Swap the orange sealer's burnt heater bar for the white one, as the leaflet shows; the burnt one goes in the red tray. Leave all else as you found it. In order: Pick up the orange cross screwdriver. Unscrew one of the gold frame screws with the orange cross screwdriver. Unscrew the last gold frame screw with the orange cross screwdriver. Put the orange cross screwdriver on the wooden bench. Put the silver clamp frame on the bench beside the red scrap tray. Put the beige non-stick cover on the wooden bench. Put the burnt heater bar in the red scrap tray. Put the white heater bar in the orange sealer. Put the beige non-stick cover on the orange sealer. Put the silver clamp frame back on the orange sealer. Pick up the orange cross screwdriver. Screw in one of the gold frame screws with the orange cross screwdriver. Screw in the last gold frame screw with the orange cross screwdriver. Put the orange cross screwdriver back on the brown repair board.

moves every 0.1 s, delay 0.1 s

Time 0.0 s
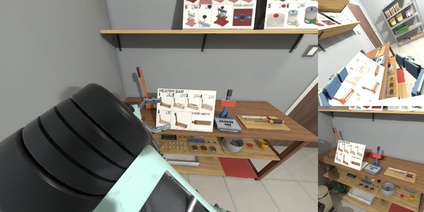C535 R507577349594507533530531410138e484522267

hold
R500498500
R500494500e500494500
R500487500e499487500
R500481500e500481500
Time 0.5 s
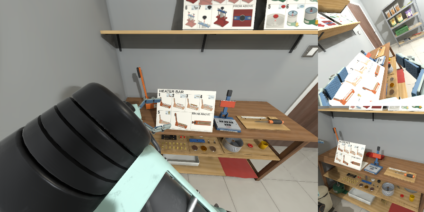C535 R507577349594507533530531410138e484523267

R500477500e502479500
R500475500e503478500
R500479500e501480500
R500480500e500480500
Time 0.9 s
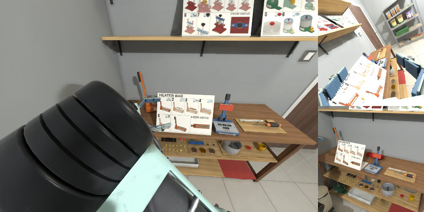C535 R507575349594507534530531410138e485523267

R500480500e499479500
R500479500e499479500
R500480500e499480500
R500480500e500480500
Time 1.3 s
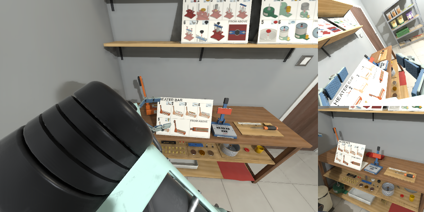C535 R507575349594507533530531410138e485523267

R500480500e500480500
R500480500e500480500
R500480500e500480500
R500480500e500480500
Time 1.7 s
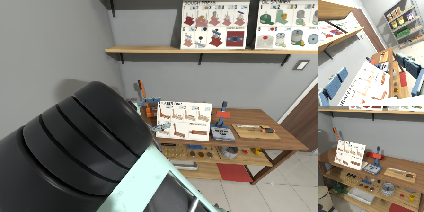C535 R507575349594507533530531410138e485523267

R500480500e500480500
R500481500e499480500
R500485500e497482501
R500490500e497486501
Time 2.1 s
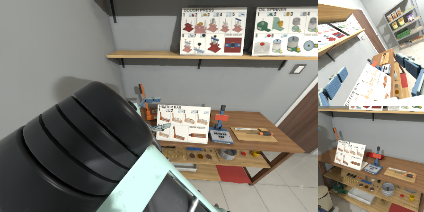C535 R507576349594507533530531410138e485523267

hold
hold
R500500500
hold
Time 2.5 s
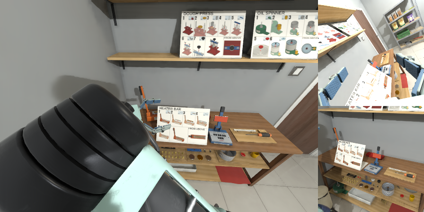C535 R507577349594507533530531410138e484522267

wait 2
R501500500
R503502501500501501500
R505505503501502502500
R507507504501503503500
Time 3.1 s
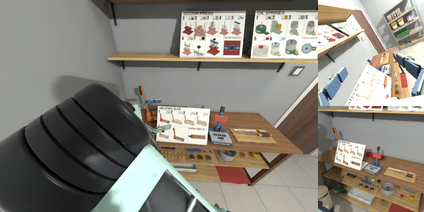C535 R508578349594508532528532410138e484522268

R509510505501505504500e501502511
R512512505502506505500e502502515
R515514506503506505500e503502515
R517516506503507506500e503503517
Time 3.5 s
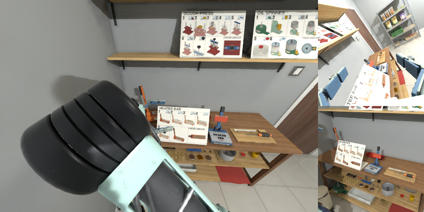C535 R512583351596513526520536409138e484524272

R519519507503509507500e504504520
R521521508504510508500e505504522
R523524507505511509500e507504524
R525526507505512509500e510504525
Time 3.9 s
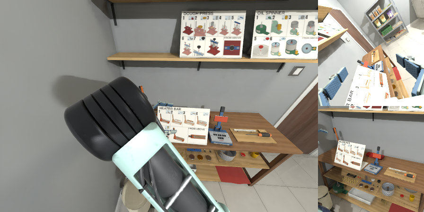C535 R521591354597522513503542409138e486525280

R527527506505514509500e512505527
R528529506506515510500e514505528
R529530505508516511500e517505528
R530531504508517510500e521505528
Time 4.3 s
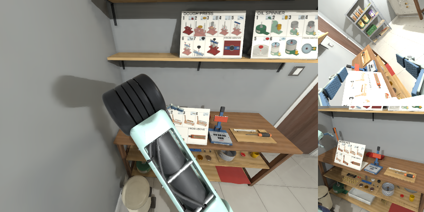C535 R533604357594535494477548416138e490528292

R530533503508518510500e524506529
R531533502510520510500e527506529
R531533501510521510500e529506527
R532534500511523510500e533506527
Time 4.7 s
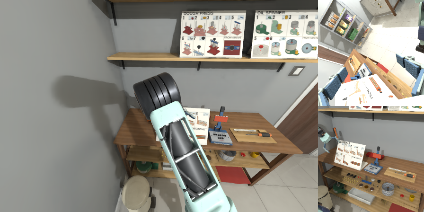C535 R546618359583550474447553434138e500531305

R531535500511524510500e537506525
R530534500511524509500e539507523
R530533499512525509500e542507520
R530532499512526508500e544506516
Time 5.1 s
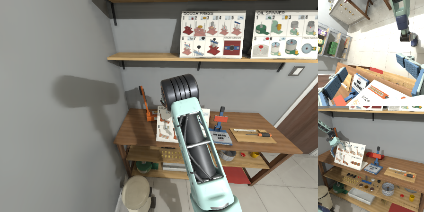C535 R559633359562565456421553468138e515535317

R530530500512527507500e545507514
R530529500513529507500e548507511
R529527500512528506500e548507506
R530525500512529506500e549507503
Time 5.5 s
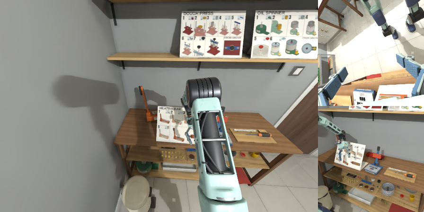C535 R572646359534579449412546513138e534539324

R530524501512529506500e548507500
R531521502511529505500e548507496
R530518502510528504500e546507493
R531516502510528504500e545507490
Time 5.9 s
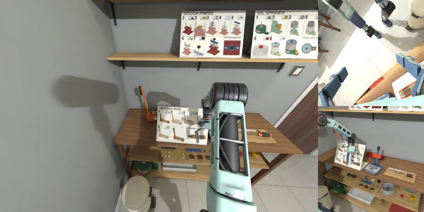C535 R586656360505589454424534556138e555542325

R532514501510527504500e542506487
R532512501509527503500e541506484
R532510501508526503500e538506483
R532508501508524503500e534505482
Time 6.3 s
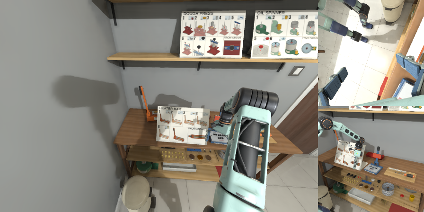C535 R600662361484594468453521586138e574546320

R532507499508524503500e532505481
R530505499507522502500e529504480
R529503498506520502500e526504480
R527502498505518502500e522504482
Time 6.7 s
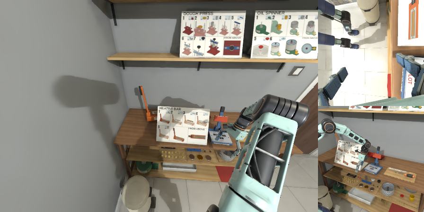C535 R613664361472595486485510598138e588549312

R525502497505517502500e519504483
R523501497505515502500e517503484
R520500497504512501500e514502486
R517500498503510501500e511502488
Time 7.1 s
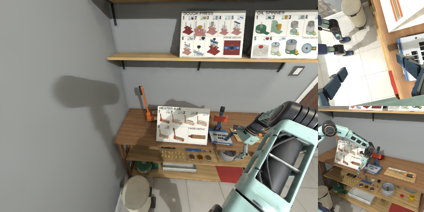C535 R624665359467594500509503600138e597551305

R513500498502508501500e508502491
R509500498501506501500e506501493
R505500499501504500500
R502501500
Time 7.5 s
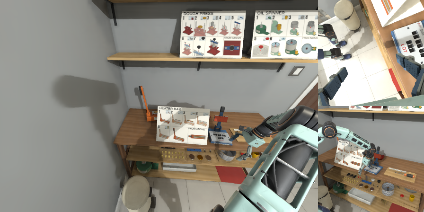C535 R629665358466594506520501598138e601552301

R501500500
hold
hold
hold
B500499500
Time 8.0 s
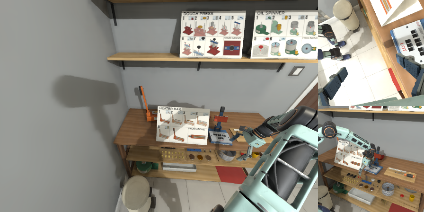C535 R630665359467594507521500598138e601552301

B501497500
B502494501
B503491502
B504488502
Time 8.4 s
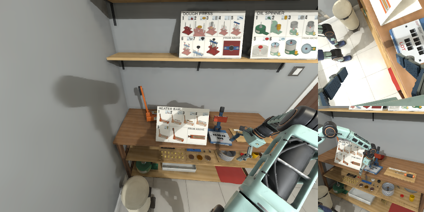C535 R630665358467594507521500598138e601552300

B505486502
B505483502
B506481502
B507479503
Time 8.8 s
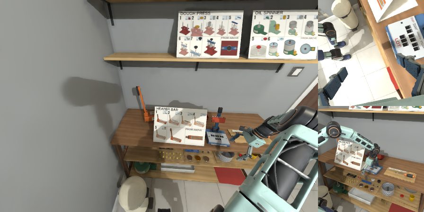C535 R630665358467594507521500598138e600552300

B508476503
B509474504
B509472504
B510470504
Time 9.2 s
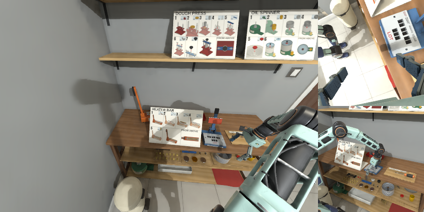C535 R630665359467594507521500598138e600552300

B510468504
B511466505
B511465505
B512463505
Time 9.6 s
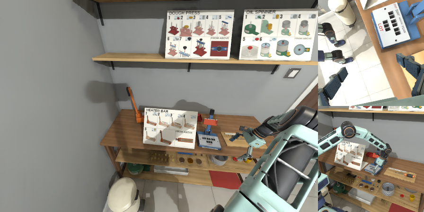C535 R630665359467594507521500598138e600552300

B512463505
B513462505
B513461506
B513461506
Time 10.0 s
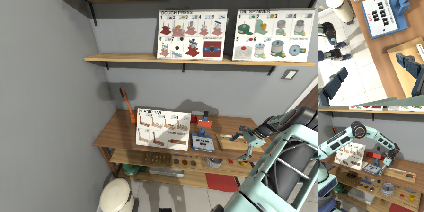C535 R630665359467594507521500598138e599552300

B513461505
B513461505
B513460506
B513461506
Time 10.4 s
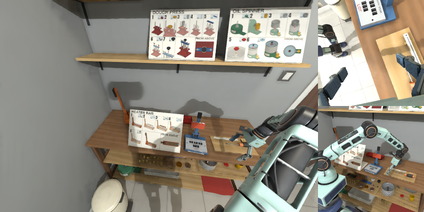C535 R630665359467594507521500598138e599552300

B513461505
B512462505
B512462505
B512464505
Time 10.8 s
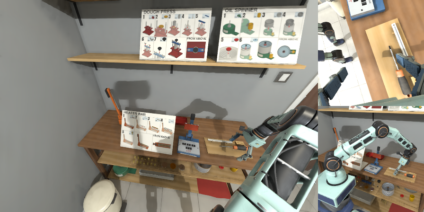C535 R630665359467594507521500598138e599552300

B512465505
B511466505
B510469504
B510470504
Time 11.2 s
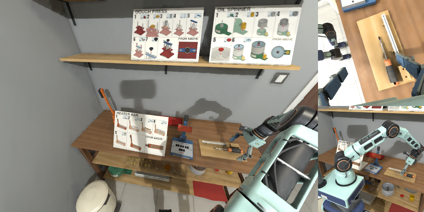C535 R630665358467594507521500598138e600552300

B509472504
B508474504
B508476503
B507478503
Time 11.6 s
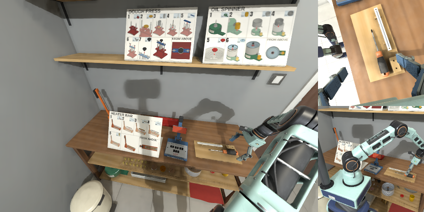C535 R630665359467594507521500598138e600552300

B506481503
B505483502
B505486502
B504489502
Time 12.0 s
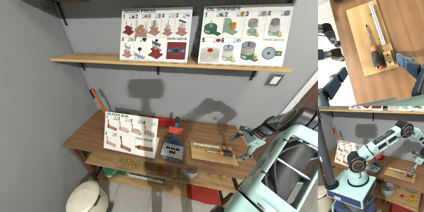C535 R630665359467594507521500598138e601552300

B503491501
B502494500
hold
hold
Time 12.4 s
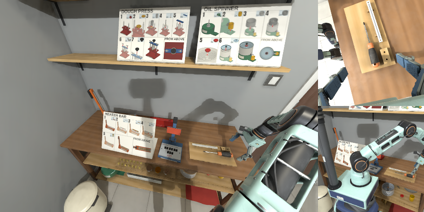C535 R630665359467594507521500598138e601552301

hold
hold
hold
R509506507500500500460
R517513513500500500460
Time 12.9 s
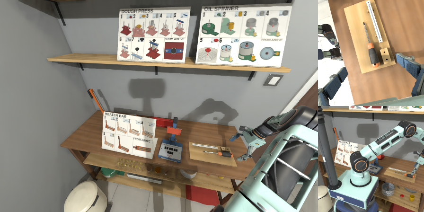C535 R630665359467594507521500598138e601552301

R513523510500500500460
R504527504500500500460
R500518501500500500460
R500506500501500500460
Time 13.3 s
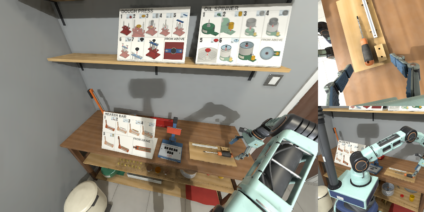C535 R635673362466594507521501598105e605563304

R501500500501500499466
hold
hold
R492504497500499500484
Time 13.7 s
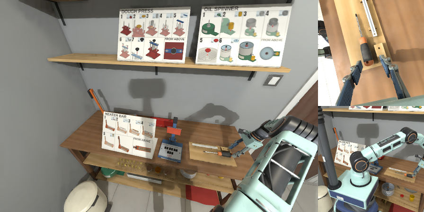C535 R635675362467594507521500598057e605563304

R486509494500497500500
R488511495
R493512497
R496511499
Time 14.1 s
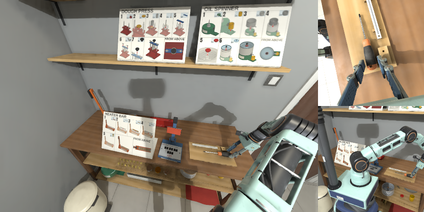C535 R631678361467594506518500598041e604562304

R496510501
R497509501
R498508500
R498505500
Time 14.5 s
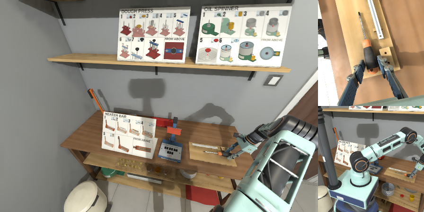C535 R629683361467594506518500598041e605564305

hold
R499505500499500501484
hold
hold
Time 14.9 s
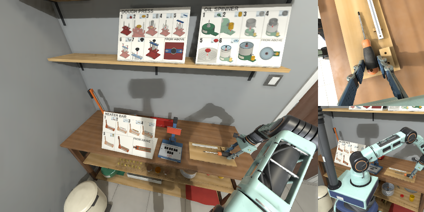C535 R629683361467594507518499598040e605564305

hold
hold
hold
R499504499499500500490
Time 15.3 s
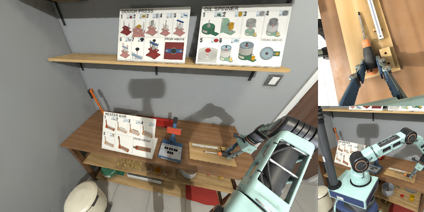C535 R629683361466594507518500598032e605564306

hold
hold
hold
hold
R500488499498500493500
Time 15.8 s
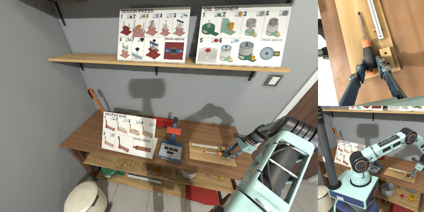C535 R629683361466594507518500598032e605564306

R501472499497500486500
R500458501496500479500
R499455501494500475500
R495458502494499473500
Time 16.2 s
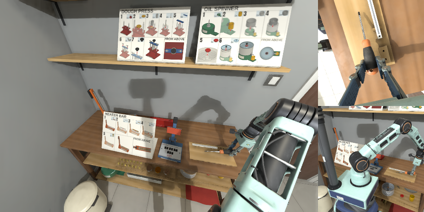C535 R629671361489599503519499598032e594549307

R492461502494499473500
R488464503494500473500
R486467504494501473500e428484516
R482471505494500472500e426494517
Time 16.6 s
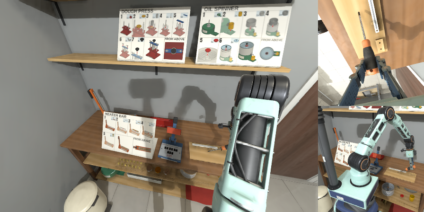C535 R625655362529596495518499598032e566532313

R479474505493500472500
R477478506493500472500
R476483506494500472500
R475488506494500472500
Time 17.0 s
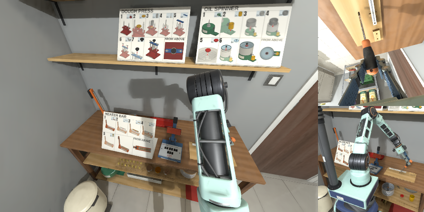C535 R615645363564576488518500598032e534533319

R474492507495500472507
R474498507495500473500
R476504507495500475500
R486513504497500485500
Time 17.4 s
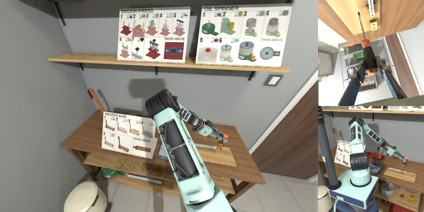C535 R604643366588544484518500598032e504551325

R495518501499500494500
R500512499
hold
hold
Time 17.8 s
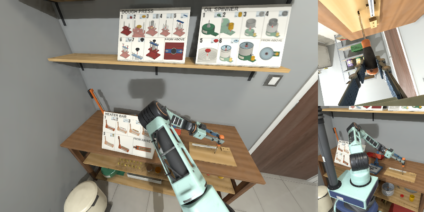C535 R602646367593533483518499598032e496565328

hold
R501510500502500514500e521471498
R501511500504500525500
R502512499505500531500
R501513499505500531500
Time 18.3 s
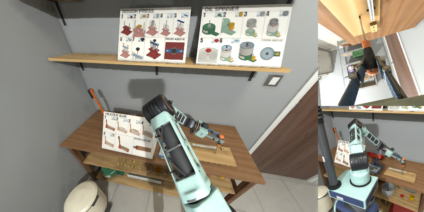C535 R602646367587547485518499598032e503554327

R501511499505500530500
R502510499505500528500
R502509499504500528500
R504508500504500529500
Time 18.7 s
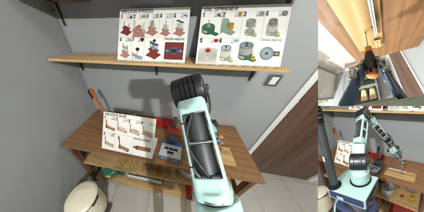C535 R603648367561579489518499598032e526534320

R505508499505500529500
R505508499506500528500
R504508499505500528500
R505508499505500527500
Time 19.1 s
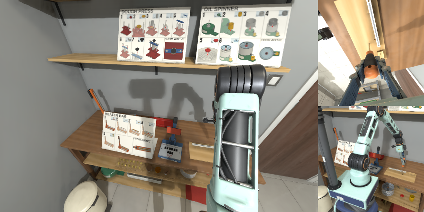C535 R604649366525597495518500598031e552526312

R504507500504500517500
R501506500502500507500
hold
hold
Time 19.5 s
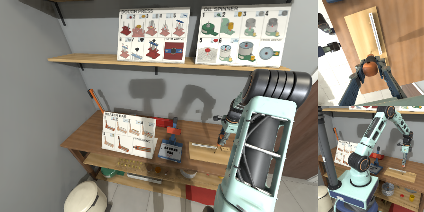C535 R606649366500600500518500598031e566528307

R501505499500500501490
hold
R500505500500500500500
hold
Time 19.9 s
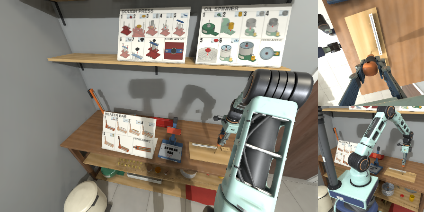C535 R606649366500600500518500598031e567528307

hold
hold
R501497499
R501488501
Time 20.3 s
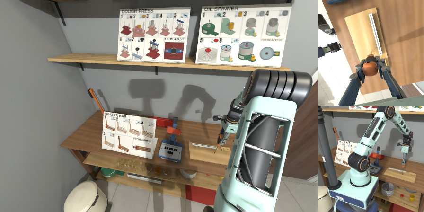C535 R606649366500600500518500598030e567528307

R502477507
R503474516
R507481533
R510490547
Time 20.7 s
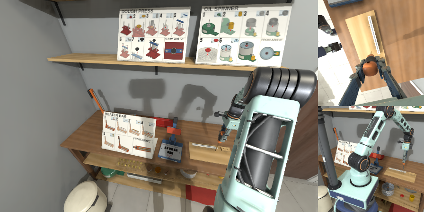C535 R606642369500600500518500598030e565526306

R510494554
R510494553
R510494551
R509495546
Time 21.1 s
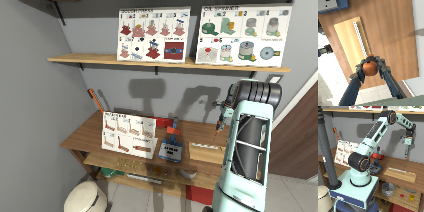C535 R610638390499600499518501598030e569540318

R505497528
R502498510
hold
hold
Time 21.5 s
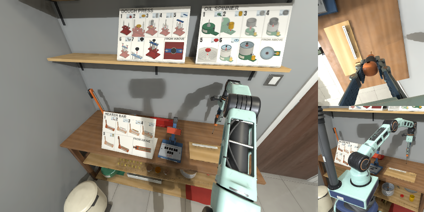C535 R612637403500600499518501598030e572554326

hold
B501502500
B501505500
B502508500
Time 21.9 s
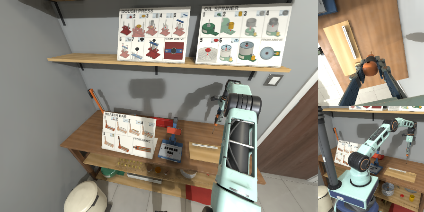C535 R612636403500600500518500598030e572553326

B504512500
B505516500
B505519500
B506521501
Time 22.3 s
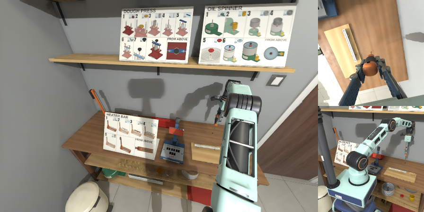C535 R612636403500600500518500598030e572553326

B507524501
B508526500
B509529500
B510531501
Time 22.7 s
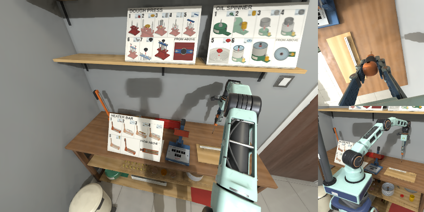C535 R612636403500600500518500598030e572553326

B510533501
B510535500
B511537500
B512538501
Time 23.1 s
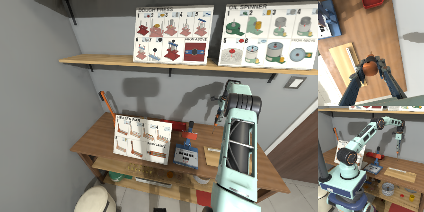C535 R612636403500600500518500598030e572553326

B512539501
B511538500
B511539500
B512539501
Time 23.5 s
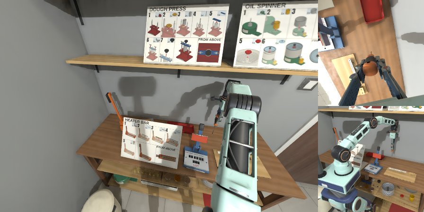C535 R612636403500600500518500598030e572553326

B512539501
B511538501
B511536500
B510534500
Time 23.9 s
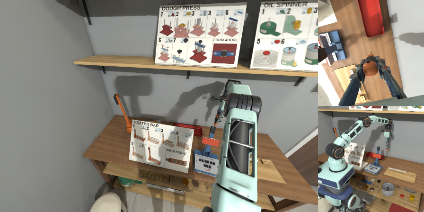C535 R612636403500600500518500598030e572553326

B510533501
B509532501
B509530500
B508527500
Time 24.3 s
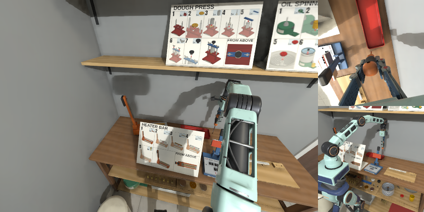C535 R612636403500600500518500598030e572553326

B507524500
B507521501
B506518501
B505515500
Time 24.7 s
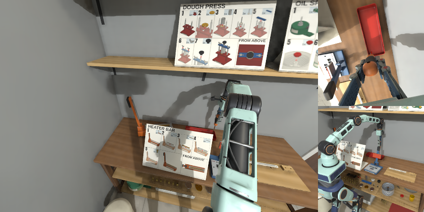C535 R612636403500600500518500598030e572553326

B503512500
B502509500
B502506500
hold
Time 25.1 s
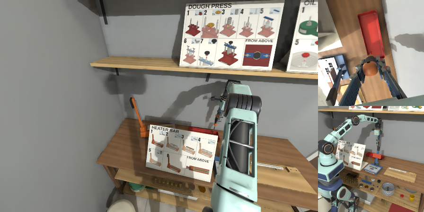C535 R612636403500600500518500598030e572553326

hold
hold
hold
hold
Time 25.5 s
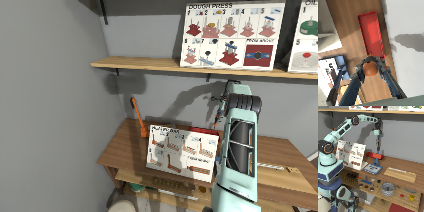C535 R612636403500600500518500598030e572553326

R491490502500503500500
R482482504500507500500
R473489506500512500500
R466504508499516500500
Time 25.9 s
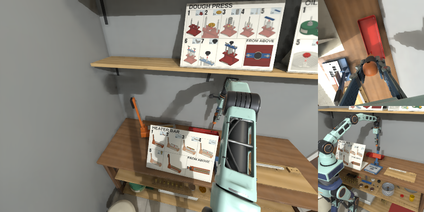C535 R607632404500600500526500597030e570551326

R461515509499515499500
R457517509499513499500
R454512509499511499500
R452506510499510499500
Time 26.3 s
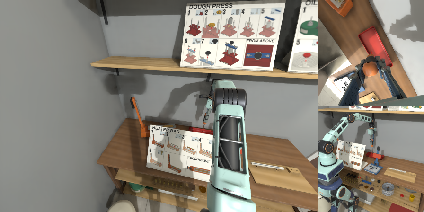C535 R589638407501600499546501589030e560549328

R451502510499510499500
R451501510500509499500
R452506508500507499500
R453511507499505499500
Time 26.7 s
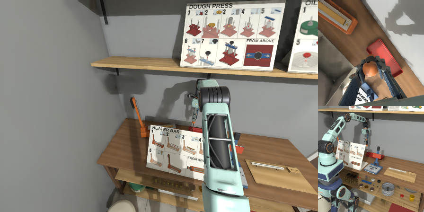C535 R568639411502600498558501582030e548548330

R454516506499502497500
R456515506500500496500
R458500507
R462482509501502500500
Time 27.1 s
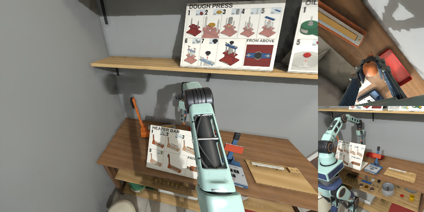C535 R548645414507600497560499580030e536551332

R468468510501505502500
R476462510502507504500
R483466510502507505500
R487474509502506504500
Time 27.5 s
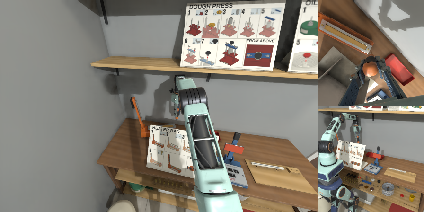C535 R535631418503600499566499575030e531551332

R492488505501504503500
hold
R500500500
hold
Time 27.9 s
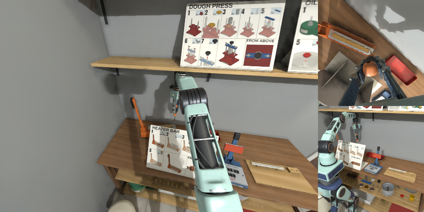C535 R532626420500600500570500571030e531551332

R500500500
R501503497
R501506494500499499500
R500505495
R500504498
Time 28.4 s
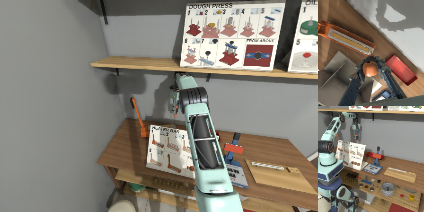C535 R533628419500600500569500572030e531550331

R501506500
R501507500500496500500
R500505499500476500500
R500505498500455500500
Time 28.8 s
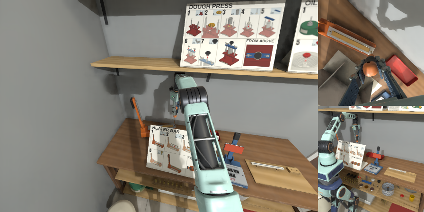C535 R533630418500600500567500574030e531549331

R501505498500446500500
R502505498500443500500
R503505498499442500500
R503505499499442500500
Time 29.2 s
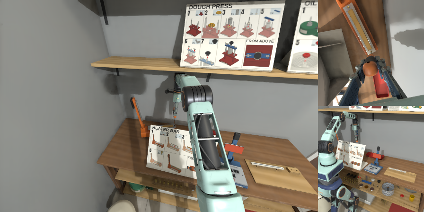C535 R533630417500600501500499600030e534547330

R503504499499442500500
R503504499500443499500
R503504500500442499500
R503504501500442499500
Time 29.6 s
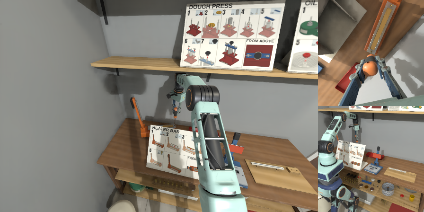C535 R533630417499600500424499565030e538547330

R503504502499442499500
R503504502500443499500
R502504502500443499500e512504501
R502504502501442500500
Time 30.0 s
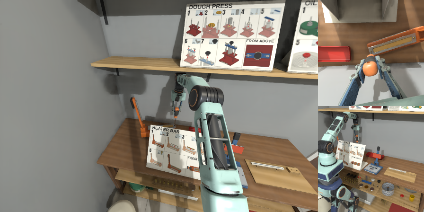C535 R534630417499600499401499485030e542548331

R501504503500443500500
R500504503501442500500
R499504503501442500500
R499504503501442501500
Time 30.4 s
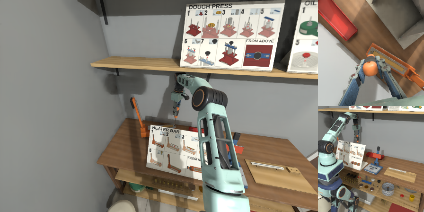C535 R534630418500600499446499416030e546550332

R498504502501443501500
R498504502501442501500
R497504501500443501500
R497504501500447501500
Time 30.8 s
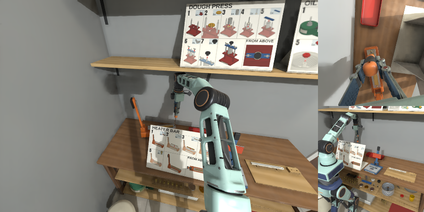C535 R534630418501600500529500404030e548552332

R498504500500466501500
R499504500500488502500
hold
hold
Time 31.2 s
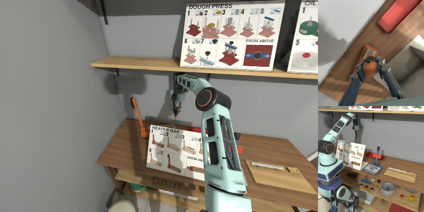C535 R534630418501600500572499431030e550552332

R498499500
R498495500500504501500
R499494500500524501500
R500496499500545500500
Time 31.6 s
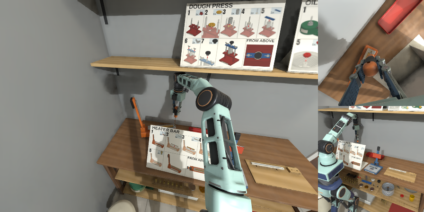C535 R534629418500600500571500429030e550552332

R502499499500555500500
R502500498500557500500
R502500498500557499500
R501500498500557499500
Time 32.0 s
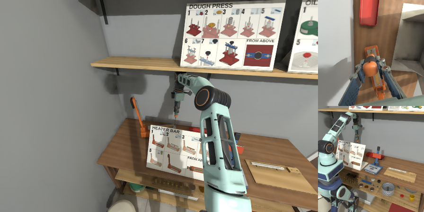C535 R534628418500600500504500400030e548550331

R500499498500556500500
R500499498500557500500
R500500498500557500500
R499500498500557499500e495496498
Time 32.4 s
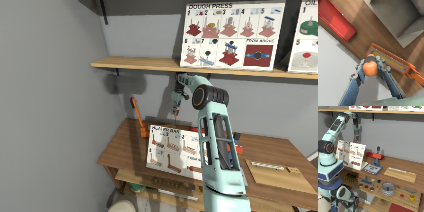C535 R534628417500600500427500432030e544548330

R499499499500556499500
R499500499500557500500
R498500500500556500500
R498500500500557500500
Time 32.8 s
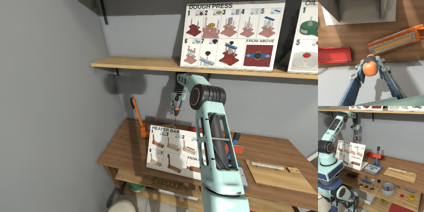C535 R534628416500600500401500510030e541546330

R498500501501558499500
R499500501501557499500
R499499502500557500500
R500499502500556500500
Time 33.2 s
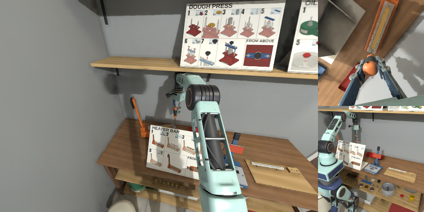C535 R533628416500600500444500583030e537546329

R500500502500557500500
R499500502501556499500
R500500503500557499500
R500500503500552500500
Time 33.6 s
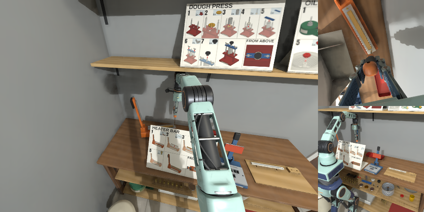C535 R533628417500600500526500597030e533547330

R501500502500534500500
hold
hold
R500500499500500500500
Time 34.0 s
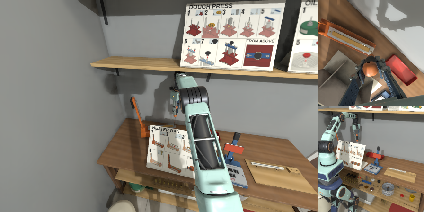C535 R533628418500600500569500572030e531549331

hold
hold
R500500501
R500502501
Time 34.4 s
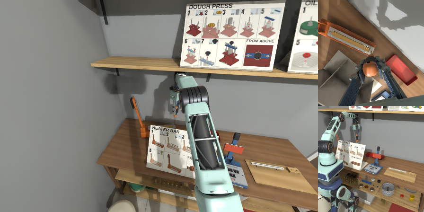C535 R533628418500600500569500572030e531549331

R500504500
R500505499500496500500
R500503499500477500500
R500502498500455500500
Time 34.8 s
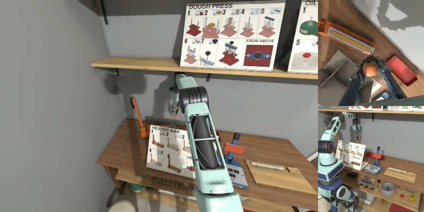C535 R533630418500600500567500574030e531549331

R501501498500445500500
R501501497500443500500
R502502498500444500500
R502502498499444500500
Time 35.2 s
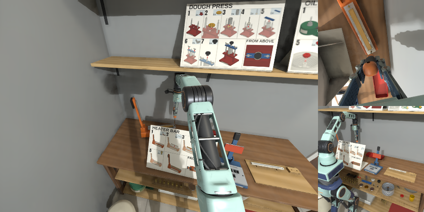C535 R533630417500600501499499600030e534547330

R503502499499444500500
R503502499499443500500
R503502500499444499500
R502502500500443499500
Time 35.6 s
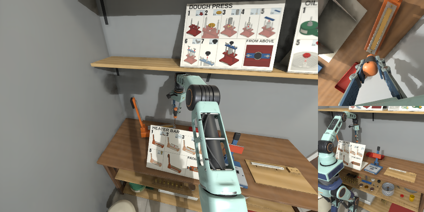C535 R533630417499600500424499564030e538546330

R502502500500442499500
R502502501500444500500e512505502
R502502502500444499500
R501502502500443500500
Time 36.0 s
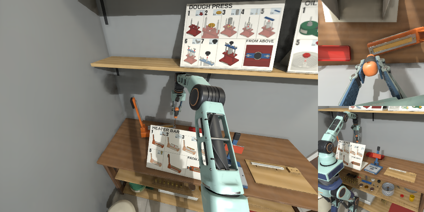C535 R534629417500600500401500484030e542547330

R501502502500443500500
R500502502500444500500
R499502502500444500500
R498502501500444500500
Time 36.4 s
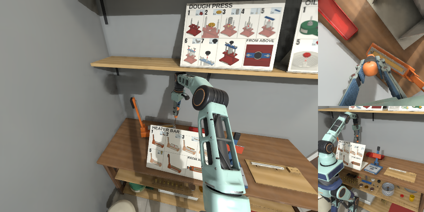C535 R534629417500600500447500415030e546549331

R498502501500444501500
R498502500500444501500
R498502500500442501500
R498502499500447501500
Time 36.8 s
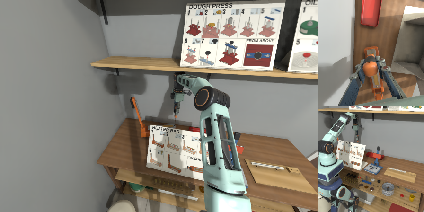C535 R534629418501600500529500404030e548551332

R498502499499468501500
R498502499499489501500
hold
hold
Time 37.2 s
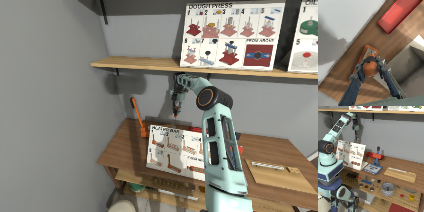C535 R533629418501600501572500431030e550551331

R499498499
R499495499499504501500
R500495499499524501500
R501498499500546501500
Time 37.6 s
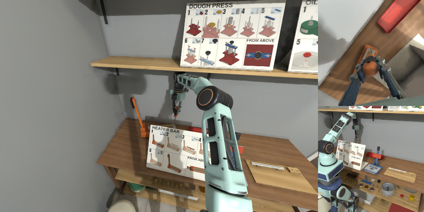C535 R533628417501600500567500426030e550551331

R501500499500555500500
R502499499500556500500e497496499
R502499499500557499500
R502499498500556499500
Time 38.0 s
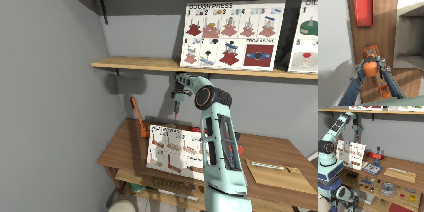C535 R534628417500600500493500400030e548550331

R499500498500557500500
R499500498500557500500
R500500499500556500500
R500499499500556499500
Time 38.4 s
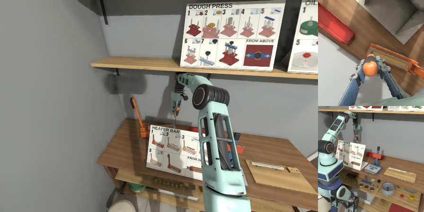C535 R534628416500600500420500440030e545547330

R499499499500557499500
R498500500500557499500
R498500500501558500500
R499500500501558500500
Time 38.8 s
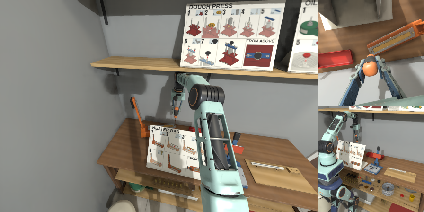C535 R533628416500600500402500522030e541546330

R499499501500556500500
R498499502500556500500
R498500502500557499500
R499500502500557499500
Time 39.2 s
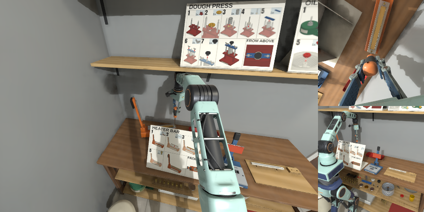C535 R533628416500600500452500588030e536546329

R500500502501557500500
R500500503501557500500
R501499503500556500500e496505502
R501500503500553500500
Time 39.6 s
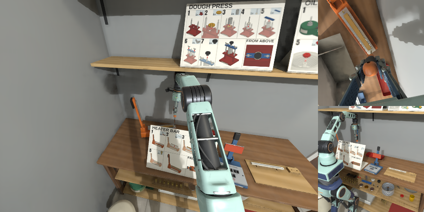C535 R532628418500600500535500594030e532547330

R501500501500533500500
hold
R500500500500502499500
hold
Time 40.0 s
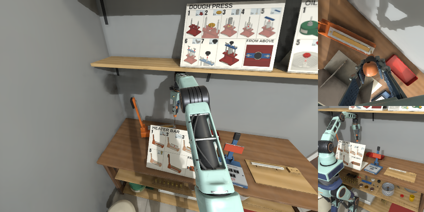C535 R533628418500600500569500572030e531549331

hold
R499500500
R499502500
R499504500
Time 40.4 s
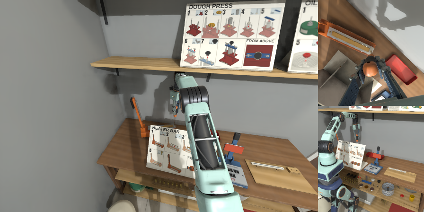C535 R532628418500600500569500572030e531549331

R500505499500496501500
R500503498500476501500
R500502498500455500500
R500502498500445500500
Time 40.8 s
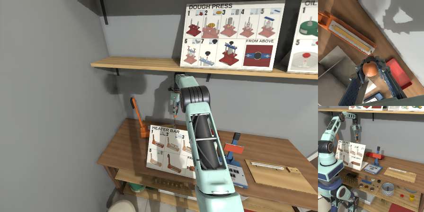C535 R532629418500600500550500587030e531548331

R501502498499443501500
R502502498499444501500
R501502498499444500500
R502502498499443500500
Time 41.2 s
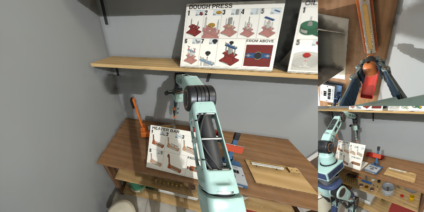C535 R533629417500600501468499595030e535547330

R502502499499442500500
R503502499499443500500
R503502500499444500500
R502502501499443500500
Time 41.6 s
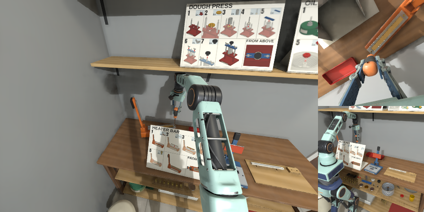C535 R533629417500600500407500537030e539547330

R502502501500444500500
R501502501500443500500
R501502501500444500500
R500502502500443500500
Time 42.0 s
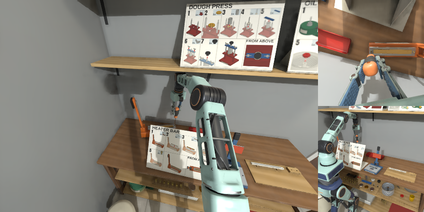C535 R534629417500600500411500455030e543548331

R500502501500442501500
R500502501500443501500e512505501
R499502501500444501500
R498502501500444501500
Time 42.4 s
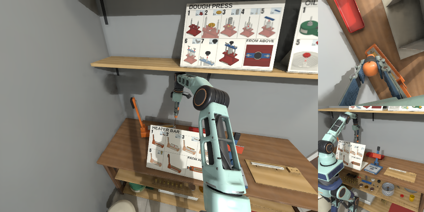C535 R534629418501600500477500403030e546549331

R498502501500443501500
R498502500500444501500
R498502499499448501500
R498502499499466502500
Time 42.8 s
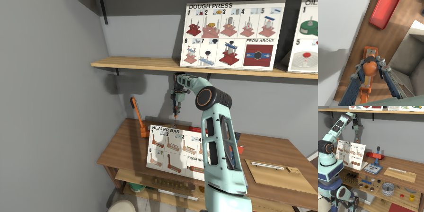C535 R534629418501600501557500418030e549551331

hold
R499502499499498501500
R498502499499500501500
R498501499
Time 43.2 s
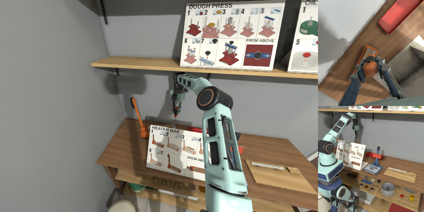C535 R533629418501600501573500431030e551551331

R499498499
R499495499499504501500
R499495499499524501500
R501498499500546501500
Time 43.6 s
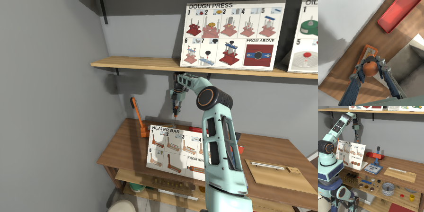C535 R533628417500600500567500426030e550551331

R502499499500555500500
R502499498500557499500
R501499499500556499500
R501500499500556500500
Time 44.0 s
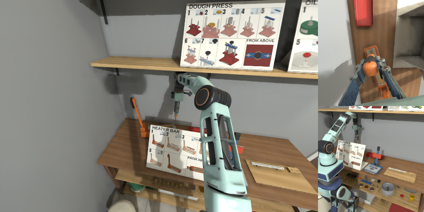C535 R534628417500600500492500400030e548549331

R501500498501557500500
R500500498500557500500e496495497
R498499498500557499500
R499500499500557499500
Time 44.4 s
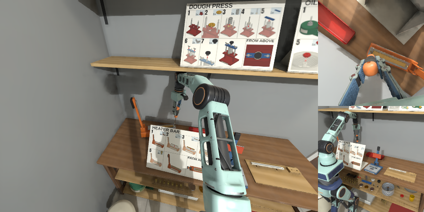C535 R534628416500600500420500440030e545547330

R499499499500556500500
R499499500500557500500
R499500501500556500500
R498500500500556499500
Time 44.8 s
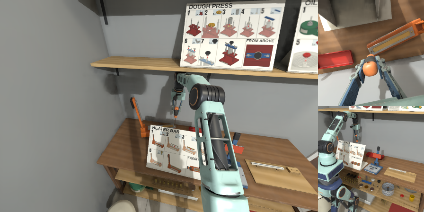C535 R533628416500600500402500522030e541546329

R498500500501556499500
R499499501501556500500
R499499502501556500500
R499500503500556500500
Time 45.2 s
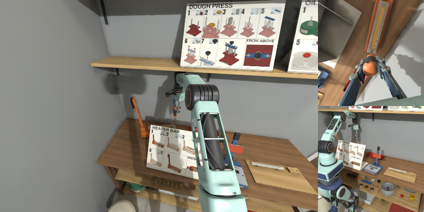C535 R533628416500600500452500588030e536546329

R499500503500557500500
R500500502500557500500
R501500502500557499500
R500500502500553499500
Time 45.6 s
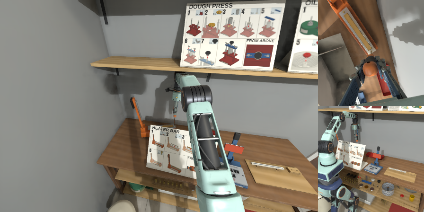C535 R532628417500600500535500594030e532547330

R500500502501533500500
R500499501501512500500
R501499500500502500500
hold
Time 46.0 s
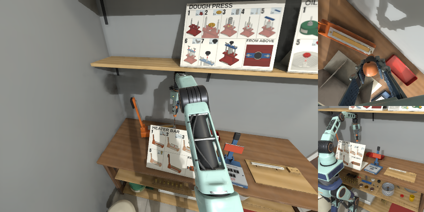C535 R532628418500600500569500572030e530548331

hold
R501501499
R501502499
R501504499
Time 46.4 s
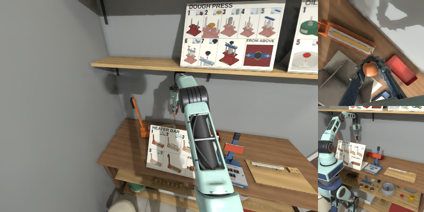C535 R533628418500600500569500572030e530549331

R500505500500497500500
R500503499500477500500
R500502498500455500500e510497499
R500502498500444500500
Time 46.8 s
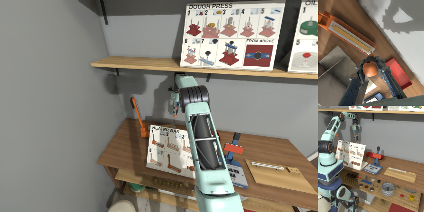C535 R533629418500600500550499587030e531548331

R501502498499443500500
R502502498499444500500
R502502498499443500500
R502502499499442500500
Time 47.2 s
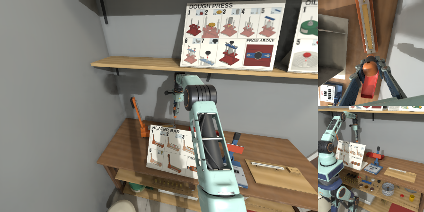C535 R533629417500600501468499595030e535546330

R502502499499442500500
R503502499499442500500
R503502500499443500500
R502502500499443499500
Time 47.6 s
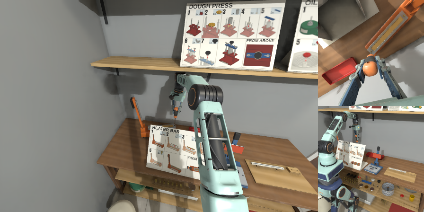C535 R533629417499600501407499537030e540546330

R501502500500444499500
R501502501500442500500
R502502502499443500500
R501502502500443500500
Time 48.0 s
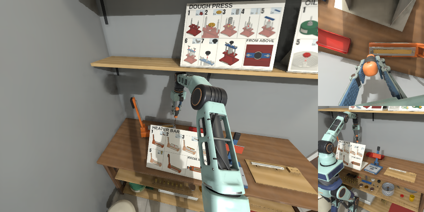C535 R534629417500600500411500454030e543547330

R500502501500443500500
R499502501500443500500
R499502501500442500500
R499502501500444501500
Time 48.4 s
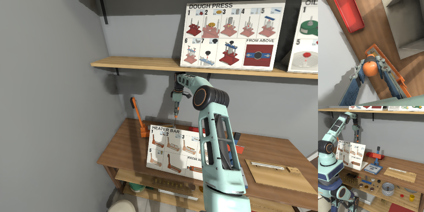C535 R534629417501600500476500403030e546550331

R498502501500443501500
R498502500499443501500
R498502499500447501500e511504502
R498502499500467501500
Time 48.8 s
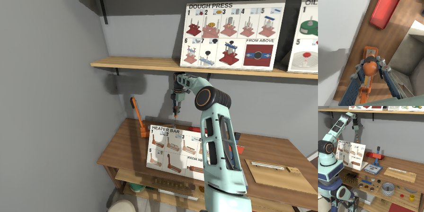C535 R534629418501600500558500418030e549551332

R499502499499488502500
hold
hold
R498498499
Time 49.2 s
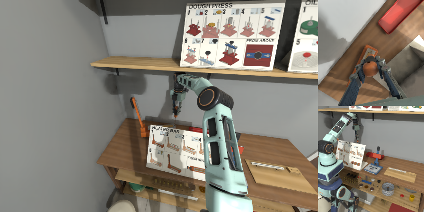C535 R534629418501600501573500431030e551551331

R498495499499504501500
R499495499499524501500
R501497499500546500500
R503499499500555500500
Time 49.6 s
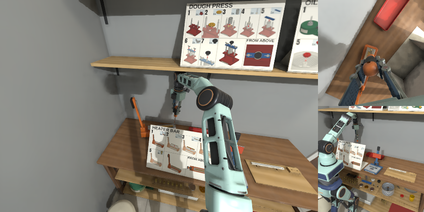C535 R533628417500600500554500416030e550551331

R502499498500557500500
R501500499500556499500
R500500499500556499500
R500500498500556499500
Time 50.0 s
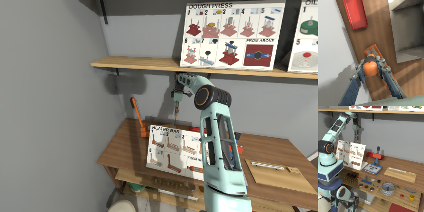C535 R534628417500600500471500404030e547549330

R501499498500556500500
R500499499500557500500
R499500499500558500500
R498500499500556499500
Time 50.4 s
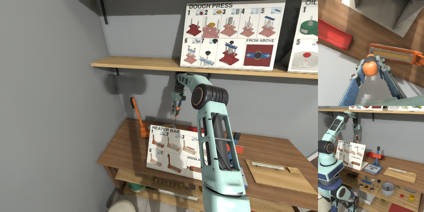C535 R534627416500600500409500459030e544547330

R499500499500557499500e494497498
R498499500501556500500
R500500500501556500500
R498500501500557500500
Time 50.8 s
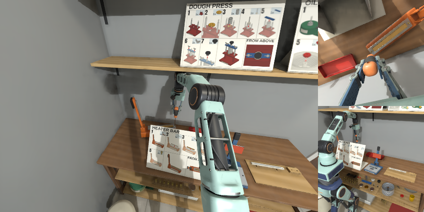C535 R533628416500600500409500542030e540546329

R498500502500556500500
R499499502500556500500
R500499501500556499500
R499500502500556499500
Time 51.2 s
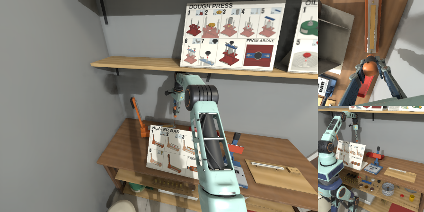C535 R533627417500600500472500596030e536546330

R500500502501557500500
R501500502501557500500
R501499502500553500500
R500500502500533499500
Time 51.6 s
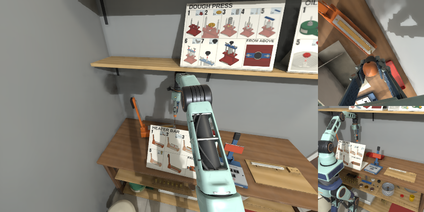C535 R533628418500600500554500584030e532547330

hold
hold
R500499500500500500500
R500500500
hold
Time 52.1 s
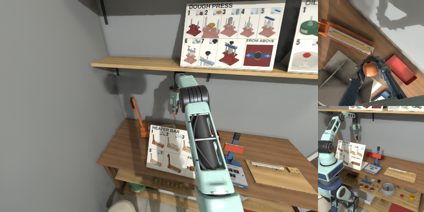C535 R533628418501600500569499572030e531548330

R500501500
R500502499
R500504499
R499504500500496501500
R499503499500476501500
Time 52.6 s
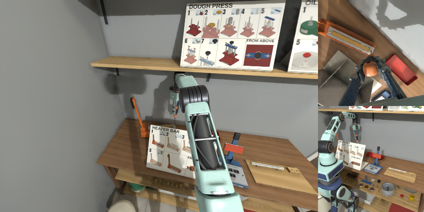C535 R533629418501600500569499572030e531548330

R500501498499455501500
R500501498499445501500
R501502498499445501500
R501502497499444501500
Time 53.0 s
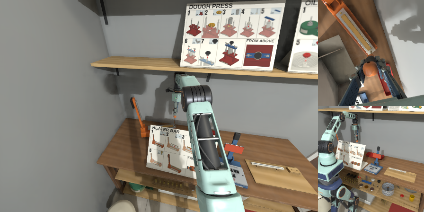C535 R532629417500600500520499598030e533547330

R501502498499443500500
R502502499499443500500
R502502499499443500500
R502502499499444500500
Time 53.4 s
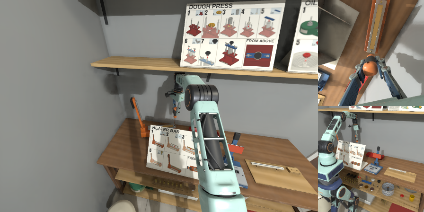C535 R533629417500600501439499579030e537546330

R502502500499444500500
R502502500499444500500e513505503
R502502501499444500500
R502502501499443500500
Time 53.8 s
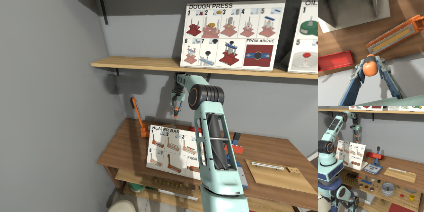C535 R533629417500600500400500506030e542547330

R502502501499442500500
R501502501500444500500
R500502501500444501500
R500502501500444501500
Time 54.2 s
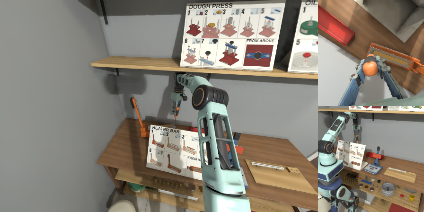C535 R534629417500600500431500428030e545548331

R499502501500444501500
R498502501500443501500
R498502501499443501500
R498502500499442501500
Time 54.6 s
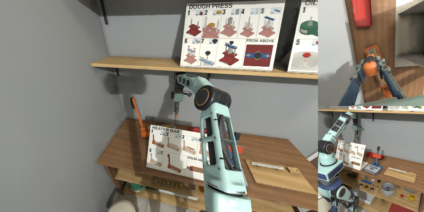C535 R534629418501600500508500400030e548550331

R498502499499448501500
R499502499499467502500
R499502499499488502500
hold
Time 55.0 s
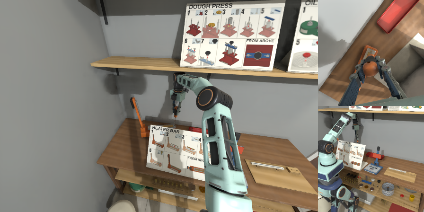C535 R533629418501600501571500430030e550551331

hold
R499498500
R499495500499505501500
R499495499499524501500
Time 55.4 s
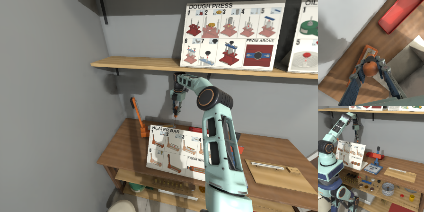C535 R534629418501600501573500431030e550551331

R501497499500546500500
R502499499500555500500
R502500498500557500500e498495498
R502500498500556499500
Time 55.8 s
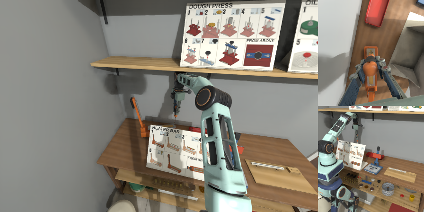C535 R534627417500600500524500403030e548550331

R501499499500557499500
R499499499500556500500
R500500498500557500500
R500500498500557499500
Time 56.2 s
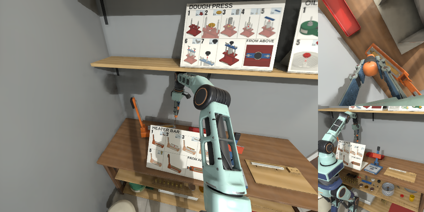C535 R534628417500600500443500418030e546548330

R499499499500557499500
R498499500501557499500
R499500500501556500500
R499500499500556500500
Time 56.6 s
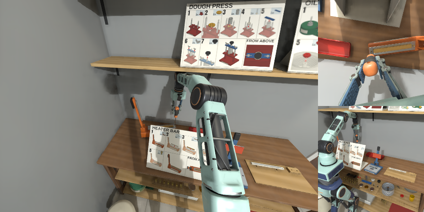C535 R534628416500600500401500490030e542546329

R499499500500556500500
R498499501500557500500
R499499501500558499500
R499500502500557499500
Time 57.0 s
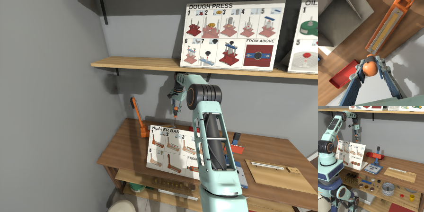C535 R533627416500600500427500568030e538546329

R499501502501556500500
R500500502501557500500
R500499502500556500500e495503501
R500500502500556500500
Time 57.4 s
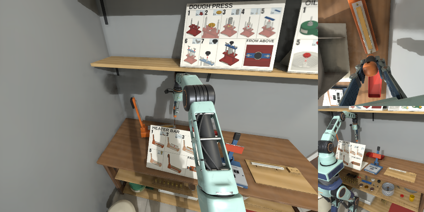C535 R532628417500600500504500600030e533547330

R501500502500554499500
R500499501500534499500
hold
R500500500
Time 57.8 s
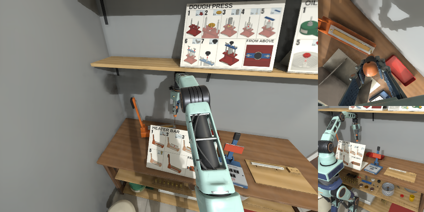C535 R533628418500600500568500573030e531548330

hold
hold
R500501501
R500502501500501501500
R500504500
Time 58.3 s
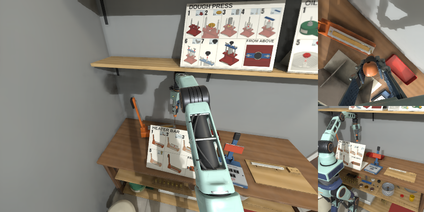C535 R532628418501600500569500573030e531548331

R500505500500496500500
R499503499500475500500
R499501498500453500500
R500501498500442501500
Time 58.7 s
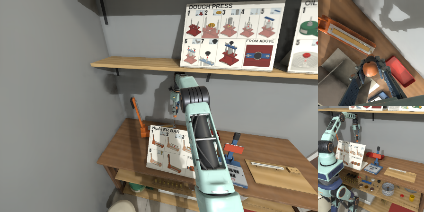C535 R533629418501600500558500582030e532549331

R502501498499440501500
R502501498499440501500
R502501498499440501500
R502502499499440500500
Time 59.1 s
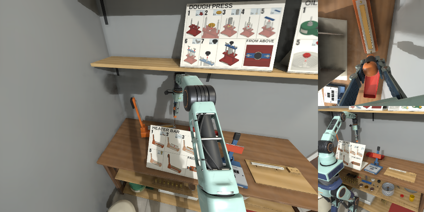C535 R533629417500600501474499596030e535547330

R502502499499442500500
R502502500499440500500
R502502500499440500500
R502502501499441500500
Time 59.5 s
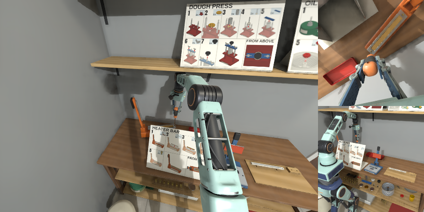C535 R533629417500600500408500539030e540547330

R501502501500441500500
R501502501500441500500
R500502501500439500500
R500502501500440500500e511505502
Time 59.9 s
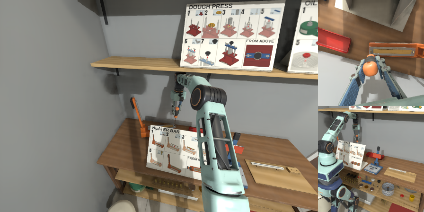C535 R534629417500600500412500453030e544548331

R499502501500440500500
R499502501500440501500
R499502501500446501500
R499502501500465501500
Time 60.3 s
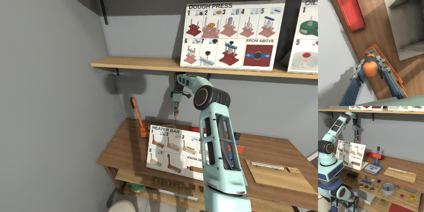C535 R534629418500600500482500402030e547550331

R499502500500487500500
hold
R499502500
hold
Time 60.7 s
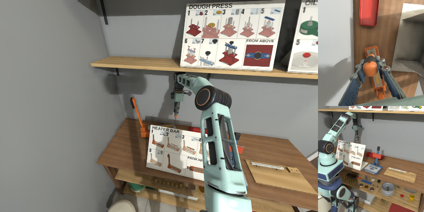C535 R534629418501600501514500401030e549550331

R500501501
R501501501
hold
R500499500
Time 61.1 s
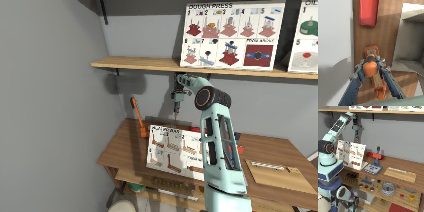C535 R534629418500600500513500401030e549550331

R500495500500500500500
R498491501500502500500
R488492501499515500500
R477497500498530500500
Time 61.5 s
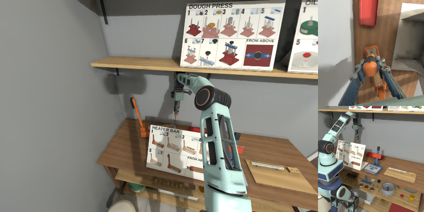C535 R533626418500600500509500400030e548550331

R469501499497541501500
R466502499498546501500
R465501497498547501500
R463501495499548501500
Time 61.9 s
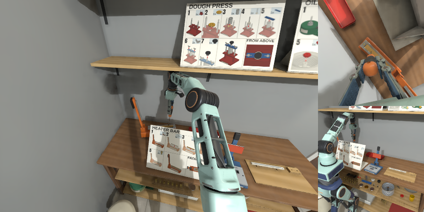C535 R520627417498600497449496414030e540553333

R463500494500548501500
R463499493500548501500
R462500493500549500500
R461500493500549500500e480492493
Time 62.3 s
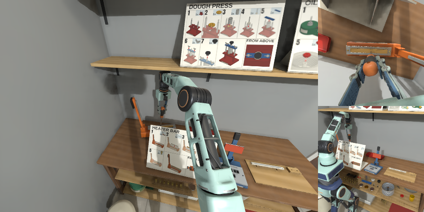C535 R503627414495600499405495469030e532549331

R459499493500549500500
R460499494500548500500
R462500495500545500500
R468500496501537500500
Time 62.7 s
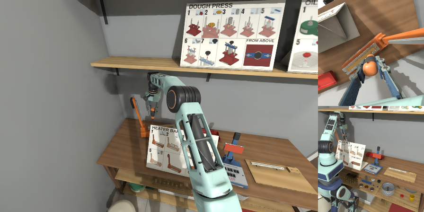C535 R486627411496600502409495540030e521547328

R481499497501522501500
R494499499
hold
R501500500500500500500
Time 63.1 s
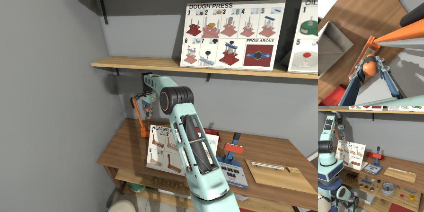C535 R479627410496600504423494563030e515547327

hold
hold
R499502501499501500500
R498504501
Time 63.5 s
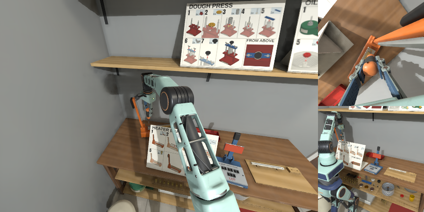C535 R479627410496600504423494564030e515546326

R498505501
R500504500
R500505500
R500506500501496500500
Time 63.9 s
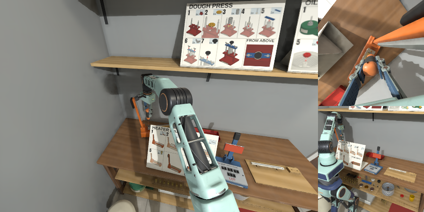C535 R479629411496600504424495564030e515548327

R500504500501476499500
R501504500502454498500
R502504501502443498500
R502504501502441498500
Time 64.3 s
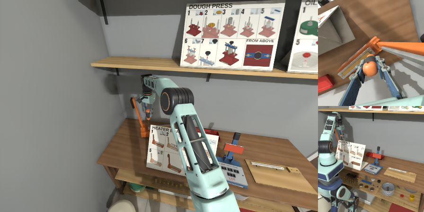C535 R479629411496600504403495524030e516548328

R501504502502441498500
R501503502502442498500
R500503503502442498500
R500503503502441498500
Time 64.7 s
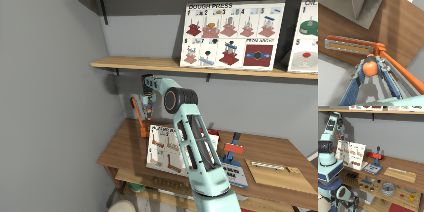C535 R479629411496600504420499440030e519549330

R499503502503442498500
R499503502503441498500
R499503503503441498500
R499503503502441499500
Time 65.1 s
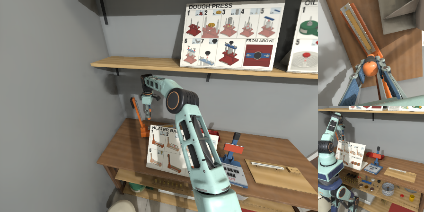C535 R479629411497600504494503400030e522551331

R499503502502441499500
R498503502503442499500e510504504
R497503501503441499500
R498503501502441499500
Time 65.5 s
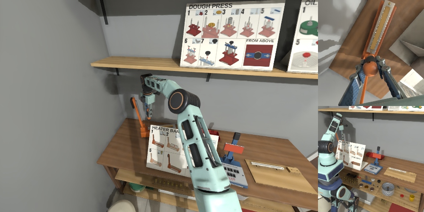C535 R479629412497600504573504431030e524554333

R498503501502441499500
R498503501502445499500
R499503501501466500500
R499503501501488501500
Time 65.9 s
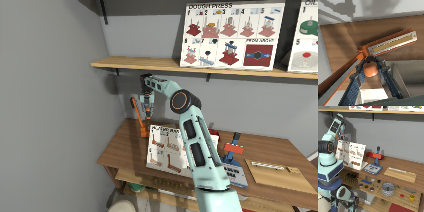C535 R479629412497600504600502506030e526556334

hold
hold
R499499501500500501500
R499496501500504501500
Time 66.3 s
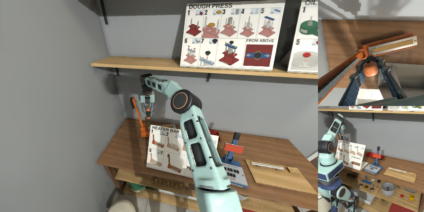C535 R479629412497600504599502510030e527556334

R499495501500524502500
R500496500499546503500
R503499500498556502500
R502500500498557502500
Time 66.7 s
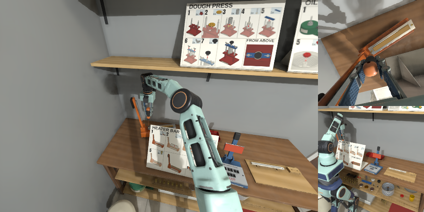C535 R479628412496600504594505465030e526554333

R501499500498558502500e498496498
R502499499498558502500
R502501499498559502500
R501500499498557502500
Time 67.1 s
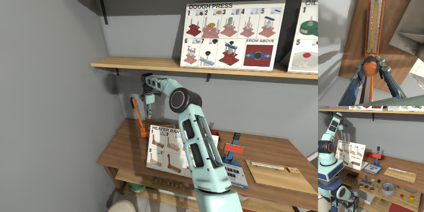C535 R480628412496600504532505406030e525552332

R501499498498557502500
R501500498498559502500
R500500498498558502500
R499499499498557502500
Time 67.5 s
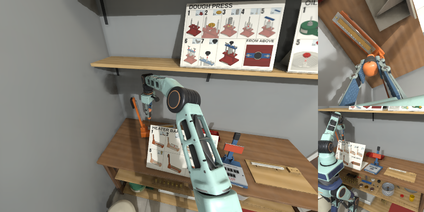C535 R480629411496600504448502414030e522550330

R500499499498558502500
R499500499498559502500
R499500499498559503500
R498500500498558502500
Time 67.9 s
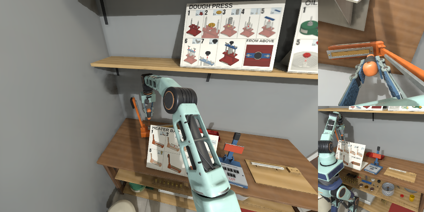C535 R479628410496600504401497484030e519548328

R499499500498558502500
R498500500499554502500
R499499500499534501500
R500499500500513500500
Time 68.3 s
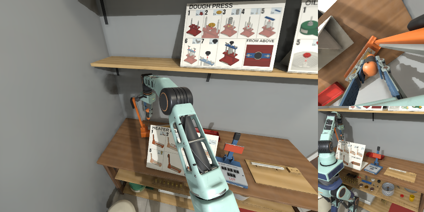C535 R479628410496600504421495561030e515548327

hold
hold
R500501500
R499502501
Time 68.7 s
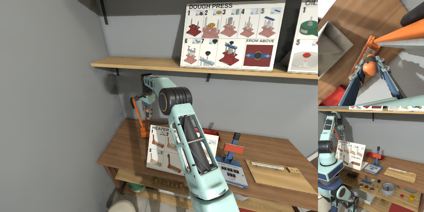C535 R479628410497600504423495564030e514547327

R499504501
R500505500500496500500
R501504500501476500500e509501503
R502503500502454499500e512500504
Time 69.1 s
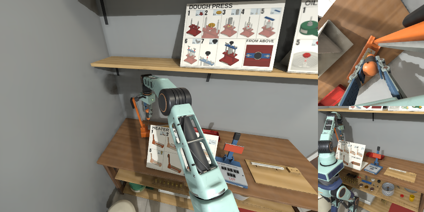C535 R478629411497600504419495558030e514548327

R502503501502444498500
R502503501502441498500
R502503501502441498500
R501502501502440498500
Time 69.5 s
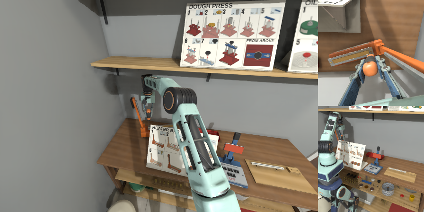C535 R479629411496600504402497481030e518548329

R501502502502441498500
R501502502502441498500
R501502502503441498500
R500502501503440498500
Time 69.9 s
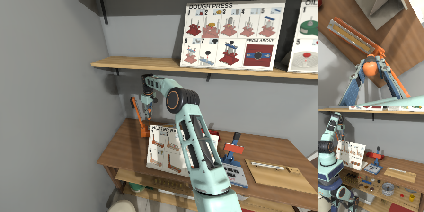C535 R480629411496600503453501412030e522550330

R499502501503442498500
R499502501502441498500
R499502501502442498500
R499502501502442498500
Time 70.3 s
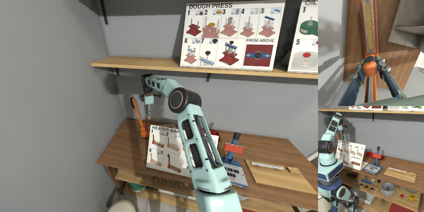C535 R479629411497600504538505408030e524552332

R499502500502442498500
R500502499502440498500
R500502499502441499500e511504505
R500502499501446499500
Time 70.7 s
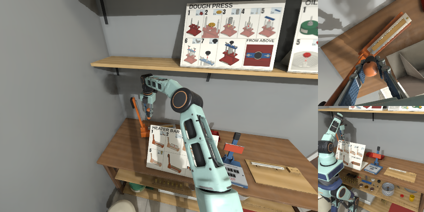C535 R479629411497600505595505469030e527553333

R500502499500465499500
R500502499500487499500
hold
R500502499499500500500
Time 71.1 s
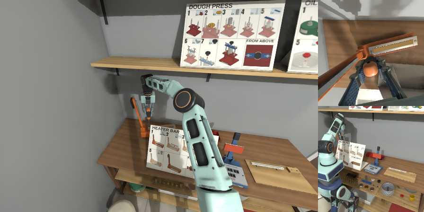C535 R479629411496600505599503511030e529554334

hold
R500498499
R500495499499504500500
R501495500498524501500
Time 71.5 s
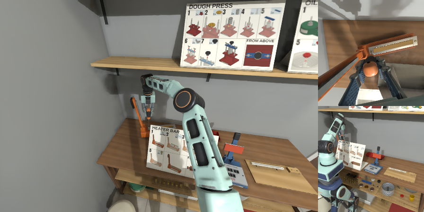C535 R479629411496600505599503510030e529554333

R501498501498546502500
R501500501498556502500
R501499500498557502500
R502499500498559502500
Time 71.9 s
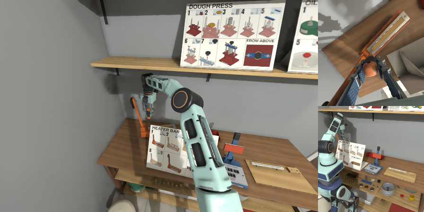C535 R480628411496600504583505445030e527553333

R501500499498557502500e497497498
R501500499498557502500
R501499499498558502500
R500499499498559502500
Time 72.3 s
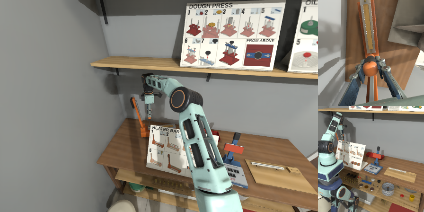C535 R480628411496600504512505401030e525551331

R500500499498558502500
R500500499498558502500
R499499499498558502500
R499500499498559502500
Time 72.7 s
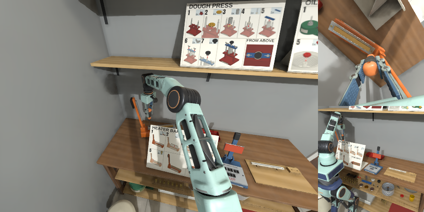C535 R480628411496600504431500428030e522549330

R498500499498557502500
R498500499498558502500
R498499500498558502500
R498499501498558502500
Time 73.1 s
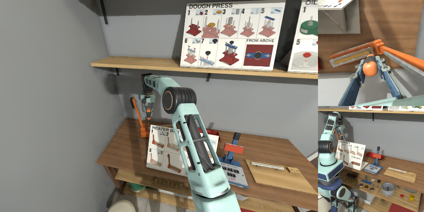C535 R479628410496600504400496506030e518548328

R498499501499555502500
R499500500499534501500
R500500500500512501500
hold
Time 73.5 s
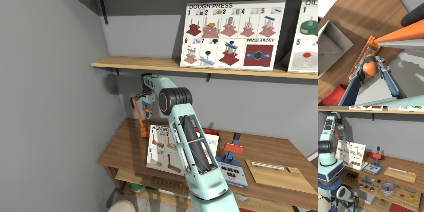C535 R479628411496600504423495564030e514548327

hold
R500500500
R500502500
R500504500
R500505500500496499500
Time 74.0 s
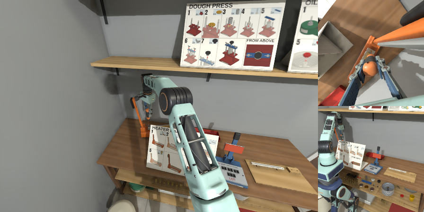C535 R479628410496600504424494564030e515548327

R500503500501476499500
R501503500502454498500e511500504
R502503500502443498500
R503503501501441498500
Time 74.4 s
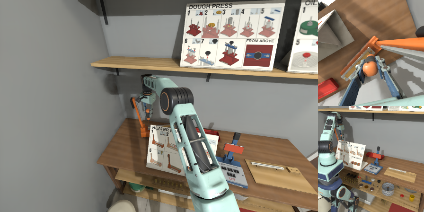C535 R479629410497600505406495534030e516548328

R502503501501442498500
R502502501502442498500
R501502501502441498500
R501502502502441498500
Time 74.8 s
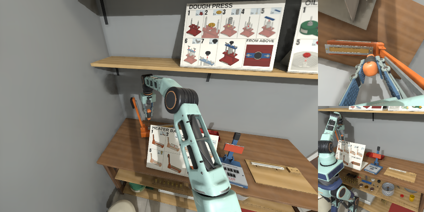C535 R479629411496600504413499450030e520549329

R501502502502441498500
R500502501502442498500
R500502501503441498500
R500502501503441498500
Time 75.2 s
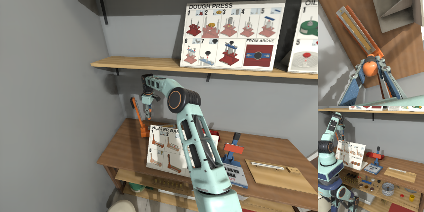C535 R480629411496600504483503401030e523551331

R500502501502442498500
R499502501502442498500
R499502500502441498500
R500502500502440498500
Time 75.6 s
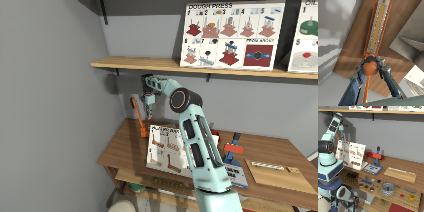C535 R479629411496600504565505424030e526553332

R500502499502441498500
R500502499501445498500
R500502499500467499500
R501502499500488500500
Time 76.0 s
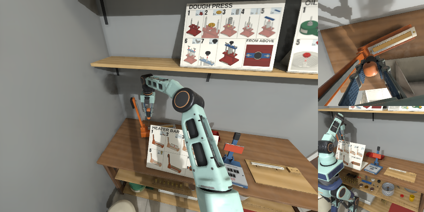C535 R479629411496600505600504500030e528554333

hold
hold
R500498500499500499500
R500495500499504499500
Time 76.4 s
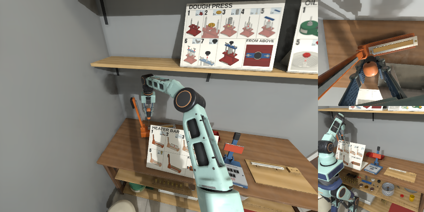C535 R479629411495600505599504511030e529554333

R501495500498524501500e497502501
R501497500498546502500e497499500
R501500501498557502500
R501500500498558502500
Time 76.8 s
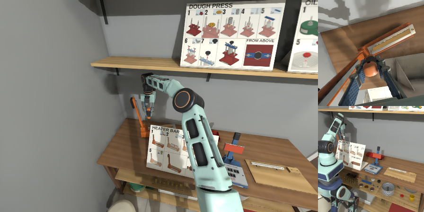C535 R480628411496600504597505475030e528554333

R501500500498558502500
R501500500498557502500
R501500499498558502500
R501499499498559502500
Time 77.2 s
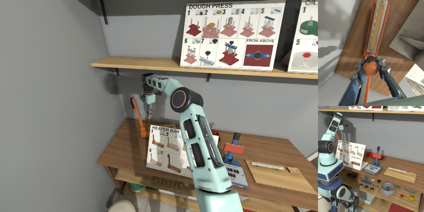C535 R480628411496600504544505410030e526552332

R501499499498559502500
R500500499498559502500
R499500499498558502500
R499499498498557502500e495498498
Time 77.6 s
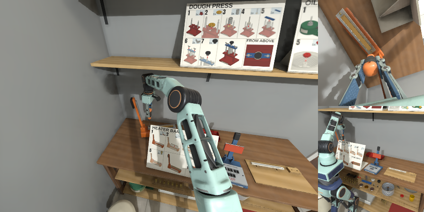C535 R480628411496600504458502409030e523549330

R499499499498558502500
R499500499498559502500
R498500499498558503500
R498500500498559503500
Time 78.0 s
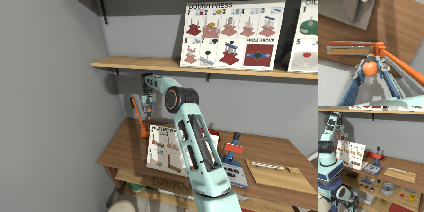C535 R480628410497600504404498473030e520548329

R499499501498558502500
R498499501498553502500
R498499500499533501500
hold
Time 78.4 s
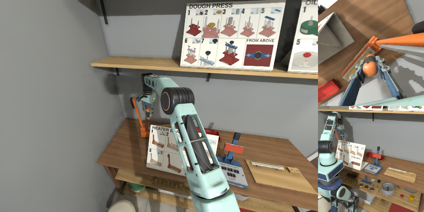C535 R479628410496600504417495555030e516548327

R500500500
R501500500500500500500
hold
R500500500
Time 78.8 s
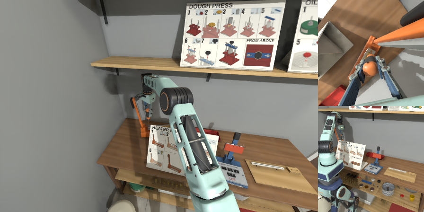C535 R479628410496600504424495564030e515548327

R500501501
R500502502
R500504501
R500505500500496500500
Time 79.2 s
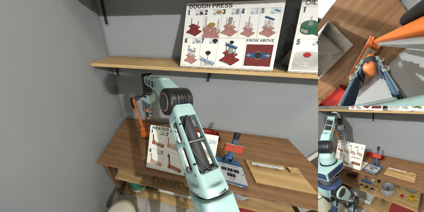C535 R479628411496600504424495564030e515548327

R501504500501476499500
R501503500502454498500
R502503500502444498500
R502503501502441498500
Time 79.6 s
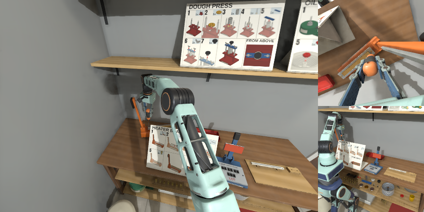C535 R479629411496600504403495524030e516549328

R502503501502441498500
R501502501502442498500
R501502501502442498500
R501502501503441497500
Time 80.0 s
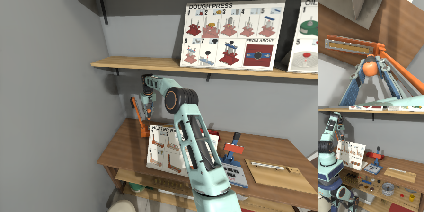C535 R479629411496600504420499441030e520549330

R501502501503441498500
R500502502502441498500
R500502502502442498500e509507506
R499502501503441498500
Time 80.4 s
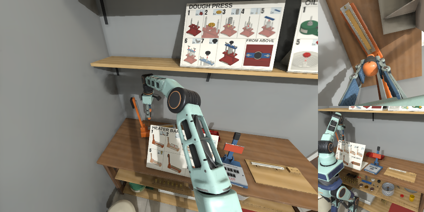C535 R480629411496600503495503400030e523551331

R500502500503442498500
R499502500502441498500
R499502500502441498500
R500502500502442498500
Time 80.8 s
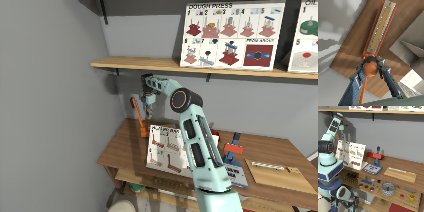C535 R479629411496600504573505432030e526553333

R500502499502442498500
R500502499502445498500
R500502499501465498500
hold
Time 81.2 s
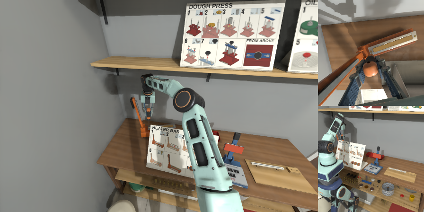C535 R479629411496600505600504506030e529554333

R500502500499498500500
hold
hold
R500498499
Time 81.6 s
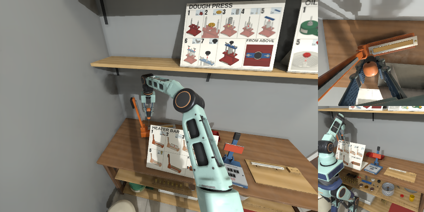C535 R479629411496600504599504511030e529555334

R500495499499504499500
R501495499498524500500
R500498500498546502500
R501500501499557502500e499496498
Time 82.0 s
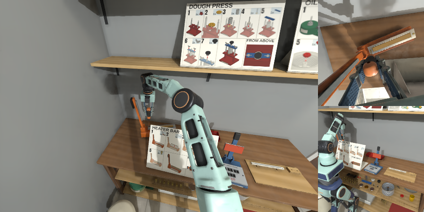C535 R480628411496600503599504486030e528554333

R502499501499558502500
R502499500498557502500
R501500499498557502500
R500501499498557502500
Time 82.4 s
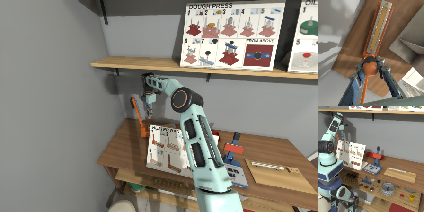C535 R480628411496600504552505415030e527552332

R500500499498557502500
R501499499498557502500
R500499499498558502500
R500500499498558502500
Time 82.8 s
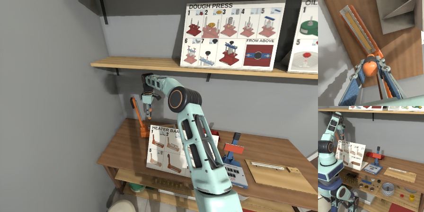C535 R480628411497600504469503405030e524550331

R499500499498559502500
R499499499498559502500
R498499499498558502500
R499500500498558502500
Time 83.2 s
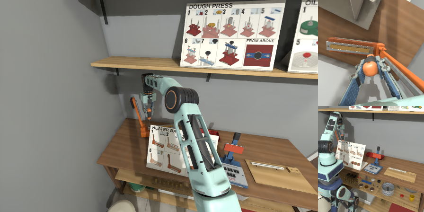C535 R480628410496600504407498463030e520548329

R498500500498559502500
R498499501499558502500e494499498
R498499501499553502500
R500500500499533501500
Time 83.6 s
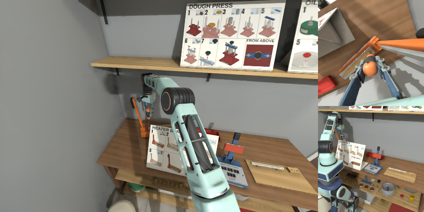C535 R479628411496600504412495548030e517548328

R500500500500512501500
R500500500500502500500
hold
hold
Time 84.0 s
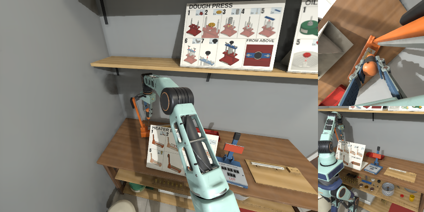C535 R479628411496600504424495564030e515548327

R499501500
R499502500
R499504500
R500505500500496500500
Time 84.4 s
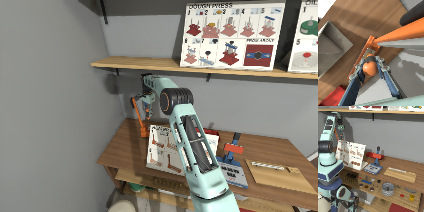C535 R478628411496600504423495564030e515548328

R500503500501476500500
R501503500502454499500
R501503500502443498500
R501503501502441498500
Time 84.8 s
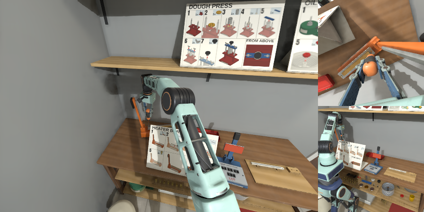C535 R479629411496600504403495524030e517548328

R502503501502441498500
R502502501502442498500
R501502501502442498500
R500502502502441498500
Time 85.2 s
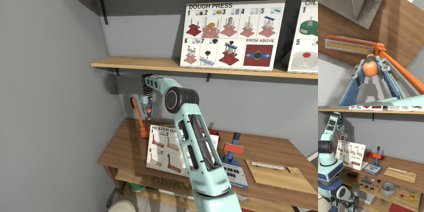C535 R479629411496600504420499440030e520549329

R500502501502442498500
R500502501502441498500
R500502501502441498500
R500502501502441498500
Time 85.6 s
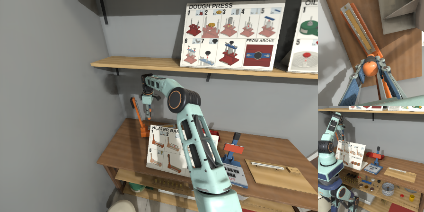C535 R480629411496600504495504400030e523551331

R500502500502442498500
R500502500502442498500
R499502500502441498500e510506505
R500502500502442498500
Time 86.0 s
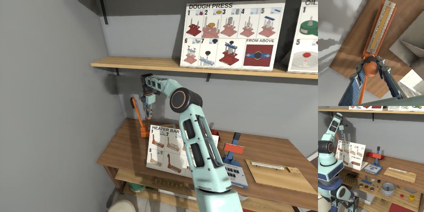C535 R479629411497600504573505432030e526553332

R500502499502441498500
R500502499501445498500
R500502499500466499500
R501502499499487500500
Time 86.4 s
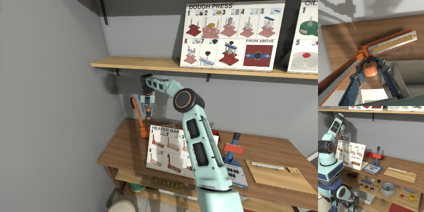C535 R479629411496600505600503506030e529554334

R501502499
hold
hold
R500498499
R500495499499504500500
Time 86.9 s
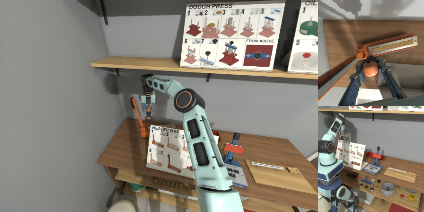C535 R479629411496600505599504511030e530555334

R500495499499524500500
R501497500498546501500
R501500501498556502500
R501500501498557502500
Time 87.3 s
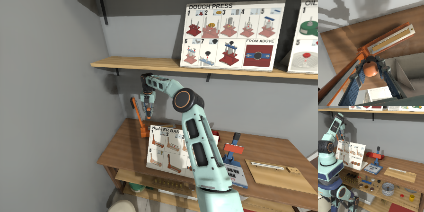C535 R480628411496600504597505475030e528554333

R502499500498557502500
R501499500498558502500
R501500499498559502500
R500500499498557502500e497496497
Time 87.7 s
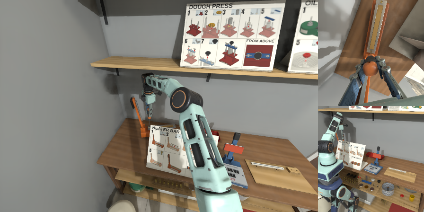C535 R480628411496600504543505410030e525552332

R500500499498558502500
R500500499498559502500
R499500499498558502500
R499499499498557502500
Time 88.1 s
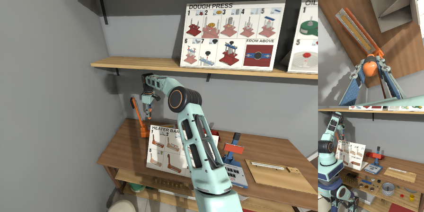C535 R480628411496600504458502409030e523550330

R499499499498558502500
R499499499498559502500
R499500500498559502500
R498500500498558502500
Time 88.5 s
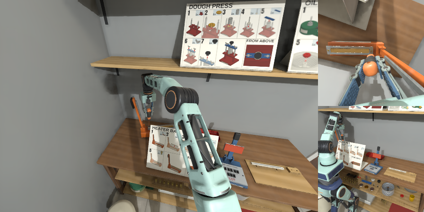C535 R480628410496600504404497474030e519548329

R498500501498558502500
R498499501499555502500
R499499500499534501500
hold
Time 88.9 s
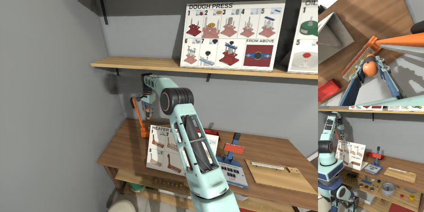C535 R479628411496600504417495556030e515548327

R501500500500502500500
hold
R500500500
hold
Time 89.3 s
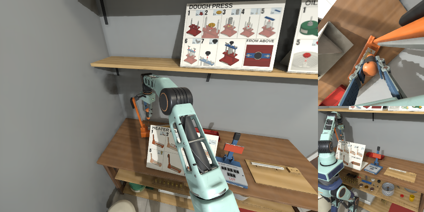C535 R479628410496600504424495565030e515548327

R499501501
R499502501
R500504500
R500505500500496500500
R501504500501476500500
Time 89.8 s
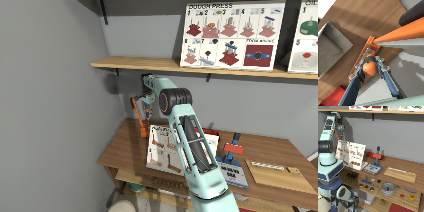C535 R478629411497600504424495564030e514548327

R501503500502454499500e512500504
R501503500502443498500
R502503501502442498500
R502503501502442498500
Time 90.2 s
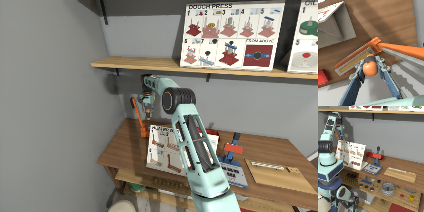C535 R479629411497600504401496512030e518549329

R502502501502441498500
R501502502502441498500
R501502502502441498500
R500502502502441498500
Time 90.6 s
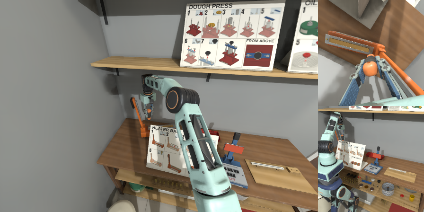C535 R479629411496600504426500432030e521550330

R500502501503441498500
R500502501503441498500
R500502501502441498500
R500502501502441498500
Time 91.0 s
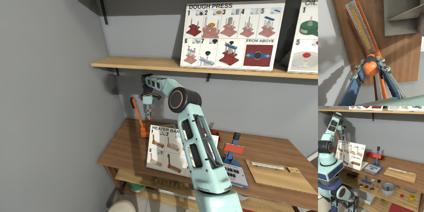C535 R480629411496600504505504400030e524551332

R499502500502442498500
R499502500502442498500
R500502500502442498500
R500502499502442498500e510505504
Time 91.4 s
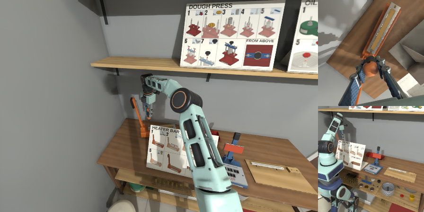C535 R479629411497600504581505441030e526553333

R500502499502446498500
R501502500500466499500
R501502500499487500500
hold
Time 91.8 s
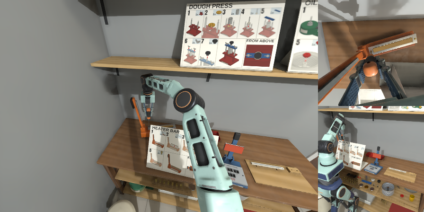C535 R479629411496600505600504509030e529555334

hold
R500498499
R500495499499504500500
R501495499499525501500
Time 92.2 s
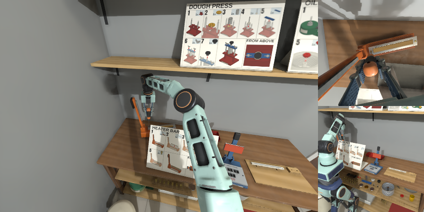C535 R479629411496600504599504511030e530555334

R501498500498547501500
R501500501498556502500
R500500501498558502500
R502499500498557502500
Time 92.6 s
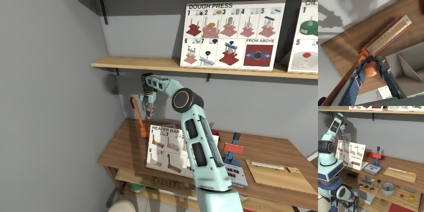C535 R480628411496600504589505454030e528553333

R501499500498557502500
R501500499498557502500
R500500499498559502500e496496497
R500499499498559502500
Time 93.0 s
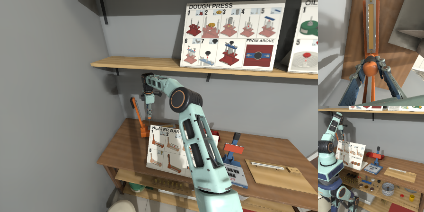C535 R480628411496600504523505403030e525551331

R500500499498558502500
R500500499498558502500
R499499499498557502500
R498499499498558502500
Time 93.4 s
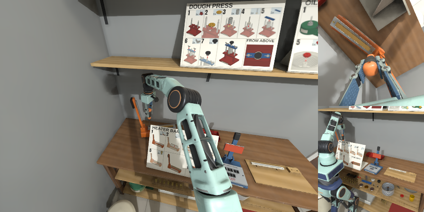C535 R480628411496600504440501420030e522549330

R498500499498558502500
R499500500498559502500
R499499500498558502500
R498499501498558502500
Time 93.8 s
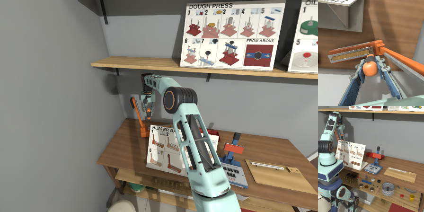C535 R479628410496600504400497496030e518548328

R498500501499555502500
R499500500499534501500
R500500500500512501500
R500500500
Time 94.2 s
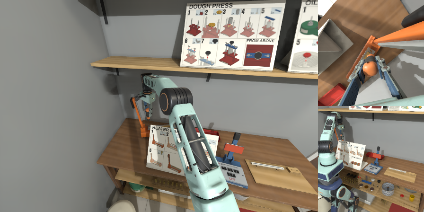C535 R478628411496600504422495563030e515548327

R500500500500500500500
R500499500
hold
hold
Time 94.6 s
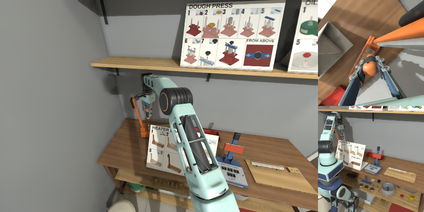C535 R478628411496600504423494564030e515548327

R501501500
R501502500
R501504500
R501505500500497500500e504501502
R501503500501477499500e507501503
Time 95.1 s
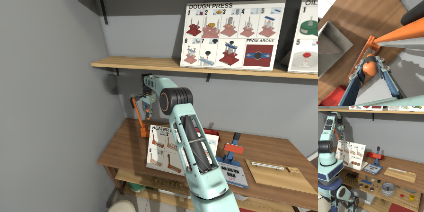C535 R479629411496600504423494563030e515548327

R502503500502455498500
R502503500502443498500
R502503501502441497500
R501503501502441497500
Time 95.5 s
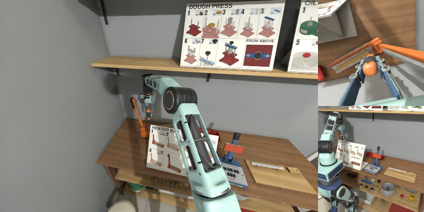C535 R479629411495600504400495502030e519548328

R501502501502443497500
R501502502502443497500
R501502502502443498500
R501502502502442498500
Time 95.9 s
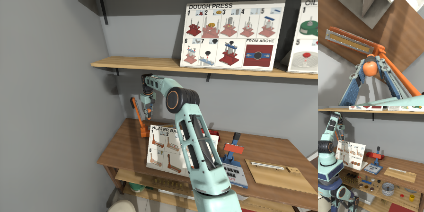C535 R480629411496600504433500425030e521550330

R501502501503442498500
R500502501503441497500
R499502501503442497500
R499502501502443498500
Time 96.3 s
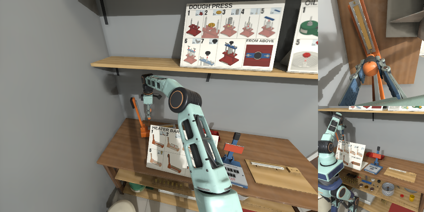C535 R479629411496600504514504401030e524551332

R500502501502443498500
R500502500502441498500e509506504
R499502500502441498500
R500502499502442498500
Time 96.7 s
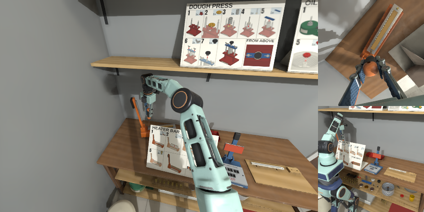C535 R479629411496600504584505446030e527553333

R500502499502446498500
R500502499501467499500
R500502500500488499500
R500502500499498500500
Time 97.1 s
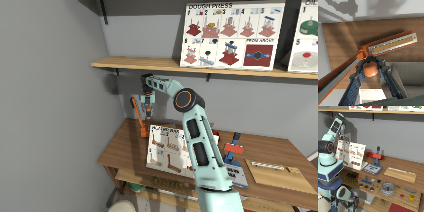C535 R479629411496600505600504505030e529554334

hold
hold
R500498500
R499495501499504500500
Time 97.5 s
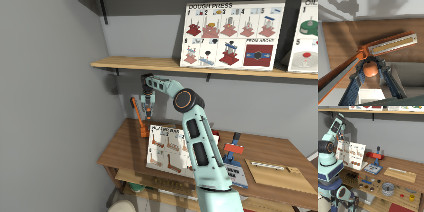C535 R479629411496600504600504506030e529555334

R500495501499522500500
R501498500499541501500
R501500500499550502500
R502500500498551502500
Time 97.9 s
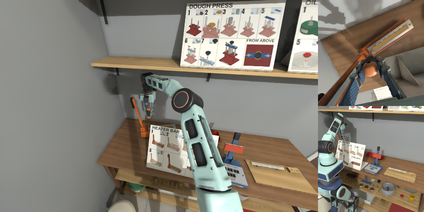C535 R480627411496600504593505465030e528554333

R501499500498552502500
R501499499498552502500e498496498
R501500498498552502500
R502500499498549502500
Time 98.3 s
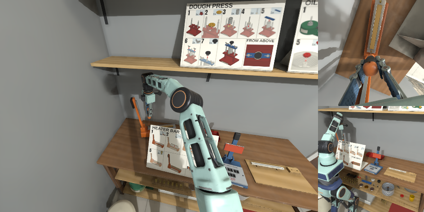C535 R480628411496600504541505409030e526552332

R500499500499530501500
hold
hold
R500501499500500500500
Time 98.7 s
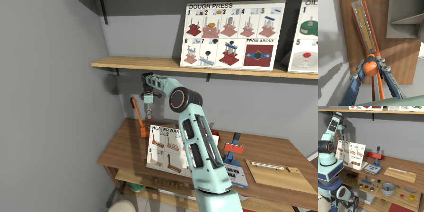C535 R480627411496600504506504400030e525551331

hold
hold
R500499501
R499498501
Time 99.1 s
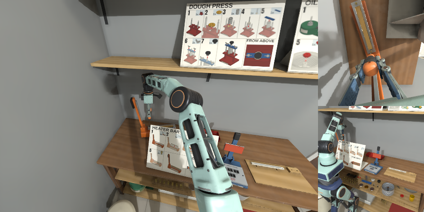C535 R480628411496600504506504400030e525551331

R498500500
R499503499
R500506500
R501506500500497500500
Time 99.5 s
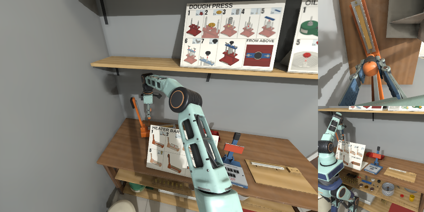C535 R480628411496600504506504400030e525551331

R499504501501478499500
R498503501502458498500
R497503501502449498500
R497503501502449499500
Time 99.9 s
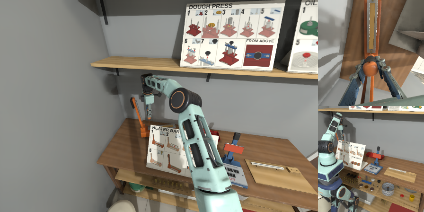C535 R479629411497600504546505411030e525552332

R497503500502448499500
R496503500501447499500
R497503499501448499500
R497503499501451500500e510505504
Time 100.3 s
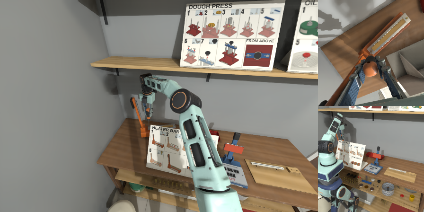C535 R479629411498600504595503469030e526554333

R498503499500469501500
R498503499499489502500
hold
hold
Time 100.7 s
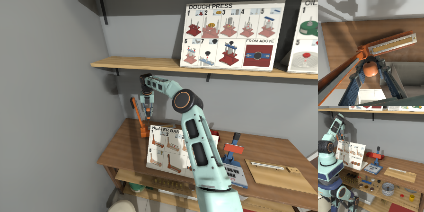C535 R479629411497600505600502505030e528556334

R499503500499499501500
R501503502
hold
hold
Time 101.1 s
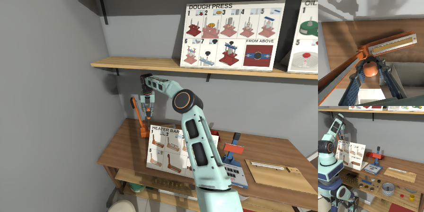C535 R479629412497600504600503506030e528556334

R500502500
hold
hold
R500499500
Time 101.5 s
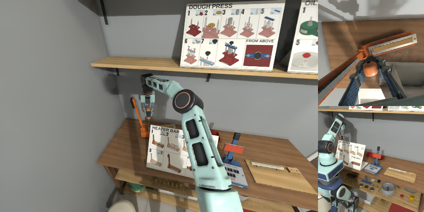C535 R479629412496600504600503506030e528556334

R500495500500505500500
R500495500499525501500
R501497500499547502500
R501500500498558502500
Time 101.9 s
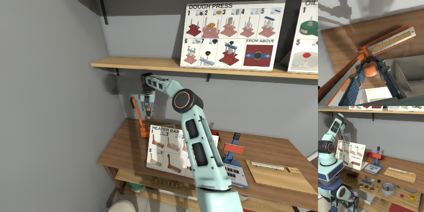C535 R479628411496600504598505480030e528555334

R502500500498559502500
R502499500498559502500
R501499499498558502500
R501500498498559502500
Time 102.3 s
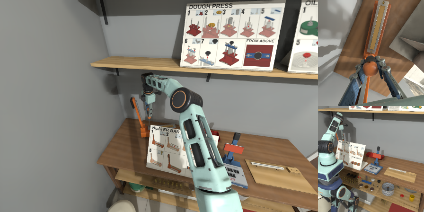C535 R480628411496600504546505411030e526552332

R501500499498559502500e497496497
R501499499498559502500
R500500498498559502500
R500500498498558502500
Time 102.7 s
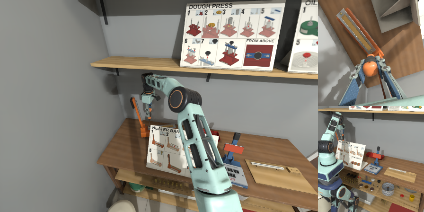C535 R480628411496600504459502409030e524550331

R499500498498560502500
R499499499498559502500
R499500499498555502500
R500500500499534502500
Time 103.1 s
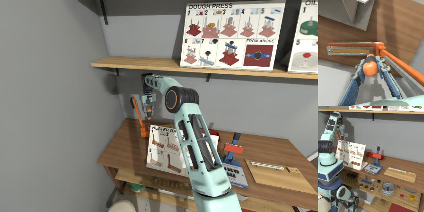C535 R480628410497600504403498474030e520548329

R500500500500511501500
R500499500500502500500
hold
hold
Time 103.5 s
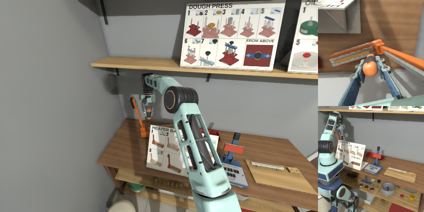C535 R480628410496600504400496494030e519548328

R499499501
R498499501
R498501501
R500503500
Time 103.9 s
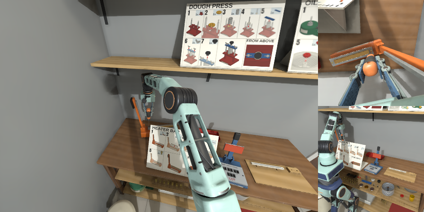C535 R479627410496600504400496494030e519548328

R500505500
R500506500501497500500
R500505500501478499500
R501504501501457498500
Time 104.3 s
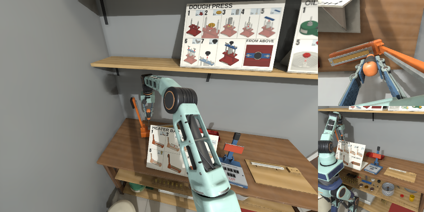C535 R479629411496600504401497488030e519548329

R501504502501448498500
R501504502502445498500
R500504502502446498500
R499504503502445498500
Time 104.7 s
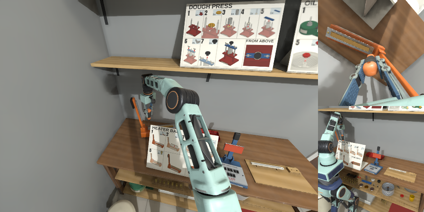C535 R479629411496600504436500423030e521550330

R499503503502445498500e508508505
R499503502503446499500
R498503502503445499500
R497503503502446499500
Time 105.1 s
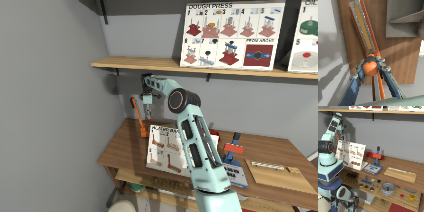C535 R479629411497600504513504401030e524553332

R497503502502446499500
R497503501503445499500
R497503501503446499500
R497503501502446499500
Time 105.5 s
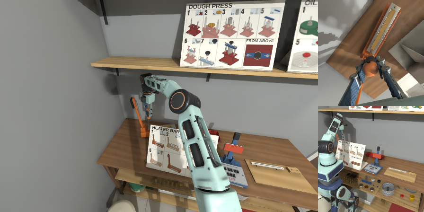C535 R479629412498600504580504441030e525555334

R498503501502445500500
R498503500502449500500
R498503501501467501500
hold
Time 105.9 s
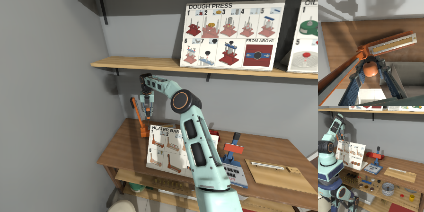C535 R478629412498600504599502511030e527556334

hold
hold
R499503500
R501502500
hold
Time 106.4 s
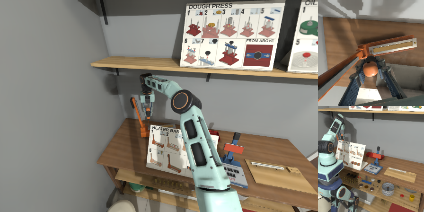C535 R479629412497600504599502515030e527556334

hold
hold
hold
hold
R499501501
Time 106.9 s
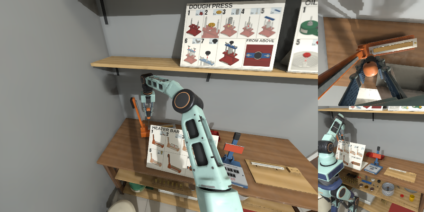C535 R479629412496600504599503515030e528556334

R499499501
R499494500
R501489499501501500500
R513488494502506500500e518482493
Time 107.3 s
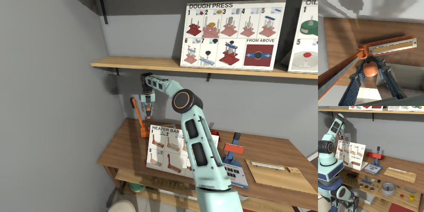C535 R479627411496600504599503515030e528556334

R527491488504512500500e534468485
R539494482506518500500e539459476
R545497477506522499500e535458469
R548499475506524499500e528460466
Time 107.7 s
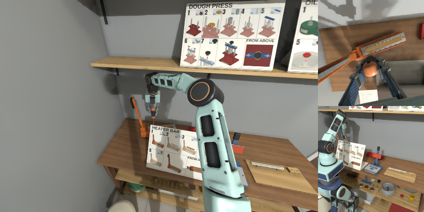C535 R491624406499599512600502495030e540543327

R547499475506524498500e520464465
R545500477505524497500e510470468
R543500479505524496500
R541501482505524496500
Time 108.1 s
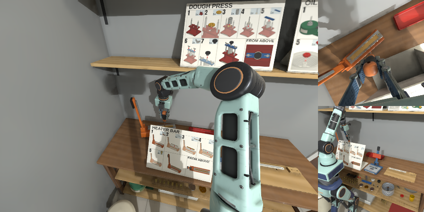C535 R511624396507598521592502460030e549527312

R540500483505524495500
R540501485504523495500
R540501487504521495500
R542501490503519496500
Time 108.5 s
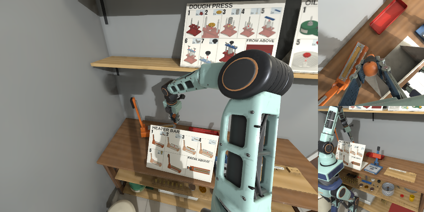C535 R530624389521595524572501431030e548519302

R543501492503516496500
R545502494502514496500
R545502495501513496500
R546502495501512496500
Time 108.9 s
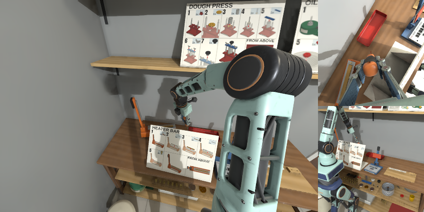C535 R549625386532593521553501415030e548517299

R547502495502512496500
R547501496502511497500
R547502497501511497500
R546502498501512496500
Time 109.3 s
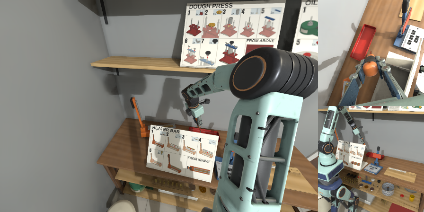C535 R569626385539590517538501407030e551517298

R547502498501512496500
R547502499500512496500
R548503499500512496500e515510511
R548503500501511496500
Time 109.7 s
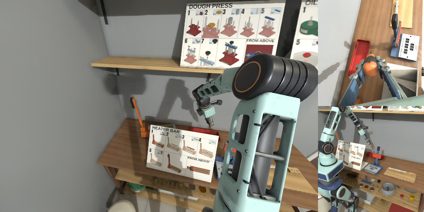C535 R590627384546588509520500402030e556520302

R550503499501511496500
R549505499501509496500
R550507499500507497500
R550509499500505498500
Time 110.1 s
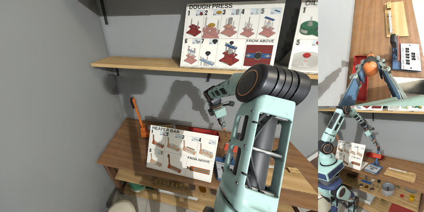C535 R612630384551586502505500400030e563526306

R551511498
R552513498501501499500
R552513498
R551514499
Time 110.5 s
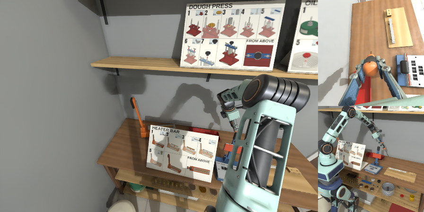C535 R634635384552585500500500400030e572533310

R551514499
R551514498
R552515498
R552515499
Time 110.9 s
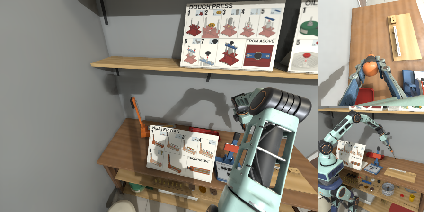C535 R657641383552585500500500400030e583543312

R551515499
R549516499
R543518499
R527522500
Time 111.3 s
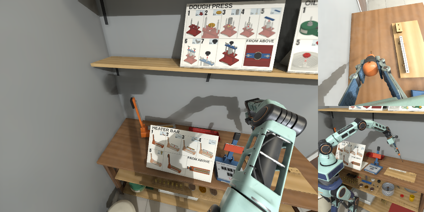C535 R679648382552585500500500400030e595559313

R509526501
R490526501500499501500
R477526500500500504500e500500499
R472529500500500507500
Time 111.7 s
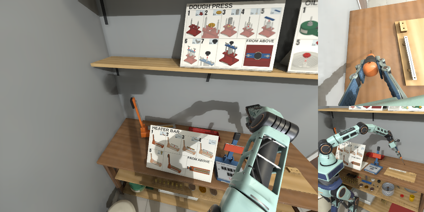C535 R682658382552585500501500400031e598568315

R474533499500500509500
R478534499500500509500
R481533499500500509500
R486531500500500508500
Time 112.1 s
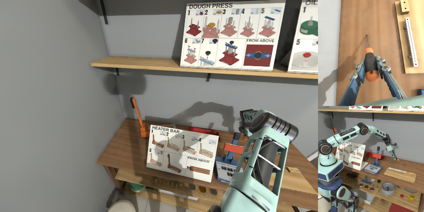C535 R671671382543590501501500400031e598569315

R491527500500500507500
R494522500500500506500
R495519500
R497512500500500503500
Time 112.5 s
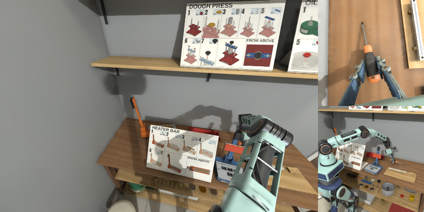C535 R668682382536593500501500400031e600576315

hold
hold
hold
R500501500500500501518
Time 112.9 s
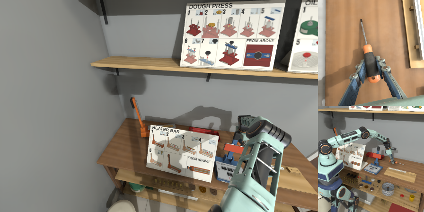C535 R667684382535594500501500400030e601578316

hold
R500501500
hold
hold
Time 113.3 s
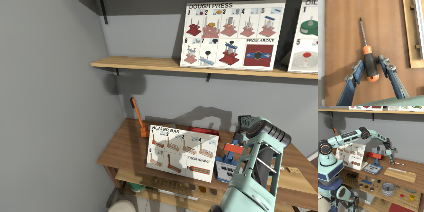C535 R667684382535594500501500400048e601579316

hold
hold
hold
R491487502500505501500
R481474504500510501503
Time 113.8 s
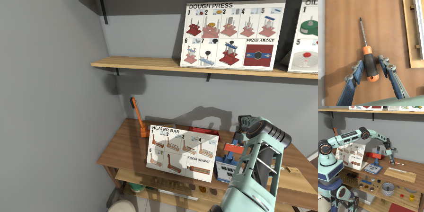C535 R667684382534594500500500400049e601579315

R469466507499517500500
R460468508499523500500
R454471510499525501500
R452474509499525501500
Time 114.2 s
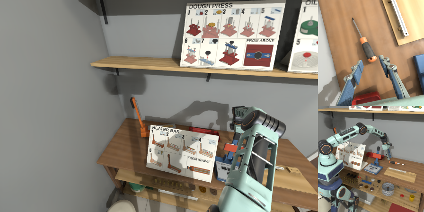C535 R652670385532594491472500404052e594570319

R451478510500525500500
R448483510501525500503
R447488510501525501500
R447491510501526501505
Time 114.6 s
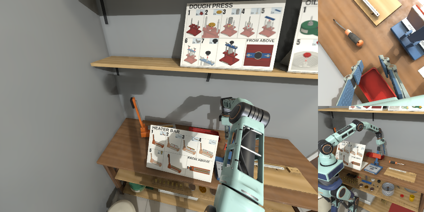C535 R630661389527595481439501421053e583564325

R447494511502526501500e483500509
R445495511503527501500
R446495510502528501500
R446495511502528501504
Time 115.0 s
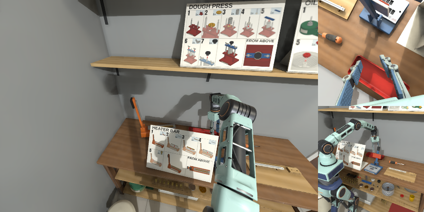C535 R607659393517596476413503451057e574563329

R446495511502528501500
R446493510502528501500
R447493511502528502500
R447494511501528502500
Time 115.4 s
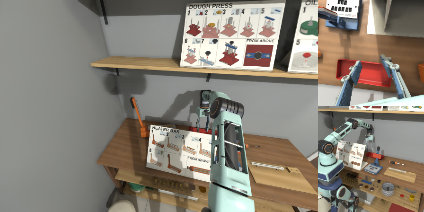C535 R583656398505596474400503491061e566563333

R446495511501529502500
R446495511501529502503
R448495512500529502500
R447496513500530502500
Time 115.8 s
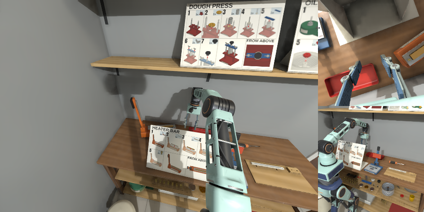C535 R559653402492597476406500534064e558562335

R446497513500531502500
R446496513500531503500
R446496514499530503500
R446496515499530503500
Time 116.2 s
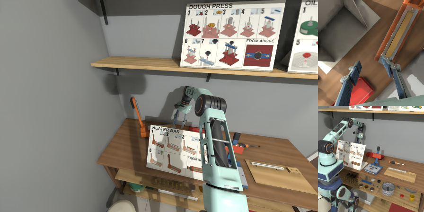C535 R536652408479596482431498572064e551560336

R447497515498531503500e486498501
R449498515498532503500
R457505513498531503500
R466510510499528503500
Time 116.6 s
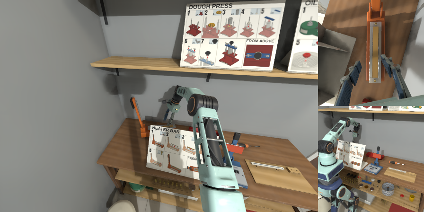C535 R513651414469595491471499596064e543560336

R483508505500517502500
hold
R501500500500501500500
hold
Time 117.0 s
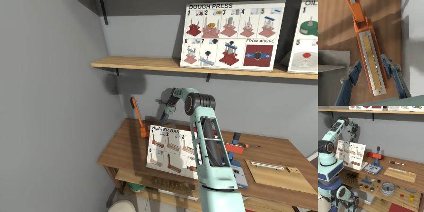C535 R506654416466594497491500600064e540558336

hold
R500515500
R499528500
R499529500
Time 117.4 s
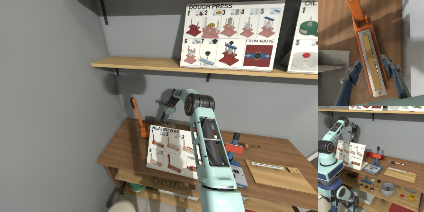C535 R506658416466594497491500600064e540559336

R500519501
R500510500
hold
hold
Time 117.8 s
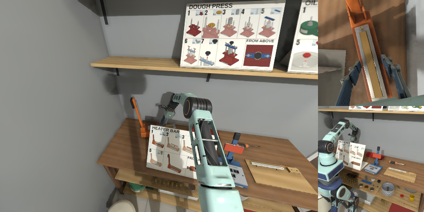C535 R506665416466594497491500600064e540564338

R500499500500500500477
hold
hold
hold
hold
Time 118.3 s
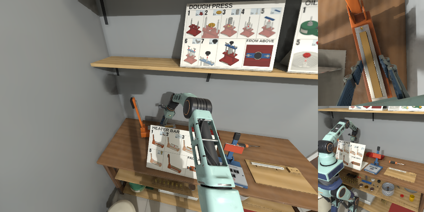C535 R506665416466594497491500600046e540564338

hold
R500500501501500500492
hold
hold
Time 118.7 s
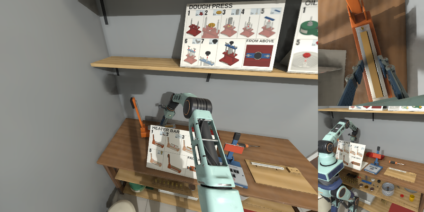C535 R506665416466594497491500600045e540564338

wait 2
R500499501
R500498501
R500495501
R500493501
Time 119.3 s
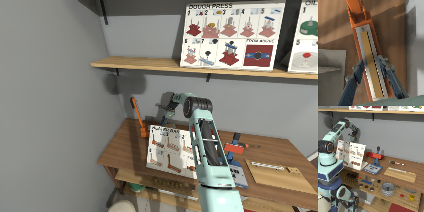C535 R506665416466594497491500600045e540564338

R500493500
R500494500
R500494500
R500494500
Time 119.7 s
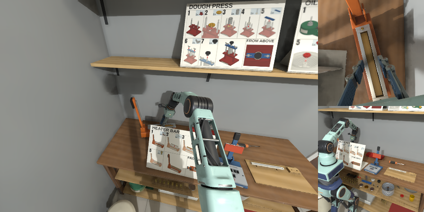C535 R506662416466594497491499600045e540562337

R500496499
hold
hold
hold
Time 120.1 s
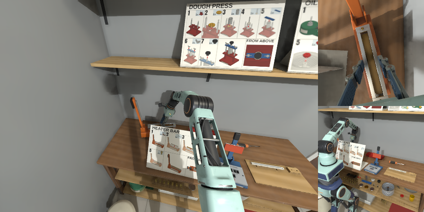C535 R506661416466594497491500600045e540561337

R511493495500501500500
R523488489500502500500
R537489483500504500500
R545495478499505500500
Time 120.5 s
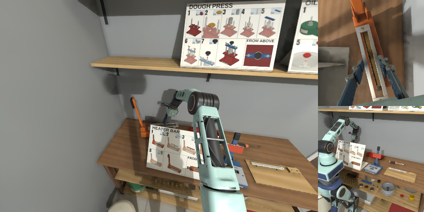C535 R513658413466594499493499600045e542557335

R550498476499505500500
R550499476499504500500
R548501476499504500500
R549504477499505500500
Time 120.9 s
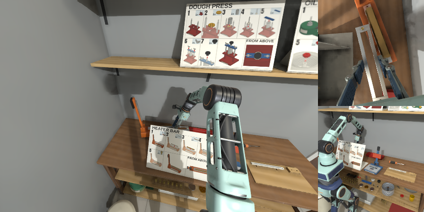C535 R534657403466594501501500600045e553547328

R545515478500504500500
R540527480500504500500
R536535482499504500500
R533538484499503499500e524518501
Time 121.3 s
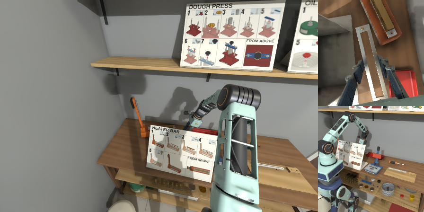C535 R553665394465594503507500600045e564545324

R526538487500502499500e521519502
R517532492
R508522496500501500500
R502511499
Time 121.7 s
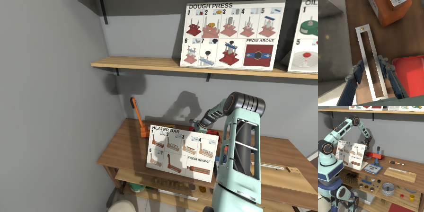C535 R563681389466594503510500599045e573553325

R500506500
R500505500
R500505500
R500504500
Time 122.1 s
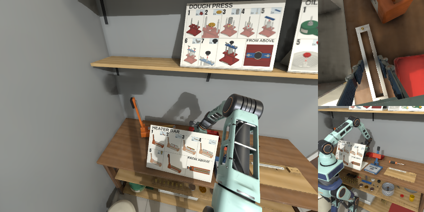C535 R563684389466594503511500599045e574556326

R500503500
R500503500
R500502500
hold
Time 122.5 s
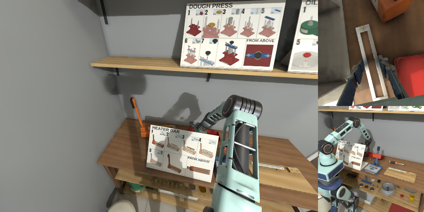C535 R563685389466594503511500599045e574557327

hold
R500501500500500500519
hold
hold
hold
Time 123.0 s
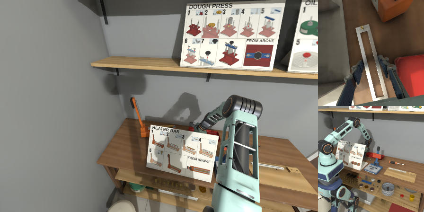C535 R563685389466594504511500599055e574557327

hold
hold
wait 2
R497485501
R494470503500500500495
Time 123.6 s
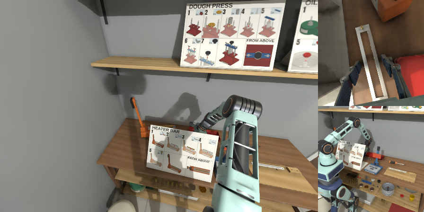C535 R563685389466594503511500599064e574557327

R486459508500499500500
R478458511500497500490
R474457513500497500500
R473458513500497500495
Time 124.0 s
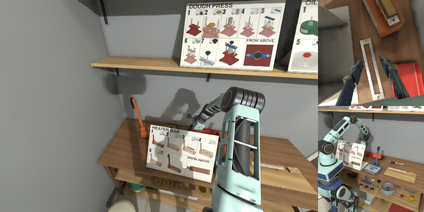C535 R556667393466594503508500600054e568547324

R471461515500497500500
R466467517499497500493
R461480519499496500500
R456490522500495500495
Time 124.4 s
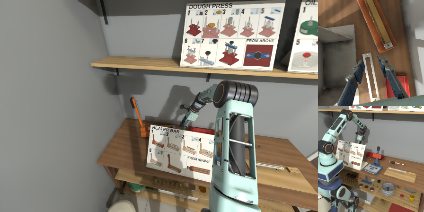C535 R542651399466594501504500600042e559541323

R453498523500495501500
R452501524500495501500
R454507523500496500500
R455511522501496500500
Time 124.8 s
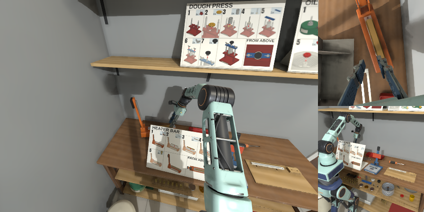C535 R522650409466594498496501600038e549547329

R463515518501496500500
R474515513501497501500
R487509507
hold
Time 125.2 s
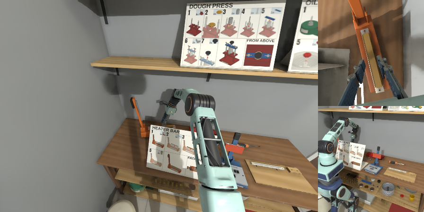C535 R508657415466594496491501600038e540559336

hold
hold
R500500500
hold
R499505500
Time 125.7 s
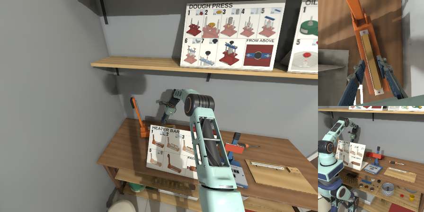C535 R507656416466594497491500600038e540559336

R497514501
R497519501
R498516501
R500510500
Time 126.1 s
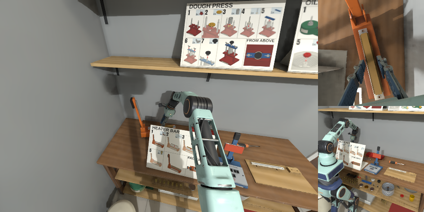C535 R506662416466594497491500600038e539562337

R500505500
hold
hold
R500499500500500500477
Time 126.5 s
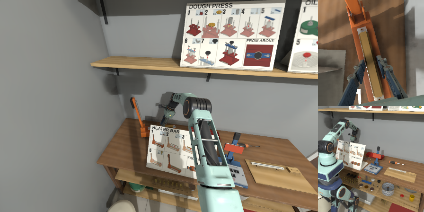C535 R506664416466594497491500600038e539564338

hold
hold
hold
hold
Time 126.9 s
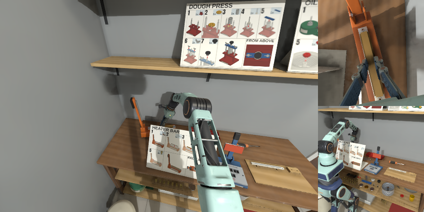C535 R506664416466594497491500600021e539564338

R500500502
R500500502501500500492
hold
hold
hold
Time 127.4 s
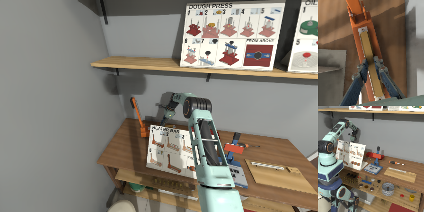C535 R506664416466594497491500600020e539564338

hold
R500496502
R500491502
R500487502
R499484501
R495473494502501499500
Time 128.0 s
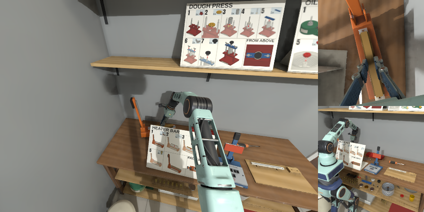C535 R506661416466594497491500600020e539562337

R491461487504502498500e500455478
R487454480506502498500e498446470
R485454477507502498500
R483456475507502498500
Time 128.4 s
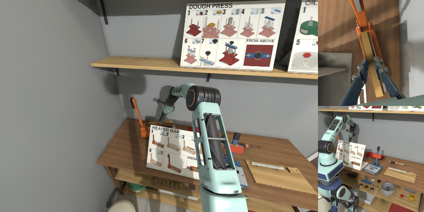C535 R503646411467594504493493600020e539545329

R482458474507502499500
R481459472506503499500
R479460470506503499500
R476464469505504499500
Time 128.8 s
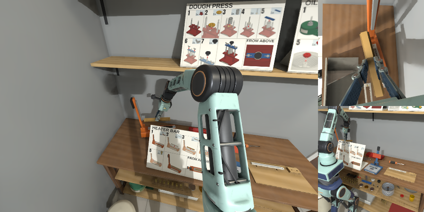C535 R495628400470594516497482598020e535525311

R475467467504504500500
R473473465502505500500
R470480463500505501500
R466490463498506501500
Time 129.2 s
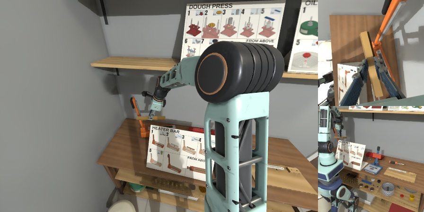C535 R484613385472593525504475597020e530513292

R464499462497506501500
R464511466495505501500
R465522471494504502500
R467534479494504502500
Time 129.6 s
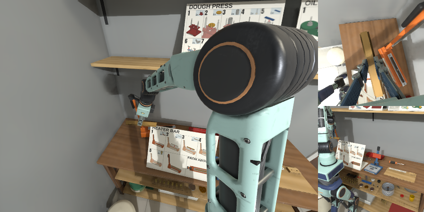C535 R469612369473593524513479597020e526509283

R471541488494502503500
R476546493495501503500
R480548497496501502500
R482549498496500502500
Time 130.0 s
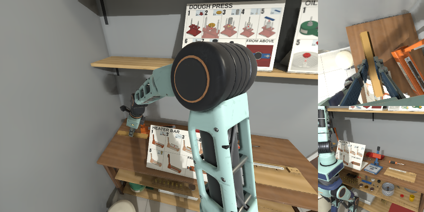C535 R456630362470594516517488598020e519514292

R483549499496500502500e489525534
R485551499497501502500
R485551499497501502500
R486550499498500502500
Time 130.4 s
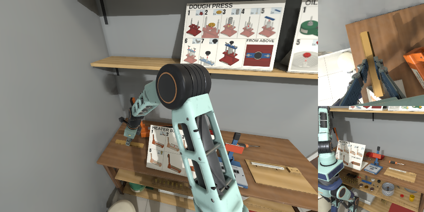C535 R449652361469594510518495598020e513525306

R487551499498500501500
R489550499498501501500
R491547499499501501500
R495535500
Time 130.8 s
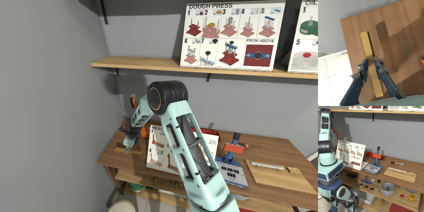C535 R443674361467594507519500598020e506540318

R499519500
R501507500
hold
hold
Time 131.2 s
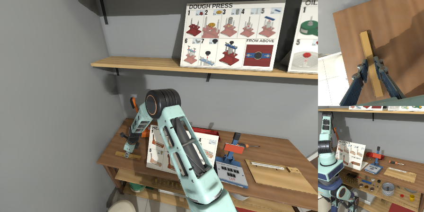C535 R442684361466594507519500598020e504547323

R500501500500500500518
hold
hold
hold
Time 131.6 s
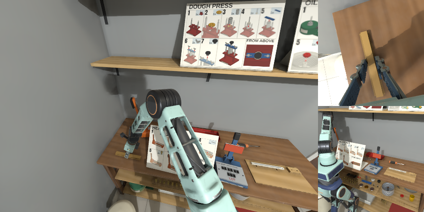C535 R442685361466594507519500598033e504547323

hold
hold
R503484505500500499500
R507468511500499498500
R511458517500498498500
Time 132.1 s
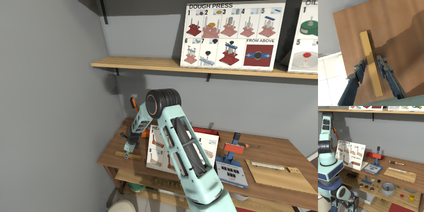C535 R442682361467594507519500598039e504546321

R514456523500497497500e513479489
R518455527501497497500e515481490
R520455528502497497497e516482491
R524458528503497498500e518485493
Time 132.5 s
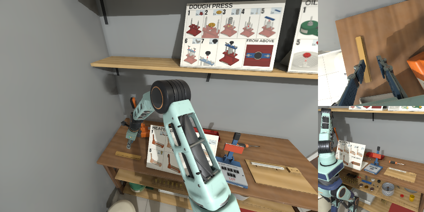C535 R448663370470595507515498599039e510536316

R526461528502497499497e519488495
R531465530502497500500
R534471531501497501500
R539479532500496502500
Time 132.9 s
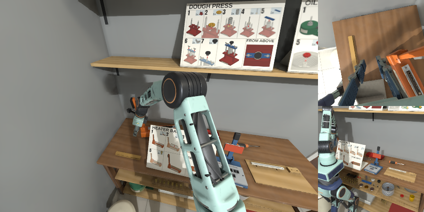C535 R460646383471595509511494599035e518531314

R542486533500495502500
R544496533499495502497
R544504532498495502500
R544514530497495501500
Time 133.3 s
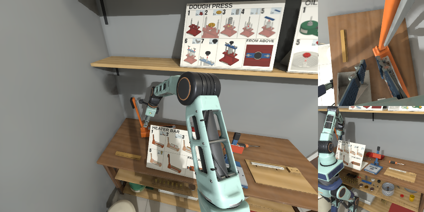C535 R478639397468595507504494600032e529534320

R543520529498495500500
R542524527498495501500
R541525524498495501500
R534528520499496501500
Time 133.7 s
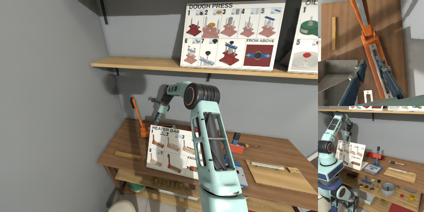C535 R496647410467594500496498600032e538548330

R523527514500497500500
R511517507500498500500
R504506502
hold
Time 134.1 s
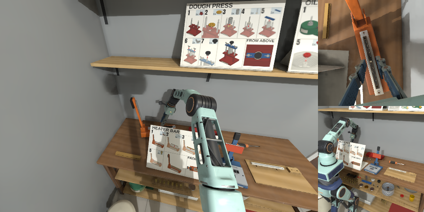C535 R507657416466594497491500600032e542561337

hold
R498510499
R497519498
R497520499
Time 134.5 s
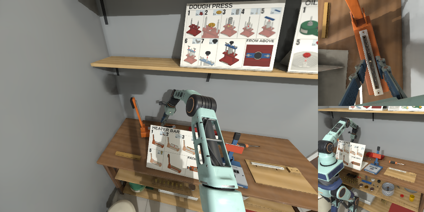C535 R507658416466594497491500600032e542561337

R499514500
R500507500
hold
hold
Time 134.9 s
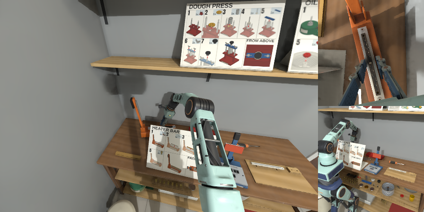C535 R506665416466594497491500600032e542564338

R500500500500500500477
hold
hold
hold
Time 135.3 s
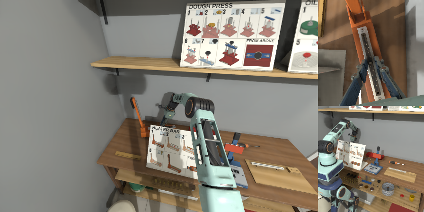C535 R506665416466594497491500600018e542564338

hold
hold
R500500502501500500495
hold
hold
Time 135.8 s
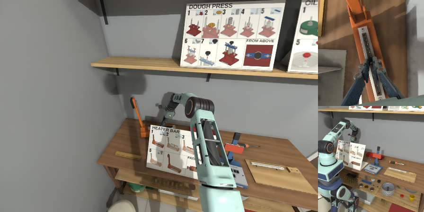C535 R506665416466594497491500600013e542564338

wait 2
R500495502
R500491502
R500487502
R502486501
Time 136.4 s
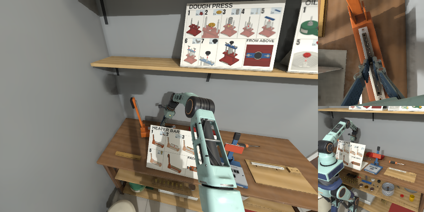C535 R506663416466594497491500600013e542563338

R512486499500501500500
R525487498501503500500
R540490498503504500500
R550493497504504500500e532483488
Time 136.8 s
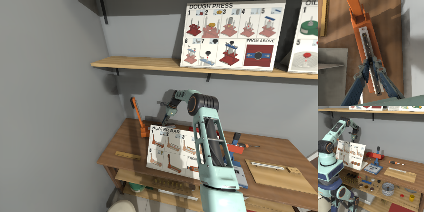C535 R511658416466594499493499600013e544558335

R554496497504505501500e534487487
R556497498504505501500
R555499497504505500500
R554500497504505499500
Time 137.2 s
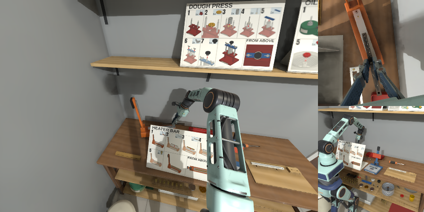C535 R534655415465594507500492600013e558552330

R554502497504505499500
R555503498505505499500
R554505497504505499500
R554507497504506499500
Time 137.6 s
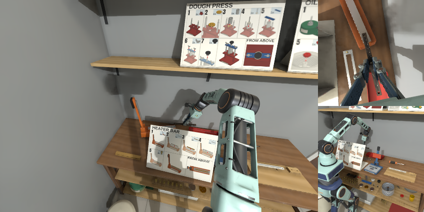C535 R558656414467593516508486599013e569550325

R553512497504506499500
R552518497505505499500
R550522498505505499500
R548523498504505499500
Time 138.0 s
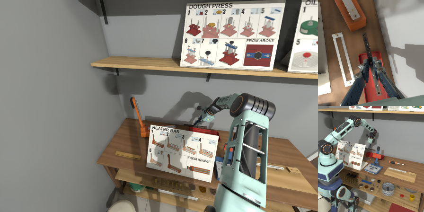C535 R581661413470592525515479597013e580554322

R538522498503504499500
R529520499503503499500e518518496
R516512500
R505504499
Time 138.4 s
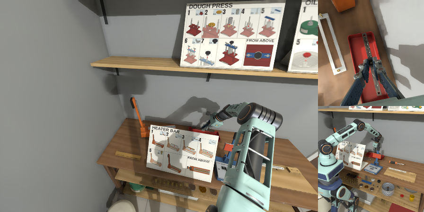C535 R598671412472591531521474594013e589563320

R499500500
hold
R500502500
R501513499
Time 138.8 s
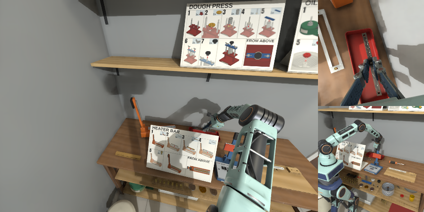C535 R600672412472591532521474594013e590564320

R502524500
R502527500
R501522500
R500511500
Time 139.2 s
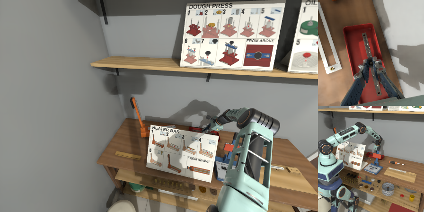C535 R600680412472591531521474594013e591570322

hold
hold
R500500500500500500510
hold
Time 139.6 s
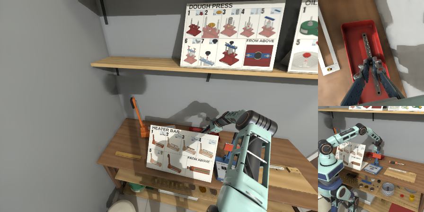C535 R600683412472591532521474594013e591572322

hold
hold
hold
hold
R505487495499495499500
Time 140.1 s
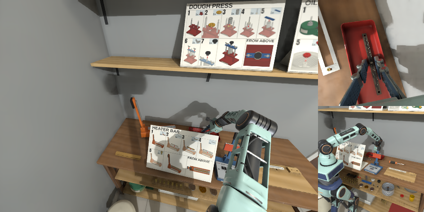C535 R600683412472591532521474594023e591572322

R511473489499488497500
R520464481500480495500
R526465475499472494503
R531469470498467492500
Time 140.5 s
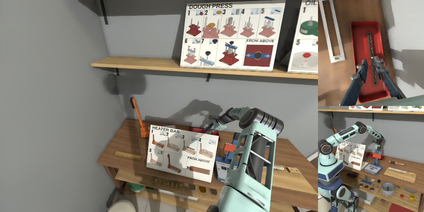C535 R605674408472592527504474596023e592567319

R532473467498464491504
R534480464498462491500
R537488463497459490500
R539494463496458490500
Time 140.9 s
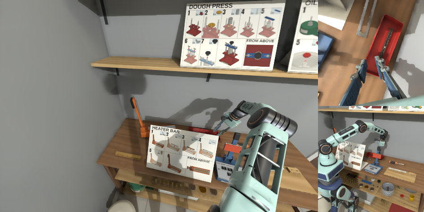C535 R619662394475596510452478585027e595564315

R539497463495457491503
R540498462494456492500
R541499463494456492500
R542500465493456492500
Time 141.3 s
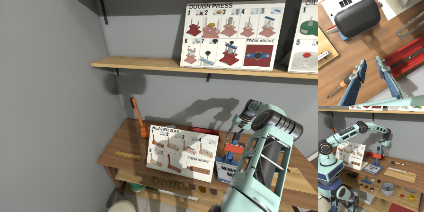C535 R636660378488599492408492539030e598565313

R542502466493456493500
R542506466493455494500e510493486
R541508467493456495500
R542510467494456496500
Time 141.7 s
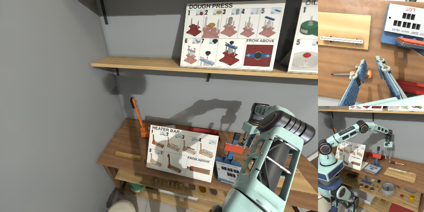C535 R655661363508598481403503474030e601563309

R540511469494457496500
R540513467495456496500
R538513469496456497500
R531516474496461498500
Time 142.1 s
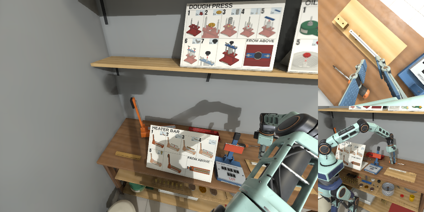C535 R673666349526595484440503420030e606558299

R522519481497469498500
R511513491499483499500
hold
hold
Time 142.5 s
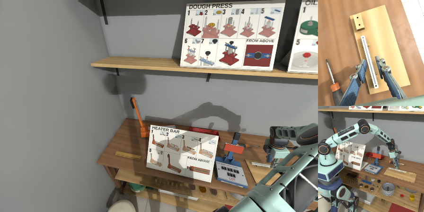C535 R683673340533594493481500402030e611558290

R500500500500500500500
hold
hold
R501510503
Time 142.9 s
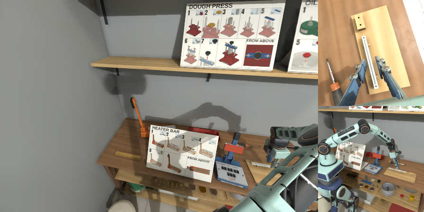C535 R683673340533594494482500402030e611558290

R503519505
R502520504
R501514502
hold
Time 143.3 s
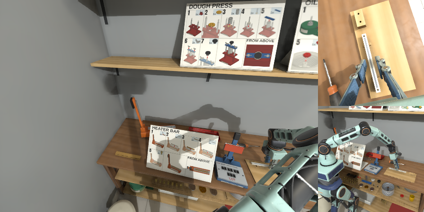C535 R684679342533594493482499402030e612563292

R500502500
hold
R500501500500500500479
hold
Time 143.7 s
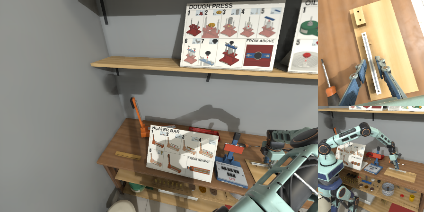C535 R684680342533594494482500402030e613564293

hold
hold
hold
hold
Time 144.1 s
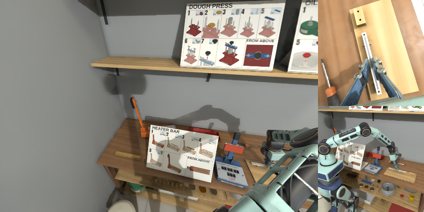C535 R684681342533594494482500402013e613564293

R500499499500500500495
hold
R500500500
hold
hold
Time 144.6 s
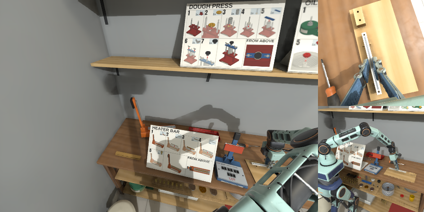C535 R684680342533594494482500402013e613564293

hold
hold
R500495500
R499488500
R493472500500499498500
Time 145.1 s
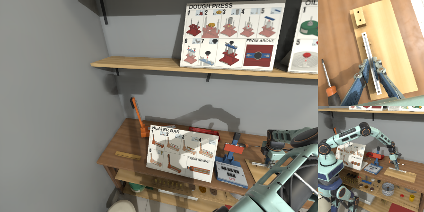C535 R684679342534594494482500402013e613564292

R486457500499499496500e485462493
R480449500498499496500e479457494
R477449500498499496500e474458496
R474450502498499496500e471460496
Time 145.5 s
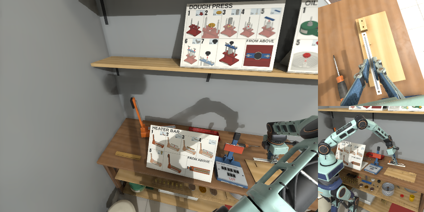C535 R678661342539592494484500401013e607549290

R473450503497499496500e470463496
R472452504497499496500e470466496
R471454505498500496500e470469495
R468454507498499496500e468472494
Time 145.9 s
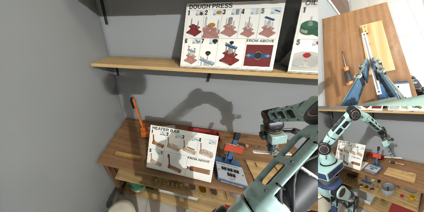C535 R666640343546589492486498401013e593532288

R466456508498499496500e468475494
R462460511498499497500e470479495
R459464515498499498500
R456472518498498499500
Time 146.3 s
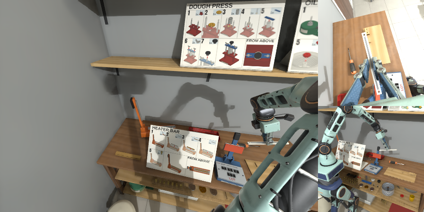C535 R650621347551585491487497401013e579521285

R453478520499498499500
R451485523499498500500
R450493524499498501500
R451501524500498501500
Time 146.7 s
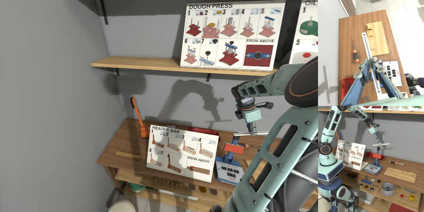C535 R630613356552585492491496401013e569516286

R449505524500498502500
R450508523500498502500
R451512523500498502500
R450515523500498502500e496508519
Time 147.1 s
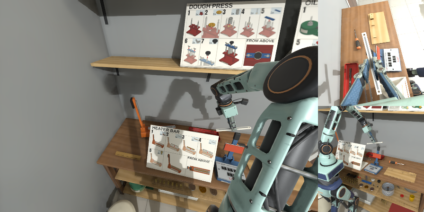C535 R607615365551586493494496400013e564516291

R451516523500498503500
R453517523500498503500
R453519523501498503500
R452520523501498503500
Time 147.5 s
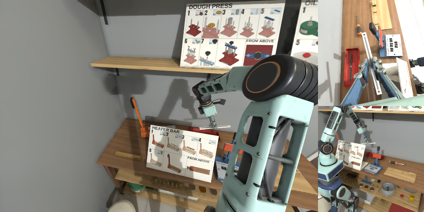C535 R586623375548588494497495400013e561521300

R453520523501498503500
R453521523501498503500
R454521523501498502500
R454521523501498502500e488522526
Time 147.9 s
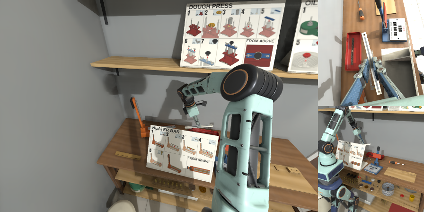C535 R565632385545589496499496400013e556527311

R454521523501498503500
R455521523501498503500
R454521524501498503500
R454521524502498503500
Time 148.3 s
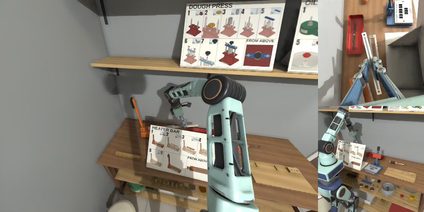C535 R545641395542591498502497400013e549538323

R454521524502498503500
R455520524502498503500
R454521525501497503500
R454522525501497503500
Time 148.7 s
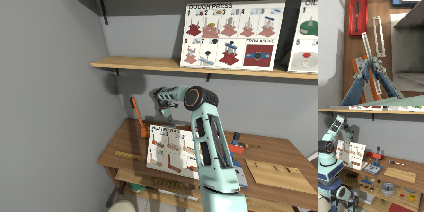C535 R525650405538593500504498400013e538551332

R457522524502497502500
R463524521502498502500
R473523516502498502500
R486515509
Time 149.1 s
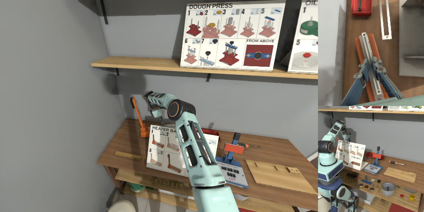C535 R507660414535594501507498400013e524568338

hold
hold
hold
hold
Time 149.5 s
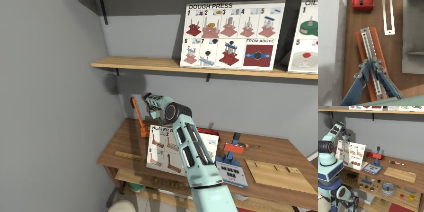C535 R505662416534594503509500400013e521573339

R499501498
R499502497
R500503498
R500505499
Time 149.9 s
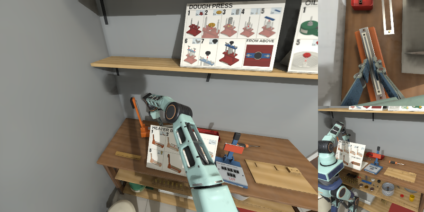C535 R505663415534594503509500400013e522572339

R500506500
R501506500
R500504500
hold
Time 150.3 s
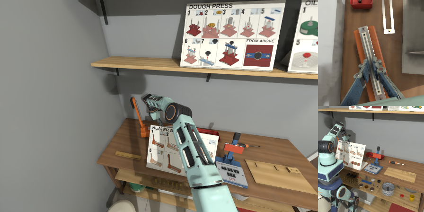C535 R505665415534594503508500400013e522573339

R500500500
hold
hold
hold
hold
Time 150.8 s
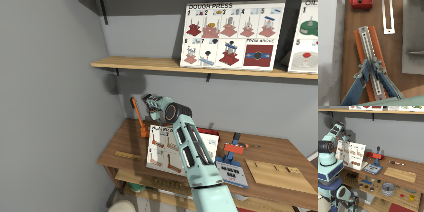C535 R505665415534594503508500400013e522573339

hold
R501500500500500500519
hold
hold
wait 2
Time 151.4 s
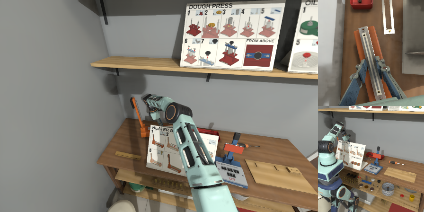C535 R505665415534594503508500400033e522573339

hold
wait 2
R500495500
R498489498500503500500
R488481489503513505500
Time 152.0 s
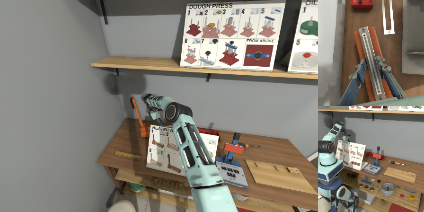C535 R505663415534594503508500400032e522572339

R476477480506524509500
R469479473506535512500
R465486470505542514503
R464490470503545513500
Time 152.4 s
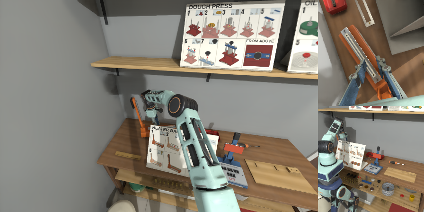C535 R494655406520598499467506406032e524561336

R462491469502547511500
R462494470500549509500
R464497473498550507500e497486491
R464501474496551506500e495491494
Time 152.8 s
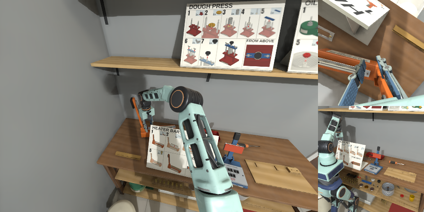C535 R478652393503600494413499451035e525550331

R465504475494551505500
R468508476492550505503
R470511477492550505500
R474514477492550504500
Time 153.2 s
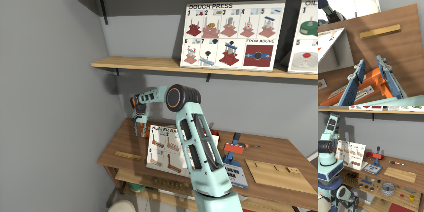C535 R463654382488599488404491525038e521547328

R477516476492549503500
R481519474493549503500
R482522473494550503500
R483523474494550504500
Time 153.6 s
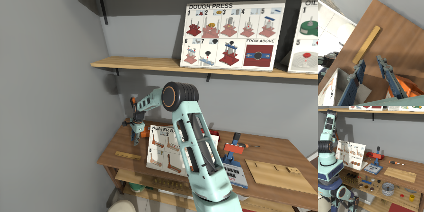C535 R454662370475596491447494584038e517542324

R484526475495549505500
R488528480497541504500
R491527486498530503500
R495517493499516502500
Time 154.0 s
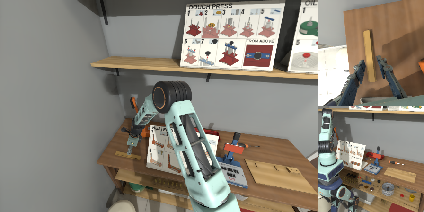C535 R447674361467594504510499599038e510539319

hold
R500500500500500500500
hold
R499502500
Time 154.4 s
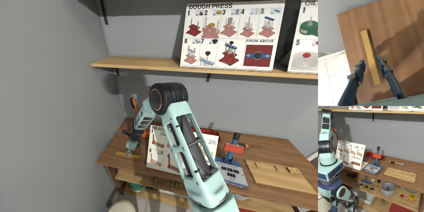C535 R446677360467594507520500598038e508540319

R497510502500500500500
R495519503
R496520502
R498515501
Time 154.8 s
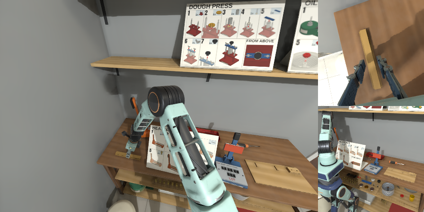C535 R445682360467594506520500598038e506544321

R500508500
hold
hold
R500499499500500500477
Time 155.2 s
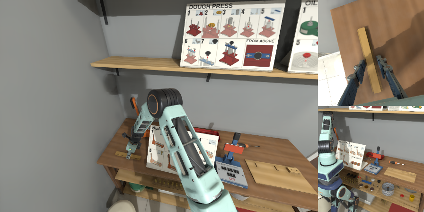C535 R445685361467594507520500598038e505547323

hold
R500500500
hold
hold
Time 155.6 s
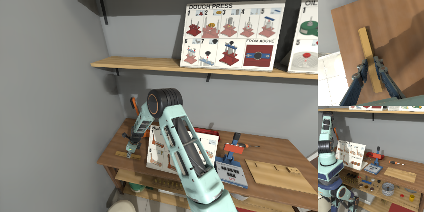C535 R445685361467594507520500598021e505547323

hold
R500501500500500500492
hold
hold
hold
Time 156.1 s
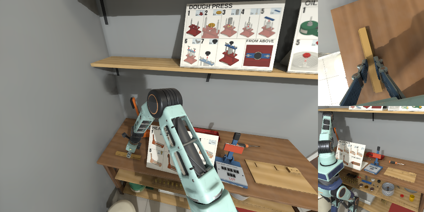C535 R445685361467594507520500598020e505547323

hold
R502487506501499499500
R504472513502497498500e504483490
R507462521504494496500e505480487
R511460527505493495500e504481486
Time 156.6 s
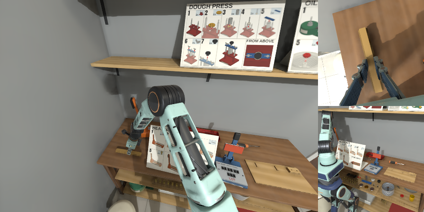C535 R446677364468595508516497599020e506543321

R513460530505493495500e504483487
R515460531505493496500
R518461531504493496500
R521462530503494496500
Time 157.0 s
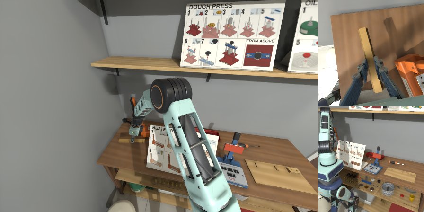C535 R452659377474596512505489599020e509535315

R525464528502495497500
R530467526501496498500
R536472523499497498500
R541477518497497499500
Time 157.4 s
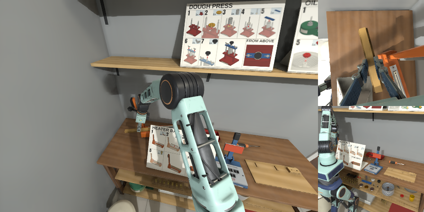C535 R464644389477596513497486599020e515531314

R547486515495498499500
R549495512494499499500
R548505512494499501500
R547513513495498502500
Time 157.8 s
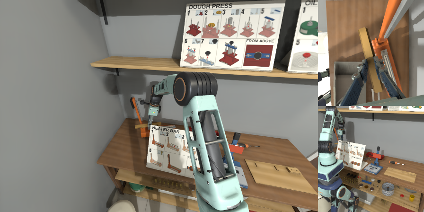C535 R484639396478597505494494600020e525532317

R544521518496498503500
R536526523497498504500
R531530529498499505500
R526531531499500506500
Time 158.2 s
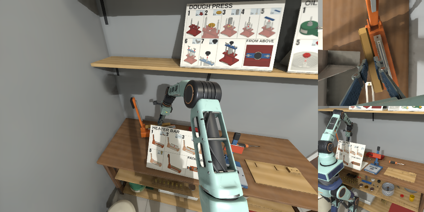C535 R502648405473596498491500600020e535542326

R518531526500501505500
R511528518500501503500
R504517510
R501505503
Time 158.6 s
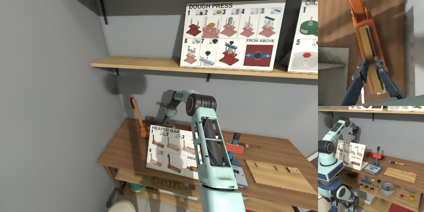C535 R509661415466594496492501600020e541559336

hold
hold
R500500501500500501500
R500501502
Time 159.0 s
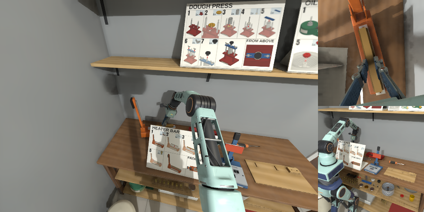C535 R509661415467594497492500600020e541560337

R500501502
R499503501
R499505500
R500506500
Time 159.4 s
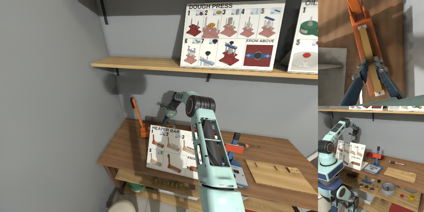C535 R509662416466594497492500600020e542562337

R500506500
R500506500
R500504500
hold
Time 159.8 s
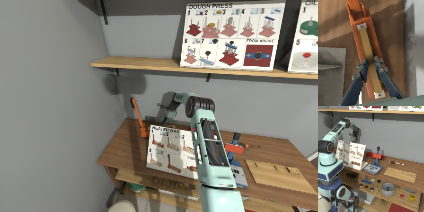C535 R509664416466594497492500600020e542563338

hold
hold
R500500500500500499518
hold
hold
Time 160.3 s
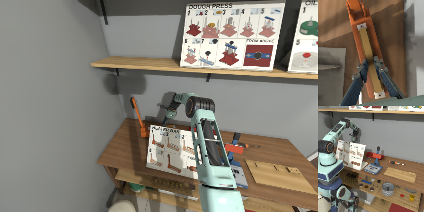C535 R509665416466594497492500600022e542563338

hold
hold
hold
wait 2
R500495500
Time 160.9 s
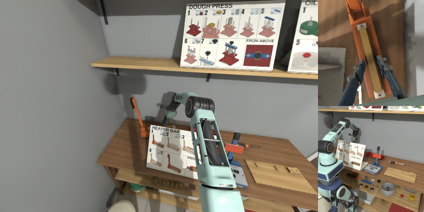C535 R509665416466594497492500600039e541563338

R502489500500500500503
R509484496
R519484491500502500510
R533487485500503500500e523476487
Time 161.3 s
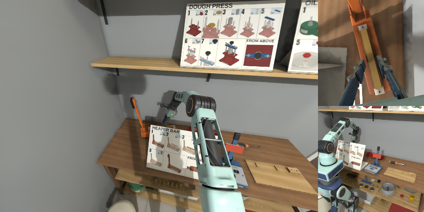C535 R511661415466594497492500600039e542560336

R544492479500504500518
R549496477499505501500
R548499477499505500505
R547502477499504500500
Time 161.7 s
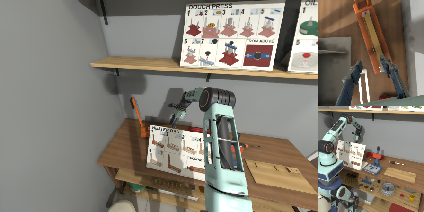C535 R528657407466594500498500600057e553549330

R547504477499504500500
R547509478500505500500
R544516479500504500500
R541524480499504500500
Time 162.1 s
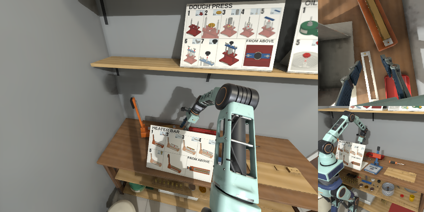C535 R549659398466594502506500600062e564544324

R539530482499504500503
R530529486
R522525489500502499500
R511514494
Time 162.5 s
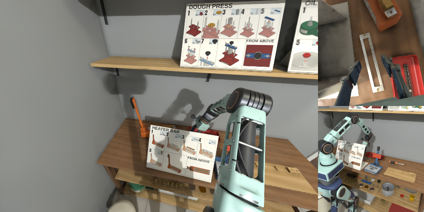C535 R565671390465594503510500599065e573549322

hold
R501500500
hold
R500500500
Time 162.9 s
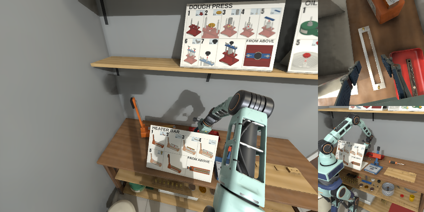C535 R568674389466594504512500599065e575550322

hold
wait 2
R497515501
R495528502
R496528501
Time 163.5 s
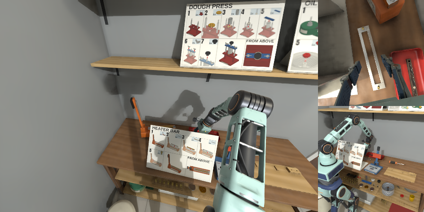C535 R568676389466594504512500599065e575552324

R498519501
R499510500
hold
hold
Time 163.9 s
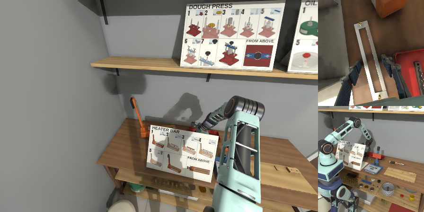C535 R567686389466594504512500599065e576558326

R500499500500499500475
hold
R500500500500500500500
hold
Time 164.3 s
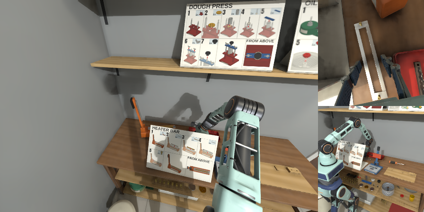C535 R567686389466594503511500599058e576558326

hold
hold
R500500500500500500492
hold
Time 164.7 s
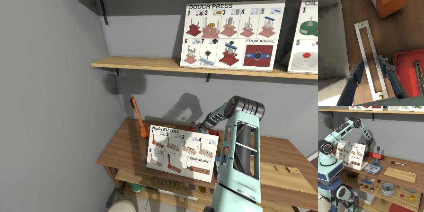C535 R567686389466594504511500599045e576558326

hold
hold
hold
R497486502
R493472504
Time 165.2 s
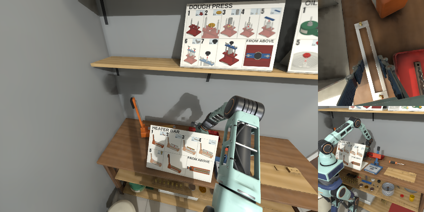C535 R567685389466594503511500599045e576558326

R485463508500498500500e490479493
R477461511500497500500
R473460514500497500500
R470462514500497500500
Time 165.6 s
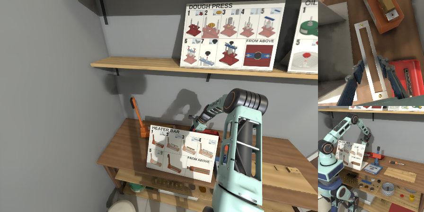C535 R559669393467594503508500600045e571549324

R467467516500497501500
R464474518500497501500
R459485521500496500500
R456495522500495500500
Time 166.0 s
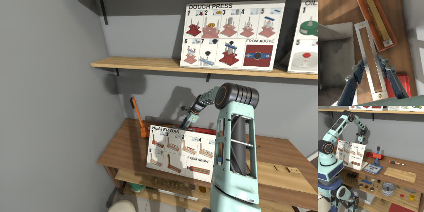C535 R544656400466594501504500600045e562544324

R454501522500495501500
R456501522500496501500
R455501522500496500500
R456502522501496500500
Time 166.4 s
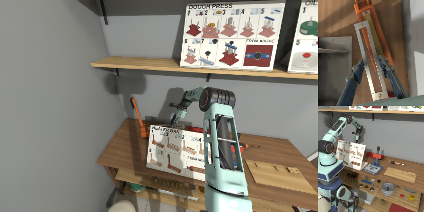C535 R524656409466594498497501600045e551550331

R464505517501496500500
R475507512
R487506507501499501500
R496502502
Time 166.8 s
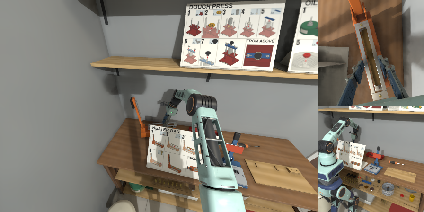C535 R510658416467594497492501600045e542560336

hold
hold
hold
R500500500
R499502500
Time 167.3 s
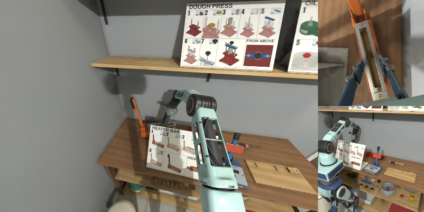C535 R510658416466594497492500600045e542560336

R499504500
R499505500
R499505499
R500505499
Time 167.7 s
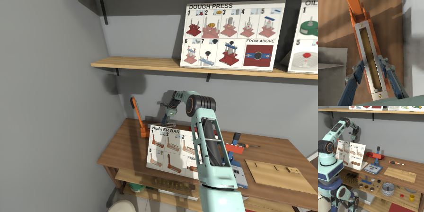C535 R509660416466594497492500600045e542561337

R500505500
R500505500
R500504500
R500503499
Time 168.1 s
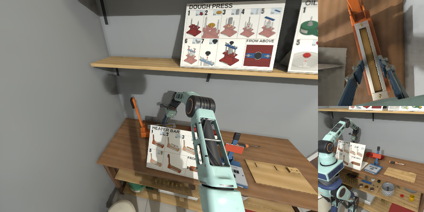C535 R509662416466594497492500600045e542562337

R500502500
hold
hold
hold
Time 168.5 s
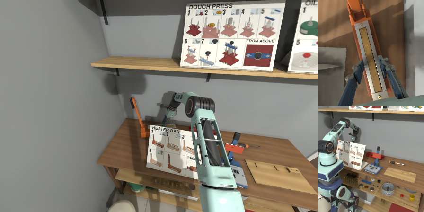C535 R509663416466594497492500600045e542563337

R500496500
R500494500500501500500
hold
hold
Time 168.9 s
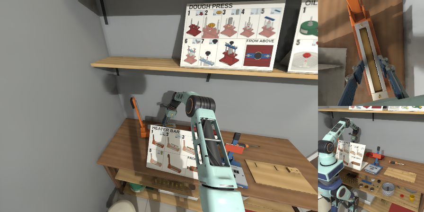C535 R509662416466594498492500600045e542562337

hold
hold
R500500500500499500500
hold
hold
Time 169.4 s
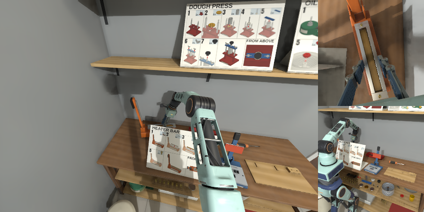C535 R509662416466594497492500600045e542562337

R500501499
R500502500
R500502500
R500502500
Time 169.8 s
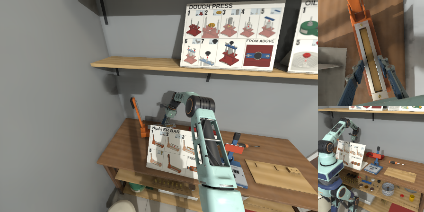C535 R509663416466594497492500600045e542562337

hold
hold
hold
R500500500
R501502500
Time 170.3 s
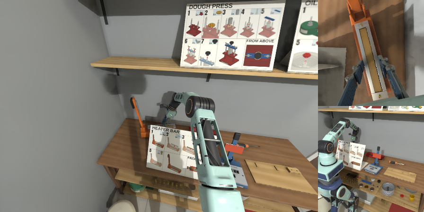C535 R509663416466594497492500600045e542563337

R501504500
R501504500
R500503500
hold
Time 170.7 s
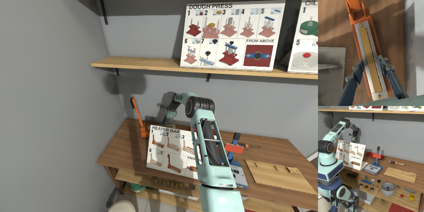C535 R509665416466594497492500600045e542563338

hold
R500502500500500500519
hold
hold
hold
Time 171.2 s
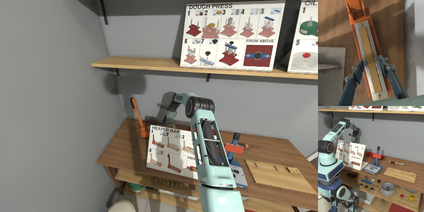C535 R509665416466594497492500600051e542564338

hold
hold
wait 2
R500494500
R503489499500497500500
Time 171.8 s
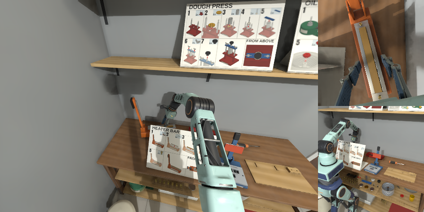C535 R509665416466594497492500600064e542564338

R517485495501486499500
R534485490502475499497
R545490487502469498500
R550497484502468498500
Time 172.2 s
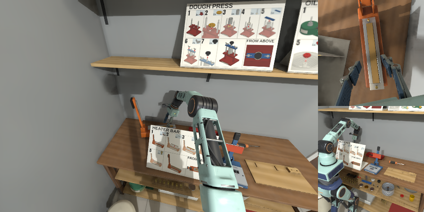C535 R517660414468595493473498596063e545562337

R550502485501469498500
R552503485501469498500
R551503485501469498500e519506498
R550503485501470498500e520505498
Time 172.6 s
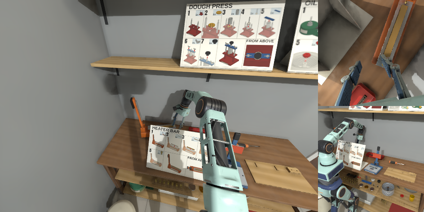C535 R539659407477596483431497573061e553564336

R552504486500470497497
R551504487500470498500
R551504487500470498500
R551504488500471498500
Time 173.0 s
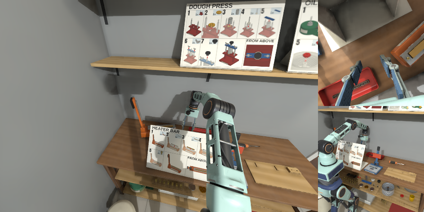C535 R561661401489597476406498535058e561565335

R551505489499471498500
R551506489499471498500
R552506489499471498500
R550505489499472499497
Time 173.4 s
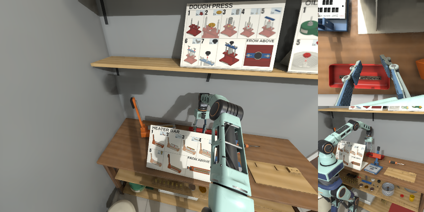C535 R584663397503597474400501491058e568566333

R551506489498471499500
R551506490499471498500
R552507490499471498500
R552506490498471499500
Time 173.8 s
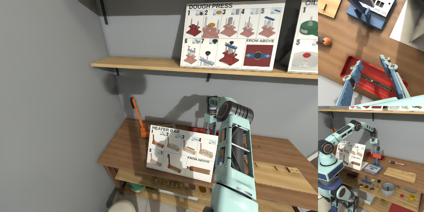C535 R606666392515596476413502451055e575566330

R552507490498472499500
R552507491499472499500
R551506491499473499500
R551506491499473498500
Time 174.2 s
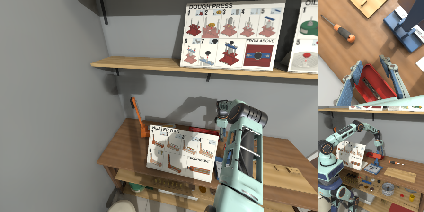C535 R629669388525595482442501419055e584566325

R550508490499471498500e525500481
R548509490500470498500
R540513493500474499500
R528516495500480499500
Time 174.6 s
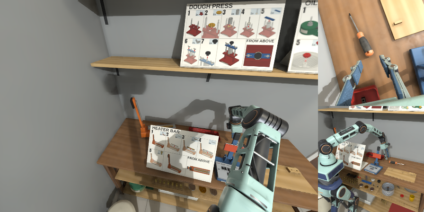C535 R651672384533594494481500402055e594567317

R514512498500489499500
R505504499
hold
R499500500500500500500
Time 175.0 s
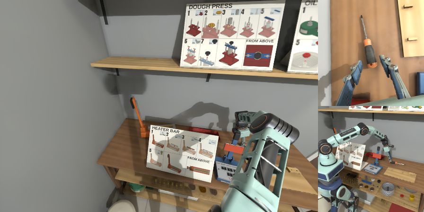C535 R659677383534594500500500400055e599569314

hold
R500500500
R501501500500500500494
R504510498500502500500
R506519496500503500500
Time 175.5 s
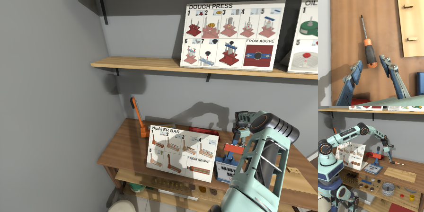C535 R659677383534594500500500400055e599569314

R507522497
R507518499
R504511500
R501504500
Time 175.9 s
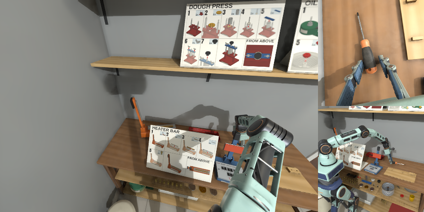C535 R662685382534594499498500400049e600577316

hold
R501502499500500500475
hold
hold
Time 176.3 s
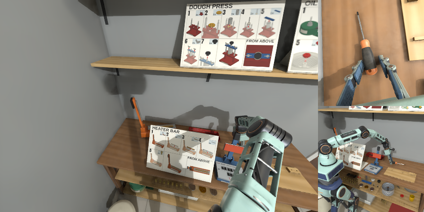C535 R662686382534594499498500400049e601577316

R500502499
hold
hold
hold
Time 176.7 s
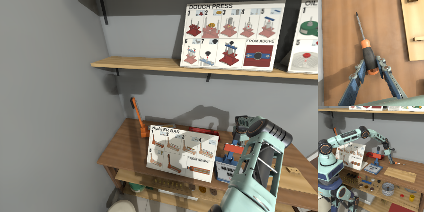C535 R663685382534594500498500400032e600577315

hold
R494489499500502503500
R486475499501505507500
R477463499502508513500
R468460498503511519500
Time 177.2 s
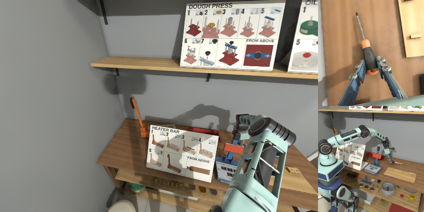C535 R660681381530595499495501400032e600573314

R467459498504513522500
R469459498505514523500
R476461499506515524500
R482463500507515525500
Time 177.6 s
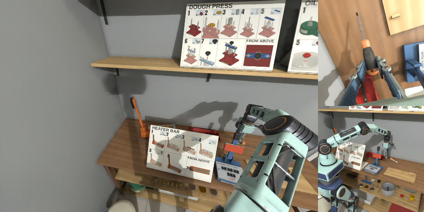C535 R646664380500600502476502403032e604566307

R490467501509516526500
R496471501510516525500
R501475497512516524500
R503478493515516523500
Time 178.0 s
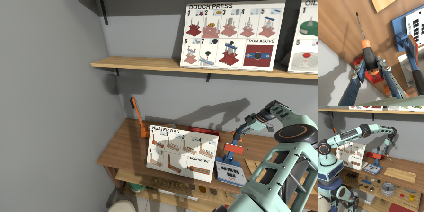C535 R641649380467593518454500411032e611570300

R506483491516516521500
R510488493517516520500e523517454
R515495495518516520500e520527457
R519502496519515519507
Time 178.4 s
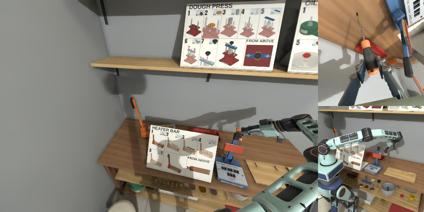C535 R644642377448571547434501425032e621575282

R517509495519515517500
R514514493517514514500
R509517495511509508500
R503518498504504503500
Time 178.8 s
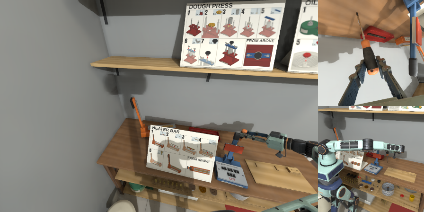C535 R651645375447540575419500442033e627590266

R500513500
hold
R499509500
hold
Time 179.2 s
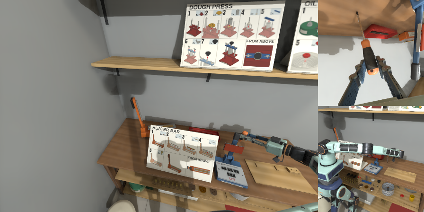C535 R653648375448534579417501445033e627594265

R499509500496499498500
R499509500489499494500
R498509500480500488500
R498510500476500485500
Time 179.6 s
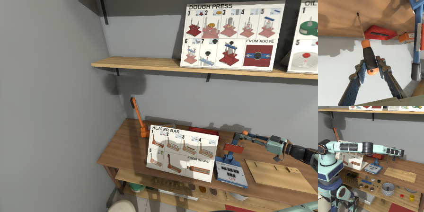C535 R652648375449540576417501444033e627591265

R498510500475500485500
R499511500474500485500
R499510500474500485500
R498510500474500485500
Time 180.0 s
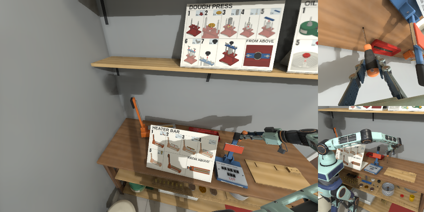C535 R652648376462572558417501445032e622570274

R498509500474500485500
R497509502474499485500
R497509503475500485500
R498509502475500485500
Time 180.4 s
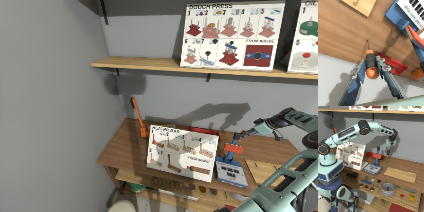C535 R651649377481594530417501444032e612558291

R498509502477500486500
R498508501484500490500
hold
R501506498
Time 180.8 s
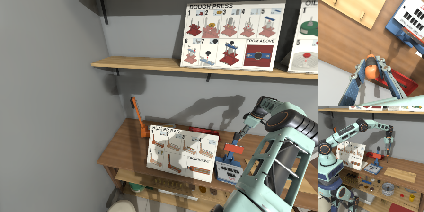C535 R650650379500600502417501445031e601559307

hold
hold
R500506498499500500490
hold
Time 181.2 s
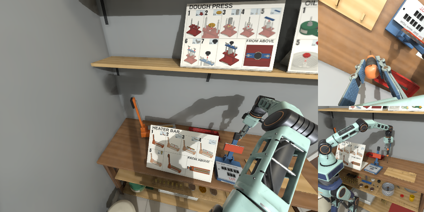C535 R650650379500600501417501445031e601560308

hold
R501506499
hold
hold
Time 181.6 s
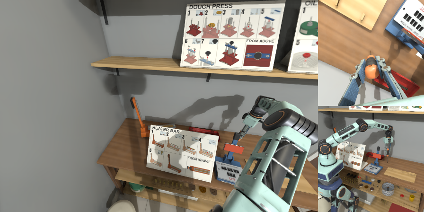C535 R650650379500600501417501445031e601560308

R500496499
R500488499
R501487500
hold
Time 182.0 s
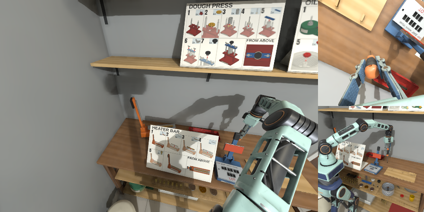C535 R649648378500600500417500445031e600559307

hold
hold
hold
Re506503495
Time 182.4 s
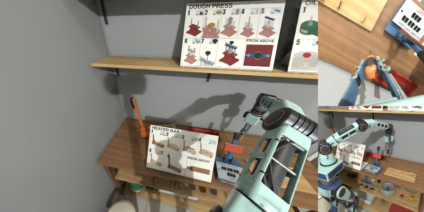C535 R650647378500600500417500445031e600559308

Re511506491
R500500500e513508490
Re511508491
Re511509492
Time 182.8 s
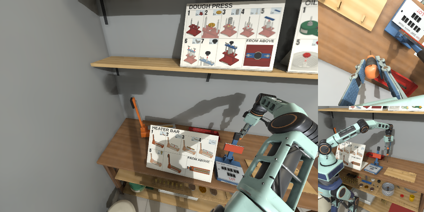C535 R650647378500600500417500445031e603561305

Re511510492
Re511512492
R500500500e510513493
Re509512494
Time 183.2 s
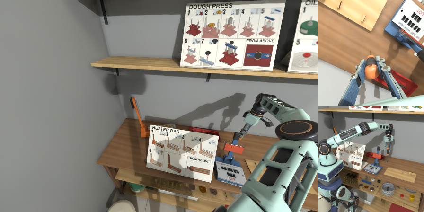C535 R650647378500600500417500445031e608565301

hold
hold
hold
R491492507500493501500
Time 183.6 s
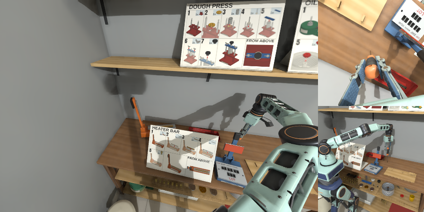C535 R650647378500600500417500445031e610568300

R481484514501485502500
R472480520501480502500
R466480522501477503500
R461482522501476503500e490496510
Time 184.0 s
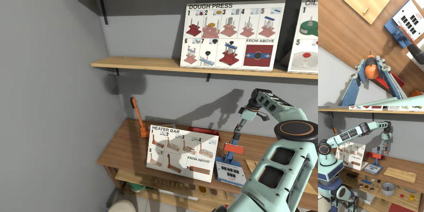C535 R641640384497600501432499427031e608566302

R458485519502477502500e494494506
R456488516502478502500
R453489514502477502500
R453491513502478502500
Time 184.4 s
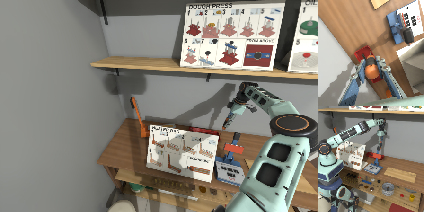C535 R622634392494600502461499408031e604563306

R453492513502479502500
R452492514502479502500
R452492514501479501500e489498511
R452492514501478500500e487500514
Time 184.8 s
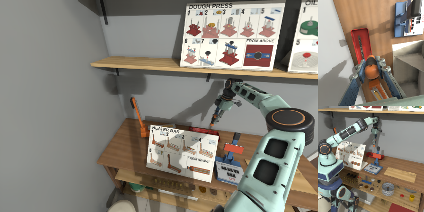C535 R601631398492600502493501400031e600559308

R452493515501478500500e484499516
R450493516501478499500e481499518
R451494516501478498500
R451494516501478498500
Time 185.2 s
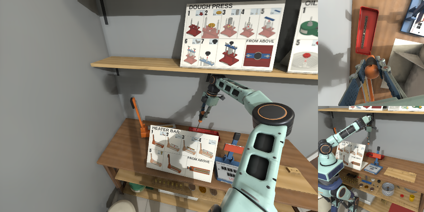C535 R579628404493600501527502404031e593559315

R451494516501479498500
R451495515502479498500
R452495515501480498500e471504519
R452496515501481498500e467506522
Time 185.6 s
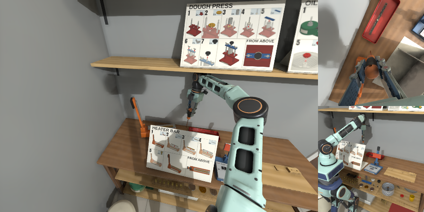C535 R558625411497600500556502417031e581559324

R450499516501482498500e464508522
R456501513500486498500
R463500510500489498500
R479500506501494499500
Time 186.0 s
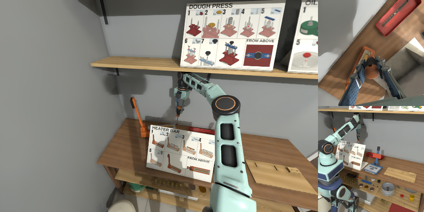C535 R538625417499600499575500433031e565562332

R493500502501498500500
hold
hold
R500502498
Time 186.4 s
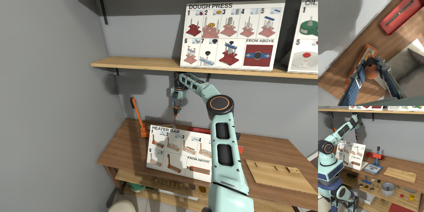C535 R534625418500600500577500436031e561562334

R501504496
R501505497
R500504499
R500506500
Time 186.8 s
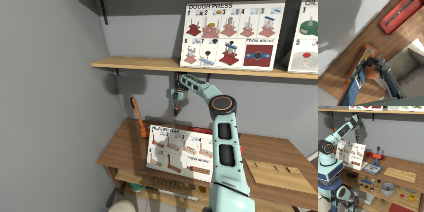C535 R534627417500600500577500436031e563562333

R500507500500504500500
R500505499500524500500
R500505499500545500500e501498499
R500505499500555500500e499497501
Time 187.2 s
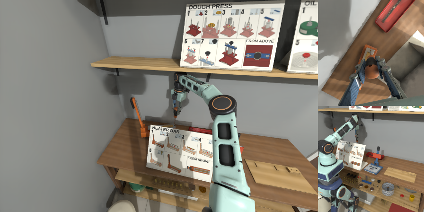C535 R534628417500600500559500419031e563562334

R500505500499556500500e497497500
R500505500499558499500e495497500
R500505499499557499500e496496499
R500505499499558499500e496496499
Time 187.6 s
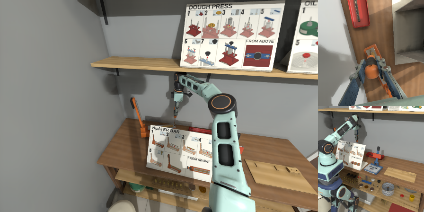C535 R534628417500600501480500402031e562560333

R501505499499559499500e496496499
R501505499499557499500e494496500
R501505499498557499500e492497500
R500504499498557499500e492498501
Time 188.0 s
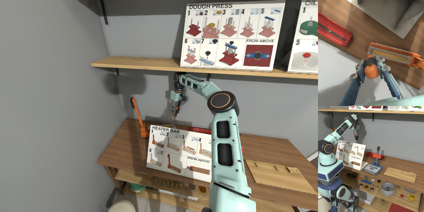C535 R533628417499600502412500452031e561557332

R500504498498558499500
R500504498498557499500
R500504499498558499500
R500504499498557500500
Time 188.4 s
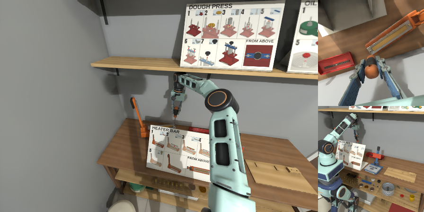C535 R533628417500600502406499535031e558554331

R500504499498558500500e492501502
R500504500498557500500e492503503
R500504500498558500500e491501503
R500504500498558500500e491500502
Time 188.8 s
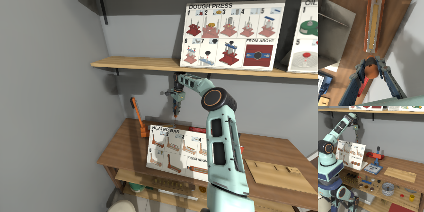C535 R533628418500600501465499594031e555553331

R500504500499558500500e492500502
R501504500499558500500e492500502
R501504500499553500500e493500501
R501504500499534500500
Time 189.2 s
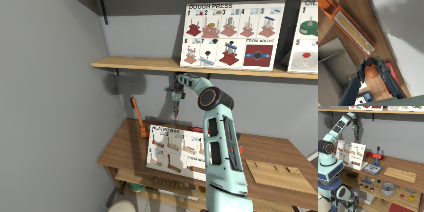C535 R534628418500600501548499588031e552552332

hold
hold
hold
R500499499
R500495499499497500500
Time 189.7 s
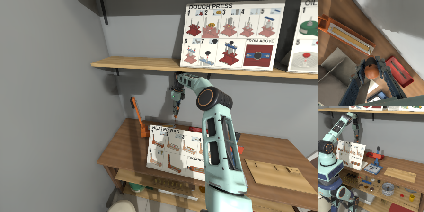C535 R534628418500600501563499577031e550552332

R499494499499477500500
R499496499499455500500
R499499499500445501500
R500500499500443501500e510503500
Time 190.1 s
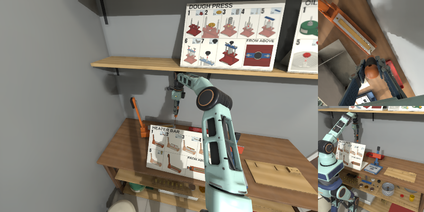C535 R533626418501600500534500594031e551552332

R500500499500443500500
R500501499499444500500
R499500498499443500500
R500499498500444501500e509503500
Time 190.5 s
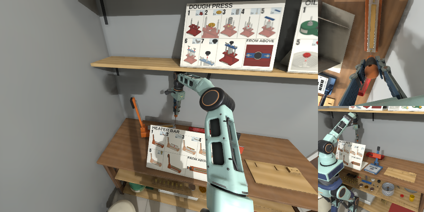C535 R533626417500600500451500587031e554553332

R501499499500444501500
R501500499500443500500
R500501499499443500500e506506500
R501500499499443500500
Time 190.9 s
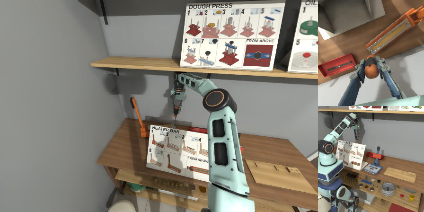C535 R533626416500600500402500521031e557554332

R502500500500444500500
R501500500500444500500e507506501
R501500500500444500500
R501500501499444500500
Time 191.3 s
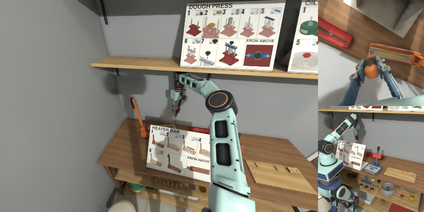C535 R534626416501600500421500439031e560557332

R500499500499444500500
R500500501500443500500e505507501
R501500501500443501500
R501500501500443501500
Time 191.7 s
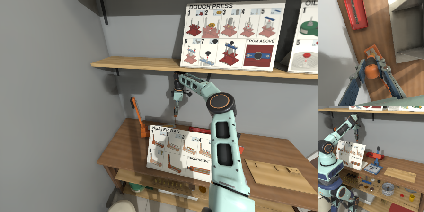C535 R534626417501600500493500400031e561560333

R500500501500444500500
R499499501500447500500e501507502
R500499501500467500500
hold
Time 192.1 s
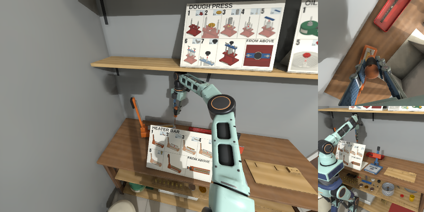C535 R534626417500600500570500428031e562562334

hold
R499500500500500500500
hold
hold
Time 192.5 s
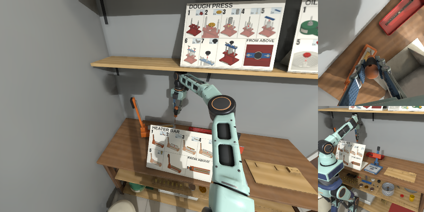C535 R534626417500600500577500436031e562562334

R500501500
R500502500
R500504500
R500505500500504500500
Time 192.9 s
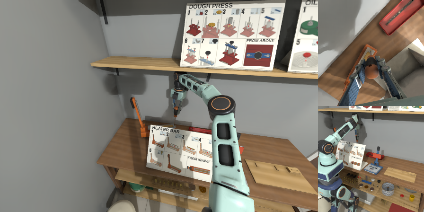C535 R534627417500600500577500436031e562563334

R500503499500523500500
R500501499500545500500
R500501499500555500500
R500501499500556500500e499496499
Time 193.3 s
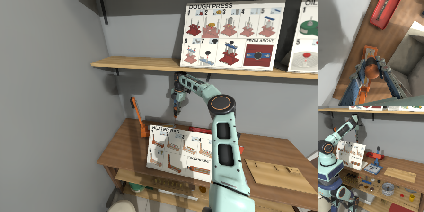C535 R534628417500600500541500409031e562562334

R500501499500557499500
R500501499500557499500
R500501499500558499500e497495499
R501501499500557499500
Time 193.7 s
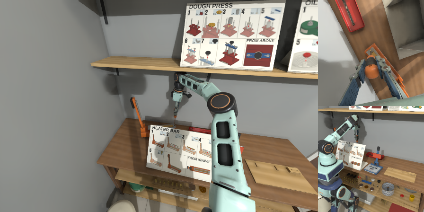C535 R534628417500600501458500409031e561559333

R501501500499557499500
R500501500499557499500
R499501499499556499500e494496500
R500501499499556499500
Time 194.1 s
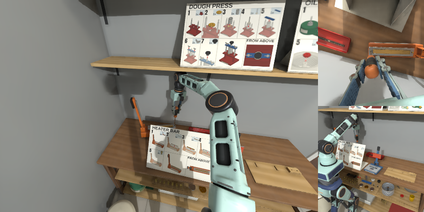C535 R534628417499600501404499472031e560556332

R500501500499558499500
R500501500499556499500
R499501500499557499500e491498502
R500501501499557499500
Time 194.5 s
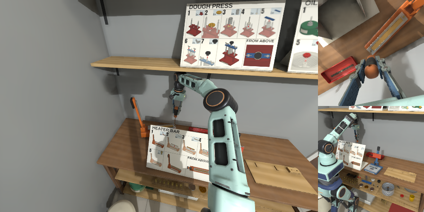C535 R533628417499600501416499555031e557554331

R500501501499556499500
R500502501499558499500
R500502501499557499500e492501502
R501502502499557499500
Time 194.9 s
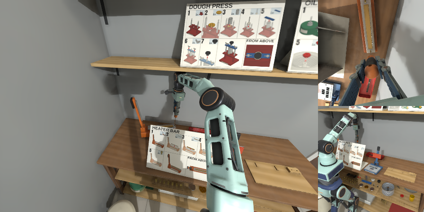C535 R533628418500600501487499599031e554553332

R501502501499556499500
R501502501500553499500
R501501501500534499500
hold
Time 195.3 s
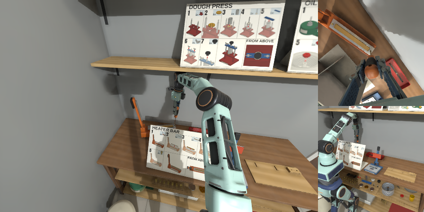C535 R534628418500600500561500580031e550552332

hold
hold
R500498500
R500495500500496500500
R499494500500476500500
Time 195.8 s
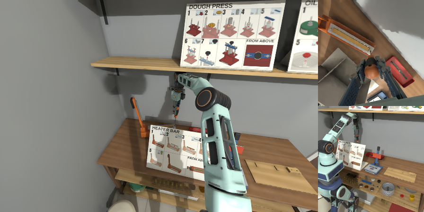C535 R534628418500600500564500577031e550552332

R498497499500455500500e506503500
R498500499500446500500
R500500498500444500500
R500499498499443501500
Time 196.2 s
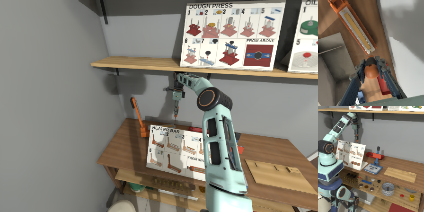C535 R533626418500600500513500599031e552553332

R500499498499443500500e508504500
R500500498500444500500
R500500498500444501500
R500500499499444501500
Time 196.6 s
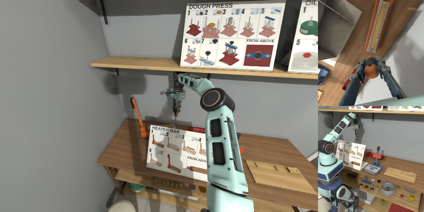C535 R533627417501600500434500575031e555554332

R501500499499444500500e507507501
R501500499500443500500
R501499499500443500500
R501499500500443500500
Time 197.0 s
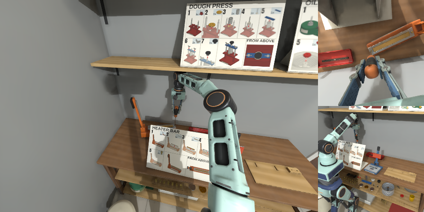C535 R534627416500600500400500499031e558555332

R501500500499442500500e506508502
R501500500499443500500
R502500501500443500500
R501500500500444501500
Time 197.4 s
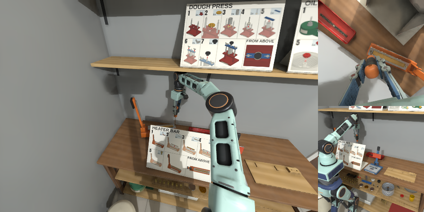C535 R534627416501600500436500423031e560558333

R500500500500444500500
R500500501500443500500e503508503
R500499502500443500500
R500500502500443500500
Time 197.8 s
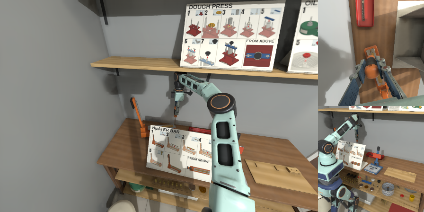C535 R534627417500600500515500401030e562560333

R499500501500447500500
R499500500500466500500
R500500500500489500500
hold
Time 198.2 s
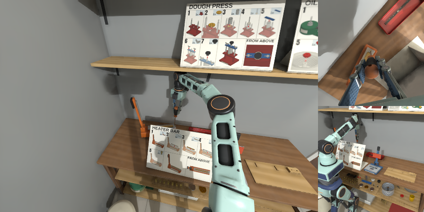C535 R534627417500600500576500435031e562562334

hold
R500500500500500500500
R500502500
R500504500
R500505500500504500500
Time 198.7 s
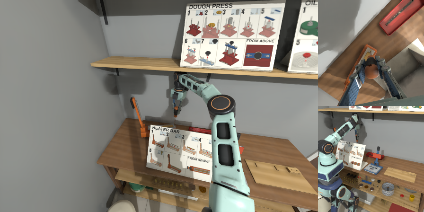C535 R534627417501600500577500436031e562562334

R500503499500523500500e502503501
R500501499500545500500
R501501499500555500500
R501501499500556500500
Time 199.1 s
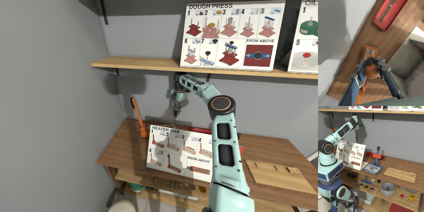C535 R534628417500600500550500414031e563562334

R500501499500557499500
R500501499500557499500e498496499
R500501499500557499500
R500501499500557499500
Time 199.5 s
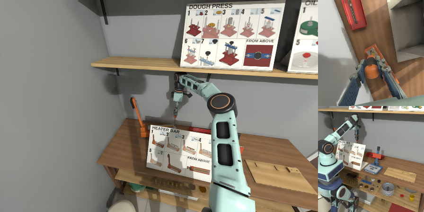C535 R534628417500600500468500405031e562559333

R500501499499558499500
R499501500499556499500e493497501
R499501500499556499500
R499501500499557499500
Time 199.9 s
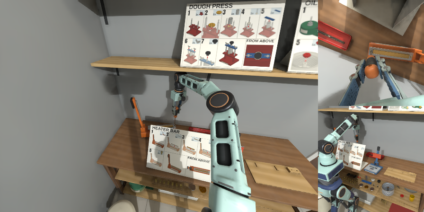C535 R534628417499600501407499462031e560557332

R500501500499557499500
R500501500499556499500e492498501
R499501500499556499500
R499501500499556499500
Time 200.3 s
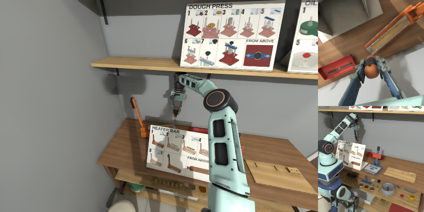C535 R533628417499600501411499546031e557554332

R500502501499558499500e491500502
R500502501499556499500
R501502501499557499500
R501502501499557499500
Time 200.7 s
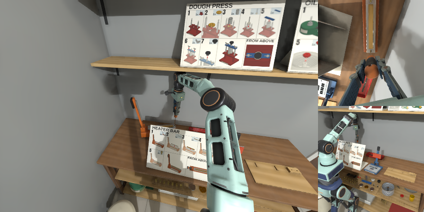C535 R533628418500600501476499597031e554553332

R501502502499557499500e492501502
R501502501499552499500
R500502501500532499500
R500501500500511499500
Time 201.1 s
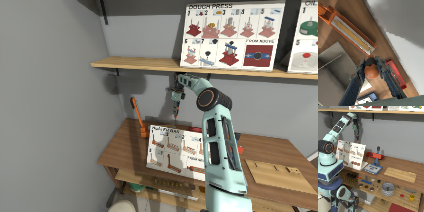C535 R534628418500600500556500583031e551553332

hold
hold
R500498501
R500495500500495499500
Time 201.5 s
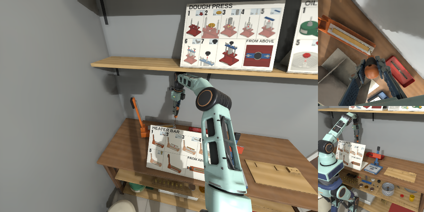C535 R534628418500600500564500577031e550552332

R499495500500476500500
R498497499500455501500
R499499499500445500500e508503500
R499500498500444500500
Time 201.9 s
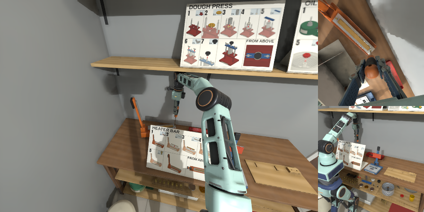C535 R533627418500600500533500594031e551552332

R500500498499443501500
R500500498499443501500
R500500498500443500500
R500499498500443500500e509504500
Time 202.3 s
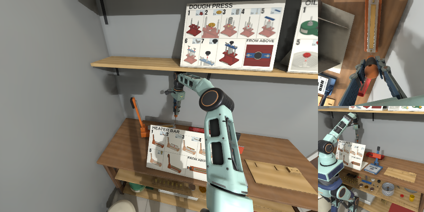C535 R533627417500600500451500587030e554553332

R500499499500443500500
R501500499499444501500
R501500499499443500500
R502500499500443500500
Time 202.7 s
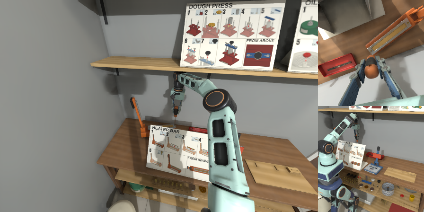C535 R533627417500600500402500521030e557555332

R501500499500443500500e508506501
R501499500500443500500
R501500500499442500500
R501500500499443500500
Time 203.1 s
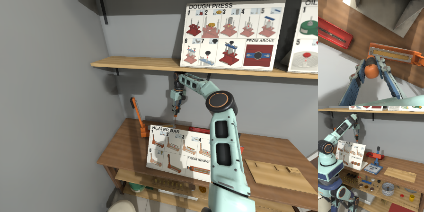C535 R534627416500600500420500439031e560557332

R500500501500443500500
R501500501500444500500e506508502
R500499501500443500500
R500500502500444501500
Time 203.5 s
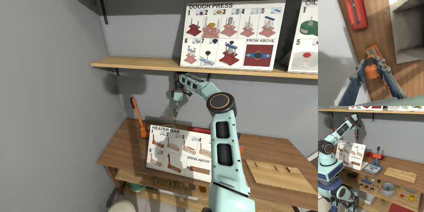C535 R535627417501600500494500400030e561560333

R500500501499443500500
R500500501500447500500
R499499501500467500500
R500500500500488500500
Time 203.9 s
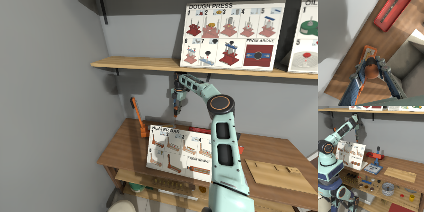C535 R535627417500600500570500428031e562562334

R499500500
hold
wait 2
R500501500
R500502500
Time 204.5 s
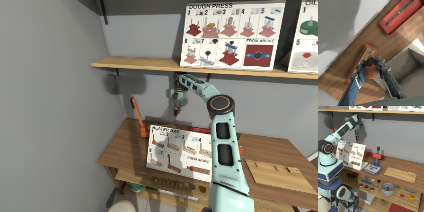C535 R534627417501600500577500436031e562562334

R501504500
R501505500500504500500e504505501
R501503499500523500500
R501501499500545500500
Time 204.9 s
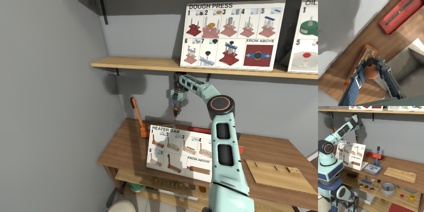C535 R534628417501600500575500434031e562563334

R500501499500555500500
R500501499500556499500e497496499
R500501499500556499500
R500501499500557499500
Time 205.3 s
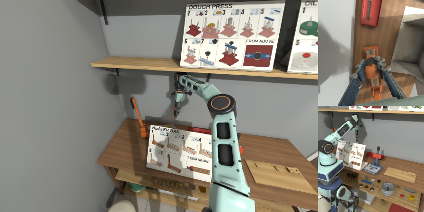C535 R534628417500600500510500401031e562561333

R500501499500557499500
R500501499500557499500e496494499
R500501499499557499500
R500502500499556499500
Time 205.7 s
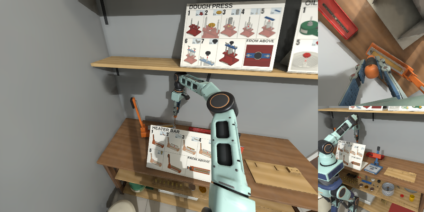C535 R534628417500600501431500428031e561558332

R499502500499557499500e493497500
R499502500499556499500
R500502500499557499500
R500502500499557499500e492497501
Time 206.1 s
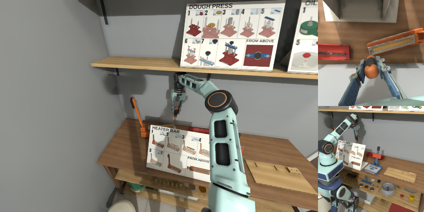C535 R534628417499600501400499504031e559556332

R499502500499557499500
R500502501499558499500
R500502501499558499500e490500502
R500502501499556499500
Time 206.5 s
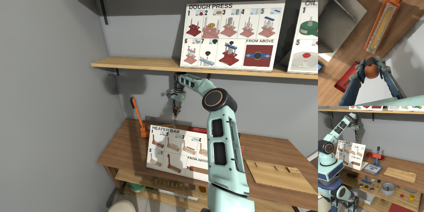C535 R533628417499600501438499579031e556553332

R500502501499556499500
R500502501499557499500
R500502501499556499500e492500502
R501502501500553499500
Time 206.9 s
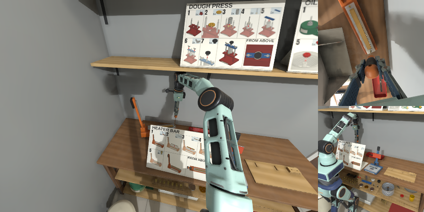C535 R533628418499600500518500598031e552552332

R501502501500534499500
hold
hold
hold
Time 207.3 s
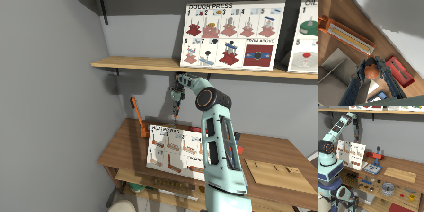C535 R534628418500600500564500577031e550552332

R500498500
R500495500500496500500
R499494500500476500500
R498496499500455500500
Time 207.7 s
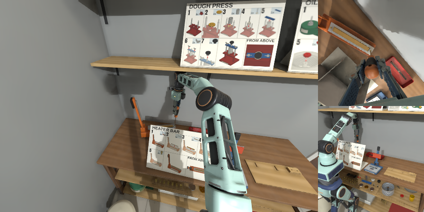C535 R534627418500600500559500581030e550552332

R498500499500446500500e508504501
R499500498499443500500
R501500498499444500500
R500500498500442501500
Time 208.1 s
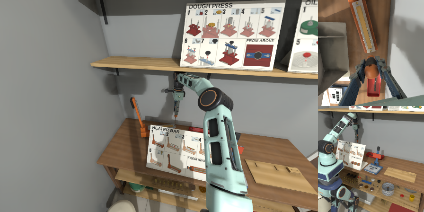C535 R533627417501600500481500598030e552553332

R500500498500444501500
R500499498500443500500e509503500
R500499499499443500500
R501500499499444500500
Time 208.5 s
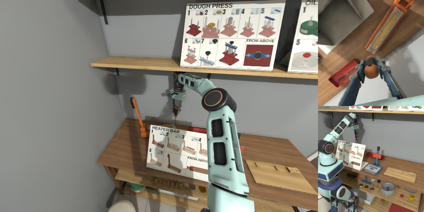C535 R533627417500600500414500551030e556554332

R501501499499443500500
R502500499500443500500e509505500
R502499500500443501500
R501500500500444501500
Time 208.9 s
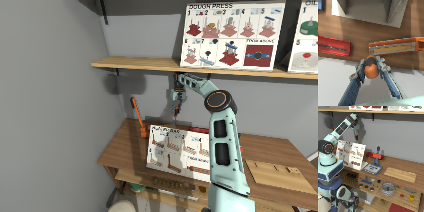C535 R534627416501600500405501468030e558556332

R501500500500443500500
R501500500500443500500e505507502
R500500501499443500500
R500500502499443500500
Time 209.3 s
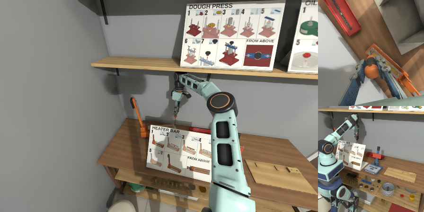C535 R535627417500600500463500407030e561558332

R499499502500444500500
R500499501500444500500e503506501
R500500501500444500500
R500500501500448500500
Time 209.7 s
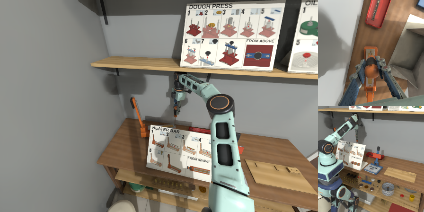C535 R535627417501600500546499411030e561561334

R499500500500467500500
R499500500
hold
R500500500500500501500
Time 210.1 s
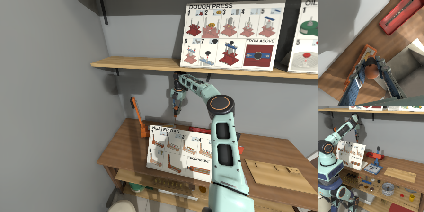C535 R534627417501600500577499436030e562562334

hold
R501500500500500500500
hold
hold
R500502500
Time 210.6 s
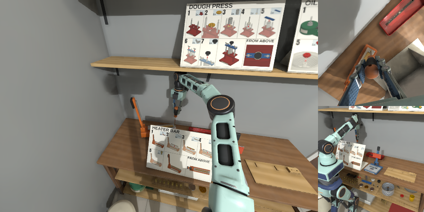C535 R535627417500600500577500436030e562562334

R500504500
R501506499500504500500
R501504499500523500500e503502500
R501502499500545500500e501499499
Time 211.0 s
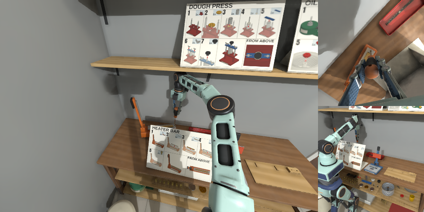C535 R535628417500600500575500434031e562563334

R501502499500555500500
R500502499500557499500
R500502499500557499500e497495500
R500502499500557499500
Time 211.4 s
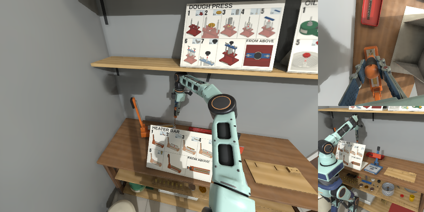C535 R535628417499600500510500401031e562561333

R501502499500557499500
R501502499499558499500
R500502500499558499500e495497500
R500502499499557498500
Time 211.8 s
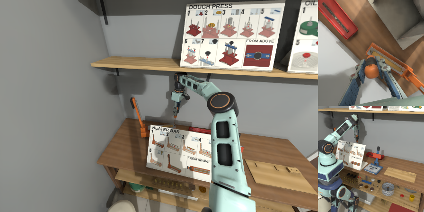C535 R534628417499600500432500427031e561558332

R500502499499557499500
R500502500499557499500
R500503500499557498500e491498501
R499503500499557498500
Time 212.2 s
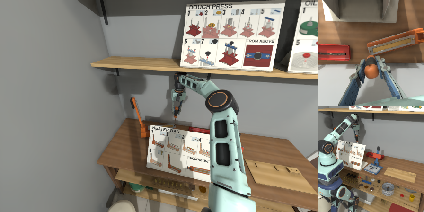C535 R534629417499600501400499504031e559555332

R500503500499557499500
R501503501499557499500
R500503501499557499500e492501503
R500503501499557499500
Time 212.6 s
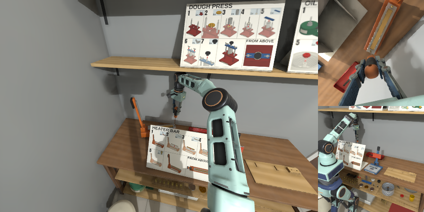C535 R533628417499600501437499578030e556553332

R501503501499557499500
R501503502499558499500
R501503502499557499500
R501503501500553499500
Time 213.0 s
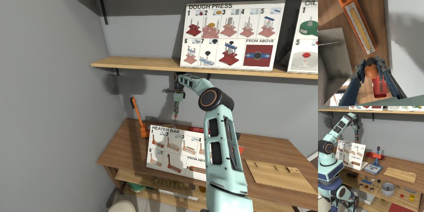C535 R533628418499600500518500598030e552553332

R501503501500533499500
hold
hold
R500503500500500499500
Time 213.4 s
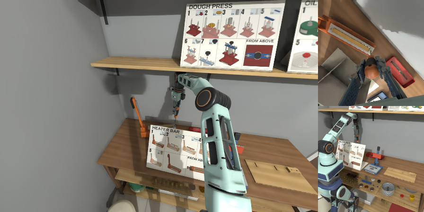C535 R534628418499600500564500577030e550552332

hold
hold
R500503500500495499500e504502501
R500502500500492499500
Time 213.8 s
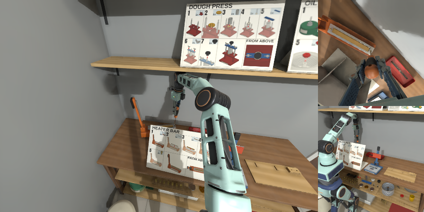C535 R534628418500600500565500576030e549552332

R501498500500494500500
R501495500500493500500
R500494500500475500500
R498497499500455500500
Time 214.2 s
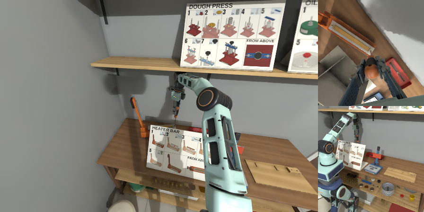C535 R534628418500600500557500582030e551552332

R499500498500446500500
R499500498499445500500
R500499498499444500500e508505501
R500500498499444500500
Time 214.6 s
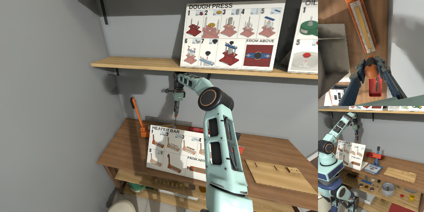C535 R533627418500600500486500599030e552553332

R501500498500444501500
R500499498500444501500
R501499499500445500500
R501500499499443500500e507508501
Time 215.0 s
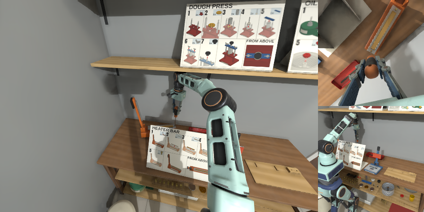C535 R534627417500600500417500556030e556554332

R501501499499444500500
R502500500499445500500
R501499500500444501500
R501500500500443500500e507506501
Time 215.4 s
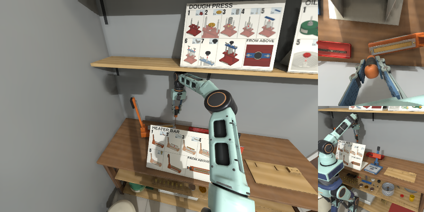C535 R534627416500600500403500476030e558556332

R502500500500444500500
R501500501500445500500
R500500501500445500500
R500500501500444500500
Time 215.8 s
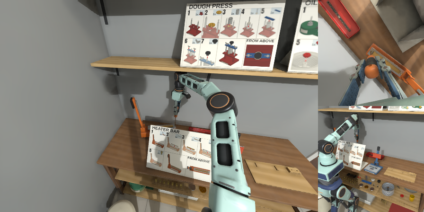C535 R535627417500600500454500411030e561558332

R501500501499444500500e502509503
R500499501499444500500
R500500502500443500500
R499499502500448500500
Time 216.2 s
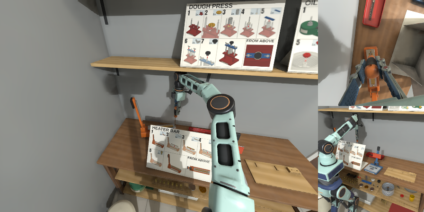C535 R535627417500600499537499407030e561561334

R499500501500467500500
hold
hold
R501499500500500501500
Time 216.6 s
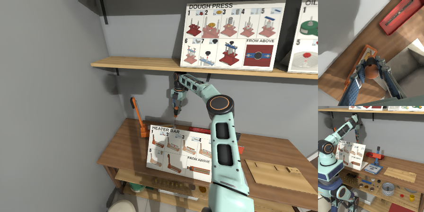C535 R535627417501600500577499436030e561562334

hold
R500500500500500500500
hold
hold
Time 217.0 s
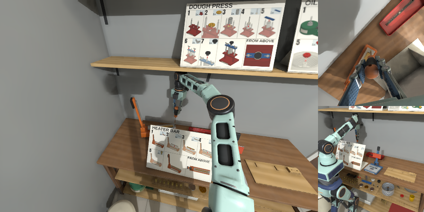C535 R535627418500600500577500436030e562562334

R500501499
R499502499
R499504499e503505501
R500505500500504500500
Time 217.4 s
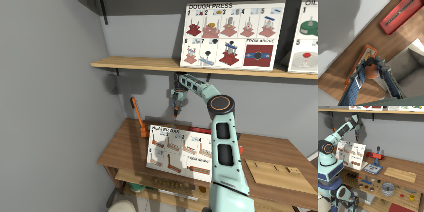C535 R534627417500600500577500436030e562562334

R501504500500523500500
R501503499500545500500
R501502499500554500500
R501502499500557499500e499495499
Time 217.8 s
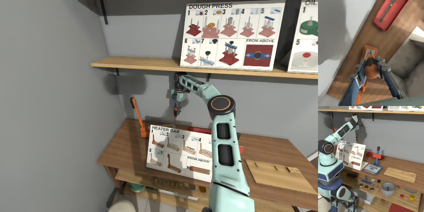C535 R535628417500600500551500414030e562562334

R500502499500557499500
R500502499500556499500
R501502499500558499500
R500502499499558499500e495496499
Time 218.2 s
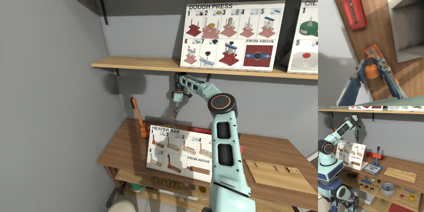C535 R534629417499600500469500405030e562559333

R500502499499557499500
R500502499499557499500
R500502499499556499500e493496500
R499502499499557498500
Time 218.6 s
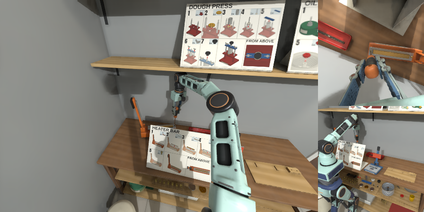C535 R534629417499600501407499462030e560556332

R499502500499558498500
R500502500499556499500e492498502
R500502500499556499500
R500502501499558499500
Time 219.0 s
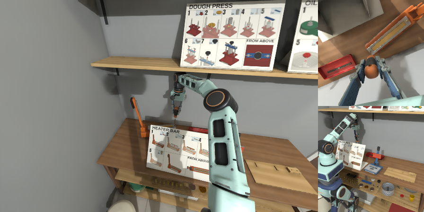C535 R533628417500600501410499544030e557554332

R500503501499557499500
R500503501499555499500e492501503
R500503501499542499500
R500503500499528499500
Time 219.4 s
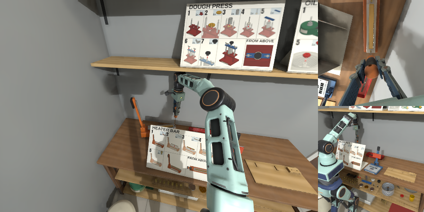C535 R533628418500600501473499596030e554553332

R500500500500491500500
hold
hold
hold
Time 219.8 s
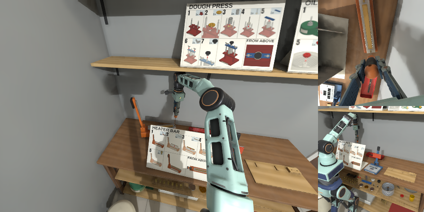C535 R533628418500600501478499597030e554553332

hold
R500500500500501500500
R499500501500504500500
R499499501499505499500
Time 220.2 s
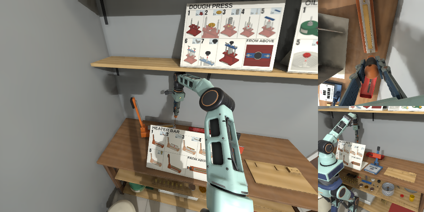C535 R533628418500600501478499598030e554553332

R499498501
R500497500500501500500
R501495500
R500495500
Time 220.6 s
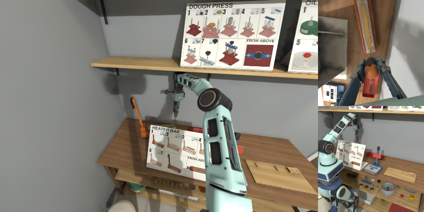C535 R533628418501600500483500599030e552554332

hold
hold
hold
R491499498501480500500
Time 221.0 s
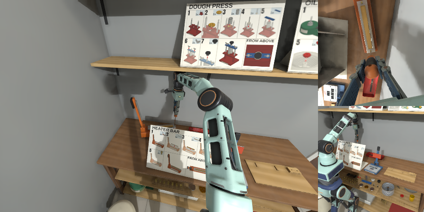C535 R533627418500600500483500599030e552553332

R481497496501459500500
R476497495500450500500e499500500
R475499496500447500500e500504502
R476500496500446500500
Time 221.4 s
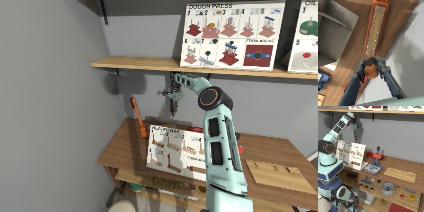C535 R526626417500600501438499579030e552552332

R475499496500445500500
R475499496500446499500
R475500497501445499500
R475500497501445499500e495504503
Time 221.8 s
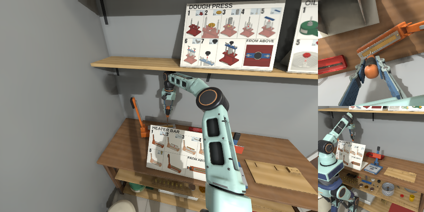C535 R516626415500600502400500508030e550553333

R477499497500446498500e495508504
R477500497500445498500
R477500497501446499500
R477500497501446499500
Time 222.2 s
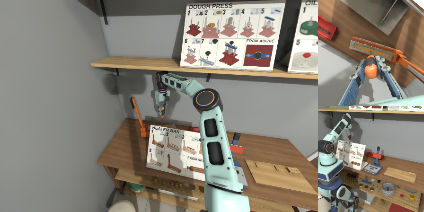C535 R505626413501600503427503432030e547556334

R477499498501445498500
R475499498501444498500e491509505
R474499498501446499500
R475500499500445499500
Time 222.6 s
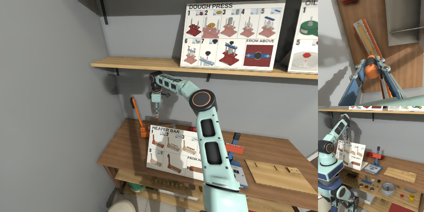C535 R495625412500600505500505400030e544558335

R475499500500445499500
R474500500501446500500
R476500500501450500500e485510504
R485499500501468500500e490509504
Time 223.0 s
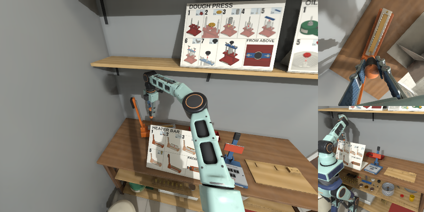C535 R484625412497600504573505432030e537561337

Re496504502
hold
R501499500500500500500
hold
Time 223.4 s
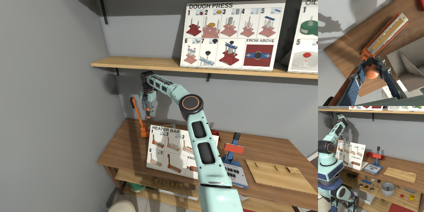C535 R480625412496600504589505455030e534564338

hold
R500502497
R500503496
R500503497
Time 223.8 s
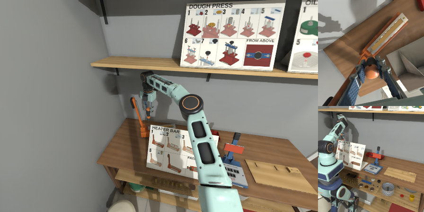C535 R480626411497600504589505455030e535564338

R500503500
R500505500
R500506500500504500500
R501505499499524501500
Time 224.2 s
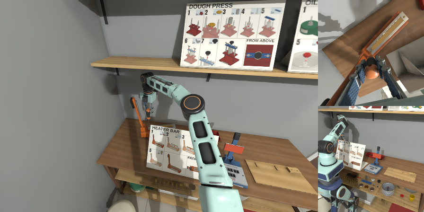C535 R480627411497600504589505455030e536564338

R501504499497547502500
R501504499497558502500
R501505498497560502500e499496499
R501505498497560502500e500497499
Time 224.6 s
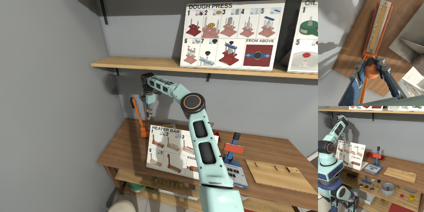C535 R480628411496600504551506414030e536562337

R501504499497560502500e498497499
R500504499497561502500e496496499
R499504498497561501500e494496498
R499504499497560501500e493496498
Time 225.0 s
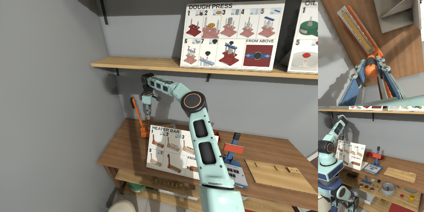C535 R480628410495600505464503407030e536559336

R500504499496561502500e493496498
R500504499496559502500e493497498
R499504499497559501500e491498499
R498504500496560501500e490499498
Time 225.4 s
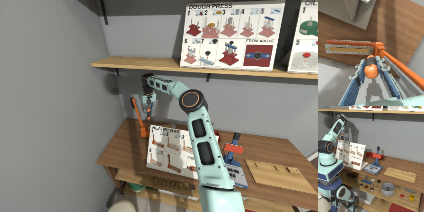C535 R480628410495600505405497470030e534557335

R499504500496555501500e491500498
R500504500497535501500
R500504499
R500504499499502499500
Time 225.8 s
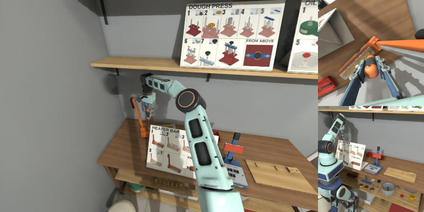C535 R479628411496600505410494543030e531555334

hold
hold
R501500499
R501496499499496500500
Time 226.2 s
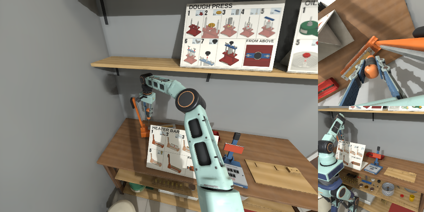C535 R479628410496600505411494544030e531555334

R501495499500475499500
R502497498501453498500
R502500500502442497500
R502500500502440497500e505507504
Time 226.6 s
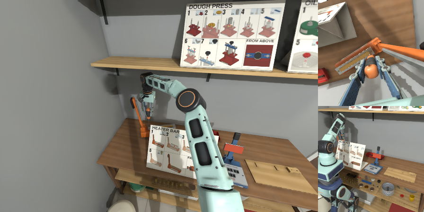C535 R479627410496600504401496510030e532555334

R501499500501441498500
R501500500501440498500
R501500501502441498500
R501500501503441497500e505507503
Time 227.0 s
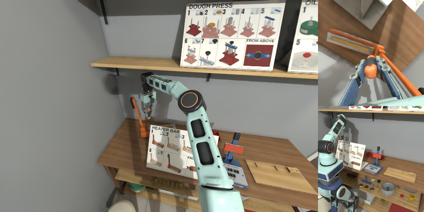C535 R480627410496600503430500428030e534558336

R501500501502441498500
R500499501502441498500
R499499501502441498500
R499500501502441497500
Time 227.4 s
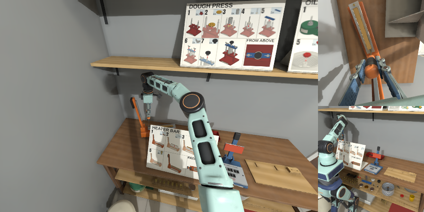C535 R480626410496600504513504401030e535561337

R499500502502440498500e501508503
R499500501502445498500
R500500500501466499500
R499499500501487500500
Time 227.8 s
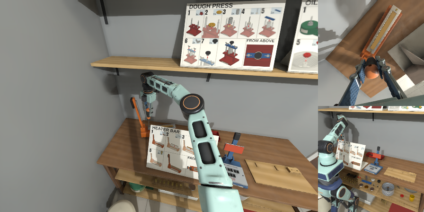C535 R480627411497600504584505445030e535563338

hold
hold
R501501500
R502502501
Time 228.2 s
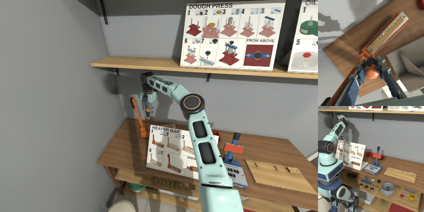C535 R480626411496600504589505455030e535563338

R502504501
R501505500500504500500
R501504499499524500500
R501502500498547501500e499499499
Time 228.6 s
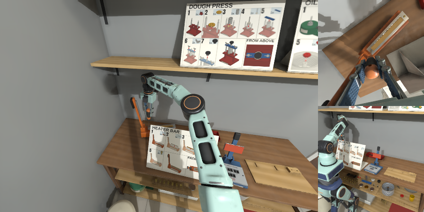C535 R480628411496600504588506453030e536564338

R501502500498558502500
R500502500498560502500
R500502500498560501500
R499502500498560501500e495496498
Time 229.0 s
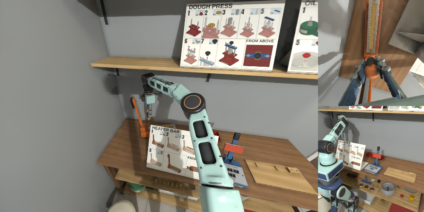C535 R480628411495600504530505405030e536562337

R499503500498559501500
R499503500498560501500
R499503500498560501500e496495498
R499503501498560501500
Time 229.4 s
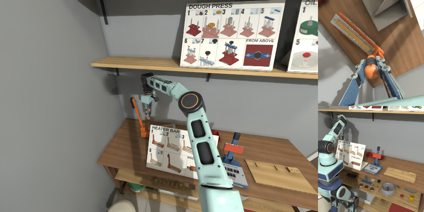C535 R480628411496600504444501417030e533559336

R499503501498559502500
R498503501498560502500
R497503501499560501500e494498499
R497503502499556501500
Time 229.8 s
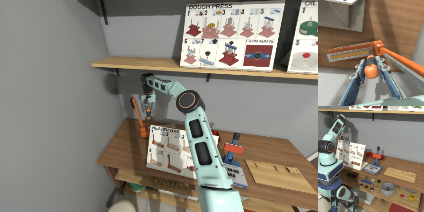C535 R479628411496600504400496492030e531557335

R498503502499534501500
R499503502500512501500
hold
hold
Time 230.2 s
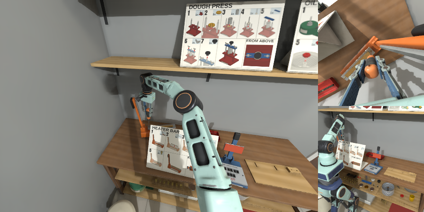C535 R479628411497600503411495545030e529557335

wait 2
R499499501
R499496501501495500500
R500495500502475499500
R501497499502453499500
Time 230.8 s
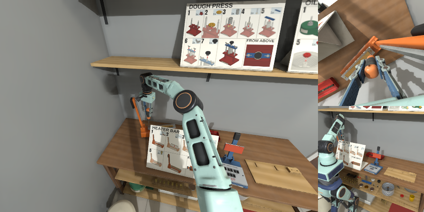C535 R479627411497600503410496543030e529557335

R502499499502442498500
R503501499502441498500e507505504
R502500499502440497500
R502500500502441497500
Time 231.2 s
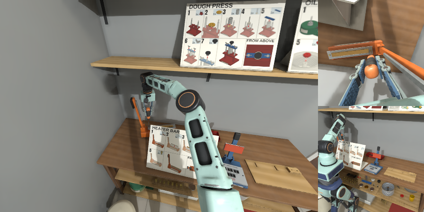C535 R479627411496600504406498466030e532557335

R501499500501440497500e504508503
R501500500501440498500
R502500501502440498500
R501500501502440498500
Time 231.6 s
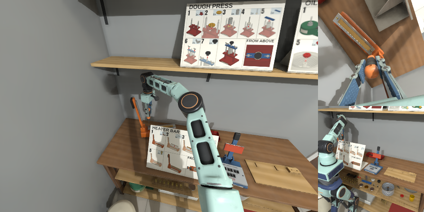C535 R480627411496600504468502405030e534560337

R500500500502441498500
R500500501502440497500e503507501
R500499501502441498500
R499500500502444498500
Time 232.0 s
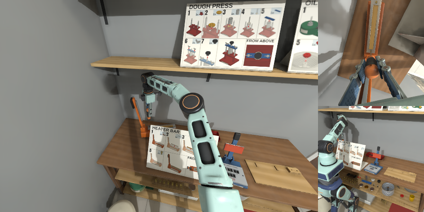C535 R480627411497600504554505416030e535562337

R499500500502466499500
R500499500501488499500
R501499500500498500500
hold
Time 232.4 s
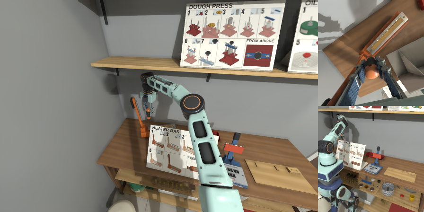C535 R480627411497600504589505455030e535563338

hold
R499501500
R499502500
R499504500
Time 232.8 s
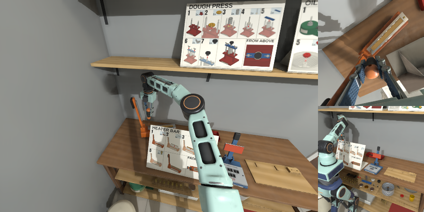C535 R480627411496600504589505456030e535563338

R500505499500504500500
R500504499499525501500e501501501
R501502500498547502500
R501502500497558502500
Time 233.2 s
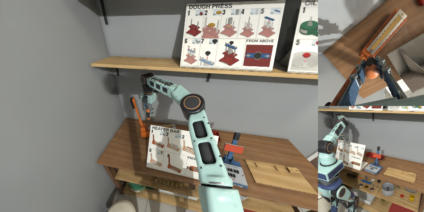C535 R480628411496600505582506442030e536563338

R500502500498561502500e498497498
R500502499498559502500
R500503500498560502500
R500503500498559502500
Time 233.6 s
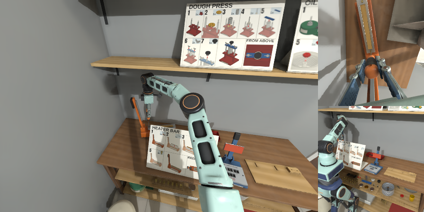C535 R480628411496600504507504400030e535561337

R499503500498560501500e496496499
R498503500498559501500
R499503501498560502500
R499503501498560502500
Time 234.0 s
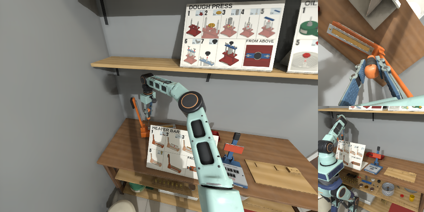C535 R479628410496600504427500432030e533559336

R498503502498559502500e493498498
R497503502498559501500
R498503502499555501500
R499503501500534501500
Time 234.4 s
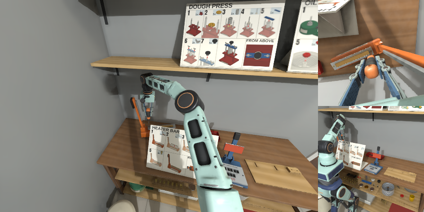C535 R479628411496600503401496516030e530557335

R499503501500513501500
hold
hold
R499499501
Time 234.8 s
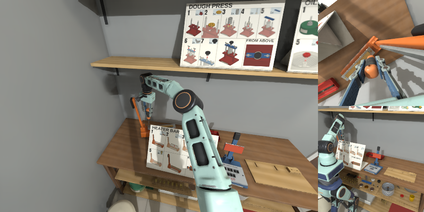C535 R478628411497600504411495545030e529556335

R500496501501495500500
R501496500501474499500e505502502
R501497499502453499500e509503503
R502500499502443498500
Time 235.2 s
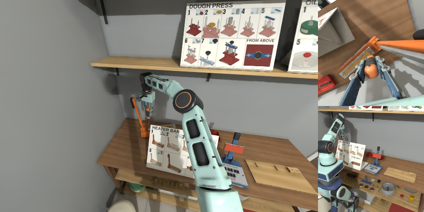C535 R479627411497600504404496529030e529557335

R502499500502440498500
R502499500502440498500
R502500500501442498500e505507503
R501500500502441497500
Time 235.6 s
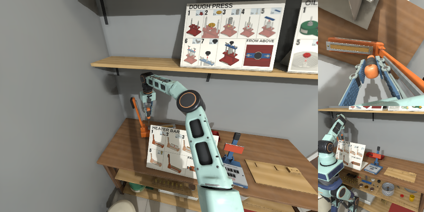C535 R480627411496600504416499446030e533558335

R501500500502442497500
R501499500502440498500e504507503
R501500501502440498500
R501501501502441498500
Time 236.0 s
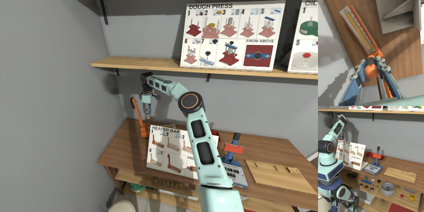C535 R480627411496600504490504401030e534561337

R499500500502441497500
R499499500502441497500e500506502
R499500501502444498500
R500500501501465499500
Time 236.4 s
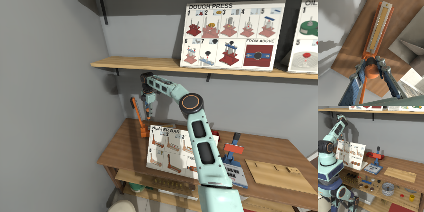C535 R480627411497600504571505430030e535563338

R500499500501487500500
hold
hold
R501501500
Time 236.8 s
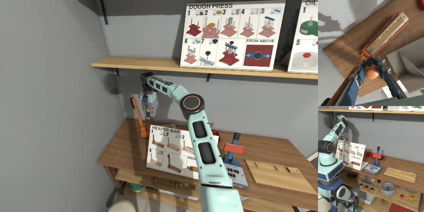C535 R480627411496600504589505456030e535563338

R501502500
R501504500
R501505500500504500500
R501504500499525501500
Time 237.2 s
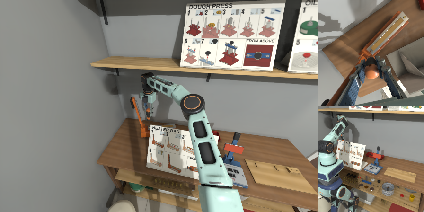C535 R480628411496600504589505455030e536564338

R501502500498547501500e498499499
R500503500498558501500
R500503499498561501500
R500503500498559502500
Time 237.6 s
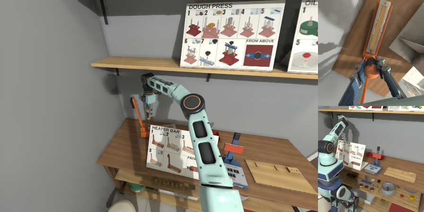C535 R480628411496600504549505413030e536563338

R500503500498561502500e498497499
R499503500498559501500
R499503500498560501500
R499503500498560501500
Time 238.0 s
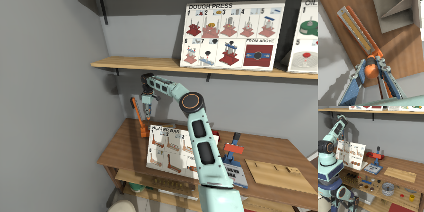C535 R480628411496600504464502407030e534560337

R499503501498560501500e496497497
R498503501498560501500
R498503502498560502500
R498503502499561502500
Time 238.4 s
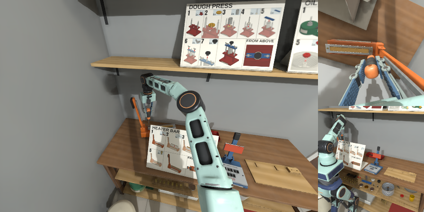C535 R479628411496600504405497470030e532558336

R498503502499557501500e495497498
R498503502499535501500
R499503501500513500500
R499503501501502500500
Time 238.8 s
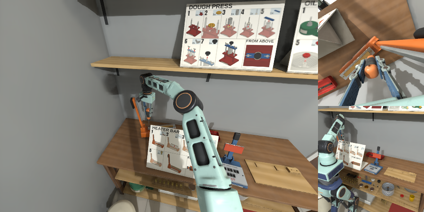C535 R479628411497600503410496543030e529558335

hold
R500502501
R500499501
R500496501501496500500
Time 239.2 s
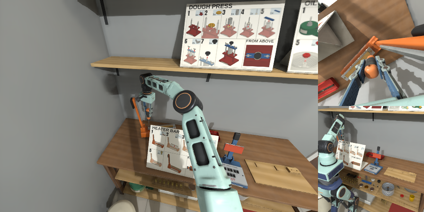C535 R478628411497600503411496544030e529557335

R500495500501475499500
R501497499502453498500
R502500499502443498500
R502500500502441498500e508506503
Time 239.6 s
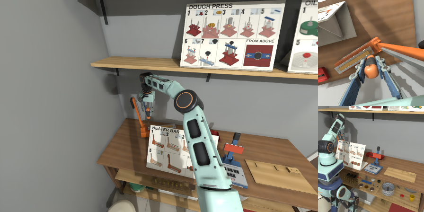C535 R479627411497600504401497510030e530557335

R502500499501440498500
R502500499501441498500
R501500500502442498500
R501500500502441497500
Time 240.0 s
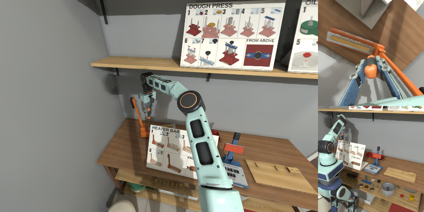C535 R480627411496600504430500428030e533559336

R501500501502440497500e504507503
R501499501502440498500
R501500501502441498500
R500500500502440498500
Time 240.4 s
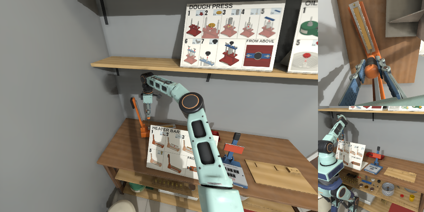C535 R480627411497600504511504401030e535561337

R499500500502441498500e502508503
R500499501502445498500
R500500501501465498500
R500499500501487499500
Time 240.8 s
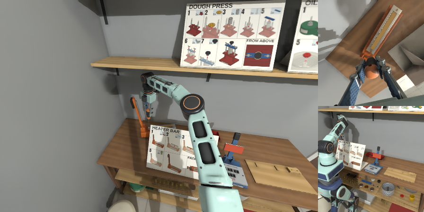C535 R480627411496600504584505446030e535564338

hold
hold
R500501500
R499502500
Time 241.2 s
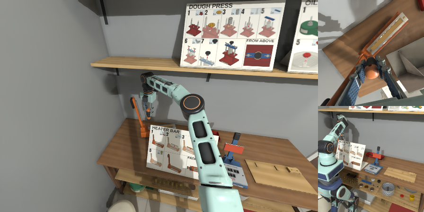C535 R480627411497600504590505456030e535563338

R499504500
R500505500500504500500
R501504500499525501500
R501502500498547502500
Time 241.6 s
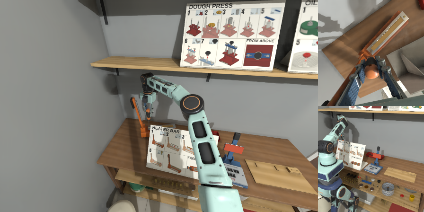C535 R480628411497600504588505454030e535564338

R501502500498557502500e500497499
R500502499498559502500
R500502499498560502500
R500502500498560502500e497495498
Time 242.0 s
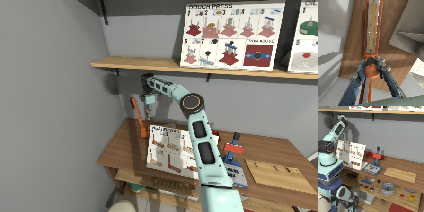C535 R480628411496600504530505405030e535562338

R499502500498559501500
R499503500498560501500
R499503500498560502500e497495498
R499503501498560502500
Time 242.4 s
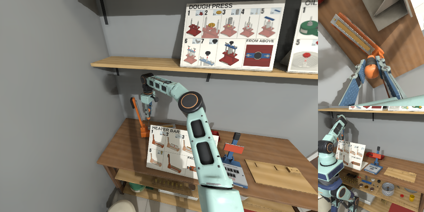C535 R480628411496600504444501417030e533559336

R498503501498560502500
R498503501498560501500e494497498
R498503502498560501500
R498503502498556502500
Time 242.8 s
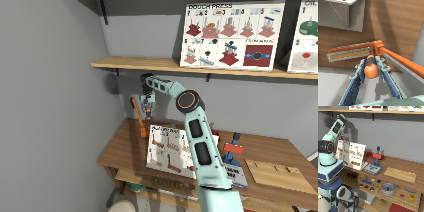C535 R479628411496600504400497492030e531558336

R499503501500534501500
R499503501501512500500
hold
hold
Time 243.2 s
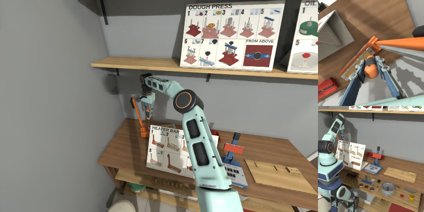C535 R479628411497600504411495545030e529556335

R499499501
R499496501501495500500
R500495501501475499500
R502497500502453499500e508504502
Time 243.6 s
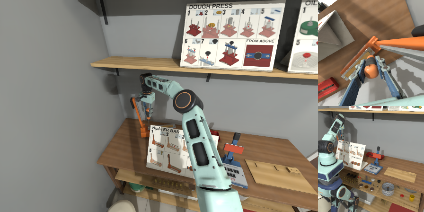C535 R479628411497600504409496542030e529556334

R503500499502443498500
R503500499502442498500
R501499499502440497500
R501500499501440497500e505508503
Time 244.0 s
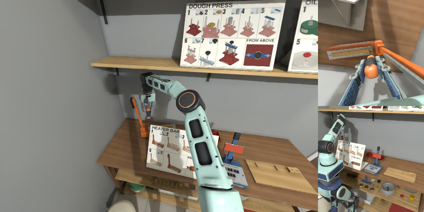C535 R479627411496600504406498466030e532557335

R501500500501441497500
R502500501502440498500
R501499501502440498500
R500500501502441498500e503507503
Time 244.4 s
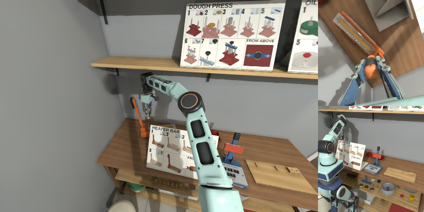C535 R480627411497600504468503405030e534560336

R499500501502441498500
R500500501502440498500
R500499500502440497500
R499500500502445498500e502506502
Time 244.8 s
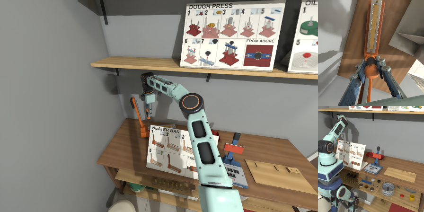C535 R480627411496600504554505416030e535562337

R499500500501464499500
hold
hold
R500500500501500500500
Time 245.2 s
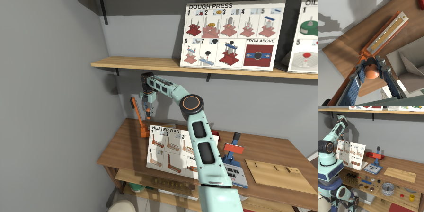C535 R480627411496600504589505455030e535564338

hold
R500499500500500500500
hold
hold
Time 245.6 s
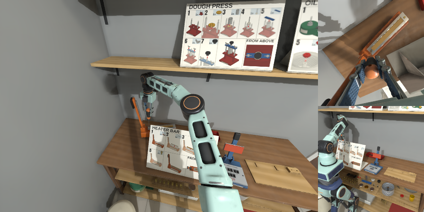C535 R480627411496600504589505456030e535564338

R501501499
R501502499
R501504500
R500505500500504500500
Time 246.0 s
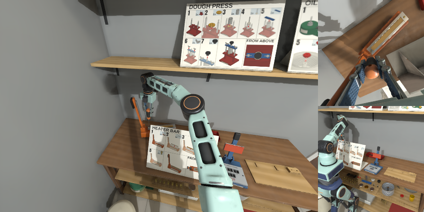C535 R480628411497600504589505455030e536564338

R501503500499525501500
R501503500498547502500
R501503500497557502500e498498499
R500502499498559501500
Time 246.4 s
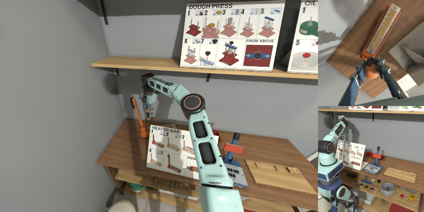C535 R480628411496600504568506427030e536563338

R500502499498560501500
R500502499498560502500e498496499
R499503500498559502500
R499503500498559501500
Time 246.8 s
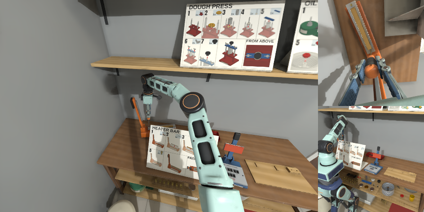C535 R480628411496600504485503401030e535561337

R498503500498560501500
R498503501498560502500e495497499
R499503501498559502500
R498503502498560502500
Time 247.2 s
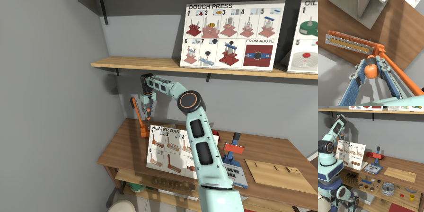C535 R479628411496600504413499450030e533558336

R497503502498561501500
R497503502498556501500e493499498
R498503501500534501500
hold
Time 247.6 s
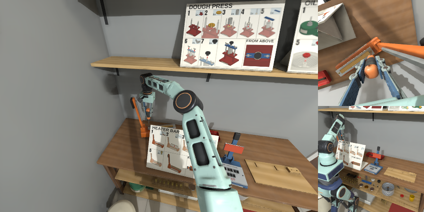C535 R479628411497600503406496535030e529557335

hold
hold
R500499502
R500496501500496500500
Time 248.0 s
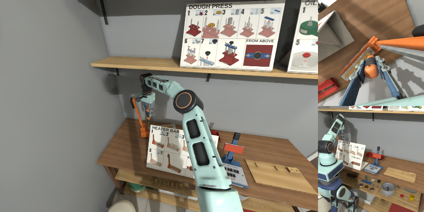C535 R478628411497600504411496545030e529557335

R500495501501475499500
R501497499503452499500
R502499498502443498500
R502500499502441498500e508506504
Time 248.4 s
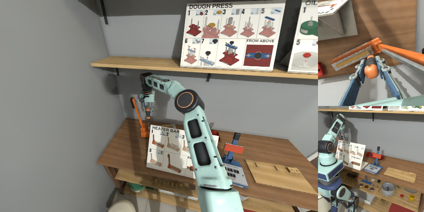C535 R479627411496600504400496498030e530557335

R501501500501441498500
R503500500502441497500
R502499500502441497500
R501499500502441498500e504506503
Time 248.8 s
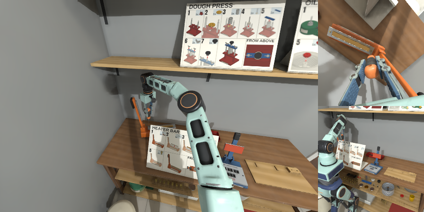C535 R480627411497600504439501421030e533559336

R501500501502440498500
R501500501502440498500
R500500500502440497500e502507503
R499500500502441497500
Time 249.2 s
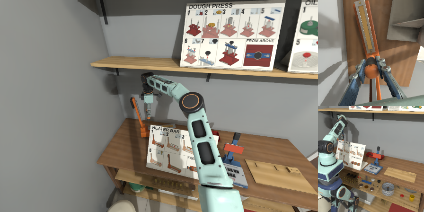C535 R480627411496600504523505403030e535561337

R499500500502440498500
R499499500502444498500
R500500500501465499500
R500500500
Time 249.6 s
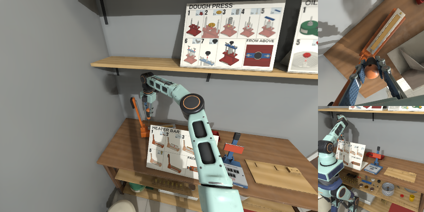C535 R480627411497600504587505452030e535563338

R500500500500498500500
R500499500
hold
hold
R500501500
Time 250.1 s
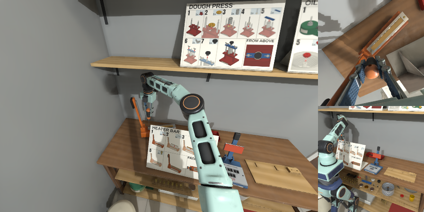C535 R480627411496600504589505456030e535563338

R500502501
R500504501
R500506500500504500500
R500504499499525501500e502502501
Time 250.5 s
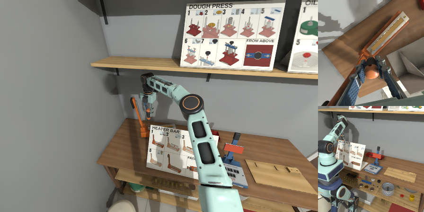C535 R480628411496600504589505455030e535564338

R501503500499547502500e502500501
R501503500498557502500
R501503500498559502500
R500503500498560502500
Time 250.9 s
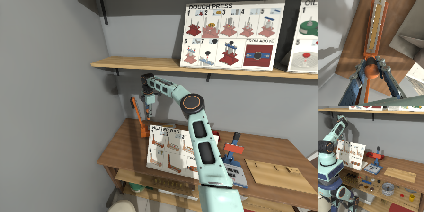C535 R480628411496600504541505409030e535563338

R500503500498561502500e498496499
R499503500498560502500
R499503500498560502500
R499503500498561501500
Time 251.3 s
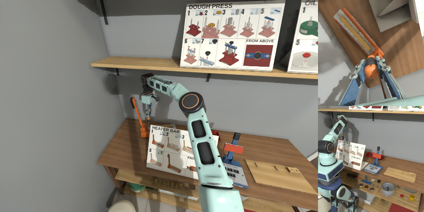C535 R480628411496600504454501411030e534560337

R498503501498560501500e495497498
R498504501498561502500
R499504501498560502500
R498504502498560502500
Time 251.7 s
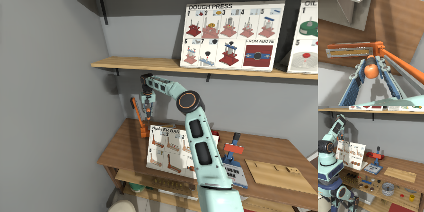C535 R479629411496600504402497481030e532558336

R498504502499557501500e494499499
R498504502499536501500e497500499
hold
hold
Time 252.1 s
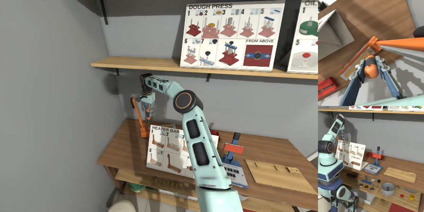C535 R479629411497600503410495544030e529557335

R499504501501501500500
hold
hold
R500499501
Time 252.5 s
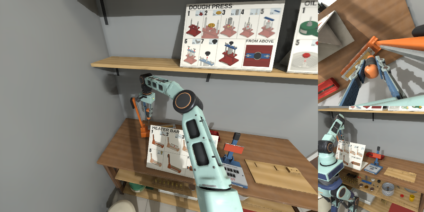C535 R478629411497600504411496545030e529557335

R500496501501495500500
R501495501501475500500
R502497500502453499500
R503500499502443498500e508505503
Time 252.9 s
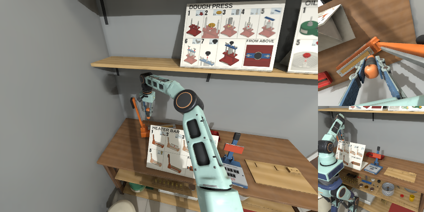C535 R479627411496600504402496520030e530557335

R501500499502442498500
R502500500502442497500
R502500500502441497500
R501500500502441497500e505507504
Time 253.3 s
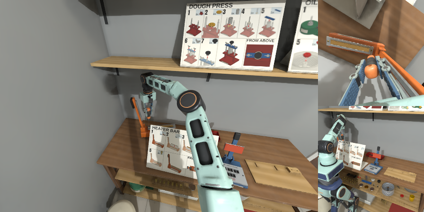C535 R480627411497600504423500437030e533558335

R501500500501441498500
R501500501501441498500
R500500501502440498500
R500500500503440497500
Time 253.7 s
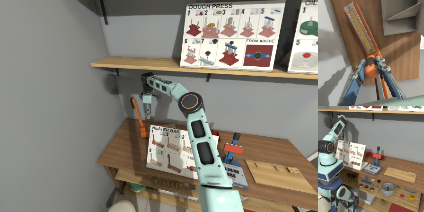C535 R480627411496600503501504400030e534561337

R500499501503441497500e503506502
R499499501502441498500
R499500501501445498500
R500500500501465499500
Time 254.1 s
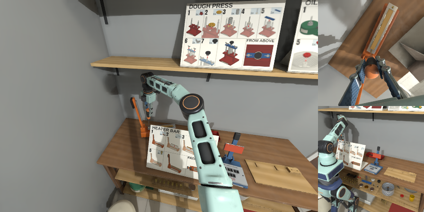C535 R480627411497600504578505438030e535563338

hold
R500499500500498500500
hold
hold
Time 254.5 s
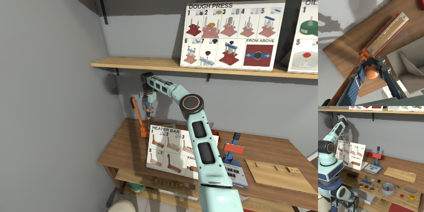C535 R480627411496600504589505455030e535564338

R501501499
R501502499
R501504500
R500506500500504500500
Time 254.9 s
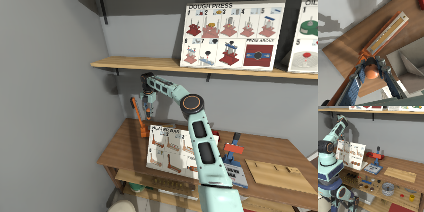C535 R480628411496600504589505455030e535563338

R500505500499524501500
R501503500498547502500e500499500
R501503499498558502500
R501503499498559502500
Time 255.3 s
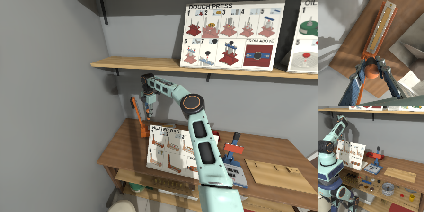C535 R480629411496600504559506420030e536563338

R500503500498560502500e498497499
R500503500497560502500
R499503500498560502500
R499504500498559501500
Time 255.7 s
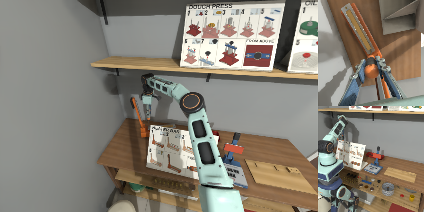C535 R480629411496600504474503403030e535561337

R498504500498560501500e494497499
R498504501498560501500e495498498
R499504501498561502500e495497498
R499504502498560502500e494497498
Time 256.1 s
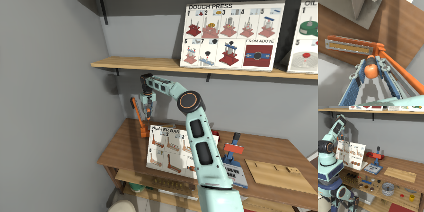C535 R479629411496600504408498460030e533559336

R498504502498559502500e493497498
R498504502498555501500e492498498
R498504502499535501500
R499504501500513500500
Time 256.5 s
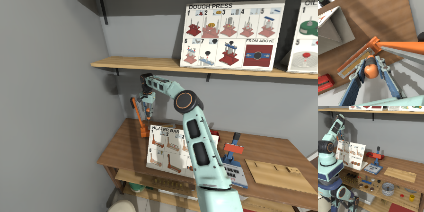C535 R479628411497600503408495540030e530557335

hold
hold
R500504501501496500500
R500503501501493500500
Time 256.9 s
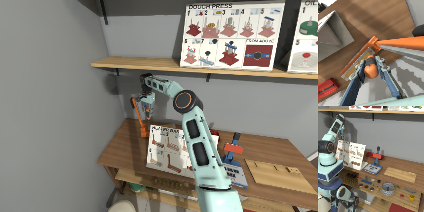C535 R479628411497600504410496544030e529557335

R500500502500494500500
R500496502500493500500
R500495500502475499500
R501496499503454499500
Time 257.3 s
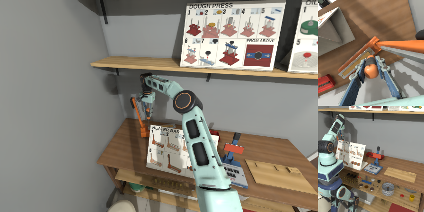C535 R479628411497600503405496532030e529557335

R503499499502444498500e509504503
R502501500501443498500
R502501500501442498500
R501499500502443498500
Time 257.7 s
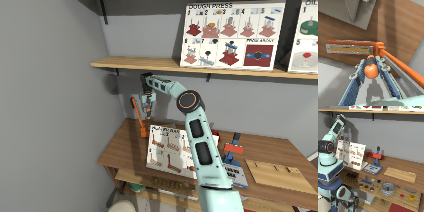C535 R480627411496600504413499451030e532558335

R501500500502442497500
R501500500502441497500e505507502
R501500500502441498500
R501500501502443498500
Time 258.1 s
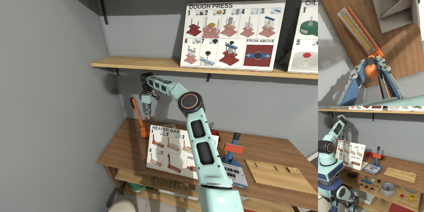C535 R480627411497600504482503402030e534560336

R500500500502442498500
R500499500502442498500e502507504
R500499500502442498500
R500500501502446498500
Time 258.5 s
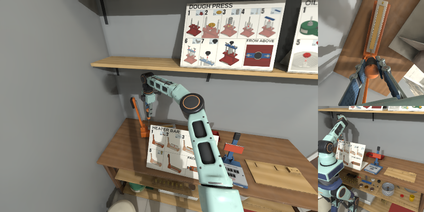C535 R480627411496600504564505424030e535562337

R499500500501467498500
hold
hold
hold
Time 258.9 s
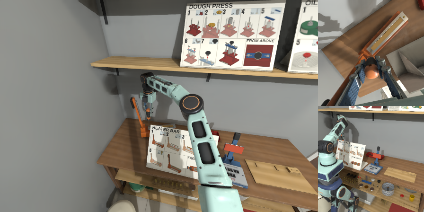C535 R480627411497600504589504455030e535564338

R500500501
R500502501500499500500
R500505501
R500506500500504501500
R501504500500525501500
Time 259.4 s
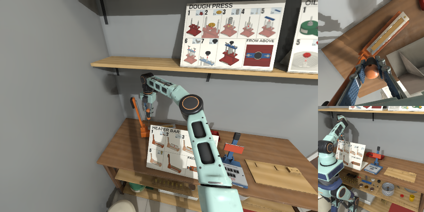C535 R480628411497600504589505455030e535564338

R501503500499547502500e501497500
R500503500498558502500
R500503500498560502500
R500503500498560502500e500497499
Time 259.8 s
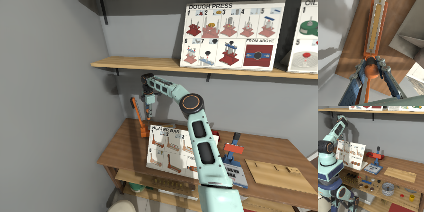C535 R480629411496600504541505409030e535563338

R500504500498561502500
R500504500498560502500
R499504500499560501500
R498504500498561501500e495496498
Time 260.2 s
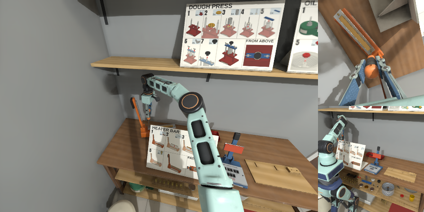C535 R480629411496600504454501411030e534561337

R499504501498559502500e497497499
R501500501501479499500e502500500
hold
R500500501501472499500
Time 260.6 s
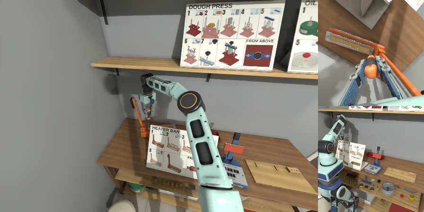C535 R480629411496600504431500427030e533559336

hold
hold
R500501499501502500500
R500501499501508500500
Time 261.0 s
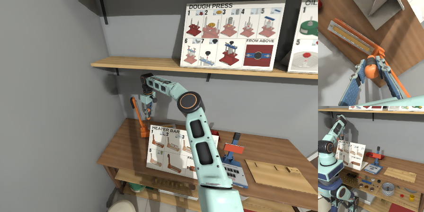C535 R480629411497600504440501420030e533560336

R500500500500510501500
R500498500500506501500
R500496500500502500500
R500495500
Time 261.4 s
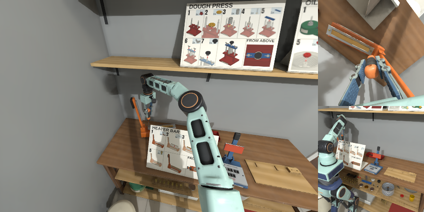C535 R480628410496600504433501426030e534558336

R500497500
hold
R500499500
hold
hold
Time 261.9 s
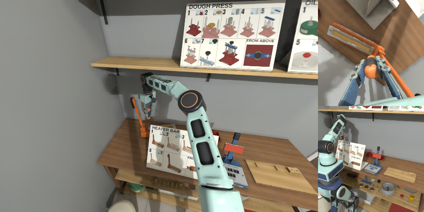C535 R480627410496600504433501426030e533558336

R500498500
R502496500
R515496501500503500500
R531498502500507500500
R544498503499511500500
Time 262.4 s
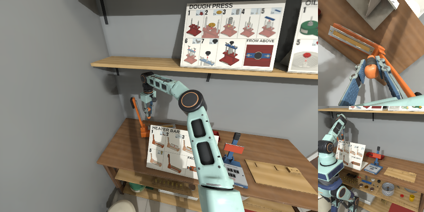C535 R482626410497600504431501427030e535557335

R549498503499515500500
R552499502499519499500e530493494
R552500501499521499500
R551500501498522500500
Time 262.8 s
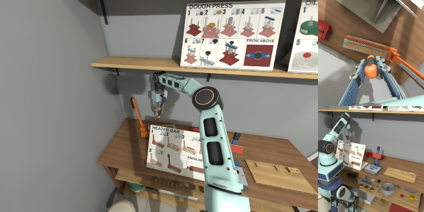C535 R503625412498600504417501444030e548553333

R551499501498523500500
R552499501499524499500
R551501500499524499500e522497492
R550502498499524500500e523498491
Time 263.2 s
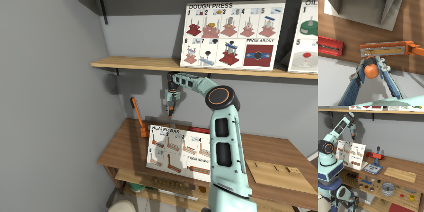C535 R525625413499600503403500476030e558550329

R551504495499525500500e523497490
R550505492499527499500e522496488
R550506490500528499500
R550507489500527500500
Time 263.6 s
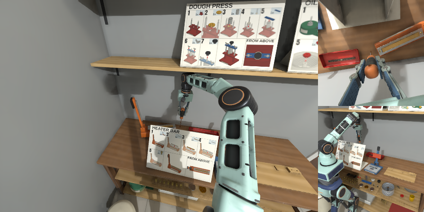C535 R548627411500600501401500515030e568549325

R551507488499528501500
R551507488499527500500
R552506488499526499500
R550504487500525500500e520501488
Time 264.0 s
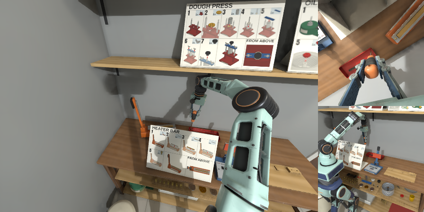C535 R570630406500600500416500554030e577547319

R550504487500524500500
R551504486500524500500
R550503487500524500500
R550503487500524499500
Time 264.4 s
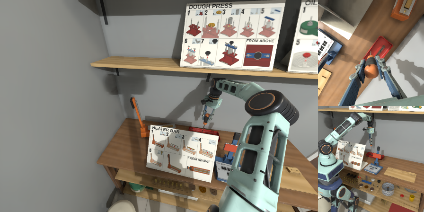C535 R592632401500600500442500581030e585547314

R550504487500524499500
R548503487500523499500e516509493
R543502488500520499500e515510494
R526501493500512500500e508507497
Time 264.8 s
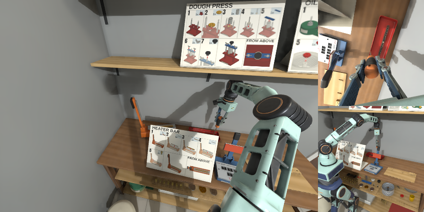C535 R613634395500600500474500597030e591550311

R508500498e501502500
R499500500500500499500
hold
hold
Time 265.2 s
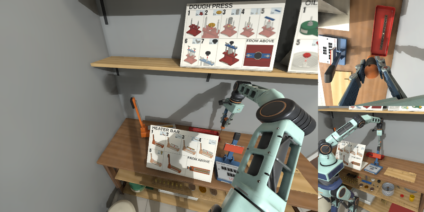C535 R620634393500600500484500599030e593552310

hold
B500498500
B499495500
B497492500
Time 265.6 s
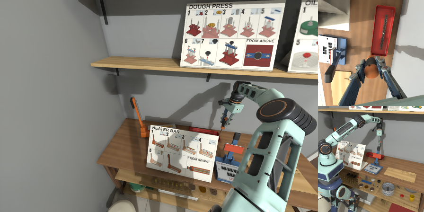C535 R620634393501600500484500599030e593552310

B496489500
B496485500
B495482500
B494478500
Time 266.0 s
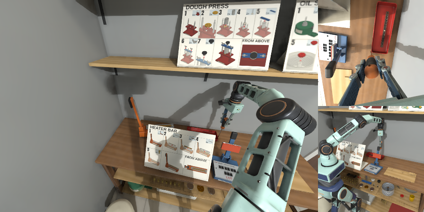C535 R620634393501600500484500599030e593552310

B493476500
B492473500
B491471500
B491469500
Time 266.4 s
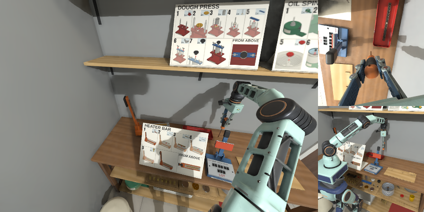C535 R620634393501600500484500599030e593552310

B491468500
B490466500
B489463500
B489462500
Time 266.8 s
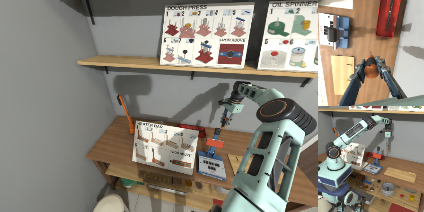C535 R620634393501600500484500599030e593552310

B489461500
B489461500
B489461500
B488461500
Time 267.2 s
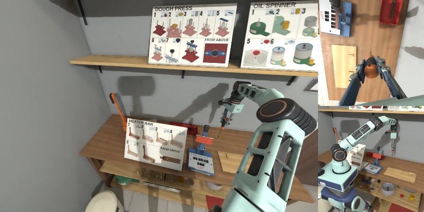C535 R620634393501600500484500599030e593552310

B488462500
B489462500
B490463500
B490464500
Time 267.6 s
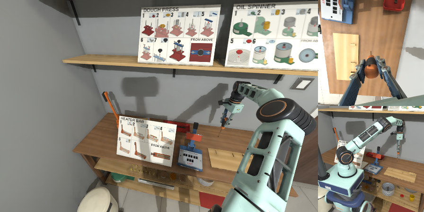C535 R620634393501600500484500599030e593552310

B490466500
B490468500
B491469501
B492471501
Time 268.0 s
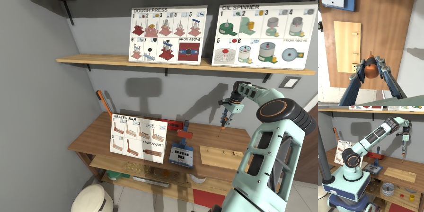C535 R620634393500600500484500599030e593552310

B493474500
B493477499
B494480500
B495483500
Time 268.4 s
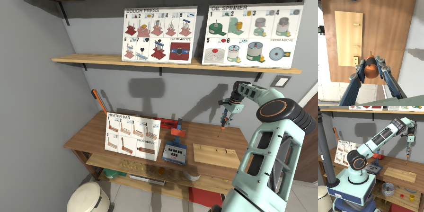C535 R620634393500600500484500599030e593552310

B496486500
B497489500
B498492500
hold
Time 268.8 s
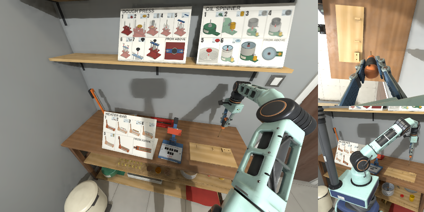C535 R620634393500600500484500599030e593552310

hold
hold
R496498493500502504500
R493498486499505508500
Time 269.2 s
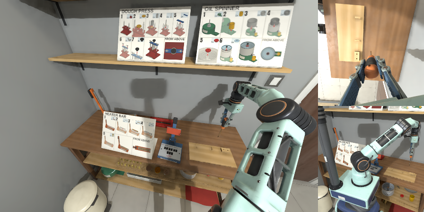C535 R620634393501600500484500599030e593552310

R490502477499508513500
R486507472499510516500
R485511467499511517500
R484512466499510518500
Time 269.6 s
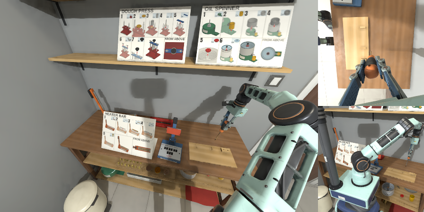C535 R616636384484599500495499600030e598550303

R484514464500510518500e523501465
R483515462501511517500e524502462
R483518463501510516500
R485521468502508514500
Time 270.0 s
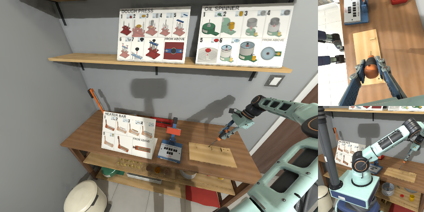C535 R609642369460591505511500599030e607549288

R491524481501505509500
R498526492
R509525497499500499500
R519523496499500496500
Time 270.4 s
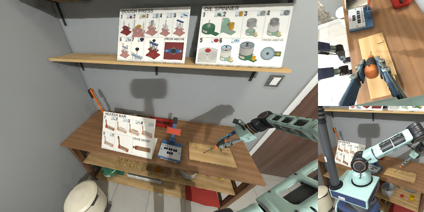C535 R605652360448585510519500598030e613552280

R523523495499500494500
R522526495499500493500
R519528496499500493500e504511503
R518528496499500492500
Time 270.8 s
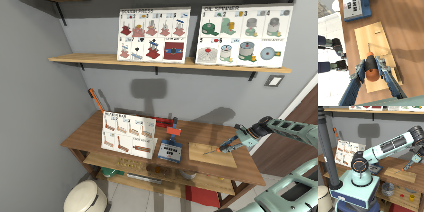C535 R614661358453588509519500598031e615558282

R516528497498500492500
R512527498498500492500
R509524498499500494500
R506521498500500495500
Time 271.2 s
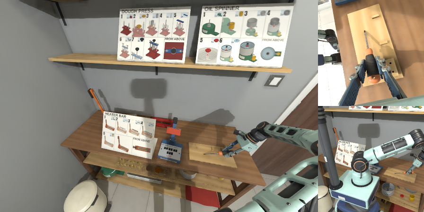C535 R620673357461592507519501598031e616563284

R504517499499500496500
R503514499499500496500
R502509500
hold
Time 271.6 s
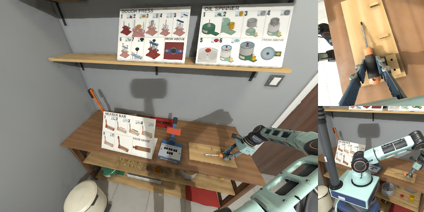C535 R622681357465594507519500598031e616565286

hold
hold
R500501500500500499517
hold
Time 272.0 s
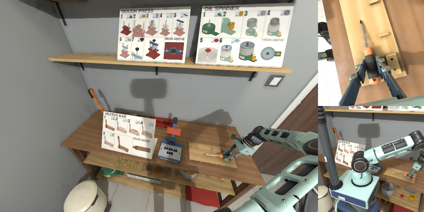C535 R623682357466594507519500598031e616565286

hold
hold
hold
hold
R500487500500500500506e500494496
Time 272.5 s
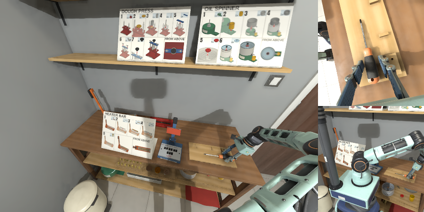C535 R622682357467594507519500598048e616565287

R499474498500500500508e497484492
R494466491e494473487
R487464485e492468483
R486467482
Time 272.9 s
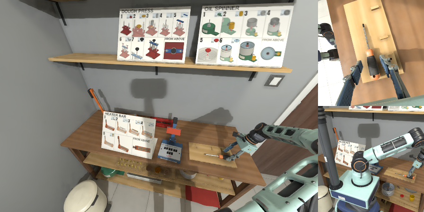C535 R621673355467594507519500598056e615558283

R487475484
R492487491
R497496497
hold
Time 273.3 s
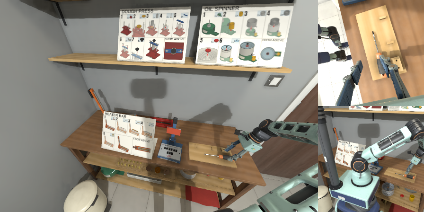C535 R616662349467594507520499598056e611547277

hold
hold
hold
hold
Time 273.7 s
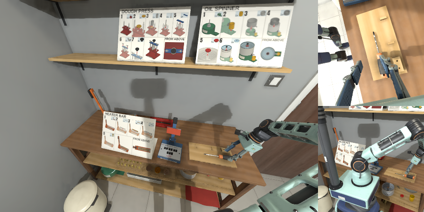C535 R616662349467594507519500598056e611547276

hold
hold
hold
hold
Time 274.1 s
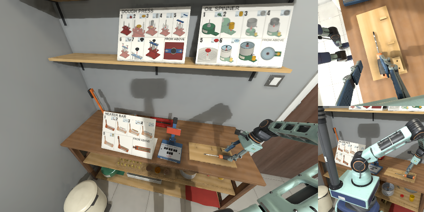C535 R616662349467594507519500598056e611547276

hold
hold
hold
hold
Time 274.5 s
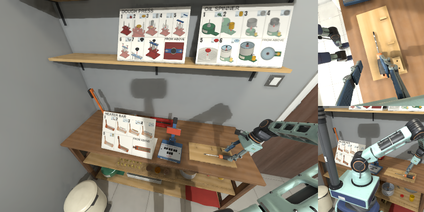C535 R616662349467594507519500598056e611547276

done
